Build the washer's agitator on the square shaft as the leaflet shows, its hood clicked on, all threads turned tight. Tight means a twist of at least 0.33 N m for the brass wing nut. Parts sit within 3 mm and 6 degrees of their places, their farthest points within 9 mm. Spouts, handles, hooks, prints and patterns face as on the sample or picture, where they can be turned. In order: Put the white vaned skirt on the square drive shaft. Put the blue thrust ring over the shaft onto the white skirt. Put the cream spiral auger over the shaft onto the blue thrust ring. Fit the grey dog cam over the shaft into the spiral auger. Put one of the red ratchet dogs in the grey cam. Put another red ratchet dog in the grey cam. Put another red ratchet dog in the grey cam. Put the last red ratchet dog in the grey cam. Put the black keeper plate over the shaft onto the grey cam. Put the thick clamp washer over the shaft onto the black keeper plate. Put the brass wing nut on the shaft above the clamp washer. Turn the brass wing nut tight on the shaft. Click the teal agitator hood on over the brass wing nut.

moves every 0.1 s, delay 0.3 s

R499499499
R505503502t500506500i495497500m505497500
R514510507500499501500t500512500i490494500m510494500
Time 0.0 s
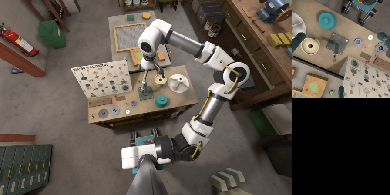C569 R501656342500600500401500487175t500404700i583548700m417548700e584598312

R527519514500499503500t500512500i490494500m510494500
R538528521499498504500t500511500i491495500m509495500
R547533526499497505500t500511500i490495500m510495500
R550536528499497505500t500511500i490495500m510495500
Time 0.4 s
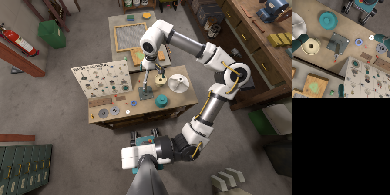C569 R504658344499600500401499486161t500413700i575543700m425543700e586599312

R551537529499497505500t500511500i491495500m509495500
R551537528499497505500t500511500i491494500m509494500
R551537529499497505500t500511500i491494500m509494500e536534486
R551537529499497505500t500511500i490494500m510494500e531531486
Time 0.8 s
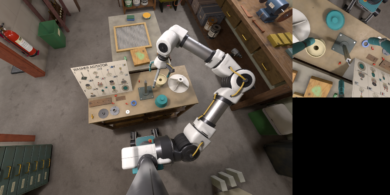C569 R519669352493600498402493483133t500427700i563537700m437537700e598610311

R552537528499498505500t500511500i490494500m510494500e528530486
R551538528499498505500t500511500i490494500m510494500e524530488
R552537529500497505500t500511500i490494500m510494500e520526489
R552537529500497505500t500502500i498499500m502499500
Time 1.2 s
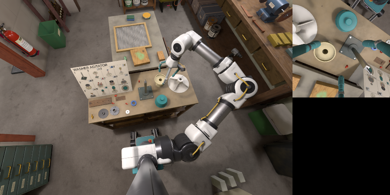C569 R536681362487599496403486480106t500442700i552530700m448530700e610621307

R552537529500497505500t500513498i484491498m516491498
R551537529500497505500t500503500i498499500m502499500
R551537529500497505500t500510499i488493499m512493499
R551537529499498505500t500496501i504502501m496502501
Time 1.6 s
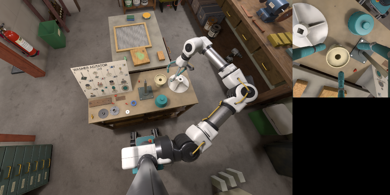C569 R552694372481598494405480477085t500452700i543524700m457524700e616630303

R549538527499498504500
R545540525500498504500
R534539519500498503500t500499500
R521536511i501501500
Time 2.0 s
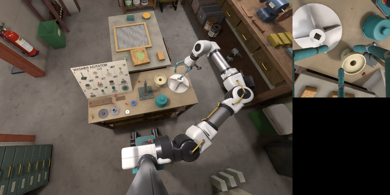C569 R569707382474596492407473475068t500458699i535520699m465520699e618637303

R509526504
hold
R500504499
hold
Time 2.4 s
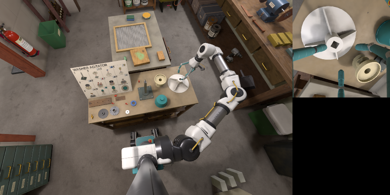C569 R580720388471595491409469473075t500456700i538522700m462522700e616644306

hold
hold
hold
hold
R498497498
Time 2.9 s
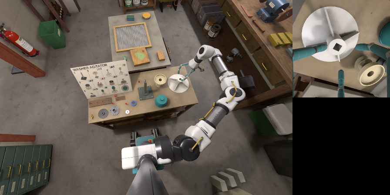C569 R581723389471595491409470473075t500456700i538522700m462522700e616646306

hold
R498497497
R498497498
hold
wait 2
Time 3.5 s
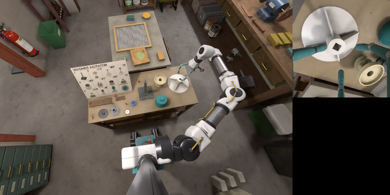C569 R580722388471595491409470473075t500456700i538522700m462522700e617645306

R500505498501502500500
R500512499501504500500
R500519499
R500522499
R499524499e497508504
R499524498
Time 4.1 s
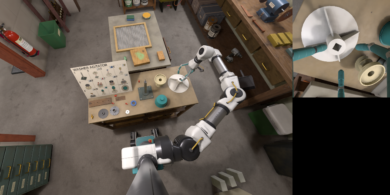C569 R580724389471595492408470474075t500456700i538522700m462522700e617646306

R499523499
R499521498
R499515499
hold
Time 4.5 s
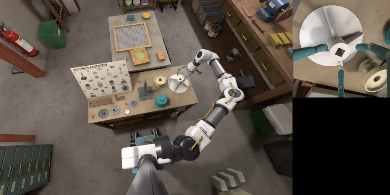C569 R580732389471595493408470476075t500456700i538522700m462522700e617649306

hold
Rt500503500i497499500m503499500
Rt500505500i495497500m505498500
Rt500505500
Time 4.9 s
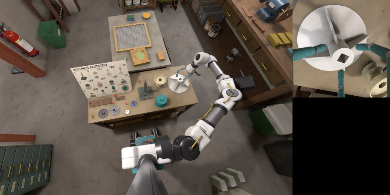C569 R580738389471595493408470476075t500456700i538522700m462522700e616651307

Rt500505500i495497500m505497500
Rt500505500i495497500m505497500
Rt500505500i495497500m505497500
Rt500505500i495497500m505497500
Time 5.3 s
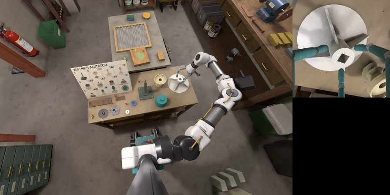C569 R580738389471595493408470476067t500460700i534520700m466520700e616651307

Rt500505500i495497500m505497500
Rt500505500i495497500m505497500
Rt500505499i493496498m507496498
Rt500515496i480488494m520488494
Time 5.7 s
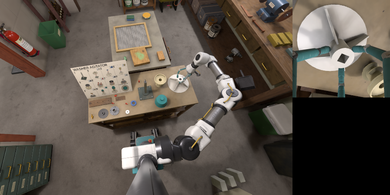C569 R580738389471595493408470476054t500466700i529517700m472517700e617651307

Rt500525492i468481488m532481488
R499498498t500528491i464479486m535480486
hold
Ri464478485m535479485
hold
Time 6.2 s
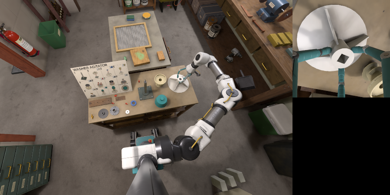C569 R580739389471595493408470476048t500470699i527516700m474515700e616651307

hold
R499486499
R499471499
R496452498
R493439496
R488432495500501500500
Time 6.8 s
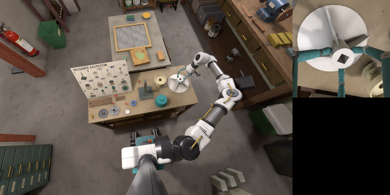C569 R580738389471595493408470476047t500470698i527516700m475515699e617651306

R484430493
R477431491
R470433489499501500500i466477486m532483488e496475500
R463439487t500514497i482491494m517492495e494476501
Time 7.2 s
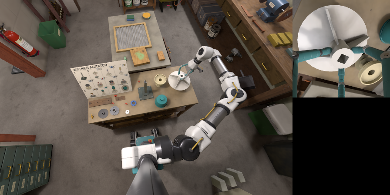C569 R579721388471595493408470476047t500470698i527516699m475515699e618645305

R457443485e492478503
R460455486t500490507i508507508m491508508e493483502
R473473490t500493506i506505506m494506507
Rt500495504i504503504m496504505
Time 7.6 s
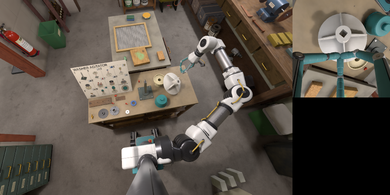C569 R570699386471595494407470477000t500492693i505500692m497499691e617636304

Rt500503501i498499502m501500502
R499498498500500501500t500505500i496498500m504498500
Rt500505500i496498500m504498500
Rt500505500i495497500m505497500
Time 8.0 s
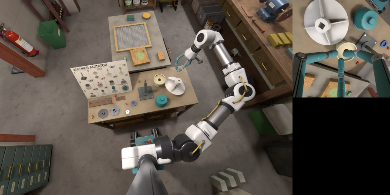C569 R560687382471596493407470478012t500485700i510506699m491505699e615631305

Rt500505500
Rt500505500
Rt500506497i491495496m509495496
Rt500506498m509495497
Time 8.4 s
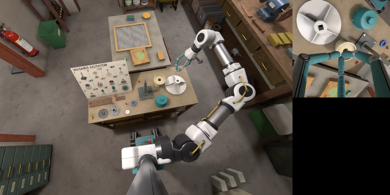C569 R560687382470595493407470478001t500492700i506503700m495503700e615631305

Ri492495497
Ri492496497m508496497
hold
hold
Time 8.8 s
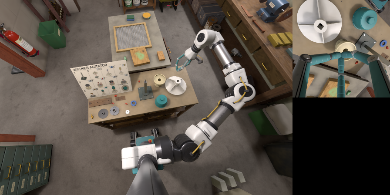C569 R560687382470595493407469478000t500494699i505502700m495502700e615631305

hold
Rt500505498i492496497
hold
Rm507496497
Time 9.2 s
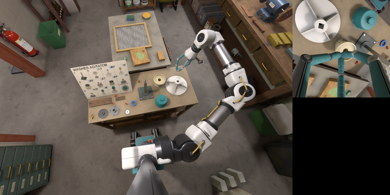C569 R560687382470595493407469478000t500494700i505502700m496502701e615631305

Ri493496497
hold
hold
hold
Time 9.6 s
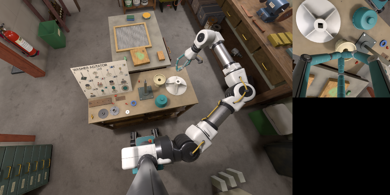C569 R560687382470595493407469478000t500494700i505502700m496502701e615631305

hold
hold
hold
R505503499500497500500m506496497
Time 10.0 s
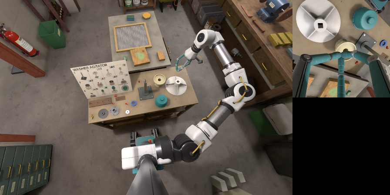C569 R560687382470595493407469478000t500494700i505502700m495502701e615631305

R512508500500493500500t500497499i500500498m499500498
R520516501500488499500t500479501i518510500m482510500
R524523501500484499500t500467501i532518500m468518500
R524531501500481499500t500468500i532518500m469518500
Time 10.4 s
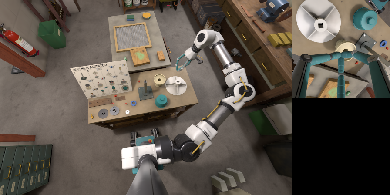C569 R561688382470595493408469476000t500494700i505502700m495502700e615631305

R523538501500480500500i519511499
R519546501500480500500
R513552500500481500500i501501500
R506554500500482499500m500501500
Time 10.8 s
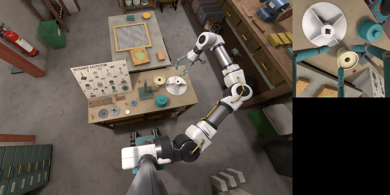C569 R569696382473595487414470460069t500459700i536520700m464520700e615634306

R502552499501483499500i499500500m501500500
R500543499501486499500
R499533499501490500500
R499519499e496506504
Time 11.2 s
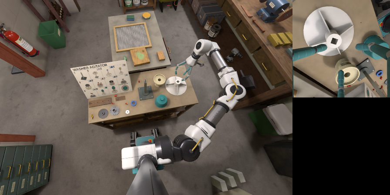C569 R573713383476595481425469442076t500456699i539522700m461522699e614641309

hold
hold
hold
hold
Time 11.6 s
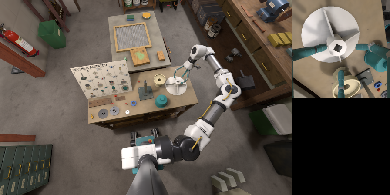C569 R574725382478595479432470434076t500456699i539522699m462522700e612645311

R499503499
R498508498
R498515498
R499518499500499499500
R499520499
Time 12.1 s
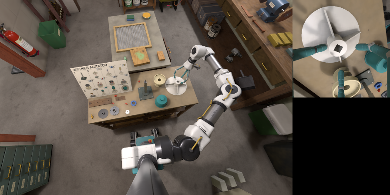C569 R574725383478595479432470433076t500456699i539522699m462522700e612645311

R499520499
R499520498500500500500
R500517499
R500512498
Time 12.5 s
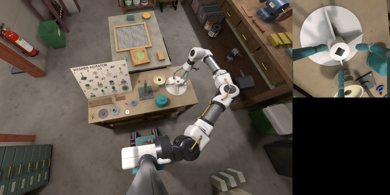C569 R574731383479595479432470433076t500456699i539522699m462522700e611647312

hold
hold
Rt500503500i497499500m503499500
R499499499t500505500i496498500m504498500
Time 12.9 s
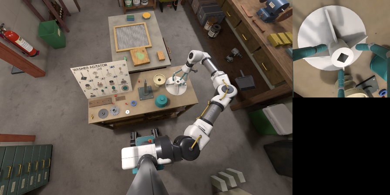C569 R574737382479595479432470433076t500456699i539522699m462522700e611650312

Rt500505500i496498500m504498500
Rt500505500i496497500m504497500
Rt500505500i496497500m504497500
Rt500505500i496497500m504497500
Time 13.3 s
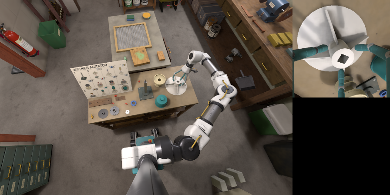C569 R574738382479595479432470433069t500460699i536521700m464521700e611650312

Rt500505500i495498500m505498500
Rt500505500i495498500m505498500
Rt500505500i495498500m505498500
Rt500505500i499500500m501500500
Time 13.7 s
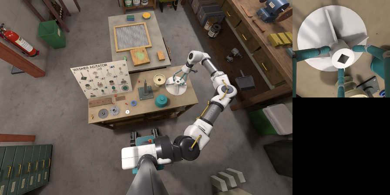C569 R574738382479595479432470433058t500466700i531517700m469517700e611650312

Rt500514496i482490495m518489495
Rt500528491i464478486m536479486
Rt500539484i450470475m550470475
Rt500537486m549471476
hold
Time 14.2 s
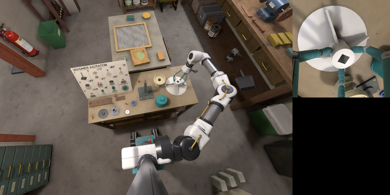C569 R574738382479595479432470433049t500471699i528517700m473516700e611650312

Rt500535487i451469475
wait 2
R499491499
R499485499
R499480499
R499481498m549472476
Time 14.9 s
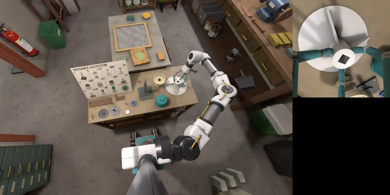C569 R574738382479595479432470433047t500473698i527517699m474516699e611650312

R499485498
hold
hold
hold
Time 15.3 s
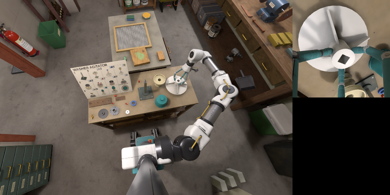C569 R574733382479595479432470433047t500473698i527517699m474516699e612649312

hold
R499486499
R499472499
R498454498500502500500m549473476
R496441497500504500500
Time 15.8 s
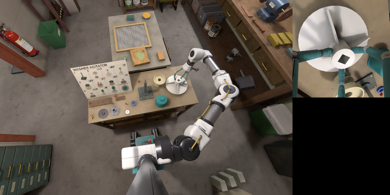C569 R574732382479595479432470433047t500473698i527517699m474516699e612648311

R492433496500505500500
R487431495500506500500e498474499
R480433493500506500500e497474498
R473435491499507500500e493475501
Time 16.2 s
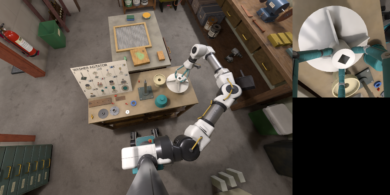C569 R573720382479595479431470434047t500473698i527517699m474516699e612644310

R465439489499509500500e494477499
R458444487500510500500
R452451484500512500500
R446457483500512500500
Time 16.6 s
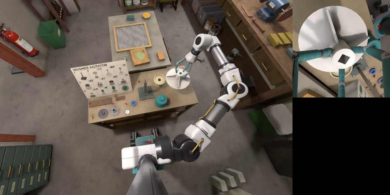C569 R568698381477595481426470440047t500473698i527517699m474517699e612635309

R442463482500512501500
R439469481500512501500t500534488i450471476m549473476
R437473480499512501500
R436476480499511500500e483485508
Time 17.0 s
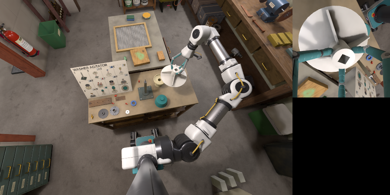C569 R553681377475596484419470450047t500473698i527517699m474517699e610628309

R435477480500511500500e480482509
R435477480500511500500e479483509
R435477480500511501500e477482509
R437479480500511501500i450470475
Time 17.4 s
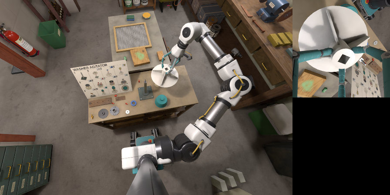C569 R533672371473595488413470461047t500473698i527517699m474517699e605623311

R443487482500510501500
R451496484500509501500
R465510488
R478521493
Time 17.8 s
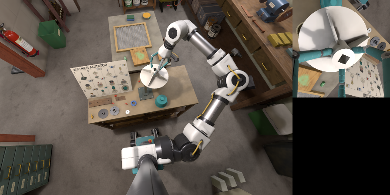C569 R512665365472595491409470473047t500473698i527517699m474517699e597615314

R489529496
R495531498500501500500
R499530498
R499527498
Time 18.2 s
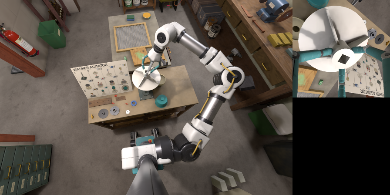C569 R499667361471595494407470480047t500473698i527517699m474517699e593614317

R500518498
hold
hold
hold
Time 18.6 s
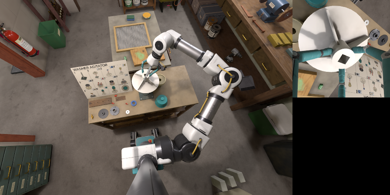C569 R497677361471595494407470481047t500473698i527517699m474517699e594618318

hold
R498499499
R497500499500500498500
R496501499
R496501499
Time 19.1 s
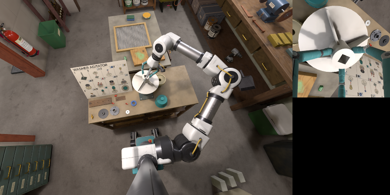C569 R498680361471595494407470481047t500473698i527517699m474517699e594619318

R498502499
R499502499t500534489i449471475m550474476
R499503499
R499503499
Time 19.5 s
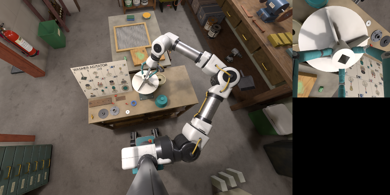C569 R497681361472596494406471481047t500473698i527517699m474517699e593619319

R499502498
hold
hold
hold
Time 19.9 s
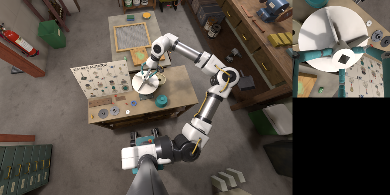C569 R497682361472596494406472481047t500473698i527517699m474517699e593619319

R499509499
R499520499e503507501
R499532499
R499538499
R499542498
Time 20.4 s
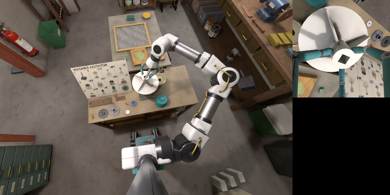C569 R497683361472596494406472481047t500473698i527517699m474517699e593620319

R499543499
R500544499
R499544499
R499543499
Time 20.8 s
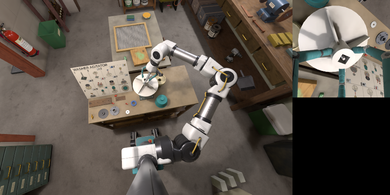C569 R497695361472596494406472481047t500473698i527517699m474517699e593624320

R499543499
R500544499
R500543499
R499540499e499518504
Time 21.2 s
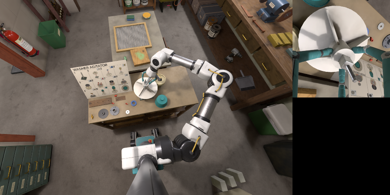C569 R497710361472596493406472481047t500473698i527517699m475517699e594630322

R499535499e498516504
R499527499501500500500e498511503
R499520499t500525493i460478484m539480484
R499510499t500509498i486492496m514493496
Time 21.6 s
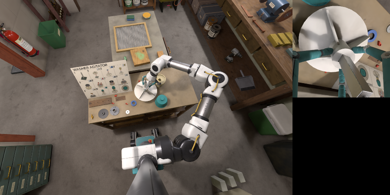C569 R497725361472596493406471481047t500473698i527517699m475517699e593637324

Rt500499500i501500500m499500500
Rt500499500i501501500m499501500
Rt500498500i501501500m499501500
Rt500498500i501501500m499501500
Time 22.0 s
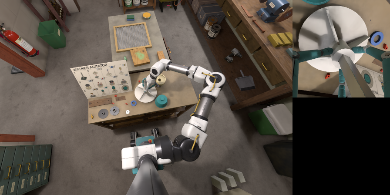C569 R497733361472596494406472480048t500472698i528517699m474517699e593640325

Rt500494500i504502500m495502500
Rt500490501i507503500m492503500
Ri505502500m493502500
Rt500495501
Ri500499500
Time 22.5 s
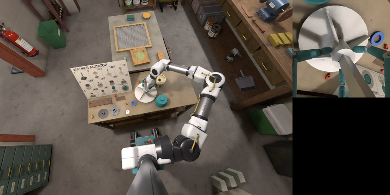C569 R497733361472596494406472480056t500468698i531519699m471519699e593640325

Rt500499500
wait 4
R500499499
hold
hold
hold
R499487499500498499500
R499473499500496499500
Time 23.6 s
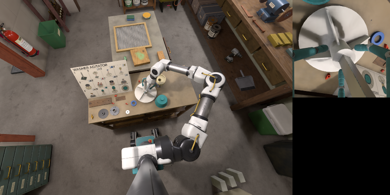C569 R497733361472596494406472481069t500459699i536520699m465521699e593640325

R498454499501492498500
R498441499501489498500
R498432499501486497500t500505499i493496499m506496499
R498429499501485496500t500501500i499500500m501499500
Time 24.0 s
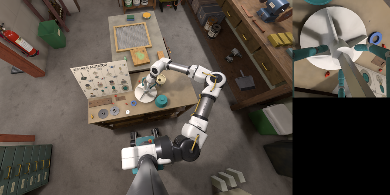C569 R497729361473596493407472478069t500459699i536520699m465521699e593638324

R496428498502485496500
R494429496502484496500e485469498
R489436490502483496500e480468499
R482447484502481496500
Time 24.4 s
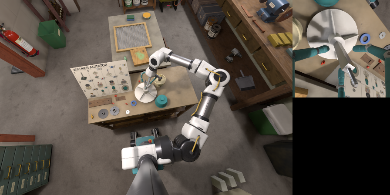C569 R497707361477597491410476463063t500461699i533519699m467519699e591630324

R474465477502480496500
R467482471502480496500
R460500464503479496500
R455514459504479496500
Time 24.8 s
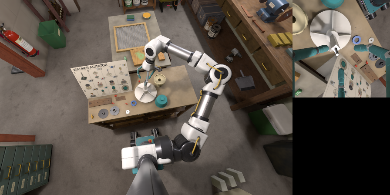C569 R494687358484598489419481445067t500460699i535520699m466520699e585620324

R454527457504479497500
R456537460504479497500
R463547465503479497500
R469554471504479498500
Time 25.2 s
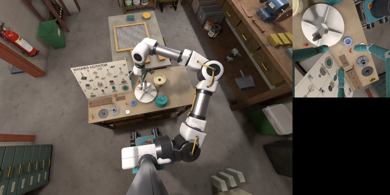C569 R481688347491599490433486427067t500460699i535520699m466520699e574616326

R478561478504481498500e472522512
R486565485504482499500e479525511
R493568491504483499500
R497569495503484499500
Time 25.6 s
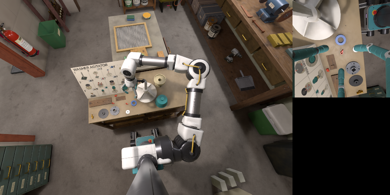C569 R470704336496600493452492412067t500460699i535520699m466520699e562619331

R499568497503484499500
R499566497503485499500
R499555498503487499500
R499543498503490500500
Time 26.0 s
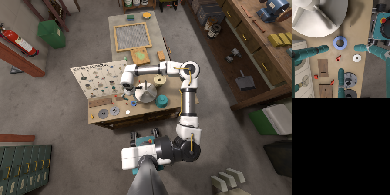C569 R468726333499600496470496405067t500460699i535520699m466520699e555627334

R499525499
hold
R499502499501499500500
hold
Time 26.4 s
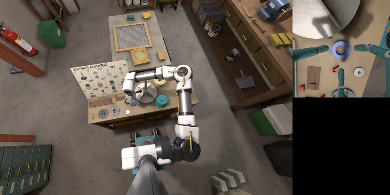C569 R468744333500600499485499401067t500460699i535520699m466520699e551637336

R499499499
hold
R500502499
R499507499
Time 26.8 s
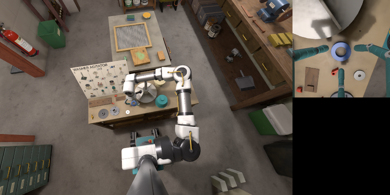C569 R468746333500600500486500401067t500460699i535520699m466520699e550639336

R499512499
R499516499
R499515499
hold
hold
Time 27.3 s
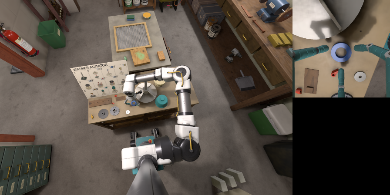C569 R468748333500600500486500401067t500460699i535520699m466520699e550640337

hold
R500500499t500505500i496498500m504498500
hold
Rt500505500i496498500m504498500
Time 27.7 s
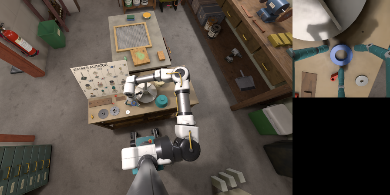C569 R468752333500600500486500401067t500460699i535520699m466520699e549643337

R499499499t500505500i496497500m504498500
Rt500505500i496497500m504498500
Rt500505500i496497500m504497500
Rt500505500i496498500m504497500
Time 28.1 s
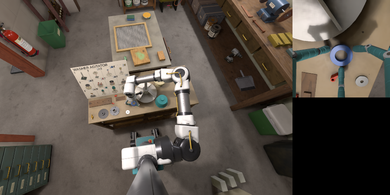C569 R468752333500600500486500401058t500465699i531518699m469518699e549643337

Rt500500501i496498500
Rt500503499i495497499m504497499
Rt500507498i491495498m509495498
Ri492495498
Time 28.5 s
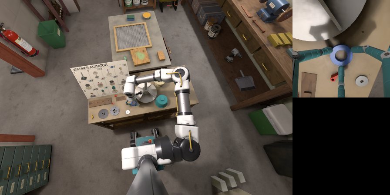C569 R468752333500600500486500401049t500471700i527516700m473516699e549643337

Rt500508499i491495498m509495498
Rt500506499
Rt500506499i492495498m508495498
Rt500507499i490494498m509494498
Rt500508498i489493497m511493497
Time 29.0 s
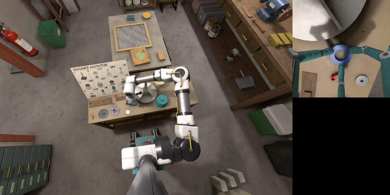C569 R468751333500600500486500401040t500475698i523513699m477513699e549642337

R500499499t500510498i487493497m512493497
R500490499
R500477499
R499459499e506475496
R499446499
R499437499
R500434499
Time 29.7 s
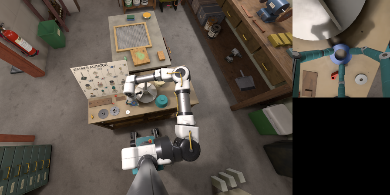C569 R468749333500600500486500401039t500475699i522515699m478514699e550641336

R501433500
R503433503
R508435507
R513437512
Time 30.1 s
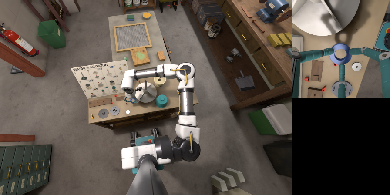C569 R468731334500600500486500401039t500474699i522515699m479514699e553631335

R520441518
R525445523
R531451528e530484488
R536457533
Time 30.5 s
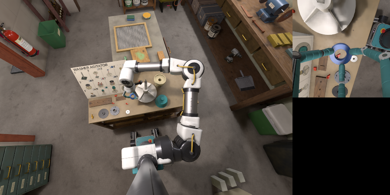C569 R471709336500600500486500401039t500474699i522515699m479514699e558621332

R539461535
R540465536
R537471533
R531478529
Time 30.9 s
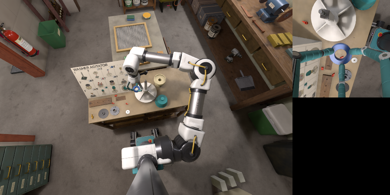C569 R480692345500600500486500401039t500474699i522515699m479514699e568615328

R522494521
R514509513
R507522506
R502528502
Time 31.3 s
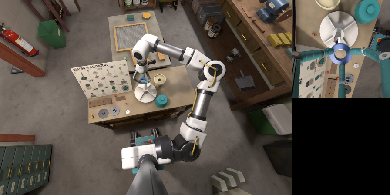C569 R493682357500600500486500401039t500474699i522515699m479514699e576614325

R500529500
R499526499
R499517499
hold
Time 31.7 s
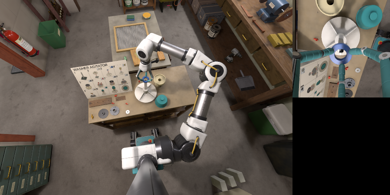C569 R496687360500600500486500401039t500474699i522515699m479514699e578617325

hold
hold
R499499498
hold
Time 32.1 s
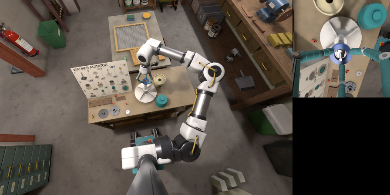C569 R496694360500600500486500401039t500474699i522515699m479514699e578620326

R499501498
R498503498
R498511499e500503501
R498520499
R498530499
R499538499
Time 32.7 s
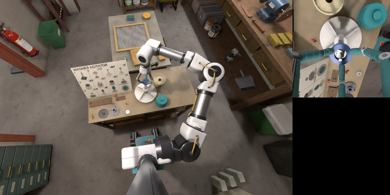C569 R496695360500600500486500401039t500474699i522515699m479514699e578620327

R499543499
R499545498
R499544498
R499541499
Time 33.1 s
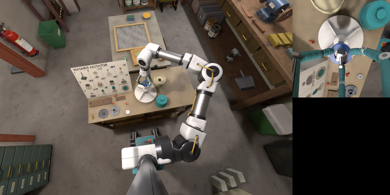C569 R496704360500600500486500401039t500474699i522515699m479514699e578623328

R499534499
R499525499
R499515499t500508498i491493497m509493497
Rt500500499i499497499m500498499
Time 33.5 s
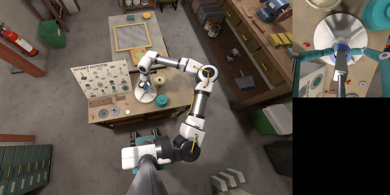C569 R496719360500600500486500401039t500474699i522515699m479514699e578630330

Rt500490500i508503500m491503500
Rt500488501i512505501m488505501
Rt500487501i512506501m489506501
Rt500494501
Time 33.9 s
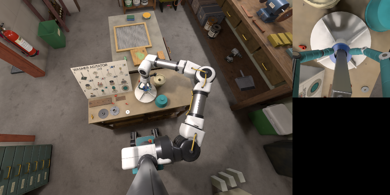C569 R496726360500600500486500401039t500474699i521514699m479514699e577634331

Rt500499500i502501500
hold
hold
hold
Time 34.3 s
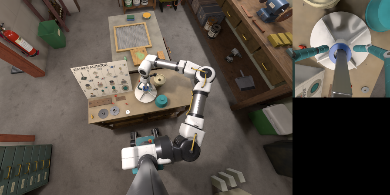C569 R496726360500600500486500401065t500460700i534520700m467519699e577634331

R499488499
R499476499t500497500i502501500m497501500e503487496
R499459498t500492500i507504500m492504500
R500447498t500487500i512507500m488507500
R499438498t500484500i515508500m486509500
R500435499t500483500i515509500m485509500
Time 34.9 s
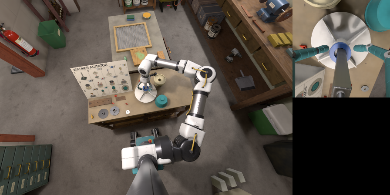C569 R496723360500600500486500401066t500461700i534520700m466520699e578632330

R503435501t500483500i515509500m485509500
R508437505t500488500i511507500m489506500
R517447512
R526460519e513488490
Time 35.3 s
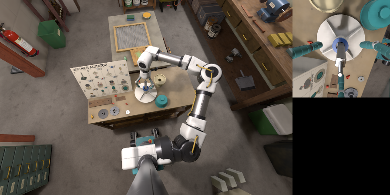C569 R496704360500600500486500401103t500442700i550529700m450529699e578623327

R536480526t500499500e518496491
R543497531
R546513534
R546523534
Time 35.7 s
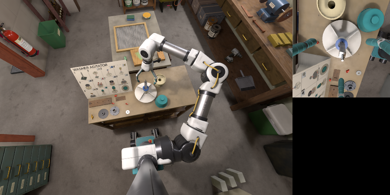C569 R501686364500600500486500401127t500430700i561535700m440535699e581617324

R543533532
R538540528
R531548523
R524554518
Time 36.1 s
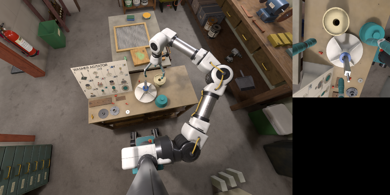C569 R516689375500600500486500401127t500430700i561535700m440535699e587620322

R516557512
R510557506501500500500
R505548502e503520503
R502537500
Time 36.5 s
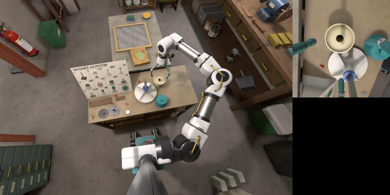C569 R527704384500600499486499401128t500430700i561535700m440535699e592628323

R500521499
hold
hold
hold
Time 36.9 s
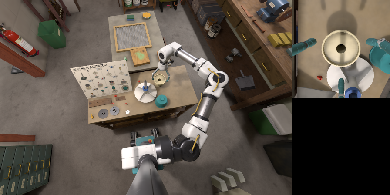C569 R530721386500600500486500401128t500430700i561535700m440535699e593636324

hold
R498504499
R498510499
R498516499
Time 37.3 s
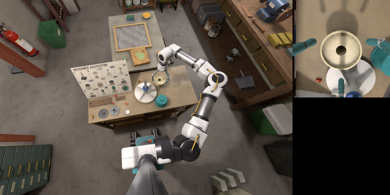C569 R530724386500600500486500401128t500430700i561535700m440535699e593637324

R498519499
R499519499
R499517499
R500512499
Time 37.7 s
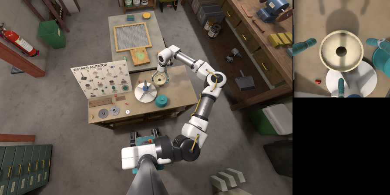C569 R529728386500600500486500401128t500430700i561535700m440535699e593638325

hold
hold
Rt500502500i498499500m503499500
Rt500504500i497498500m504497500
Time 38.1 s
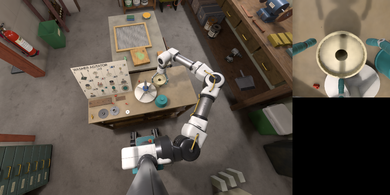C569 R529733386500600500486500401128t500430700i561535700m440535699e592641325

Ri497498500m504497500
Rt500504500i496498500m504497500
Rt500504500i496498500m505498500
Rt500504500i496498500m505498500
Rt500504500i496497500m505498500
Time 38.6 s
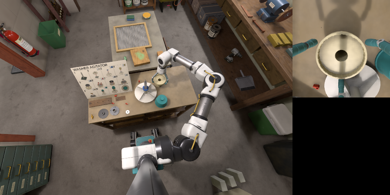C569 R529734386500600500486500401120t500433700i558534700m443532699e592641325

Rt500504500i496497500m501500500
Rt500504500i501500500
Rt500510500i487493500m514492500
Rt500521499i473484498m528483498
Rt500530497i460477494m540476494
Rm538477494
hold
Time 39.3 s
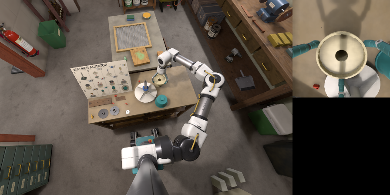C569 R529734386500600500486500401109t500440700i554531700m448530699e592641325

hold
R499488498
R499475499
R499455499
R499440499
R499431498
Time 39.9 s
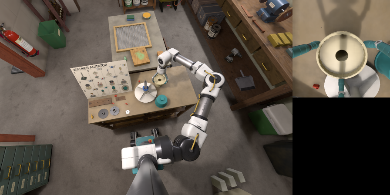C569 R529732386500600500486500401107t500441699i553532699m449530700e592641325

R498428498i462476495m539478494e498471494
R496428496e495470495
R493428494e493470495
R487429490e490471496
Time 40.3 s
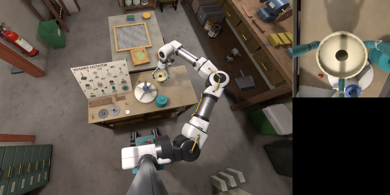C569 R529714386500600500486500401107t500441699i553532699m449530700e593634323

R480432485
R472437480
R466442475
R460448470
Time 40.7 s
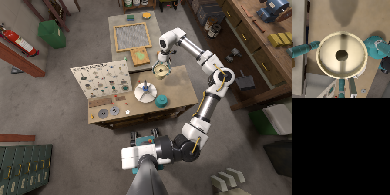C569 R527691384500600500486500401107t500441699i553531700m450530700e591624321

R456454466
R453458464
R452462464i461477495e472477500
R456471467e475480499
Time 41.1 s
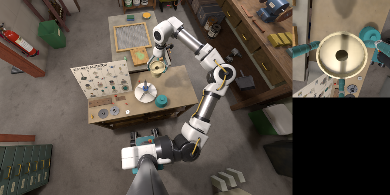C569 R516672376500600500486500401107t500441699i553531700m450530700e586615321

R462483471
R473501479
R483516486
R491527493
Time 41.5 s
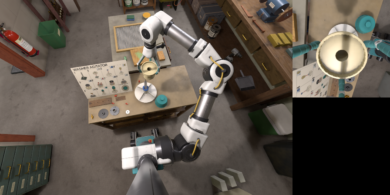C569 R501661365500600500486500401107t500441699i553532700m449530700e577607321

R496531496
R498530498
R500527498
R500517499
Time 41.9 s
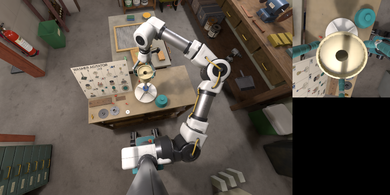C569 R496666361500600500486500401107t500441699i553532700m449530700e575607321

R499508498
hold
hold
hold
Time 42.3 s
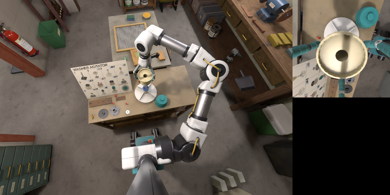C569 R496675361500600500486500401107t500441699i553532700m449530700e576611323

R500498499
R501499499499500501500
hold
R501500499
R500501499
R499501499
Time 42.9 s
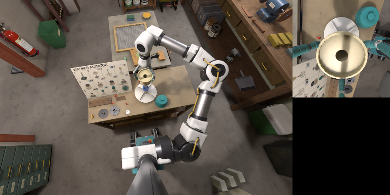C569 R496676361500600500486500401107t500441699i553532700m449530700e576611323

R499502499i460478494m538478493
R499502499
R499502498
hold
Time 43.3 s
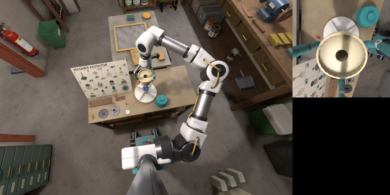C569 R496676361499600499486499401107t500441699i553532700m449530700e577612323

hold
hold
R499508499
R499518499
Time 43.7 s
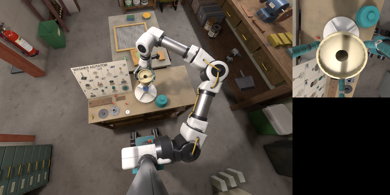C569 R496678361499600499486499401107t500441699i552532699m449530700e577613324

R499530499
R499536499
R499539498
R499540498e505517505
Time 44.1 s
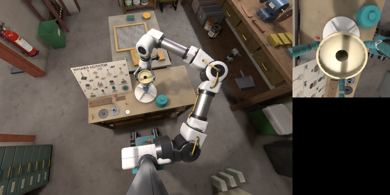C569 R496682361499600499486499401107t500441699i552532699m449530700e577614324

R499537498t500527498i461476495e503516505
R499532498e503514504
R499524498m539479494e502511503
R499518499t500521499i470483497m530484496
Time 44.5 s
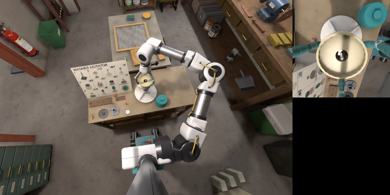C569 R496695361499600499486499401107t500441699i552532699m449530700e578620326

Rt500507500i490494500m510494500
R499503499t500499500i500501500m499500500
Rt500499500i501501500m499500500
Rt500498500i501501500m499500500
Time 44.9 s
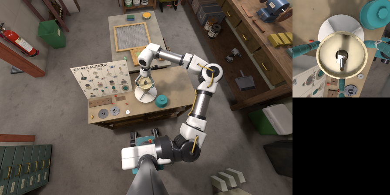C569 R496704360499600499486499401107t500441699i553532699m450531700e579623327

Rt500498500i501501500m499501500
Rt500493500i504502500m495502500
Rt500492500i507503500m492504500
Rt500494500i505501500m494502500
Ri501499500
hold
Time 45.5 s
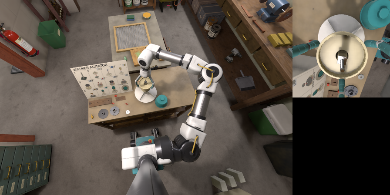C569 R496704361499600499486499401115t500437699i556534699m446533700e579623327

hold
R499490498
R497481497
R487476491500501500500
R476477484t500504500i498499500m502499500
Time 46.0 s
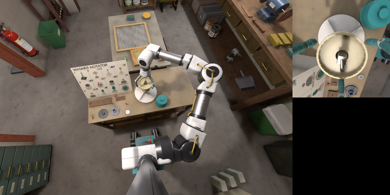C569 R496704361499600499486499401126t500431699i560535699m440535700e579623327

R462477475500502500500t500509500i493496500m507496500
R452475469t500513500i490494500m510494500
R446473465500502500500t500513500i490494500m510494500
R443472463500502500500t500513500i489494500m510494500
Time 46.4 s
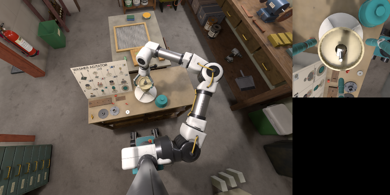C569 R493698359499600499485499401125t500431699i560534699m440535700e576620327

R443473464500503500500t500512500i489494500m510494500e454479499
R443473464t500512500i490494500m510494500
R444473463500502500500t500512500i490494500m510494500
R444473463500502500500t500512500i490494500m510494500
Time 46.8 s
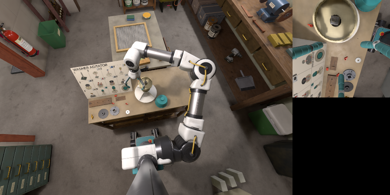C569 R477690348499600499483499401095t500448699i548527699m452528700e564615328

R444473463500502500500t500511500i490494500m511494500
R443474463500503500500t500505500i490495500m510494500
R443479462500503500500t500504500i496498500m505497500
R442488462500503500500t500501500
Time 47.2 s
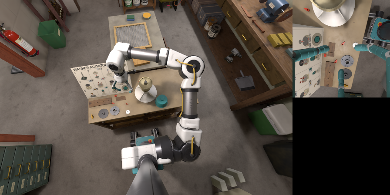C569 R458681337499600499481499402065t500464699i534520699m465520700e547608327

R445504464501503500500t500510498i490494497m511494497
R450521468500503500500t500501500i498499500m502499500
R461540475500503501500t500507499i491495498m509495498
R473555483500503501500t500495501i504502501m495503501
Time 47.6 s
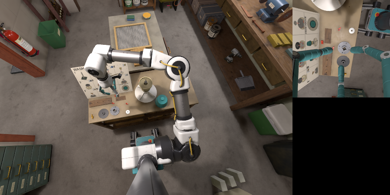C569 R440674325500600499477499403048t500471699i527516700m473515700e529604323

R485564490500503501500
R493568494
R498570496500502500500i502501501
R500570498501502500500
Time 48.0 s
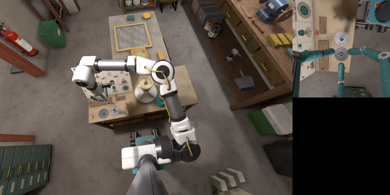C569 R426685316500600500474500403033t500476699i520512698m480511698e515608321

R500570499501502500500
R500570499500502500500
R500569499500502500500e488535506
R500566499500502500500e490532504
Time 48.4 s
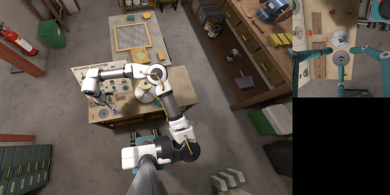C569 R424708315500600500471500404045t500471699i525514699m475514699e512618324

R500556499e490527502
R500543499501501500500e493524502
R500525499
hold
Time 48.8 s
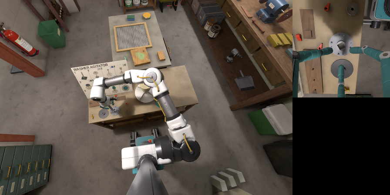C569 R424732315500600499469500405045t500471699i525514700m475514699e508629326

R499503499
hold
hold
R500499499
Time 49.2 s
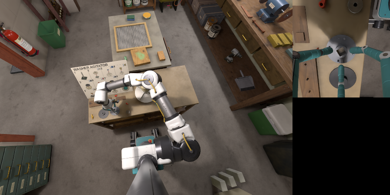C569 R424743315500600500468500405045t500471699i525514700m475514699e506635326

R500501499
R501505499500501501500
R501511499
R500515499
R500517499
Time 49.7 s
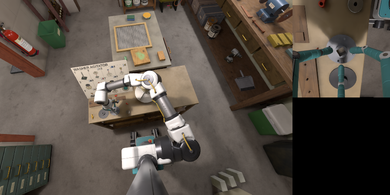C569 R424743315500600500468500405045t500471699i525514700m475514699e505635326

R499518499
R500515499
hold
hold
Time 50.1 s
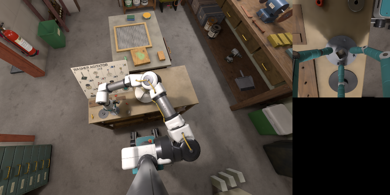C569 R424748315499600500467500405045t500471699i525514700m475514699e505638326

hold
Rt500504500i496497500m504498500
hold
Rt500504500i496497500
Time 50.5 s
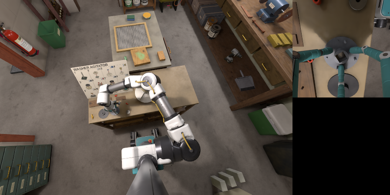C569 R424752315499600500467500405045t500471699i525514700m475514699e505640327

Rt500504500i495498500m503498500
Rt500504500i495498500m503498500
Rt500504500i495498500m503498500
Rt500501500i498499499m501499500
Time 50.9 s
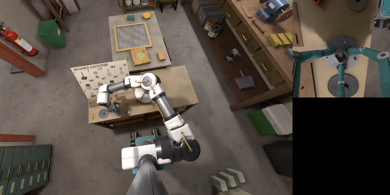C569 R424752315499600500467500405036t500476699i521511700m479512699e505640327

Rt500510497i486491495m514492496
Rt500520492i474484488m526485489
Rt500527489i466480483m534481484
Ri466480484
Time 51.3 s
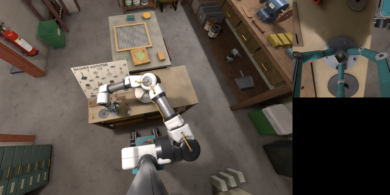C569 R424752315499600500467500405032t500478700i518511700m480512699e505640327

Rt500524491
Rt500524492
hold
hold
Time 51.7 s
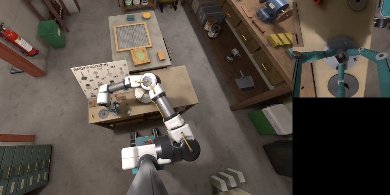C569 R424752315499600500467500405028t500481698i517510699m481511699e505640327

R500487499500501500500
R501473500500502500500
R505455502500503500500
R510444505500504500500
R518439510500506499500
R526439516500508499500
R535444521500508499500m534482484
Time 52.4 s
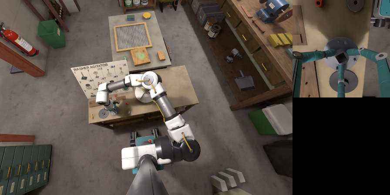C569 R425745315499600500466500406028t500481698i517510699m481511699e507636327

R542450525500508500500
R546456527500508500500
R549459529500509500500
R549460530500509499500
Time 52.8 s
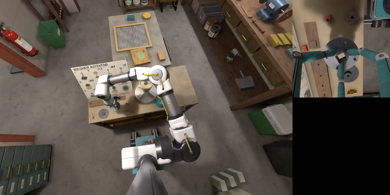C569 R433725320500600500458500409028t500481698i517510699m481511699e517624328

R550461530500509499500
R549461530499508499500e551482496
R549461530499508499500
R549461530500508499500
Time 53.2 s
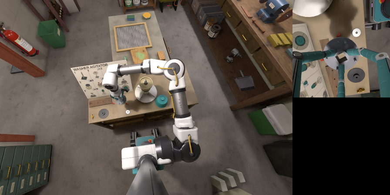C569 R448711330499600501450500414028t500481698i517510699m482511699e535615329

R549461529500508499500t500523492i465481483
R549461530500508499500
R549461530500508499500
R549461530500508500500
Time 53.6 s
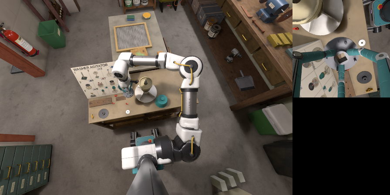C569 R465699341499600500442500419028t500481698i517510699m482511699e552610328

R548463529500509500500
R544471526500508499500
R537483522500507499500
R526501516501505499500
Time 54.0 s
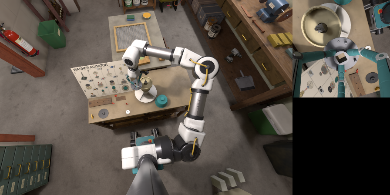C569 R481686351500600500434500425028t500481698i517510699m481511699e566607324

R516517510
R508528504e508511503
R502531501e505511504
R500530499
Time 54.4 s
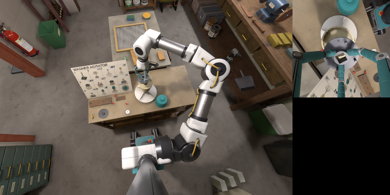C569 R494679359500600500428499430028t500481698i517510699m481511699e575606321

R499527499
R499519498t500522493m535482484
hold
hold
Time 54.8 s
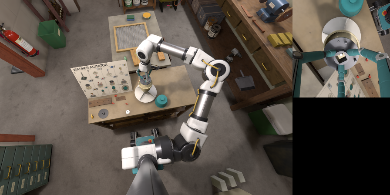C569 R496689361500600500427500431028t500481698i517510699m481511699e577609322

hold
R499499499
hold
R499499499499500501500
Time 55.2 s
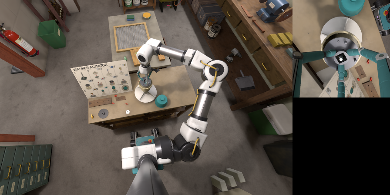C569 R496694361500600500427500431028t500480698i517510699m482511699e577611323

R500500499498500502500
R500501500498500503500
R500501500
R499502499
R499503498
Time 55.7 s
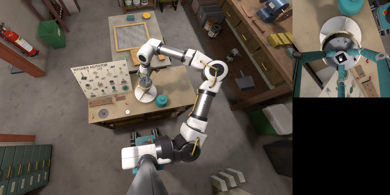C569 R496694361499600499427498431028t500480698i517510699m482511699e577612324

R499505498
R499506499
R499506499
R499506499
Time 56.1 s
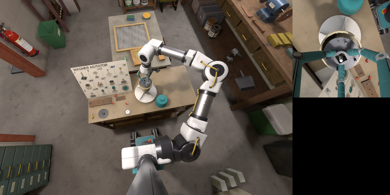C569 R496696361497600498428497431028t500480698i517510699m482511699e578613324

R499506498
R499506498
R499506499i465482484m536483483
R499505499
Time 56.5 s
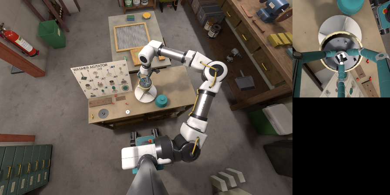C569 R496698361497600498428497431028t500480698i517510699m482511699e578614324

R499504499t500511497i482491493m519491493
Rt500499500i499500500m500499500
Ri501500500m499500500
Rt500499500i501501500m499501500
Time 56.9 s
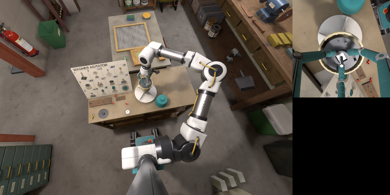C569 R496700361497600498427497431028t500480698i517510699m482511699e578615325

Rt500499500i501501500m499501500
Rt500498500i502501500m498501500
Rt500498500
Ri502501500
Rt500498501i503501500
Rt500498501m499501500
Rt500498501
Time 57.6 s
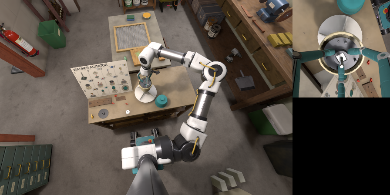C569 R496701361497600498428497431037t500476698i521512699m478513699e578616325

hold
Rt500499500
hold
R499497498t500499500
R499487498
R497474498t500502500i497499500m502499500
R492462495500501500500t500504500i496498500m504498500
R485458490t500504500i496498500
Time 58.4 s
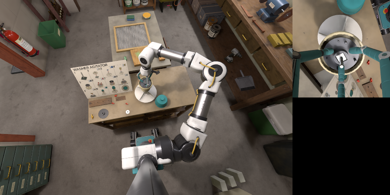C569 R496701361497600498428497431041t500473699i523513700m477514699e578616325

R473470483501502499500t500504500i496497500m503498500
R463488477501502499500t500504500i496498500m503498500e472486502
R455510472501503499500t500501500i499499500m501499500
R451526470t500510497i487492495m513492496
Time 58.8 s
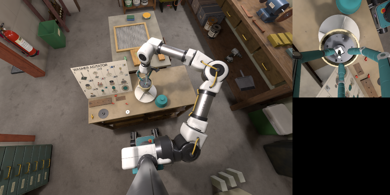C569 R494691360497600498427497432034t500476699i520512699m480512699e577612323

R450536469500503499500t500502500i499500500m501499500
R450540469t500507498i490495497m509495497
R451541469500502500500t500496502i506504503m495503503
R453544470500502500500m496502502
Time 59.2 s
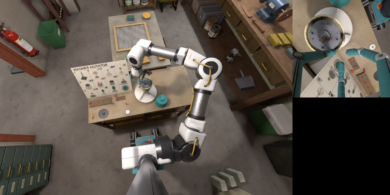C569 R481691352498600499425498434023t500481699i515508699m484509698e567608325

R456548472501502500500
R460552475501502500500
R466557478501502500500i501500500
R472560482500502500500
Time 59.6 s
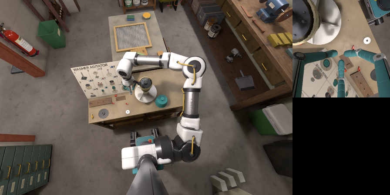C569 R466705342499600499424499436021t500482699i514508699m486508699e552612329

R480564486500502500500e468532507
R485564490500502500500
R491555494
R496542496
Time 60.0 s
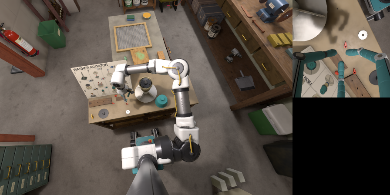C569 R454724335500600500422500437024t500481700i516509700m484509700e537620332

R498525498
hold
hold
hold
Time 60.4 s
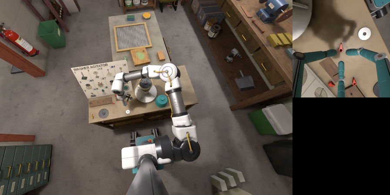C569 R450743333500600499421500439025t500481700i516509700m484509700e530630334

R500499499
hold
R500503500
R499511500501501500500
R499518500
R499521499
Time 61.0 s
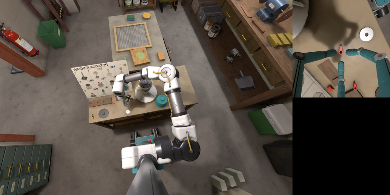C569 R450747333500600500421500439025t500481700i516509700m484509700e529632334

R499517499
R500510499
hold
hold
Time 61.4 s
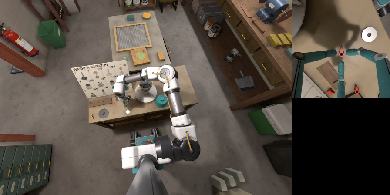C569 R450751333500600500420500440025t500481700i516509700m484509700e528635334

Rt500505500i495497500m505497500
hold
Rt500505500i495497500m505497500
Rt500505500i495497500m505497500
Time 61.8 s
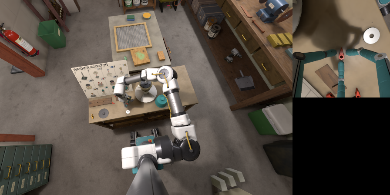C569 R450754333500600500420500440025t500481700i516509700m484509700e527636335

Rt500505500i495497500m505497500
Rt500501500i499500500m501500500
Rt500504498i494497497m506497497
Rt500508497i489493495m511494495
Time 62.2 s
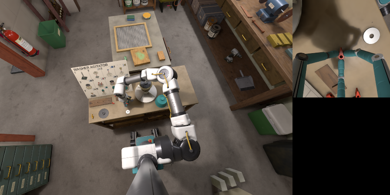C569 R450754333500600500420500440012t500487700i511506700m489506700e527636335

Rt500511495i485491493m515491493
Rt500510496m514492494
hold
Rm513494495
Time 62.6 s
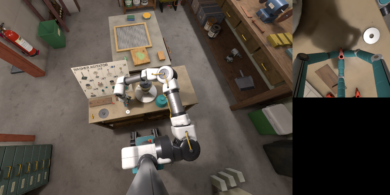C569 R450754333500600500420500440009t500489699i510506700m491505699e527636335

hold
hold
R499488499500498500500
R500475499500496500500
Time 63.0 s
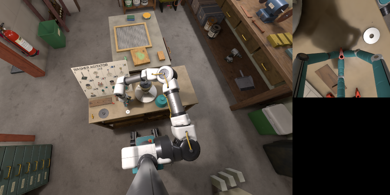C569 R450754333500600500420500440008t500490698i510506699m491505699e527636335

R502457501500493500500
R505445502500491500500
R510437503500489500500
R515435505500488500500
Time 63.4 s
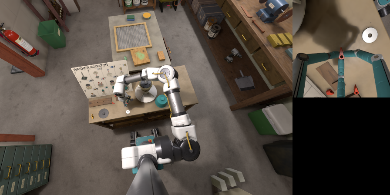C569 R451749333500600500422500438008t500490698i510506699m491505699e528635334

R521436508500487499500
R526438511500486499500
R532442513500485499500
R537445515499484500500i486490494m514495495
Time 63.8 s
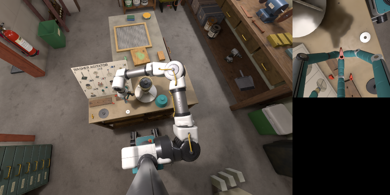C569 R454729335499600501430500428008t500490698i510506699m491505699e536624333

R542450517499484500500
R546454519500485499500e549486489
R549458521500485499500e548487487
R551461521500486499500i484492493m512494495e547492487
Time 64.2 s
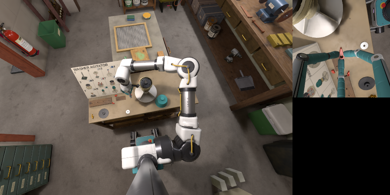C569 R465710340499600500444500417008t500490698i510505700m492505699e549616331

R551462522500486499500e547494486
R551464522500486499500
R549470521500485499500
R546480519500485499500
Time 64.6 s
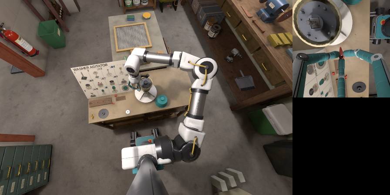C569 R481696346499600500459500409008t500490698i510505700m492505699e566611326

R537498515500486499500
R527515511500489500500
R516526506500492499500
R508528503500495499500
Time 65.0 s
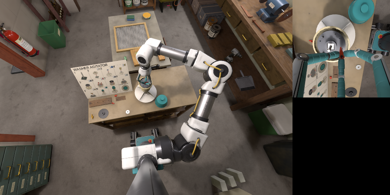C569 R498687354500600500475500403008t500490698i510506700m492505699e579611322

R502519500
hold
hold
Rt501508498i484491493
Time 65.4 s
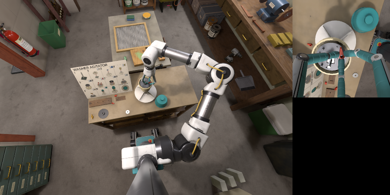C569 R503695356500600500484500401008t500490698i510506700m492505699e585615322

hold
hold
R498499499498500500500
R497500500495500498500
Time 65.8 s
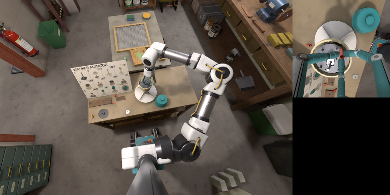C569 R503696356500600500485500401008t500490699i510505700m492505699e585616322

R497501501494500498500
R498502501495500498500
R499502500t501509497i483491493m512495496
R500503498
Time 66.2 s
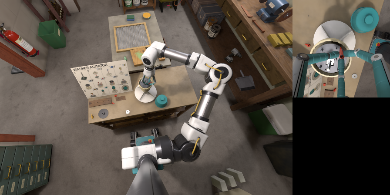C569 R503697356501600496484497401008t500490699i510505700m492505699e584617323

R499504498
R499504499
R499504499
R499504499
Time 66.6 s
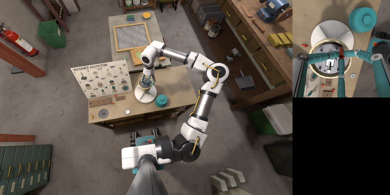C569 R503698356502600493484493401008t500490699i510505700m492505699e582618324

R499504499t500504499i491495497m506498498
Rt500501500i500500501m500500501
Rt500499500i501500500m499500500
Rt500498500i501501500m499501500
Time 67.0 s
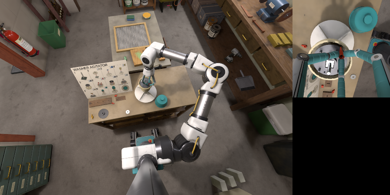C569 R503700356502600493484494401008t500490699i510505700m492505699e582619324

Rt500498500i501501499m498501499
Rt500497499i502501499
Rt500498500m498501500
Ri502501500
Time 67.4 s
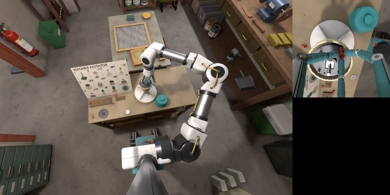C569 R503700356502600493484494401012t500488699i512507700m490506700e582619325

Rm498501500
hold
R499498498
R499496498
R499495498
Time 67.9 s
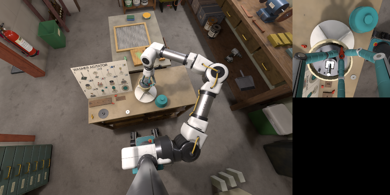C569 R503700356502600493484494401018t500485699i514508700m487508699e582619325

hold
R499497499t500499500
Rm499500500
hold
hold
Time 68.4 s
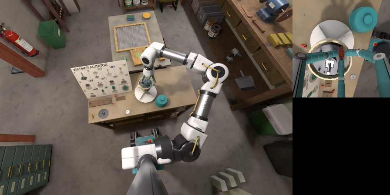C569 R503699356502600493484494401018t500485699i514508700m487508699e582619324

R499487499501497500500
R498474501501494500500e498489496
R494462506501489500500
R489460513501486500500
R484470520501483500500t500499500
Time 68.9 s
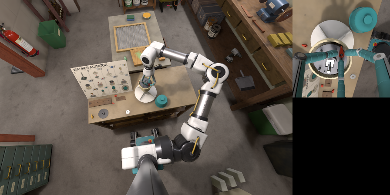C569 R503697356502600493486494401019t500484699i514508700m486508699e582618324

R480485526501482500500
R474503535501480501500
R470516542501479501500
R467528547502478501500
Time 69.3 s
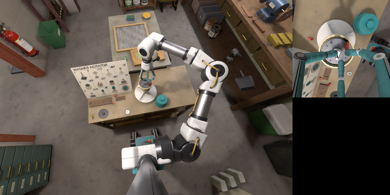C569 R500686361503600495502495400020t500484699i514508700m486508699e578613324

R467535547502478501500
R470543543502477501500
R473549538502477501500
R478556531503478501500
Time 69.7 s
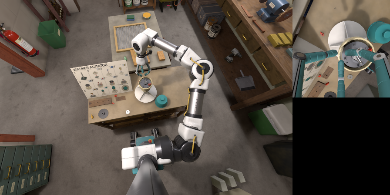C569 R490691375503600496526495404020t500483699i514508700m486508699e565618329

R483561524502479502500e475536510
R489565516502481502500
R493567510502482502500
R496568504502483501500
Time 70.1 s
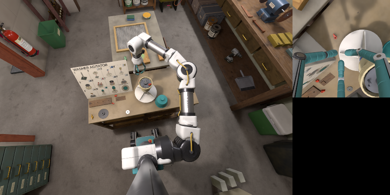C569 R482708388503600498550497413020t500483699i514508700m486508699e552629334

R498566501501484501500
R499556499501486501500
R500542499501490501500
R500524499501494501500
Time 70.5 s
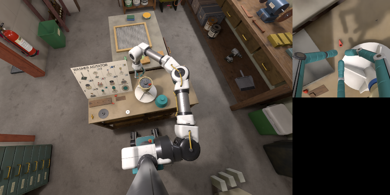C569 R480731392501600499567499426020t500483699i514508700m486508699e548641337

R500511499
hold
hold
hold
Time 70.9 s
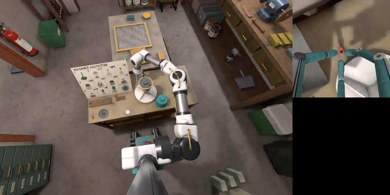C569 R480745392500600500575500434020t500483699i514508700m486508699e547650337

hold
R499503498
R499507498
R499512498
R499515499
R500516499
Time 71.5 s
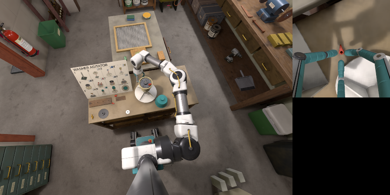C569 R480746392500600500575500434020t500483699i514508700m486508699e547651337

R500515498
R500510498
hold
hold
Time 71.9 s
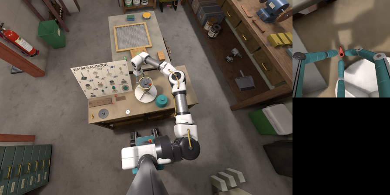C569 R479751392500600500575500434020t500483699i514508700m486508699e546654337

Rt500502500i497499500m502499500
Rt500504500i495498500m504498500
Rt500504500i495497500
Rt500504500i495497500m504498500
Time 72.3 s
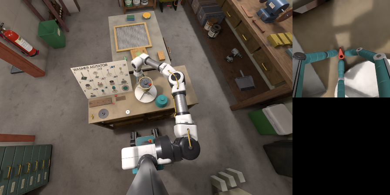C569 R480754392500600500575500434020t500483699i514508700m486508699e546656337

Rt500504500i495497500m504498500
Rt500501500i498498499m502499500
Rt500505498i492495496m507496497
Rt500509497i487492494m512493495
Rt500511496i485492494m514492494
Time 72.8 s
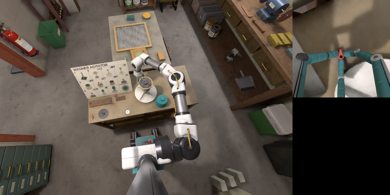C569 R479754392500600500575500434011t500488700i510506700m490506700e546656337

Ri486492494m513493494
Rt500508497i488493495m511495496
Rt500506498i490493496m509497497
hold
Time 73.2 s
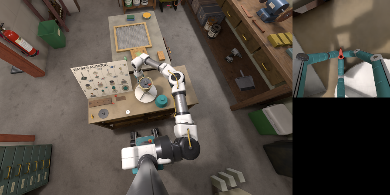C569 R480754392500600500575500434009t500489699i509505700m490505699e546656337

hold
R499487499500498500500
R499473499500496500500
R499454499500492500500
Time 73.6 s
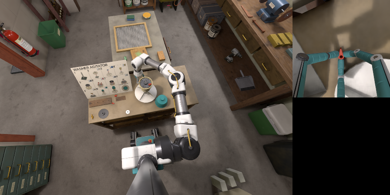C569 R480754392500600500575500434009t500489699i509506700m491505699e546656337

R500442498500490500500
R499434498500488500500
R500431498500488500500
R500430497500488500500
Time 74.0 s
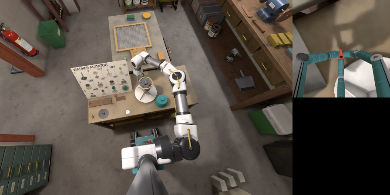C569 R480747392500600500578500437009t500489699i509505700m491505699e547652337

R503429495500487499500
R508432489500486499500e511464493
R514435481500485500500
R524444472500485500500i490493496m510497497
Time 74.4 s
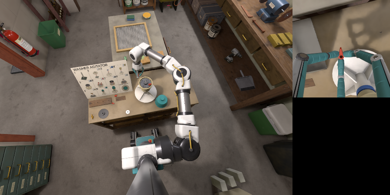C569 R480725392499600501586501449009t500489699i509505700m491505699e550641337

R532452464499484500500
R538462458499485499500
R539470456499485499500t500507498i489492495m511496496
R535481460499487500500t500508497i487491494m512495495
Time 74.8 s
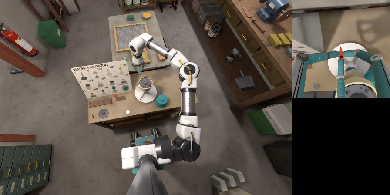C569 R484703387500600501593501464009t500489699i509505700m491505699e557628334

R528492467499490500500t500509496i486491493m514494494
R518505478499493500500m513494494
R509514487t500509497i486491494
R502513494
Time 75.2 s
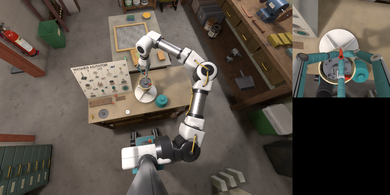C569 R496692374500600501598501480009t500489699i509505700m491506699e574622329

R500508497
hold
hold
hold
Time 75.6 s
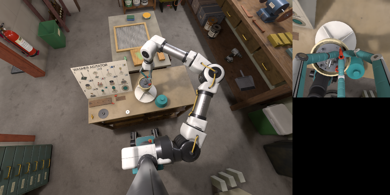C569 R501695368499600500599501486008t500489698i510505699m492505698e580624327

R499499499500501499500
R498499499500504499500
R498500498500506500500i485492494m512494496
R498500498500506500500
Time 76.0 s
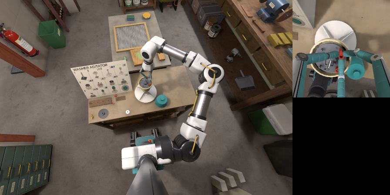C569 R501696368500600500599500486008t500489698i510505699m492505698e580624327

R499501498
R499502499
R499504499
R499505499e502499499
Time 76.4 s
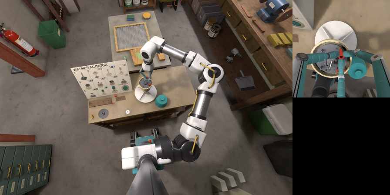C569 R501697368500600500598500480008t500489698i509505699m491505699e580624327

R500505499e502499499
R500504499e501501500
R499504498t500506498i488494495m510496496
R499503499t500502500i496498499m503499499
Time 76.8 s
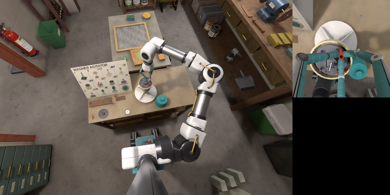C569 R501698368500600500598500480008t500489698i509505699m491505699e580624327

Rt500499500i501500500m499500500
Rt500499500i501501500m499501500
Rt500498500i502501500m499501500
Rt500498500i502501500m498501500
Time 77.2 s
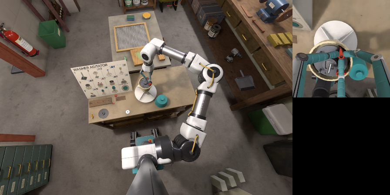C569 R501700368500600500598500480010t500488699i510506700m491505699e580625327

hold
Ri502501500m497501500
Rm498501500
R499497499
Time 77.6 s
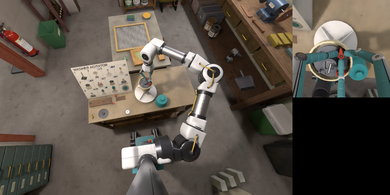C569 R501700368500600500598500480015t500486699i512507700m489507699e580625327

R499495499
hold
Rt500499500
R499498498t500499501
Rt500499501
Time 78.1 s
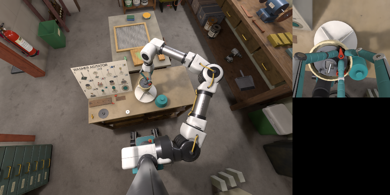C569 R501700368500600500598500480018t500486699i514508700m486508699e580624327

hold
Rt500499500
R499492499
R498480498
R493468496t500503499i496498498m503499499
R485461492t500509497i489493495m510494496
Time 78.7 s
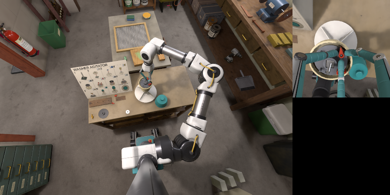C569 R501699368500600500598500480019t500484700i514508700m486508699e580624327

R473467488t500503499i495497498m504498499
R460482483t500508497i489494496m511494496
R449502478t500496502i507504503m494503503
R443518476t500496502i507504503e461503511
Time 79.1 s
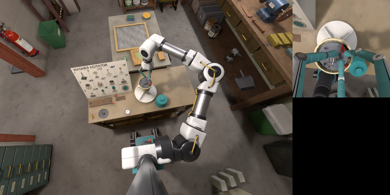C569 R499691367500600500598500480011t500487698i509506698m490506698e578621327

R441528475e458506511
R441532475501501500500
R442534475
R442534475
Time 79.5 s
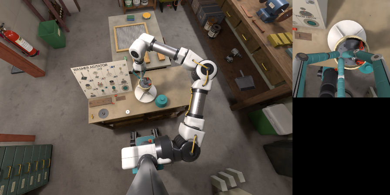C569 R485689361500600500598500480011t500488699i510505699m490505699e567619329

R442534475500500501500
R442534475
R442534475
R442534475
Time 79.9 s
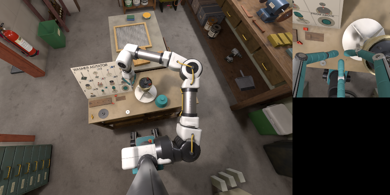C569 R466700353501600501598499479015t500486699i512507699m488507700e551621332

R442534475
R441534475501501501500
R443536475e444523490
R445539476e446524487
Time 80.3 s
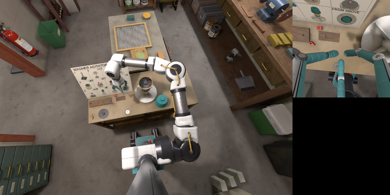C569 R447711345500600500598500479015t500486699i512507699m488507700e534627333

R452545479
R462552484
R474553489
R485546494
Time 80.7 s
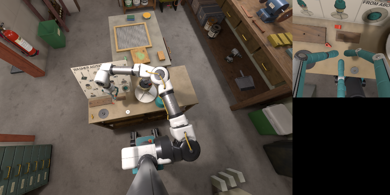C569 R428724338500600500598500478015t500486699i512507699m488507700e515635330

R493532496
R498517498
hold
R501501499
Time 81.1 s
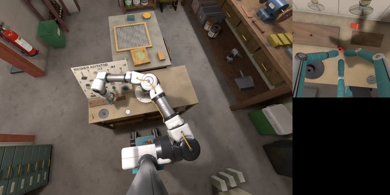C569 R418741334500600500598500478015t500486699i512507699m488507700e504646327

hold
hold
R500499499
R500500499
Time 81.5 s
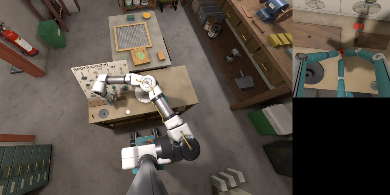C569 R417745333500600501598500478015t500486699i512507699m488507700e504648327

R500504499
R501510499499501500500
R501515499
R500517500
R500512499
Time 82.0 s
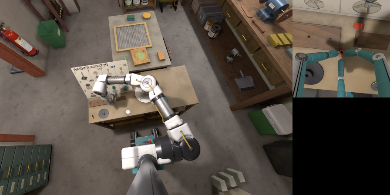C569 R418746333500600501598501478015t500486699i512507699m488507700e504649327

hold
hold
R500500499t500503500i498499500m503499500
Rt500505500i496498500m505498500
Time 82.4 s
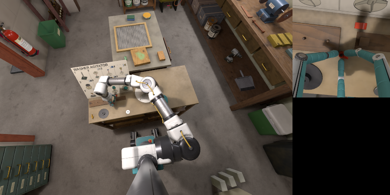C569 R418751333500600500597500477015t500486699i512507699m488507700e503652327

Rt500505500i496498500
Rt500505500i496498500m505497500
Rt500502499i497499499m503498499
Rt500505497i492496496m508495496
Rt500506497i491495496m509494495
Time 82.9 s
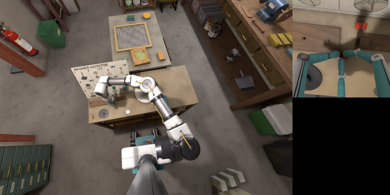C569 R418752333500600500597500477008t500490700i510505700m491506700e503652327

Rt500506498m509495496
Rt500506499i491495497m509495497
Rt500507498i490494496m511495496
Rt500508497i488494495m512494495
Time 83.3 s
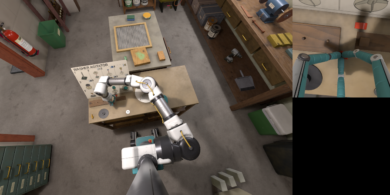C569 R417752333499600500597501477002t500493698i507504699m493503699e503652327

Rt500509497i487493495m513493495
hold
R501497498
R501493495
R502491489
R504493482
R504499480
R503505485
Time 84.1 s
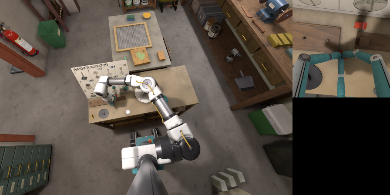C569 R418751333500600500597500477002t500493698i507504699m493503699e503652327

R501506492t500507497i489493495m512494494
R500505496t500502499i495497498m506498497
R500502498t500496501i502501500m499502500
Rt500494501i504502501m496503501
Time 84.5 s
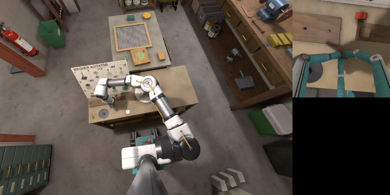C569 R419750328499600500597501477002t500493698i507504699m493503699e504650327

Rt500493501i505503501m495504501
Rt500494501i503502501
R500496499t500492501i504503500m495503500
R500490499t500491501i505503500m495503500
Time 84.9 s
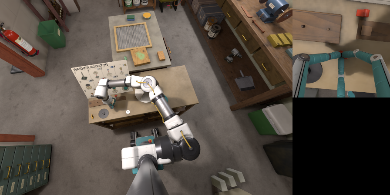C569 R419751327499600500597500477005t500491699i508505699m492504699e504651327

R500485499
R500483499t500499500
R500486499t500503499
R500491499
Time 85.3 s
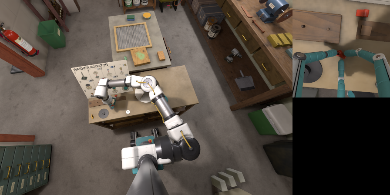C569 R419751327500600500597500477021t500481700i514508699m486508700e504650327

hold
hold
hold
hold
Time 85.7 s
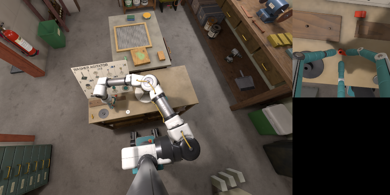C569 R419746327499600500597501477025t500481699i516509700m484509700e505648328

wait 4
R499507499500498499500
R498515499500496499500
R498520499
R499520499
R500513500501499500500
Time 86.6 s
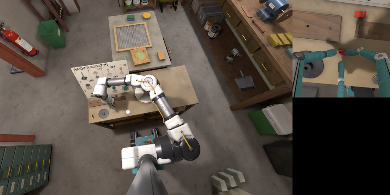C569 R419747327500600500598500478025t500481699i516509700m484509700e505648327

R500507499
hold
Rt500502500i497498500m503498500
Rt500504500i495497500m505497500
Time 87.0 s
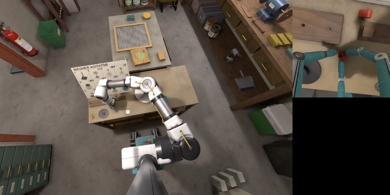C569 R419753327501600500598499481025t500481699i516509700m484509700e503652327

Rt500504500
Rt500504500i495497500m505497500
Rt500504500i495497500m505497500
Rt500504500i495497500m505497500
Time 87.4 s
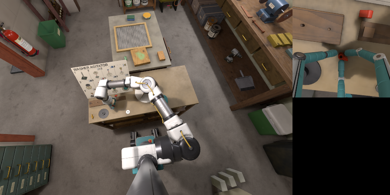C569 R419754327500600500598500481017t500484699i513507700m487507700e503652327

Rt500501500i498499499m503499499
Rt500504498i493496496m508496496
Rt500508497i487493494m513493494
Rt500511496i485492494m515492494
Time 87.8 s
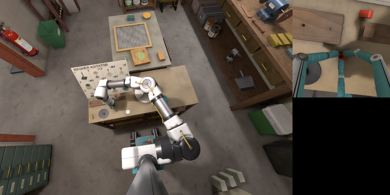C569 R419753327500600500598500481011t500487700i510505701m490506701e503652327

Rm514492494
hold
Rt500509497
Ri486494495
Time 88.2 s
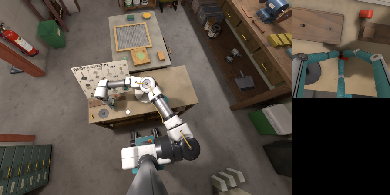C569 R419753327500600500598500481009t500488699i509504699m491505699e503652327

hold
hold
R500487499500502500500
R501473500500505500500
R505455501500509500500
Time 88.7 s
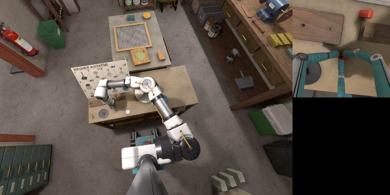C569 R419753327500600500598500481008t500488699i509504699m491505699e503652327

R511444502500512500500
R519438505500515500500
R527438508500518500500e531460508
R536443512499520500500i485495494e539459508
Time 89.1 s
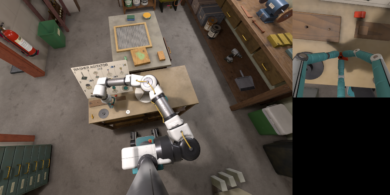C569 R420744327500600500597500475008t500488699i509504699m491505699e504648327

R544449515499521500500e545464509
R551457517499521500500
R556464518500521500500
R560468520500520499500
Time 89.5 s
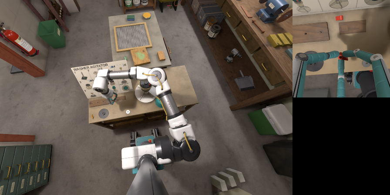C569 R429725331500600500590500456008t500488699i509505699m491505699e514635330

R561471519500520499500
R561472520499520499500
R561473521499520500500
R560473521500520500500
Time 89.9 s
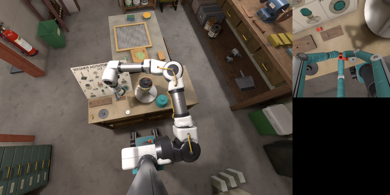C569 R447712337499600500576501436008t500489699i508505699m491505699e533624332

R560473520500519499500e556485490
R560473519500519499500
R558474519500519499500
R552478517500517499500
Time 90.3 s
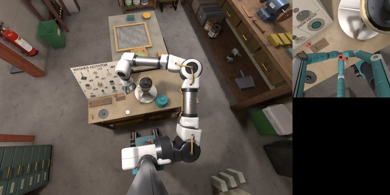C569 R467703344499600500559501420008t500489699i508505699m491505699e553619331

R543483514500514499500
R528493509500510499500
R515503505
R506506502
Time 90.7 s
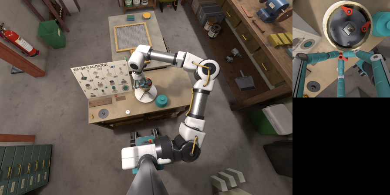C569 R486696351499600500541501409008t500489699i508505699m491505699e570615327

R501505500
hold
R499500498500500500500
hold
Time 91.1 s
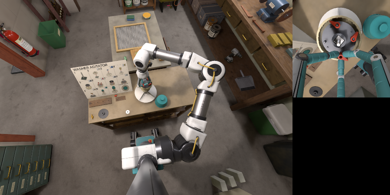C569 R492696353500600500535500406008t500489699i508505699m491505699e576615325

hold
hold
hold
R498498499i485496495m515492494
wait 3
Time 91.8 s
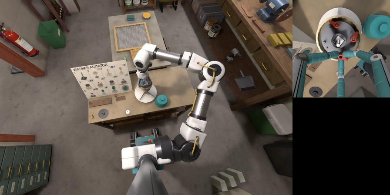C569 R492697353500600500535500406008t500489699i508505699m491505699e576616326

hold
R499499498500499500500
R499499499500496500500
R499500499500495500500
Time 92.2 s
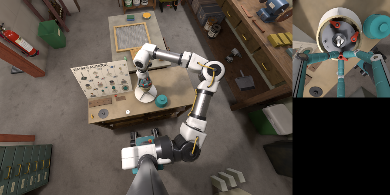C569 R492696353500600500535500406008t500489698i508505699m490505700e576616326

R499501499
R499502499
R499503498
R499504498
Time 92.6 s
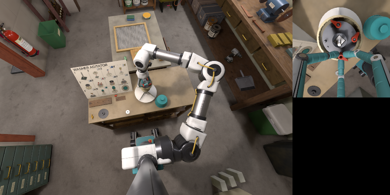C569 R492696353500600500539500408008t500489698i508506699m490505700e576616326

R499504499t500508497i486494494m516493493
R499504499
R499504499
R499503498t500504499i493497497m508496497
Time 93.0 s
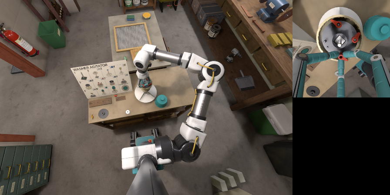C569 R492698353500600500539500408008t500489698i508506699m490505700e576617326

R499502498t500499500i500500501m500499500
Ri501501500m499500500
Rt500498500i501501500m499500500
Rt500498500i501501499m498501500
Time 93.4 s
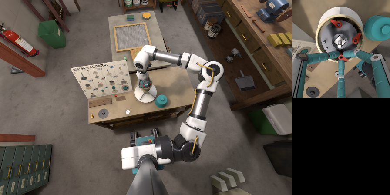C569 R492699353500600500539500408009t500489698i509506699m490506700e576617326

Rt500498500i502501500
hold
Ri503502500m498501499
R499498499t500499501i502501500m498501500
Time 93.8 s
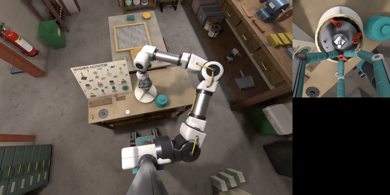C569 R492700353500600500539500408014t500486698i511507699m488507700e576617326

R499496499i502501500
R499495499
hold
hold
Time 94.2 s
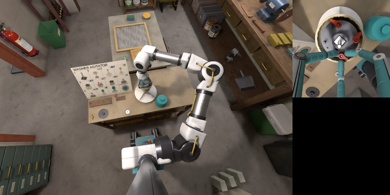C569 R492700353500600500539500408018t500485699i513508699m486508699e576618326

hold
Rt500499500
hold
R499497499
R497488499500498500500
R494480499500496500500t500499500i502500500m499501500e496490497
R489479498500493500500e491491499
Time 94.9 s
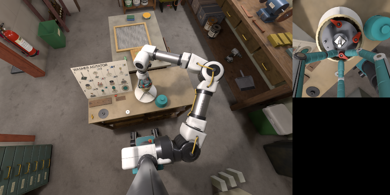C569 R492699353500600500539500408020t500484699i514508699m486508700e576617326

R483487498501489500500
R473500498501485500500
R464511499501481499500
R457520498501478499500
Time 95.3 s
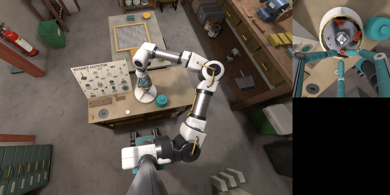C569 R490694353500600500543500410022t500483699i515508699m485509700e574615326

R452525498501477499500
R451527498501476500500
R450528498501476500500
R450528498501476500500
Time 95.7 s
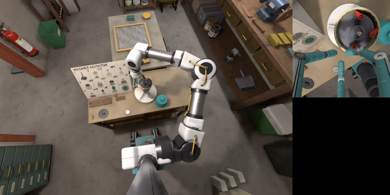C569 R480696353500600501560500420022t500483699i516508699m485509700e565616329

R450528498501476500500
R450527497501476500500e454520504
R450527498501476500500e452521502
R450527498501476500500e453520499
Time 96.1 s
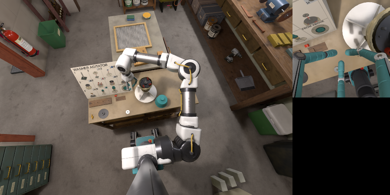C569 R464706353501600501580500439022t500483699i516508699m485509700e550622333

R451528498501476500500
R451529498501476500500
R452529498501476501500
R456531497501476501500
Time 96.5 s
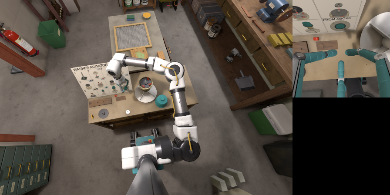C569 R448715353501600502593500464022t500483699i516508699m485509700e533629334

R461534498502476500500
R468542498502478500500
R473548499501481500500
R482547499501486501500
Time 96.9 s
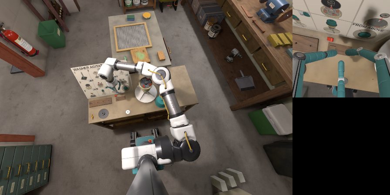C569 R432725352500600502600500491022t500483699i516508699m485509700e518637332

R491539499501490501500
R497524499
hold
hold
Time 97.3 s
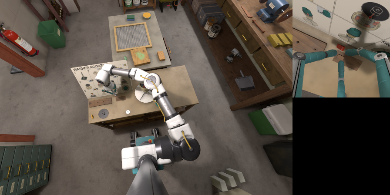C569 R423740352500600503599500514022t500483699i516508699m485509700e508648329

hold
R500499499
hold
hold
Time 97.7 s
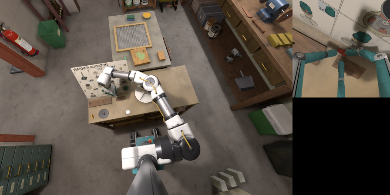C569 R422746352499600504598500519022t500483699i516508699m485509700e507652328

hold
hold
R501499499
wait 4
R499505500500500499500
R499510500
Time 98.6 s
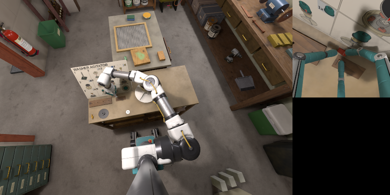C569 R422746352499600504598500519022t500483699i516508699m485509700e508652329

R499514500
R499513500
R500512500
R500511499
R500507499
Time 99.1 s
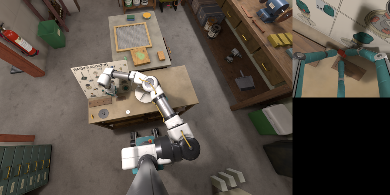C569 R422749352500600504598500519022t500483699i516508699m485509700e506654328

R500504499
Ri501501500
Rt500503500i498499500m503498499
Rt500502499i497499499m504498498
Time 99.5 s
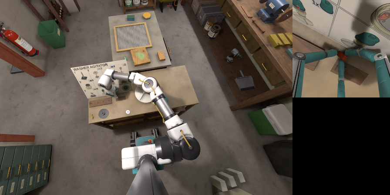C569 R422753353500600504598499519022t500483699i515508699m485509700e506656328

Rt500506498i492495497m509495497
Rt500508498i490494497m510494497
Rt500507498i491495497
hold
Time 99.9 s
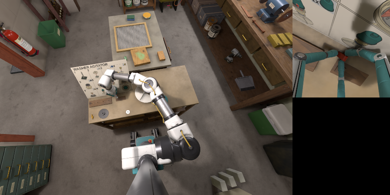C569 R422753353500600504598500519018t500485699i514508699m487507699e506656328

Rt500501499m509497497
Rt500501500
hold
Ri492498498m509498497
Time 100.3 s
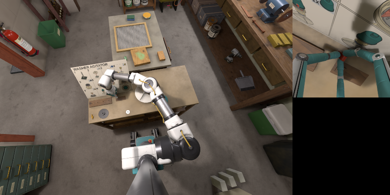C569 R422753353500600504598500519009t500491697i511504698m489504698e506656328

hold
hold
R500492498500499500500
R501486496500497500500
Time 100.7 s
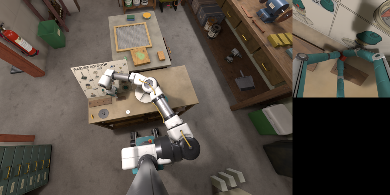C569 R422753353500600504598500519009t500491697i511504698m489504698e506656328

R503485492500491500500i491499497
R505489489500485500500i492498497m508498497
R506493486500480500500
R507496484500477500500
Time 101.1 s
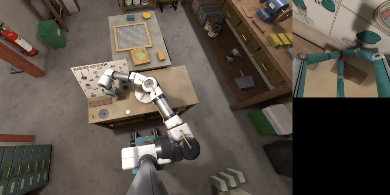C569 R422752352500600504598500520009t500491697i511504698m489504698e506655328

R508496482500476500500
R508497482500476500500
R508497482500476500500
R507497482499476500500
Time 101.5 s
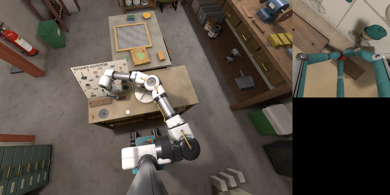C569 R424749348499600504592500539009t500491697i511504698m489503698e510653330

R507497481499475499500
R508497481500475499500
R508497482500475500500
R508497482500476500500
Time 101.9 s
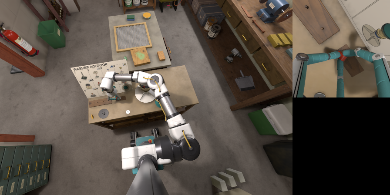C569 R427748343497600503578500563009t500491697i511504698m489503698e514651331

R508497482500476500500
R507498482500476500500e507496502
R506499484500476500500
R505501486500477500500m508499498
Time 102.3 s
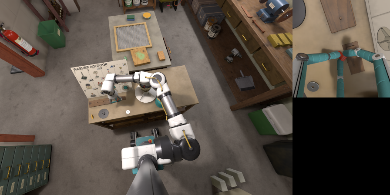C569 R429747337497600502557500583009t500491697i511504698m489503698e517650333

R504503489500481500500
R503505491500486499500
R503507493m509499497
R502510494
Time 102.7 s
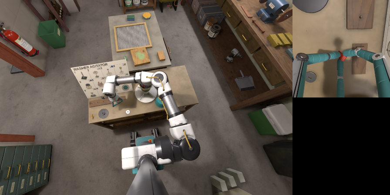C569 R431747332496600502532500595009t500491697i511504698m489503698e520649333

R501512495500499500500
R501513496i494499498m506499498
R500509498i498500500m502500500
Rt500499500i501500500m499500500
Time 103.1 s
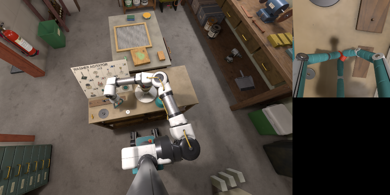C569 R433750329497600501520499598009t500491697i511504698m489504698e520650334

Rt500498500i501501500m499501500
Rt500497500i501501499m499501499
Rt500497500i502501500m498501500
Rt500497500i502501500m498502500
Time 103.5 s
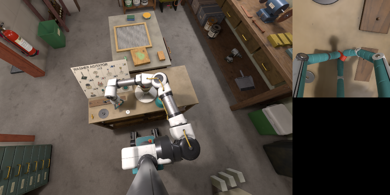C569 R433753329496600501520500598010t500491697i512505698m488504699e520652333

Rt500497500i502502500m498502500
Rt500496501i502503501m498503501
Rt500496502m498503501
R499498499t500493502i504504501m496504501
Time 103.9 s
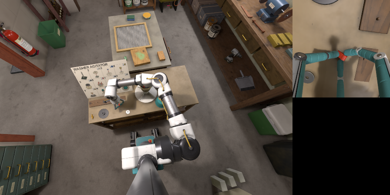C569 R433753329496600501520500598016t500487697i514506698m486505698e520652333

R499493499t500492501i505504501m494504501
R500488499
R500484499
R500484499
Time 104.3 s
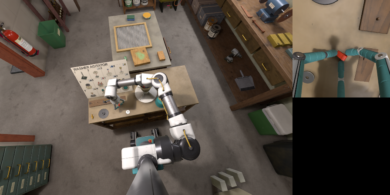C569 R433753329496600501520500598024t500482699i517509699m484509699e520652333

hold
R499494499
hold
hold
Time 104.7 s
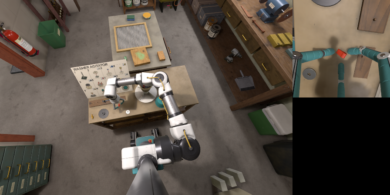C569 R433749329496600501520500598035t500476699i521512700m479512700e520650334

hold
hold
hold
hold
R499500499
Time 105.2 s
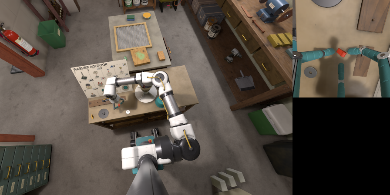C569 R433748329496600501520500598035t500476699i521512700m479512700e520649334

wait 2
R499500500500496500500t500499500i502501500m499501500
R498500500500491499500
R497500501500484499500t500499500i501501500
R496500500500480499500
R495500501500477498500
R495501501500476498500
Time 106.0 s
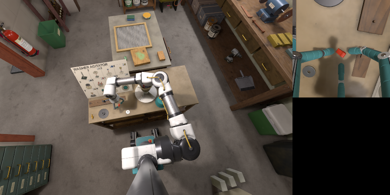C569 R433748329497600501514500599038t500475699i522513700m478513700e520650334

R495501501500477498500
R496501500500479499500
R497504500500484499500
R498508500501490499500
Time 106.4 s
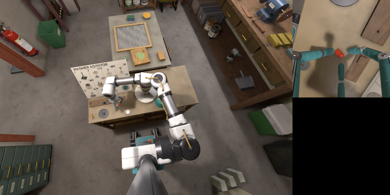C569 R431749329499600500488500599038t500475699i522513700m478513700e518651333

R498513500
R499515500
R499512499
hold
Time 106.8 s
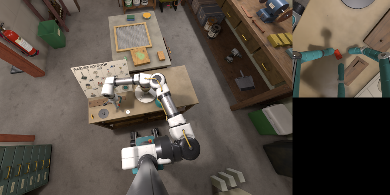C569 R431751330500600500471500596038t500475699i522513700m478513700e517653332

hold
Rt500503500i497498500m503498500
Rt500505500i495497500m505497500
hold
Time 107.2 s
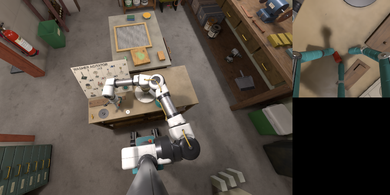C569 R431754330500600500470500595038t500475699i522513700m478513700e516655332

Rt500505500i495497500m505497500
Rt500505500i495497500m505497500
Rt500505500i495497500m505497500
Rt500499500i495497500m501500500
Ri495497500
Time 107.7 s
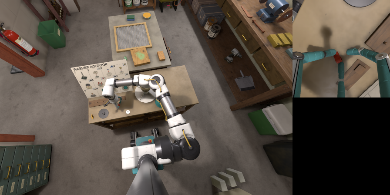C569 R430754330500600500470499595027t500480699i517510700m482510700e516655332

Ri495497500
Ri495497500
Ri495497500
Ri495497500
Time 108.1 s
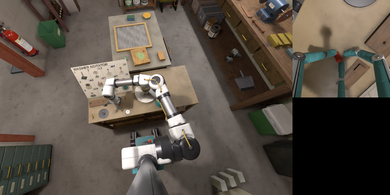C569 R430754330500600500470500595021t500481700i511506700m484510700e516655332

Rt500503500i498498499m504497499
Rt500507498i494496497m509494497
Rt500510497i491495495m512492495
Rm511493496
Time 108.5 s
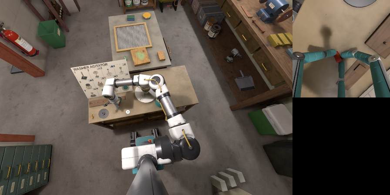C569 R430754330500600500470500595016t500480700i504503700m484510700e516655332

hold
hold
R500498499t500505499i495498498m506494498
R501495499499500500500
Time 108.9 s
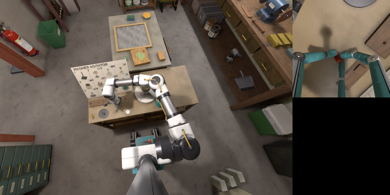C569 R430754330500600500470500595011t500483699i502501698m487509699e516655332

R501491499
R500488499
R499485499
R499483499501500501500i496498498m506497498
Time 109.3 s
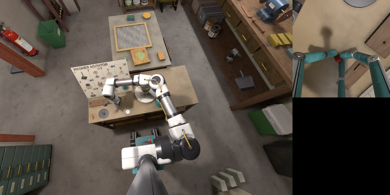C569 R431753330500600500470500595010t500484699i502501698m487508699e516655332

R502485499503500508500t500503499m506498498
R504488498505501515500
R506492498507502520500m506497498
R506494497507503522500t500503499i495498498e549494510
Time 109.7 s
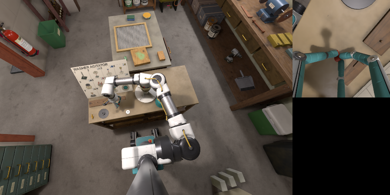C569 R431749330499600500470500595007t500485699i501500698m488507699e517653333

R506497496507502523500t500504499e548497508
R506498496506502524500m506497498
R506499496506502524500
R505500497506502524500i494497498m507496498
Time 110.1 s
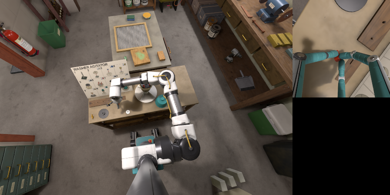C569 R431746330477597508474486596006t500486698i501500698m489507698e530650336

R505500496507502523500t500504499
R504501496506502523500
R504501496506502523500
R504502496506501524500
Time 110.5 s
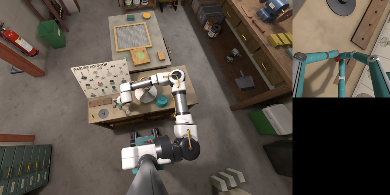C569 R431746330452586516482473595006t500486698i501500698m490507698e545651338

R505502497507501524500
R504502498507502524500i493498497
R503503498507502524500e551576466
R503504498506502523500e548581457
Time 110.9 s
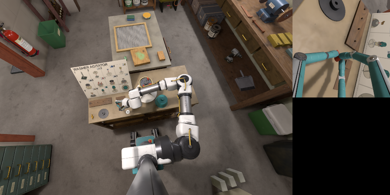C569 R431745329431569522492463593005t500486698i501500698m490507699e560662336

R504509499505501516500e536567460
R503513499m507496497e522546470
R500515500t500504498e510529480
R499516499
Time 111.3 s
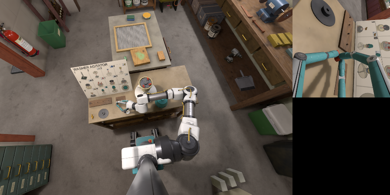C569 R431745329416547527505457590005t500486698i501500698m490507699e575686327

R499513499
R500510499
R499507499e503510493
R499504499t500503499i495498498m505497498e503510492
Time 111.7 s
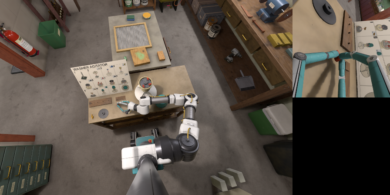C569 R431750330414542528507455589005t500487698i501500698m490507698e580698319

Rt500501500i498499500m502499500e503507494
Rt500499500i501500500m499500500
Rt500498500i501501500m499501500
Rt500498500i502501500m498501500
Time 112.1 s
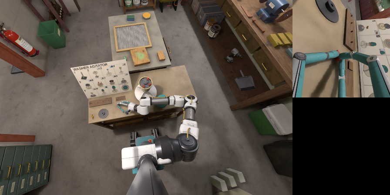C569 R431752330414542528507455589005t500487697i501500698m490507698e581702317

Rt500497500i503501500m498501500
Rt500492501i510506501m494503500
Rt500490501i517510501m492503500
Rt500493501i515509501
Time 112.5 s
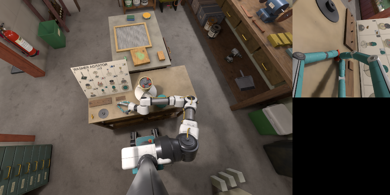C569 R431752330414542528507455589009t500485698i502501698m488509699e581703316

Rt500498501i509506501m496501501
Rt500501501
Ri501501500
hold
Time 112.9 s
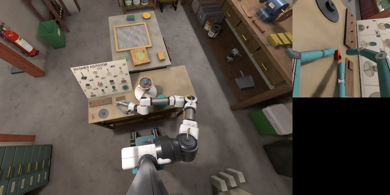C569 R431752330414542528507455589033t500475699i519510699m480512699e581703316

hold
R499497499
R498494499501501500500i501500500m499500500e502503497
R498489499e503504496
R499485498e504503496
R499481498e505501497
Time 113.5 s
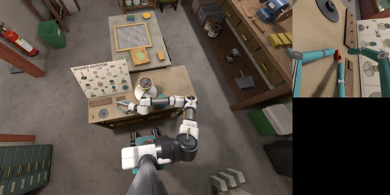C569 R431752330414542528507455589034t500476700i520512699m480512700e581703316

R499478499500500499500e503499500
R498482500497500493500e494487512
R497487500495500486500t500503500i498499500m503499500e483473525
R495491500493500480500t500505500i496498500m505498500e472462533
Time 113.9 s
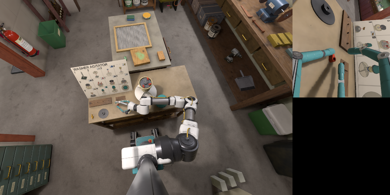C569 R431747330414542529508454589035t500476700i521512699m479512700e582704315

R495493500493499477500e465459534
R495494500492499476500t500505498i493497498m507496498e461459531
R495495500492500476500t500515495i482490493m518489493e459461528
R494494500492500476500t500499500i500500501m499500500
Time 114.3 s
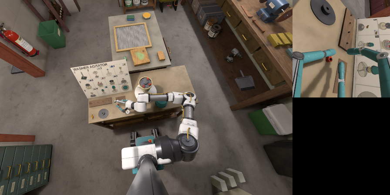C569 R431744330422556527502459591028t500480700i518510699m482510700e577698321

R494495500492500476500t500495502
R494495501492500476500
R494496501492500477500
R494496500492500477500
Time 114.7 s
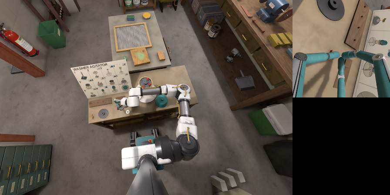C569 R430744330440577520491468594011t500486698i510506697m491505697e563685331

R494497500492500477500
R493497500492500476500
R493498501493500476500
R493498501493500477500
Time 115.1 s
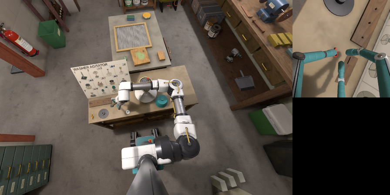C569 R431744330463592512484481597024t500481699i516509700m484509699e547675335

R494499500493500478500
R496499500495500485500
hold
R500499499499500497500
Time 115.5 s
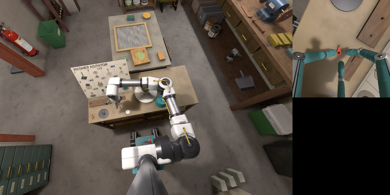C569 R431744330489599504481494598025t500481699i516509700m484509699e529669334

R500499499500500499500
hold
hold
R500500499500503500500
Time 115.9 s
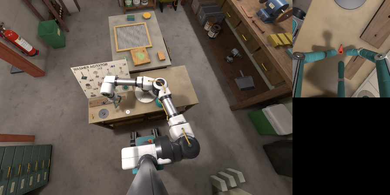C569 R431744330499600500480500598025t500481699i516509700m484509699e521667332

R501501499500506500500
R501505499500507500500
R501509500501507500500
R500514499
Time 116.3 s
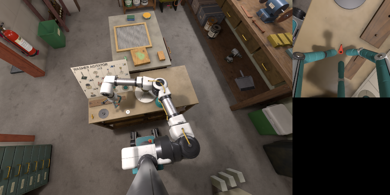C569 R431744330500600500482500598025t500481699i516509700m484509699e520667332

R500517499
R499519499
R499518499
R499512499
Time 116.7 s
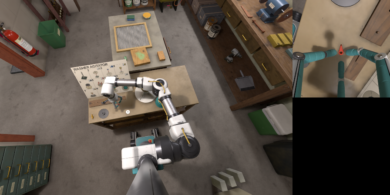C569 R431748330500600501489499599025t500481699i516509700m484509699e520669332

hold
hold
Rt500502500i497498499m502499500
Rt500505500i495497499m504498500
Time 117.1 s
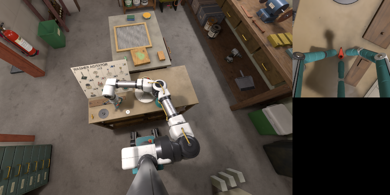C569 R431753330500600501489499599025t500481699i516509700m484509699e520672332

Ri495497500
Rt500505500i496498500m504498500
Rt500505500i496498500m504498500
Rt500505500i496498500
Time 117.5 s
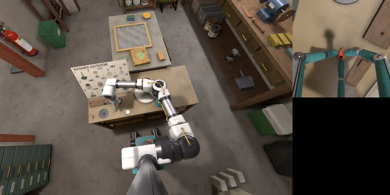C569 R431753330500600501489499599018t500485699i513507699m486508699e520672331

Rt500499500i500499500m499500500
Rt500503498i495496498m505497498
Rt500508497i490493496m510494496
Rt500510497i488493495m512493496
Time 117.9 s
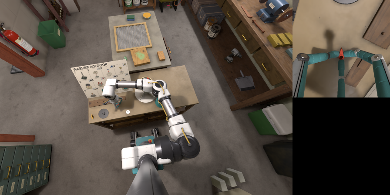C569 R431753330500600501489499599011t500489700i510506700m489507700e520672332

Rm510494496
Rt500509497m510494496
hold
Ri488492495m511493496
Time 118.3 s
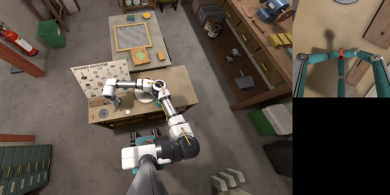C569 R431753330500600501489499599009t500489699i509505699m490506699e520672331

Rt500509497
hold
Rt500510496i487492494m511493495
R500494499m512493495
R500483499
R502468501500501500500
R506453503500502500500
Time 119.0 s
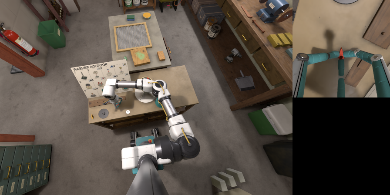C569 R431753330500600501489499599009t500489699i509506699m490506699e520672331

R512444507499503500500
R519441511499503500500
R527444516499503499500
R534449520500503499500i488491494
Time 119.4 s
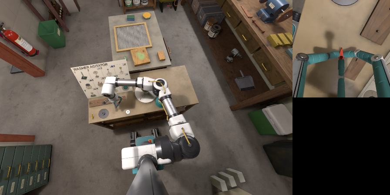C569 R432745330499600501490499599008t500490698i508506699m490506699e522667333

R540455524500504499500
R544460526500504500500
R547463527500504500500
R548464528500504499500
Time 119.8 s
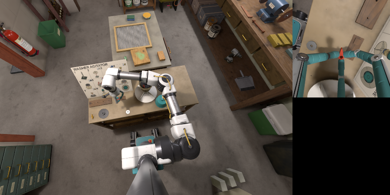C569 R440727335500600500493500600008t500490698i508506699m490506699e529658336

R547464528500504499500
R547464528500503499500
R547464528500503500500
R547465528499503499500
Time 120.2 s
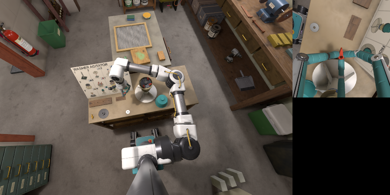C569 R455714345499600500498500600008t500489698i509505699m490506699e544651337

R547465528500504499500e536478494
R546466527500504499500e535475492
R541471524
R534482519500503500500t500509497i488490494
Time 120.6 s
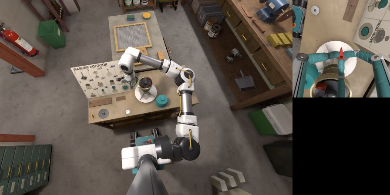C569 R471702354499600500502500600008t500489698i509505699m490506699e557646337

R524496514
R514509509
R506513503
R501510500500500499500
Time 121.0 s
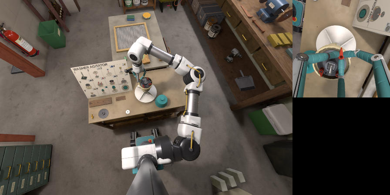C569 R485693363500600500506500600008t500489699i509505699m490506699e567639335

hold
R499501499
hold
hold
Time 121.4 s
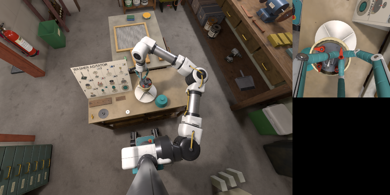C569 R489696365500600500507500600008t500489699i509505699m491506699e570641334

hold
R499499498501501500500
hold
R499501498501501501500
R499503498
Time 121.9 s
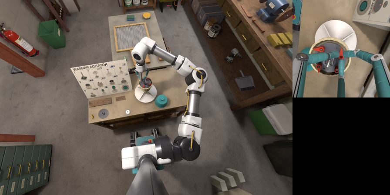C569 R489697366500600500507500600008t500489699i509505699m491506699e570641334

R499505499m511492495
R499505499
R499505499
R499505498t500507498i491493496m508495497
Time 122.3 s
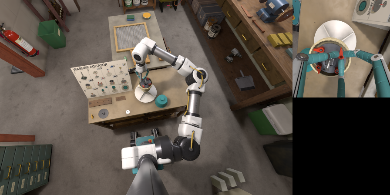C569 R489697366499600500508500600008t500489699i509505699m491506699e571641334

Rt500502499i497498499m503498499
Rt500499500i501500500m500501500
Rt500499500i501501500m499501500
Rt500499500i502501500m498501500
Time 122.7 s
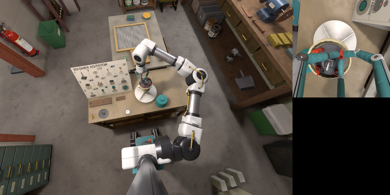C569 R489699366499600500508500600009t500489699i509505699m490505699e571643334

R499499499t500498500m498501500
hold
Ri502501500
Rt500499500m499501500
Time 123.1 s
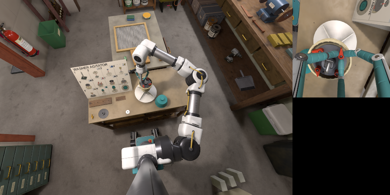C569 R489700365499600500508500600013t500487699i511506699m489506699e571643334

R499497499i502501500
R499495499
Rt500499500i501501500
hold
hold
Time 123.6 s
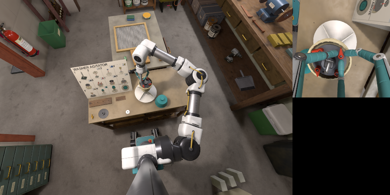C569 R489700365499600500508500600017t500485699i513507699m487507699e571643334

hold
R499494498
R499490498t500498500i502501500m498502500
R499486498
R499487499
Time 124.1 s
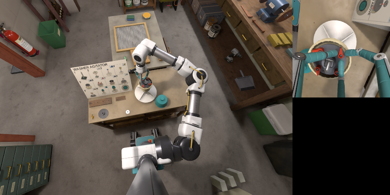C569 R489699366499600500508500600019t500484699i514508699m486508699e571642334

R499491499
hold
hold
hold
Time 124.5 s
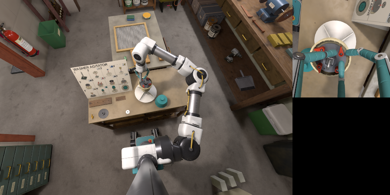C569 R489696365499600500508500600023t500482699i516509699m485509699e571641334

B500501500
B500508500
B500521501
B500536501
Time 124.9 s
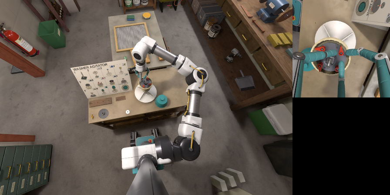C569 R489695365499600500508500600023t500482699i516509699m485509699e570640334

B500549501
B500557501
R494498498501500499500 B500560502
B500558502
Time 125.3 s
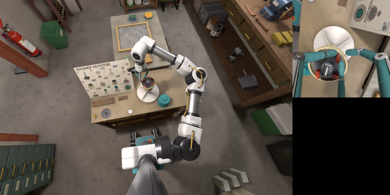C569 R485695365498600500508500600024t500482699i516509699m485509699e567640334

B500552502
B500543501
B500531501
B500516501
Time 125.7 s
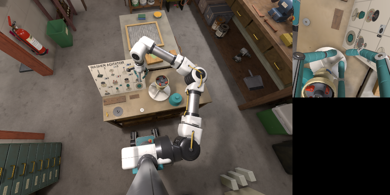C569 R488695365500600501508499600024t500482699i516509699m485509699e572640335

hold
hold
hold
hold
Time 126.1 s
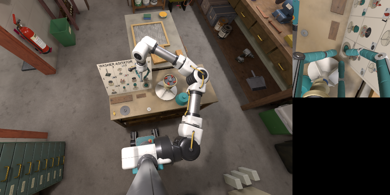C569 R492694366500600501508499600024t500482699i516509699m485509699e576640334

hold
hold
hold
hold
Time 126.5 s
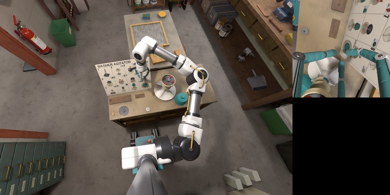C569 R489695366499600501508499600024t500482699i516509699m485509699e571640334

R500499499
hold
hold
hold
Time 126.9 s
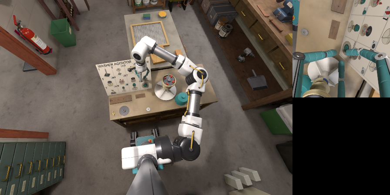C569 R489695365499600501508499600024t500482699i516509699m485509699e571640334

hold
R493505492t500493500i506503500m494503500
R486512484t500490500i509505500m491505500
R477521473
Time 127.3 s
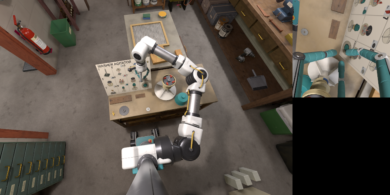C569 R489695366499600501508499600024t500482699i516509699m485509699e571640334

R470527465
R466531460
R464533458
R464535458
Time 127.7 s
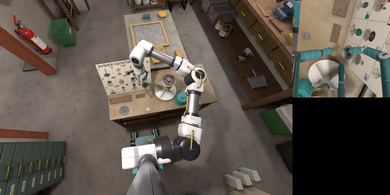C569 R484699360499600501508499600043t500472699i524514699m476514699e569642334

R463535458499500500500
R463535457
R463534457
R464534457
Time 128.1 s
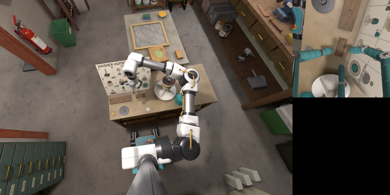C569 R473711347500600501508499600044t500472699i525514699m476514699e562647336

R464534457
R464534457
R464535458
R467537462
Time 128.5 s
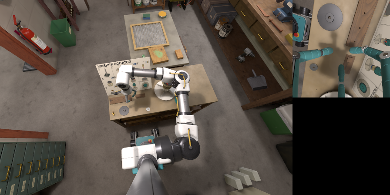C569 R461722333500600500508500600044t500472699i525514699m476514699e551653338

R472538467
R481536477
R489530487500500500500
R496519494
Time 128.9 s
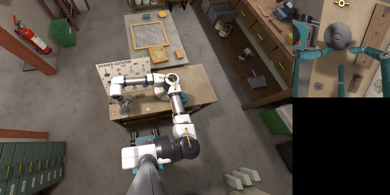C569 R450735320500600500508500600044t500472699i525514699m476514699e538660337

R498509498
hold
hold
hold
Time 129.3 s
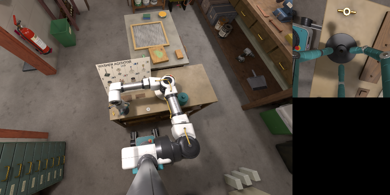C569 R446744316500600500508500600044t500472699i525514699m476514699e533666336

R499504499
R499508499
R498514499
R498516499
R499518499
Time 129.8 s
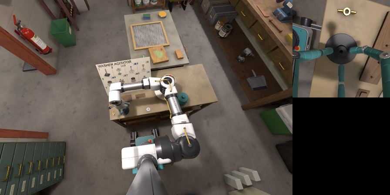C569 R446745316500600500508500600044t500472699i525514699m476514699e533667336

R500517499
R500512499
hold
hold
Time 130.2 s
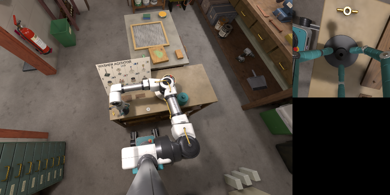C569 R446750316500600500508500600044t500472699i525514699m476514699e532669335

Rt500502500i498499500m502499500
Rt500504500i496498500m504498500
hold
Rt500504500i496498500m504498500
Rt500504500i496498500m503497500
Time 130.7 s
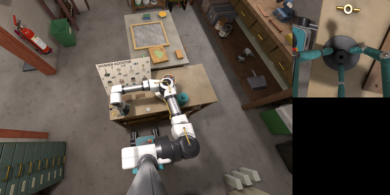C569 R446753316500600500508500600043t500472699i525514699m476514699e532671335

Ri496498500m503497500
Rt500504500i496498500m503498500
Rt500504500i496498500m504498500
Rt500499500i499499500m501500500
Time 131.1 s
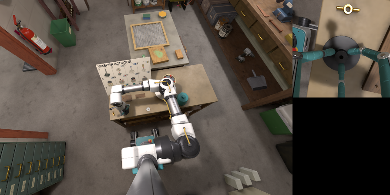C569 R446753316500600500508500600032t500478699i519511699m481512699e532671335

Rt500505498i492495497m509495497
Rt500511496i484490494m516491494
Rt500516495i479488492m521488492
Ri480489492
hold
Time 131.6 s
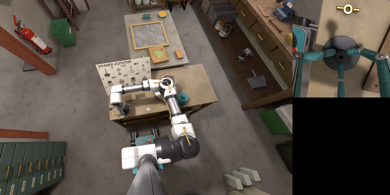C569 R446753316500600500508500600027t500479699i517510700m483510699e532671335

hold
R500487499i481490493m520488492
R500473499
R504454501
R509443504
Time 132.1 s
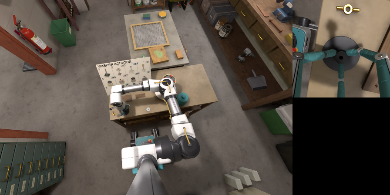C569 R446753316500600500508500600024t500481698i516509699m483509699e532671335

R517437509
R525438512
R535443517
R542450521
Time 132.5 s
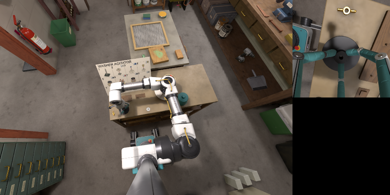C569 R447741316500600500508500600024t500481698i516509699m483509699e534665336

R549458524i480491493
R553464527
R555469528
R557471529t500509498i487494496m514492495
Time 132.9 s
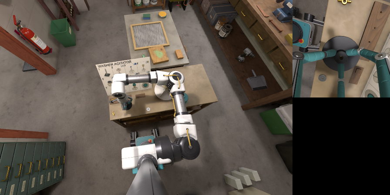C569 R458722322499600500508500600024t500481698i516509699m483509699e545654338

R557472528
R558473528
R557473529
R557473529
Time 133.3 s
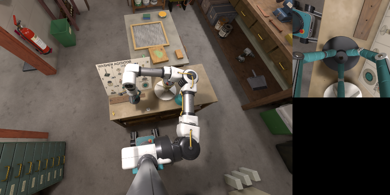C569 R476711331499600500508500600025t500481698i515509699m483509699e564649336

R557473529
R557472529
R557472529e543489477
R558472529e541479474
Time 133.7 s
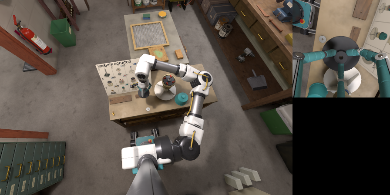C569 R495702341499600500508500600025t500481699i516510699m483509699e582646331

R557473529e536480475
R557472528500500500500e532484476
R557473528e528489478
R556474528e525485479
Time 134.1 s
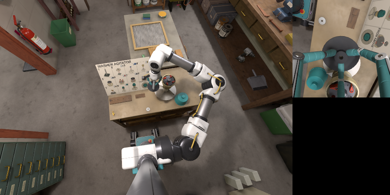C569 R514694351499600500508500600025t500481699i516510699m483509699e596642324

R548481524e520488481
R539490519
R525504512
R514514506
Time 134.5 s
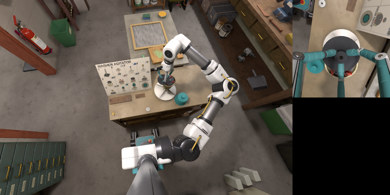C569 R533685361499600500508501600025t500481699i516510699m483509699e606636316

R505514502500500499500
hold
hold
hold
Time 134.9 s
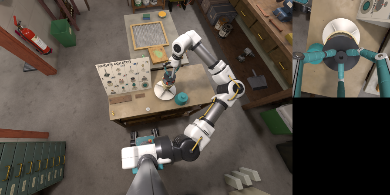C569 R544685367499600500508500600025t500481699i516510699m483509699e610636312

hold
hold
hold
R498498498
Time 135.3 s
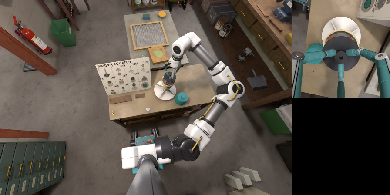C569 R544687367500600500508500600025t500481699i516510699m483509699e610637312

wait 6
R499499498
R499500498
R499502498
R499504499
R499506499
R499506499
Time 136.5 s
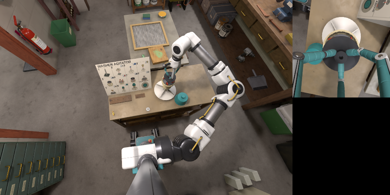C569 R544687367500600500508500600025t500481699i516510699m483509699e610637312

R499506499
R498506499
R498506498
R499506498
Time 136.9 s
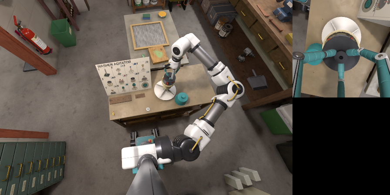C569 R544689367500600500508500600025t500481699i516510699m483509699e610638312

R499506498
R499506499
R499506499
R499506499
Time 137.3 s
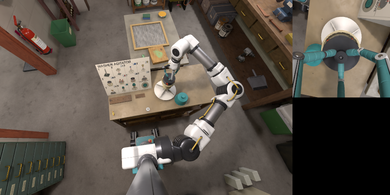C569 R544692367500600500508500600025t500481699i516510699m483509699e610639312

R499506499
R499506499t499508498i488494496m514493495
R499505499t500504499i495497498m506497498
Rt500499500i500501500m499500500
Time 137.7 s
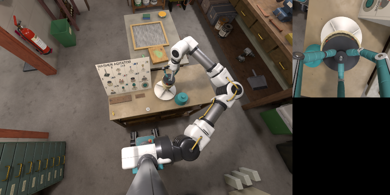C569 R544694367500600500508500600025t500481699i516510699m483509699e611640312

Ri501501500m499500500
Rt500498500i501501500m499501500
Rt500498500i502501500m499501500
Rt500496500i503502500m497502500
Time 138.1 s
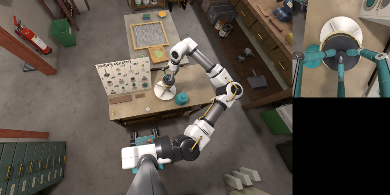C569 R544696367500600500508500600027t500480699i517510699m482510699e611641312

Rt500496500i505502500m496502500
Rt500496500i504502500m497502500
hold
hold
hold
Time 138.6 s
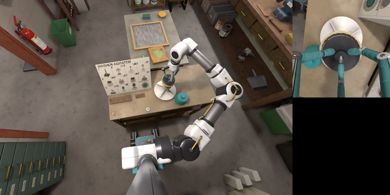C569 R544696367500600500508500600036t500476699i520512699m479512699e611641312

R499487498
R498476497t500497500i503502500m497502500
R493467492t500496500i504502500m496502500
R487468485m497502500
R478482475e497490501
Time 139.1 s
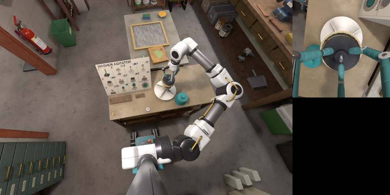C569 R544695367500600500508500600040t500473699i523513699m477513699e611641312

R471499467
R465516460
R462527457
R461533456
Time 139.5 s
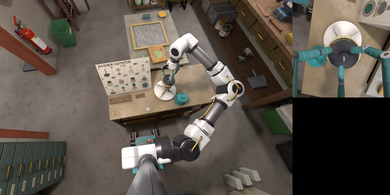C569 R539686362500600500508500600048t500470699i526515699m474515699e609637313

R461534456
R461534455
R461535455
R462537456e483510514
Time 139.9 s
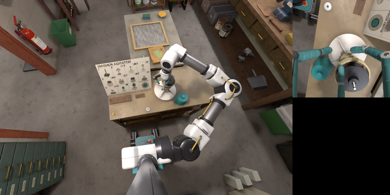C569 R527695348500600500508500600048t500469699i526515699m474515699e608638314

R463539458e482512515
R466544461
R469549464
R474554470
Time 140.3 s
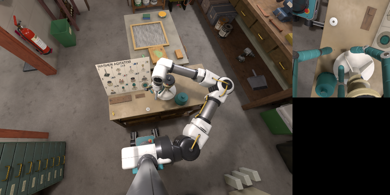C569 R515708334500600500508500600048t500469699i526515699m474515699e602642319

R478557475
R484560482
R489560487e490530504
R493552492
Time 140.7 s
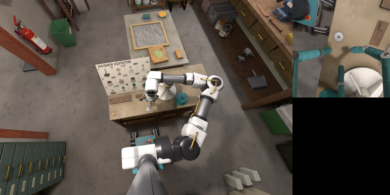C569 R505724323500600500508500600048t500469699i527515699m474515699e594648325

R497539496
R498523497
R499511498
R499503499501500500500
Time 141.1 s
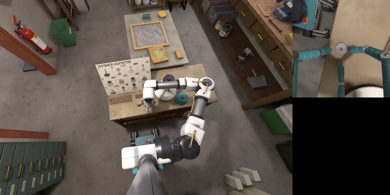C569 R502744319500600499508501600048t500469699i527515699m474515699e589658328

hold
hold
hold
R500504500
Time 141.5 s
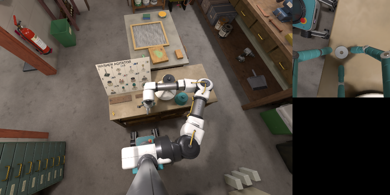C569 R502748319500600500508500600048t500469699i527515699m474515699e588661328

R500509500
R500515500
R499517499
R499513499
hold
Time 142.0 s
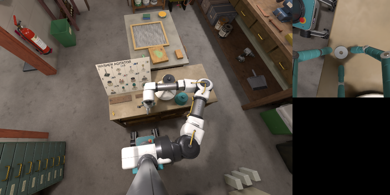C569 R502749319500600500508500600048t500469699i527515699m474515699e588662328

hold
Rt500502500i498499500m502499500
Rt500504500i496498500m504498500
Rm504498500
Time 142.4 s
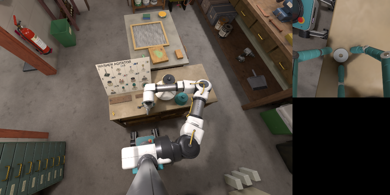C569 R502754319500600500508500600048t500469699i527515699m474515699e588664328

Rt500504500i496497500m504498500
Rt500504500i496497500m504498500
Ri496498500m504498500
Rt500504500i496498500m504498500
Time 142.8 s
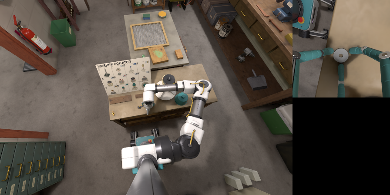C569 R502754319500600500508500600040t500473699i523513699m477513699e588665328

Rt500504500i496498500m504498500
Ri496498500m504497500
Rt500501500i497498499m503498499
Rt500505498i492495497m508495497
Ri492495497m509495497
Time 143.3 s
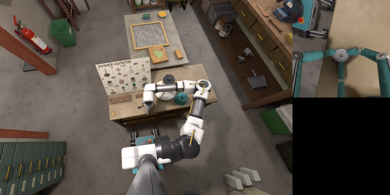C569 R502754319500600500508500600029t500479699i518510700m482511700e588665328

Rt500506498i491495497m509495497
Rt500506499i490495497m509495497
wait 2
R500488499
R500475500
R502457502
R504444505
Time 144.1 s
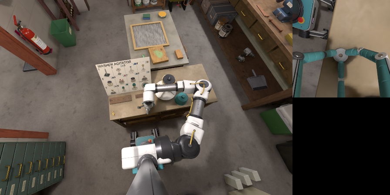C569 R502754319500600500508500600023t500481698i516508699m484509699e588664328

R509437510
R514436515e520466490
R519438520e525468486
R524441525e527472483
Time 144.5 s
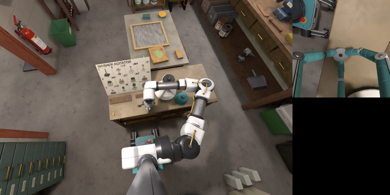C569 R503743320500600500508500600023t500481699i516508699m484509699e590659327

R528446531e528478481
R531451535e528482480
R534455538e526485480
R535457539500500500500e523487481
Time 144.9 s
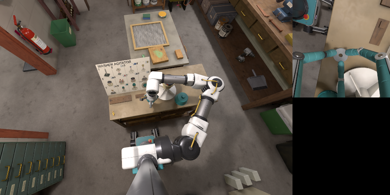C569 R508722326500600500508500600023t500481699i516508699m484509699e597648324

R536459540e521488482
R536459540
R536459541
R536459540
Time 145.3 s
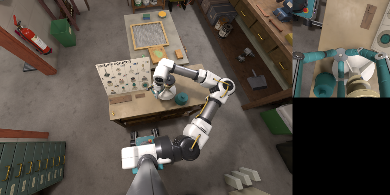C569 R519707339499600500508500600023t500481699i516508699m484509699e605642317

R536459540
R535462538
R530471533
R523484526
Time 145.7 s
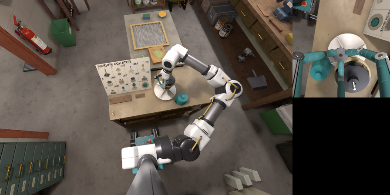C569 R531693353499600500508500600023t500481699i516508699m484509699e609638313

R514500516
R507511508
R503512503
hold
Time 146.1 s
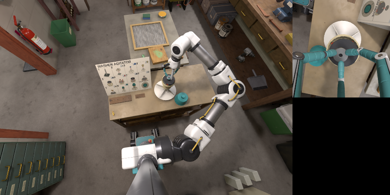C569 R542684365499600500508501600023t500481699i516508699m484509699e610636312

R499502499
hold
hold
hold
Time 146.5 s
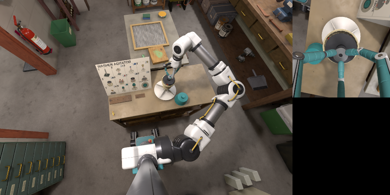C569 R544687367499600500508500600023t500481699i516508699m484509699e610637312

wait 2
R498499498
R498500498
R498501498
R499503499
R499504499
R499505499
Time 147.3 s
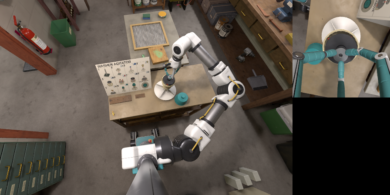C569 R544687367499600500508500600023t500481699i516508699m484509699e610637312

R499505499
R499505499
R499505499
R499506498
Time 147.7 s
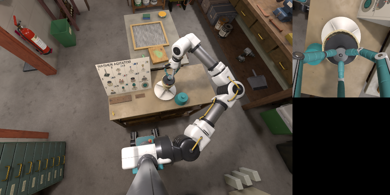C569 R544689367499600500508500600023t500481699i516508699m484509699e610638312

R499505498t500504499i492496498m508496498
Rt500498500i499500499m501500499
Rt500492501i507505501m493504501
Rt500490501i510506501m490506501
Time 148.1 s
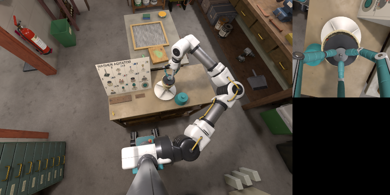C569 R544691367499600500508500600023t500481699i516508699m484509699e611639312

Ri509506501
hold
hold
hold
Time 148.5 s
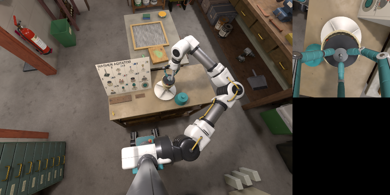C569 R544692367499600500508500600036t500474699i521512699m479512699e611639312

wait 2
R497486498
R494475497t500503500i497498500m503499500e496489502
R486469493t500505500i496497500m505498500e492485504
R476475488t500505500i496497500
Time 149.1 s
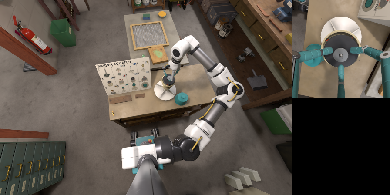C569 R544692367499600500508500600045t500471699i525515700m475514700e611639312

R462490481t500504499i495497499m505497499
R451507476t500516495i480489493m520488493
R444520473t500504499i495497499m505497499
R441525471t500496502i504503502m496502502
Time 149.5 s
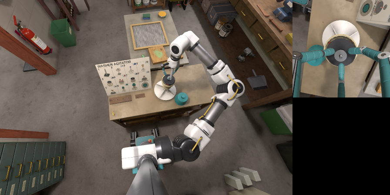C569 R539684365499600500508500600035t500476699i521512700m479512700e608635313

R441527470e473507520
R441528470e470504520
R441529471t500499500i502501500m498501500
R441529470
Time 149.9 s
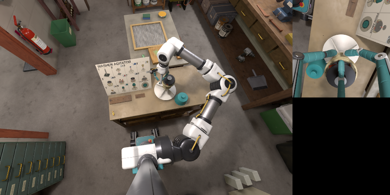C569 R521690356500600500508500600026t500479699i516510699m484509699e601636319

R441528471
R441528470
R441528470
R441529470
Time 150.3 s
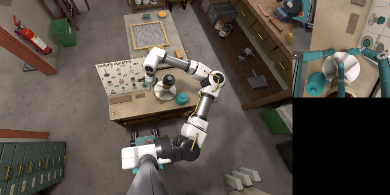C569 R502700347500600500508500600033t500477700i520512699m481511699e589637326

R441529471
R441529471e446512513
R441528471e445512510
R441528470e442512507
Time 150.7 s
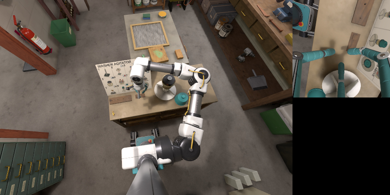C569 R483710337500600500508500600033t500477700i520512699m481511699e573640333

R441528470
R441529471
R441529471
R441529471
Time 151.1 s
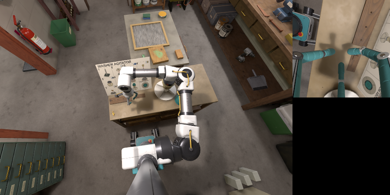C569 R464719328500600500508500600033t500477700i520512699m481511699e554644337

R441528471
R442528470
R445527472
R450526474
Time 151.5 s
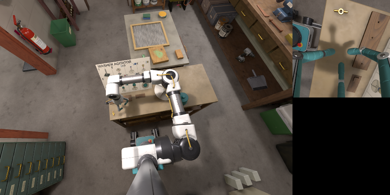C569 R444729318500600500508500600033t500477700i520512699m481511699e533649337

R463524481
R477523488
R489515495
R496508497
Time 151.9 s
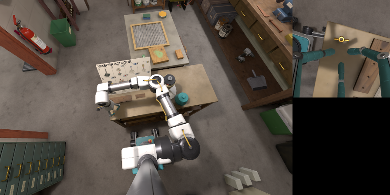C569 R427739310500600500508500600033t500477700i520512699m481511699e515655332

R500502499500500500500
hold
hold
hold
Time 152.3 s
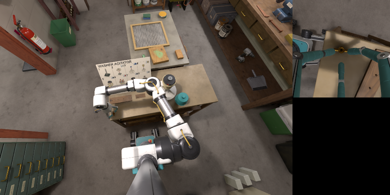C569 R423744308500600500508500600033t500477700i520512699m481511699e509659329

R500499499
hold
R500499499
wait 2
R500499499500503500500
R499500499500506500500
R498504499500506500500
R498510499
R498516499501502500500
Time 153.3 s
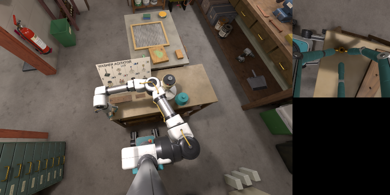C569 R423744308500600500509500600033t500477700i520512699m481511699e509659329

R499519499
R499520499
R500519499
R500513499
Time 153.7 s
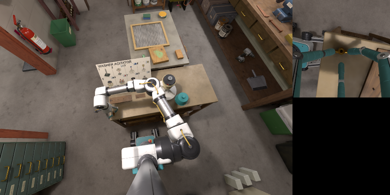C569 R423747308500600500514500599033t500477700i520512699m481511699e508660329

hold
hold
Rt500503500i498499500m502499500
Rt500505500i496498500m504498500
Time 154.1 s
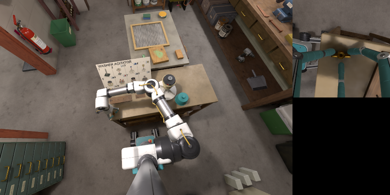C569 R423753308500600500514500599033t500477700i520512699m481511699e508664328

Rt500505500
Rt500505500i496497500m504498500
Rt500505500i496497500m504497500
Rt500505500i496497500m504497500
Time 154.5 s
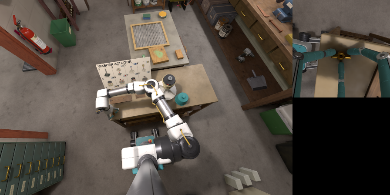C569 R423754308500600501514499599028t500480700i518511699m482510699e508664328

Rt500505500i496498500m504497500
Rt500505500i496498500m501500500
Rt500500499i495498500
Rt500503498i496498498m505497498
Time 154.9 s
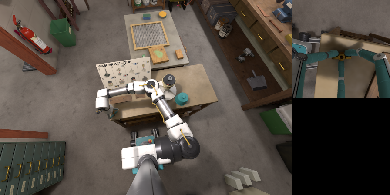C569 R423754308500600501514500599017t500486700i513507699m487508700e508664328

R500500499t500509497i489494496m513491495
Rt500516495i483490492m521488492
Rt500517494i479488491m523487490
Ri479488490
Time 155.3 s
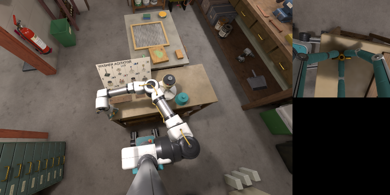C569 R423753308500600501514500599015t500487699i511507700m486508700e508664328

hold
Ri478488490
Rm521488491
hold
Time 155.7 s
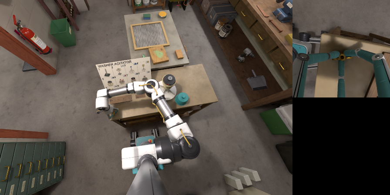C569 R423754308500600501514499599011t500490699i512506699m489507699e508664328

hold
R503490501
R509481503
R522474510500499500500
R536472517
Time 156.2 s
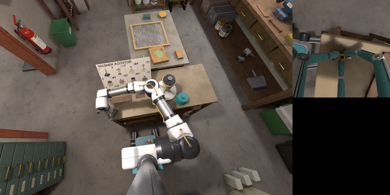C569 R423754308500600501514500599011t500490699i511506699m489507699e508664328

R548470522499498500500
R554469525499498500500
R557468526500497500500
R558468526
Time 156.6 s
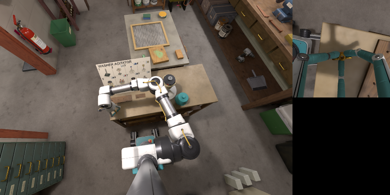C569 R431746312500600501514499599011t500490699i511506699m489507699e514660331

R558468526500498499500
R557468526500498499500
R557468526499497499500
R557469526
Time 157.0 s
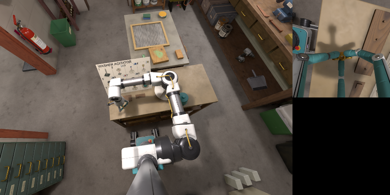C569 R449736321499600500511500599011t500490699i511506699m489507699e534653337

R557468526500498499500
R556469526500498499500e558484490
R556468526500497499500e556484487
R556468526e555485484
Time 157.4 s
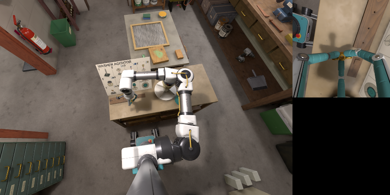C569 R468725330499600500508500600011t500490699i511506699m489507699e555648337

R557468526500498499500
R557468526500498499500
R557468526500497499500
R556468526
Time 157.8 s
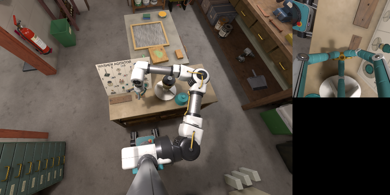C569 R487715339499600500505500600011t500490699i511506699m489507699e574643333

R556468526500498500500t500514495i478489490m522489490
R556468526500498500500
R557468526500498499500e537492475
R557468526500497499500e532490476
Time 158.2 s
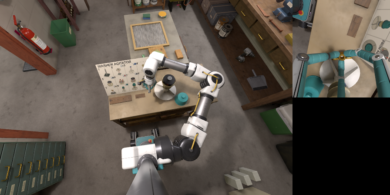C569 R506705348499600500503500600011t500490699i511506699m489507699e590639326

R557468526
R555468525500498499500
R550471522500498499500
R542477519
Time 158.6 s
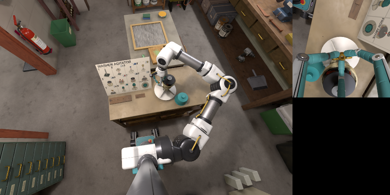C569 R525694357499600499500501600011t500490699i511506699m489507699e602637318

R529490512
R516502507501499499500
R507506503
hold
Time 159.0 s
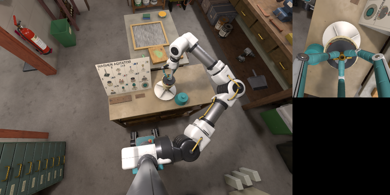C569 R541686365499600499498501600011t500490699i511506699m489507699e609635312

hold
R498499498500500500500
hold
hold
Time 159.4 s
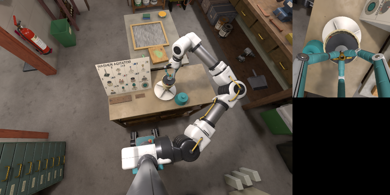C569 R545687367500600500497500600011t500490699i511506699m489507699e611635311

hold
R498498497
R497498497
hold
R498501498i477490490
R499503498
R499505499
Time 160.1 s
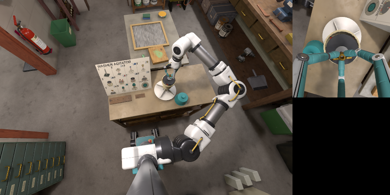C569 R544687366500600500497500600011t500490699i511506699m489507699e610635311

R499506499
R499498499
hold
hold
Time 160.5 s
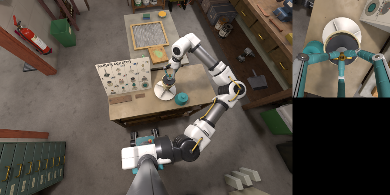C569 R544688366500600500497500600011t500490699i511506699m489507699e611636311

hold
hold
hold
hold
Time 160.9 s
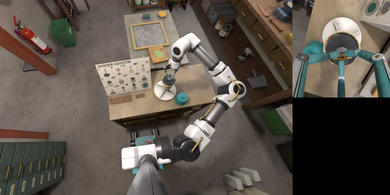C569 R544688366500600500497500600011t500490699i511506699m489507699e611636311

R499498499
R499497499
R500496499
hold
R500498499
R499500499
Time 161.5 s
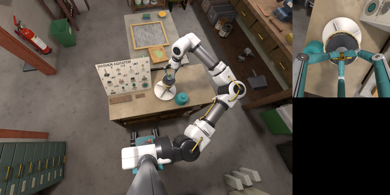C569 R544687366500600500497500600011t500490699i511506699m489507699e610636311

R499503499
R499505498
R499506498t500513495i477489489m522490491
R499505498
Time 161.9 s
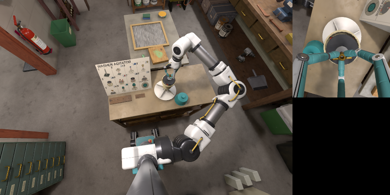C569 R544687366500600500497500600011t500490699i511506699m489507699e611636311

R499503499
hold
hold
hold
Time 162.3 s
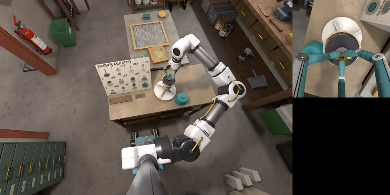C569 R544689366500600500497500600011t500490698i511507699m489507699e611637311

hold
hold
R498499498
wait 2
R498499498500523500500
R497500498500546500500
R497500498500564500500e501498499
R497500499500571500500t500512497i475492490m520486491
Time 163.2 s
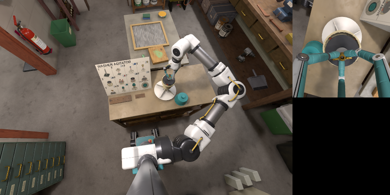C569 R544690366500600500498500600011t500490698i511507699m489507699e611637311

R497499499500572500500i474495490m518482491
R497499500500573500500i473496490m517481491
R498499500500573500500e501497499
R498499500500573500500i473497490m517481491
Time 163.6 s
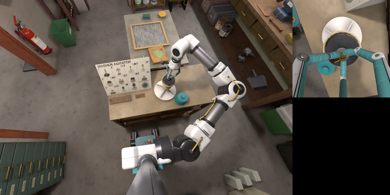C569 R544690366500600500563500578011t500491698i512503698m491511699e611636311

R498499499500573500500
R499500499500573500500i472498490m517480491
R499500499500573500500
R499500499500569500500t500509497i479498493m514486494
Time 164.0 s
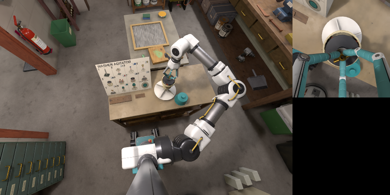C569 R543690367500600500600500506011t500491699i512504698m490510699e610636312

R499500498500550500500t500503499i493499498m505495498
R498499498500528500500t500499500i501500500m500501500
Rt500499500i501501500m499501500
Rt500499500i501502500m498501500
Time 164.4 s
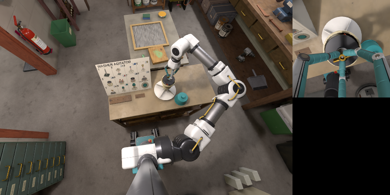C569 R543691368500600500573500431011t500491699i512504698m490509699e610635311

Rt500498500i500503500m497501500
Rt500493500i503505500m494502500
Rt500487500i509511500m489503500
Rt500483500i516516501m486505500
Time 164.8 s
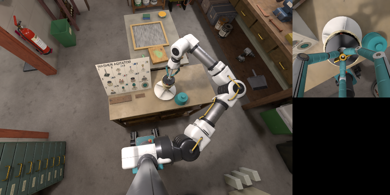C569 R543691368500600500561500421016t500489699i516503699m489511699e610635312

R500499498t500484500i520519501m486505500
Ri516517500m492503500e501495498
Ri505505500
Ri495496500
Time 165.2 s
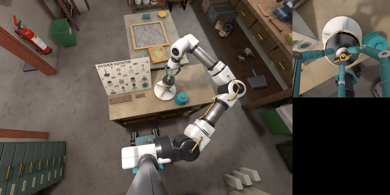C569 R543691367500600500561500421044t500473699i527513699m476515699e610635312

Ri492493501
Ri494494500
hold
Ri499499500
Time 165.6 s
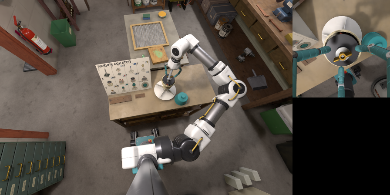C569 R543691367500600500561500421059t500466699i534521699m471517699e610635311

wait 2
R508497493
R516496488500499500500
R522496489500495500500
R522497494500491500500
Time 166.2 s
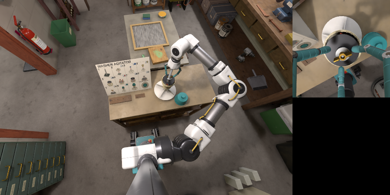C569 R543691367500600500561500421056t500466699i530517699m471517699e610635311

R521499497500488499500
R520499495500487499500
R517499489500486500500
R512498484500486500500e514502484
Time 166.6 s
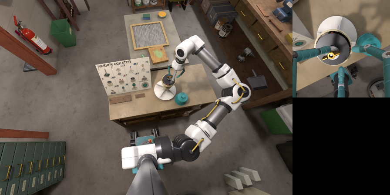C569 R550690365499600500566500425056t500466699i530517699m471517699e615636307

R504499484500486500500
R498499486500486500500
R494499490500485500500t500504500
R491499493500485500500t500504500
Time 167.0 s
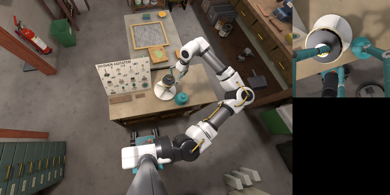C569 R556690362500600500577500436057t500463700i530517699m471517699e619637303

R487498495500485500500
R483498497500486499500
R482499503500486500500t500499500
R482499509500485500500t500497500
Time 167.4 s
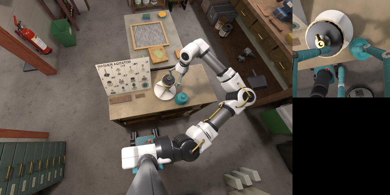C569 R554690359500600500586500450054t500468700i530517699m471517699e620637301

R485499515500485500500t500496500
R490499518500485500500t500494501
R495499519500486500500t500493501
R501499519501486500500t500494501
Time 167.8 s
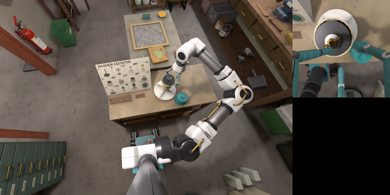C569 R550690361500600500593500465052t500471699i530517699m471517699e617636305

R506499518501486500500t500495500
R510499516501486500500t500496500
R513499513501487500500
R516499511501487500500t500501500
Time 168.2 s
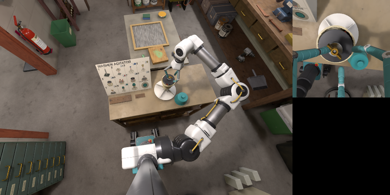C569 R549690367500600499598500481056t500465700i530517699m471517699e613636309

R517499506501487500500t500503500
R517499501500486500500t500505500
R514499495500486500500t500507500
R509499492500486499500t500509499
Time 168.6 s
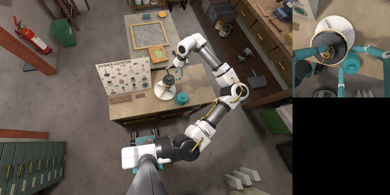C569 R553690371500600500600500497060t500459700i530517699m471517699e614636309

R504499489500486499500t500509499
R499499487500486499500
R494499488500486500500
R490499489500485500500
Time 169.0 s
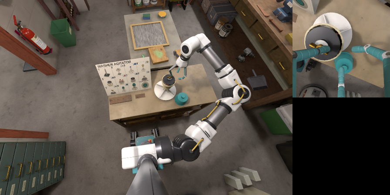C569 R557690370500600500599500513056t500465700i530517699m471517699e616637306

R484499491500485500500t500498500
R481499494500485500500t500496500
R478499500500486500500t500495501
R479499506500486500500t500493501e489495511
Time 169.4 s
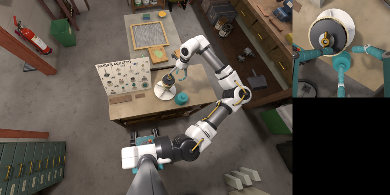C569 R556690367500600500596500529052t500471699i530517699m471517699e617638305

R482498511500486500500t500492501e488495511
R486498515500486500500t500493501e488495511
R492499517500486500500t500495501
R495499519501486500500t500496501
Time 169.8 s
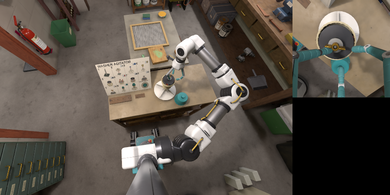C569 R549691367500600500590500544054t500469699i530517699m471517699e614637308

R499499519501486500500
R503499519501486500500t500501500
R508499516500487500500
R511499512500487500500t500505499
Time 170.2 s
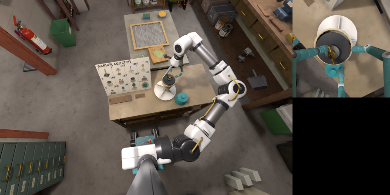C569 R547690372500600500581500559059t500461700i530517699m471517699e610635311

R512499506501487500500t500507499
R512499501501486500500t500508499
R510499496501486500500t500509499
R509499491500486499500t500508499
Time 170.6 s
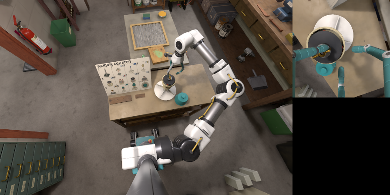C569 R550690377500600499570501571060t500459700i530517699m471517699e608635313

R505499488500486499500
R501499485500485500500
R495499483500485500500t500498500
R490499482500486500500
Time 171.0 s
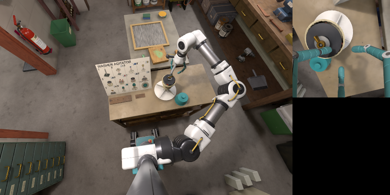C569 R553690377500600500558500581053t500469699i530517699m471517699e611636311

R484499485500486500500t500495500
R480499490500486500500t500493501
R478499496500485500500t500492501
R479498501500486500500t500492501
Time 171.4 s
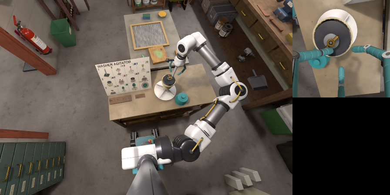C569 R552690372500600501544500590051t500473698i530517699m471517699e612636309

R480499506500486500500t500494501
R482498510500486500500t500495501e486497512
R484498514500486500500e485496512
R487498516500486500500
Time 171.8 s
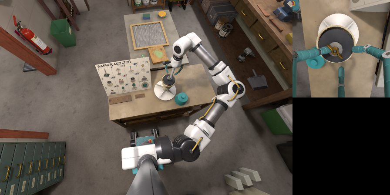C569 R545690371500600500529500596056t500466699i530517699m471517699e610636312

R492498518501486500500t500502500
R497498517501486500500t500505500
R502499514501487500500t500507499
R506499510501487500500t500509499
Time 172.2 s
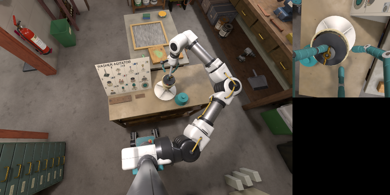C569 R541689375500600499512501599060t500459700i530517699m471517699e605634315

R508499505501487500500t500510499
R511499501501486500500t500509499
R511499496500485500500
R510499492500485500500
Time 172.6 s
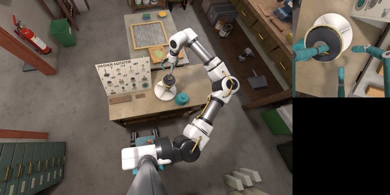C569 R542689379500600500497500600057t500463700i530517699m471517699e603634317

R508499487500486500500t500499500
R505499482500486500500t500497500
R499499480500486500500t500495501
R492499480500486500500t500493501
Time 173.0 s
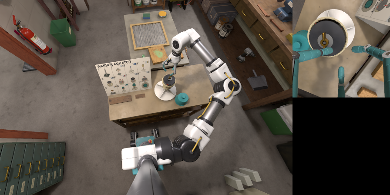C569 R545689378500600500480500598052t500471699i530517699m471517699e606635315

R487499483500486500500t500492501
R485498486500486500500t500492501
R495497488500490500500t500494501
R506496489t500495501
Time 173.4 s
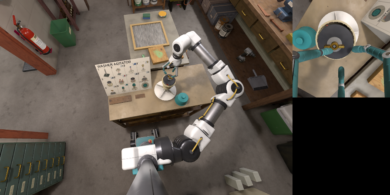C569 R545689372500600500465500594053t500470699i530517699m471517699e608636312

R510496491
Rt500501500
R502499498t500503500
hold
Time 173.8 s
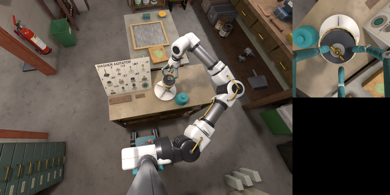C569 R544689369500600500455500589058t500463700i530517699m471517699e609636312

Rt500503499i498499500m502499500
Rt500508499i493496500m507496500
Rt500512500i490494500m510494500
Rt500505499i495497499m505497499
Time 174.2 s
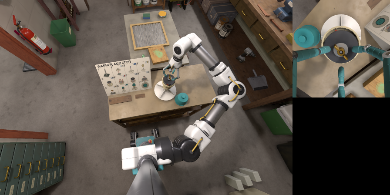C569 R546689368499600500455500589056t500465700i530517699m471517699e611637311

Rt500500501i499500500m500499500
Rt500502500i498499500m502499500
Rt500507499i492495499m508496499
Rt500502500i499499500m501500500
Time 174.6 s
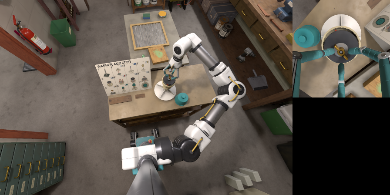C569 R546689368500600500455500589037t500475699i521512699m479512699e611637311

Rt500503499i497498499m503498499
Rt500499501i503502501m497501501
Rm499500501
hold
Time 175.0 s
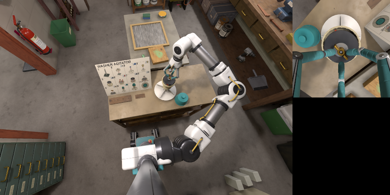C569 R546689368500600500455500589030t500478699i518510699m482511699e611637311

hold
R500498498500515499500e502496497
R502498497500532499500
R502498495500549500500
R503499494500558500500
R502499493500564500500
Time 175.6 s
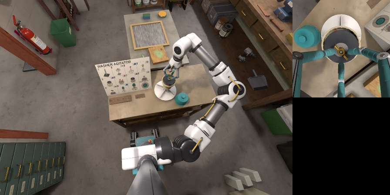C569 R546689368500600500458500591032t500478700i520511700m480511700e611636311

R501499492500566500500
R499499492500567500500i499500500e506498495
R498499492500566500500e505496494
R497499493500565500500t500499500
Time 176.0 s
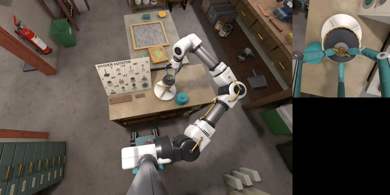C569 R547690368500600500517500598033t500478700i520511700m480511700e611637310

R496499494500562500500
R495499495500558500500i498500500
R495499495500553500500
R495498496500547500500i497500499
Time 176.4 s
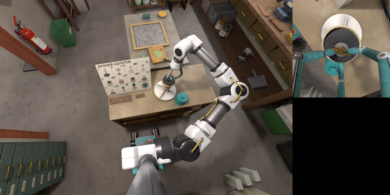C569 R547690365500600500580500559033t500478700i521511700m480511700e613635309

R495498497500541499500
R495498498500538499500e500496499
R496499498500536500500
R496499498500536500500t500499500
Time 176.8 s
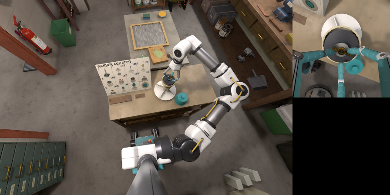C569 R545690364500600500600500501033t500478699i521511700m480511700e613635309

R496498498500536500500
R495499499500536500500i497500499
R495499499500536500500
R496499500500536500500i496500499
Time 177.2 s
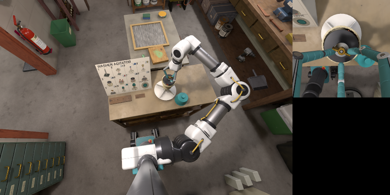C569 R544689363500600500591500459033t500477699i520511699m480511700e612633309

R496499500500536500500
R496498500500536500500i495501499e500496499
R496498501500536500500
R497498501500536499500i494501500
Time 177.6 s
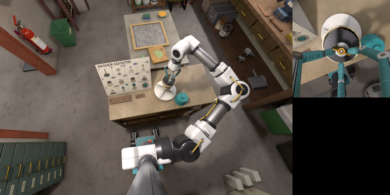C569 R543689363500600500567500426033t500477699i521511699m480511700e612633309

R497499501500536499500
R497499502500536500500
R497499502500536500500i494501499
R498499502500536500500t500498501
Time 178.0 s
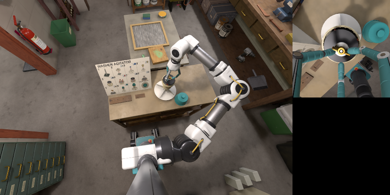C569 R542690364500600500532500405033t500478699i521511700m480511700e611632310

R498499502500536500500i493501498
R499499502500536500500i492502498
R500499502500535500500i491502498e500497499
R500499501500529500500i490502498
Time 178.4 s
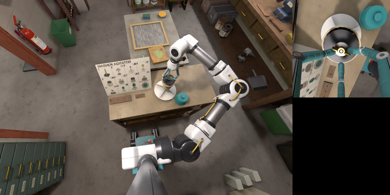C569 R541690365500600500491500400033t500478699i522511700m480511700e610631311

R500499500500522500500t500497501i489502498
R500499499500516500500i489502497
R500499499500514500500i488502497
R500499499500513500500t500496501i487503497
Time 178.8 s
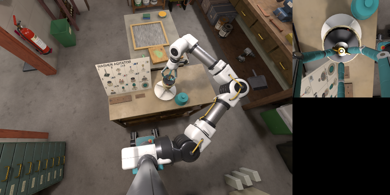C569 R541689366500600500455500411033t500479699i523511700m480511700e610630310

R501499499500513500500
R501499499500513500500i486503497
R501499499500513500500
R501499499499513500500i485503497
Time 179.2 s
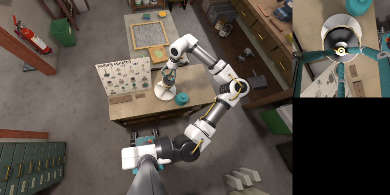C569 R541689367500600500440500420033t500478700i523511700m480511700e610630310

R501499499499513500500
R500499498499513500500t500495500i484503496
R500499498500513500500
R500499498500513500500i483503496
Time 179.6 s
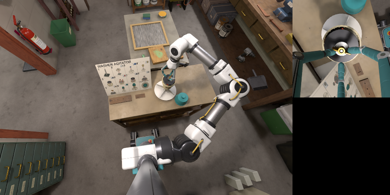C569 R542689367500600501430500429033t500479700i522511700m480511700e610629310

R501499498500513500500t500495501
R501499498500513500500i483503496
R501498498500513500500i482503496
R499499498500497500500t500494502
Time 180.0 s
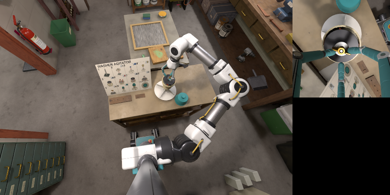C569 R542690367500600500421500439033t500478699i522511700m480511700e609629310

hold
Ri481503496
R499499499500498500500
hold
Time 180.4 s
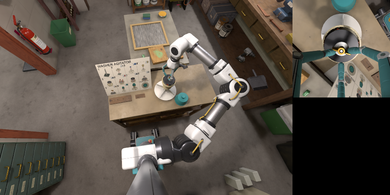C569 R542689368500600500415500447033t500478699i521511700m480511700e609629310

R498498499500502500500
R498498499500504500500t500497500
R498498499500505500500
hold
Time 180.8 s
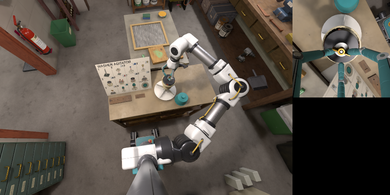C569 R542690368500600500419500442033t500476700i519512700m480511700e609630311

Rt500498501i483502496
hold
hold
R498499498501494500500t500498500
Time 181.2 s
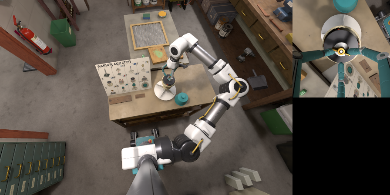C569 R541690368500600500417500444034t500476700i520512700m480511700e608630311

R498497497501487500500t500499500
R499488497500488500500
R501478497t500497500i487503496m498502500
R506472494t500492499i493504496m494504500
R514473488501501500500t500491499i496503497
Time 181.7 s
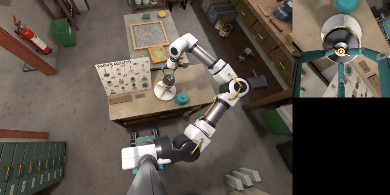C569 R541689367500600500421500439033t500476700i519512700m480511700e608630311

R528488480500503500500t500497500i511500502
R539503474500503500500t500501500i515499503
R546514470500504500500t500503500i513499503
R549520468500504500500e540521457
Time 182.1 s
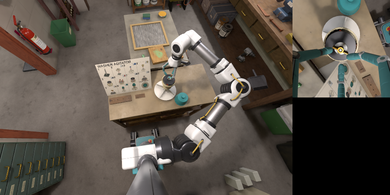C569 R543683366500600500424500435040t500469699i510516696m476514700e610628309

R549524467500504500500i503500501e538522454
R547528468499504500500e536523452
R543534470499503500500
R539540473499504500500
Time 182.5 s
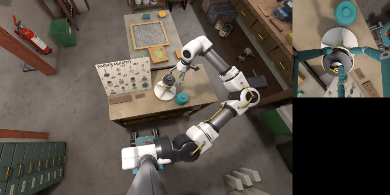C569 R558686357500600501422500438046t500470699i525515699m474515700e622633298

R533547477
R526552481500503500500
R518556486500503499500
R511556491500503499500
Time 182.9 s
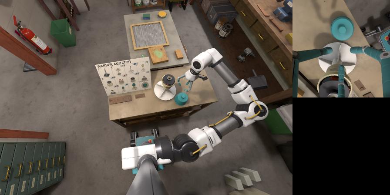C569 R573697348499600500419500441047t500470699i526515700m474515700e632641283

R505548495
R502536497500502500500
R500521498
hold
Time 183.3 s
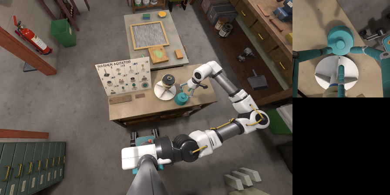C569 R580715343500600500417500444047t500470699i526515700m474515700e636648274

R499502499
hold
hold
hold
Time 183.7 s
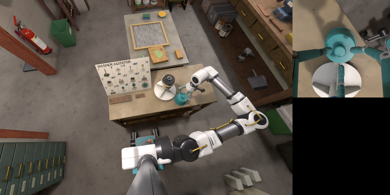C569 R581725342500600500416500446047t500470699i526515700m474515700e637650273

hold
hold
R499498500
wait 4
R500505499
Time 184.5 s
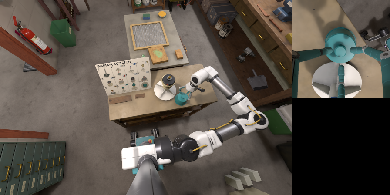C569 R581725343500600500416500446047t500470699i526515700m474515700e637650273

R500511500
R500516500
R500517500
R499517499501500500500
R499515498
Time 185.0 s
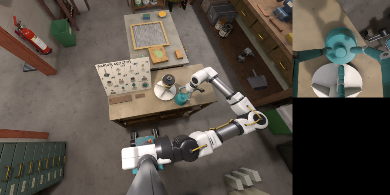C569 R581727343500600500416500446047t500470699i526515700m474515700e637650274

R499510499
hold
hold
R499499499t500502500i497498500m503498500
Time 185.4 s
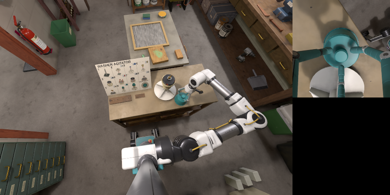C569 R581733343500600500416500446047t500470699i526515700m474515700e637651274

Rt500505500i495497500m505497500
hold
Rt500505500i495497500m505497500
Rt500505500i495497500m505497500
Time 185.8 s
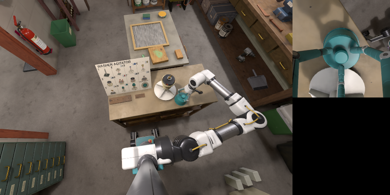C569 R581734343500600501416500446044t500471699i524514700m476514700e637651274

Rt500505500i495497500
Rt500505500i499499500m501499500
Rt500507498i490494496m510494496
Rt500522492i471483487m529483487
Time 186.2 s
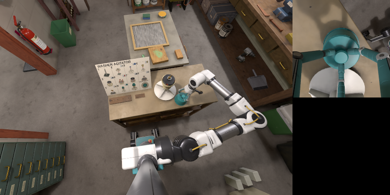C569 R581734343500600501416500446031t500478699i519511700m481511700e637651274

Rt500535484i454474474m546473474
Rt500539482i451472471m549471471
Rt500537483
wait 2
R499486499
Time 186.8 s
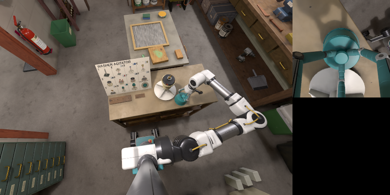C569 R581734343500600501416500446026t500482698i516511699m483511699e637651274

R499472499
R499453499
R499440498
R499431499
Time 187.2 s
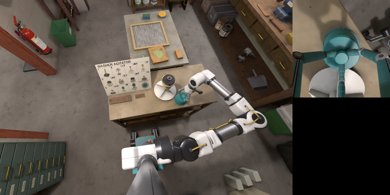C569 R581734343500600500416500446026t500482698i516511699m483511699e637651274

R499428499
R497427500
R495427500
R491428503
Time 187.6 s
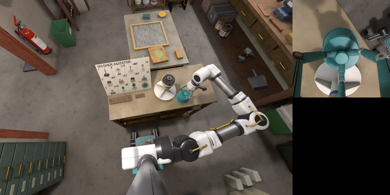C569 R581716343500600501416500446026t500482697i516511699m483511699e637649273

R485430507t500535485m549469470e486471523
R476435513e481465530
R468439518499500499500e476463535
R459447523e471465539
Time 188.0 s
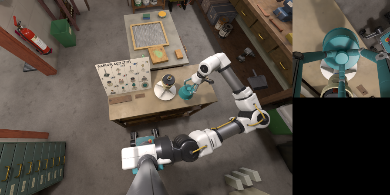C569 R580693344500600501416500446025t500482697i516511699m483511699e635644277

R453454527
R448461530e462465539
R446465531e459463535
R448472530e459461528
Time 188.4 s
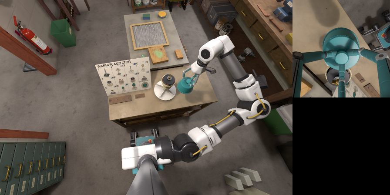C569 R571672349500600500416500446025t500482698i516511699m483511699e627632289

R452479528e462467523
R463495521i451472471
R474511514
R486524508
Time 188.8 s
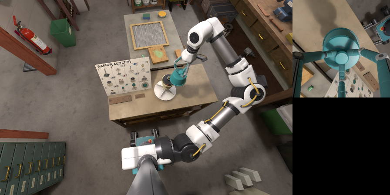C569 R554661359500600499416500446025t500482698i516511699m483511699e613619302

R494530503
R498533500
R499533498
R499531498
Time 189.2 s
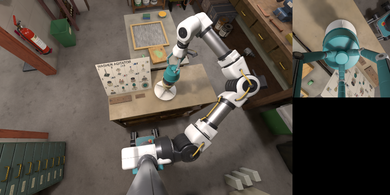C569 R545662366501600499416500446025t500482698i516511699m483511699e606615307

R499527498
R499518498
hold
hold
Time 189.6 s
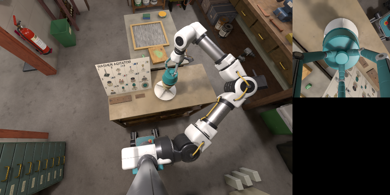C569 R544674366500600500416500446025t500482698i516511699m483511699e608620308

R498499499
hold
hold
R500498499500500502500
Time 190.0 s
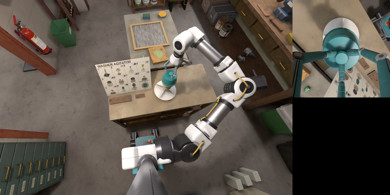C569 R544679366500600500416500446025t500482698i516511699m483511699e609622308

R501499499500500504500
R502500499500500504500
R501501499
R499501499
R498501499
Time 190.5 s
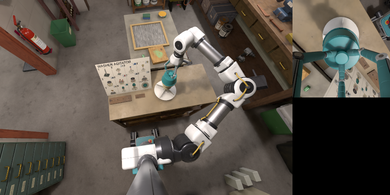C569 R544679366498600500416499446025t500482698i516511699m483511699e610622307

R499502498
R499503498
R499504498t500534486i451473471
R499506499
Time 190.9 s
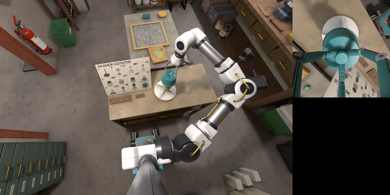C569 R544680366496600500416497446025t500482698i516511699m483511699e611624307

R499507499
R499510499
R499512500
R499514500
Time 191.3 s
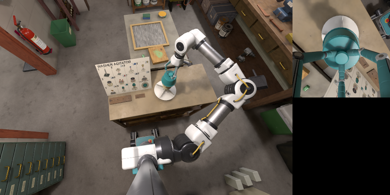C569 R544681367496600500416497446025t500482698i516511699m483511699e611624307

R500515500t500537484i453471473m548471472
R500513500
R500509500
R499505500
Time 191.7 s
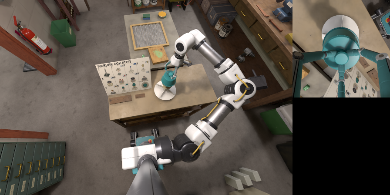C569 R544682368496600501416497446025t500482698i516511698m483511699e611625308

R499502500
R499500499
R499500499
hold
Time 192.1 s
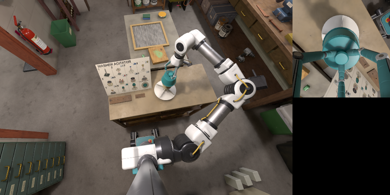C569 R544682368496600500416497446025t500482697i516510698m483511698e611625308

hold
R499498499
R499496499
hold
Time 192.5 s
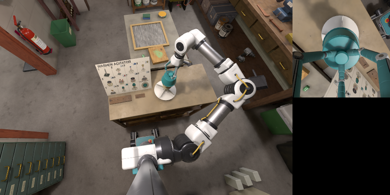C569 R544681367496600500416497446025t500482697i516510698m483511699e611625307

R499496499
hold
R499496499
hold
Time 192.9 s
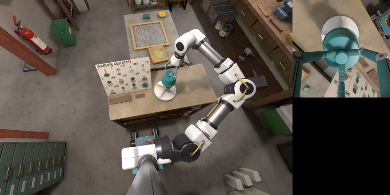C569 R544681366496600499416497446025t500482697i516511699m483511699e611624307

hold
R499497499
R499499499t500528489i462477481m538477481e500498499
Rt500510497i486492495m514492495
Rt500499500i501500500m499500500
Rt500499500i501501500m499501500
Rt500498500i501501500m499501500
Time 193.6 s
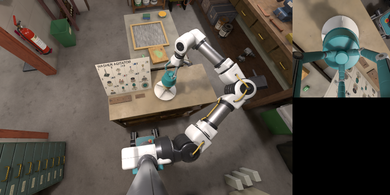C569 R544681366496600500416497446026t500482697i516511699m483511699e611624307

Rt500498500i501500500m499501500
Rt500494500i505503500m494502500
Rt500493501i507503500m494502500
hold
Rt500497501
Rm499500500
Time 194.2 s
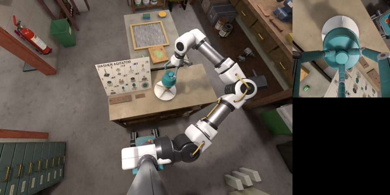C569 R544681366496600500416497446035t500477698i520513699m480513699e611623306

Rt500499501i500499500
R499498499
R499490498
R499479498
R499465498
R499457499
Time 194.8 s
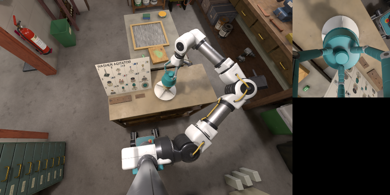C569 R544681366496600500416497446046t500471700i526515699m475515699e611623306

R499459499
R499467499
R499479498
hold
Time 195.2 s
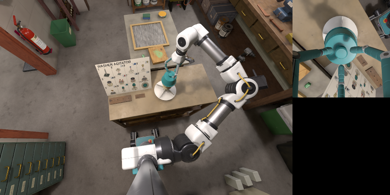C569 R544672366496600500416497446046t500471700i526515699m475515699e609620306

hold
hold
R498499499
hold
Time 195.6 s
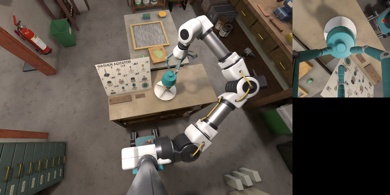C569 R545664366496600500416497446046t500471700i526515699m475515699e608617307

hold
hold
hold
hold
hold
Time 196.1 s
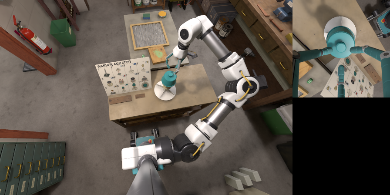C569 R544664366496600500416497446046t500471700i526515699m475515699e607617307

hold
hold
hold
hold
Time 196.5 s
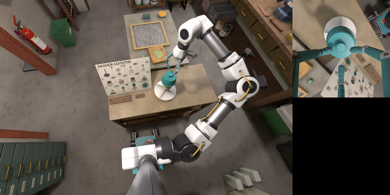C569 R544664366496600500416497446046t500471700i526515699m475515699e607617307

hold
hold
hold
hold
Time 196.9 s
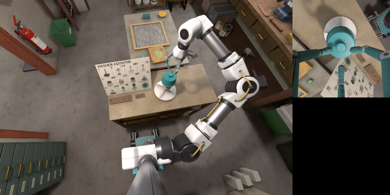C569 R544664366496600500416497446046t500471700i526515699m475515699e607617307

done
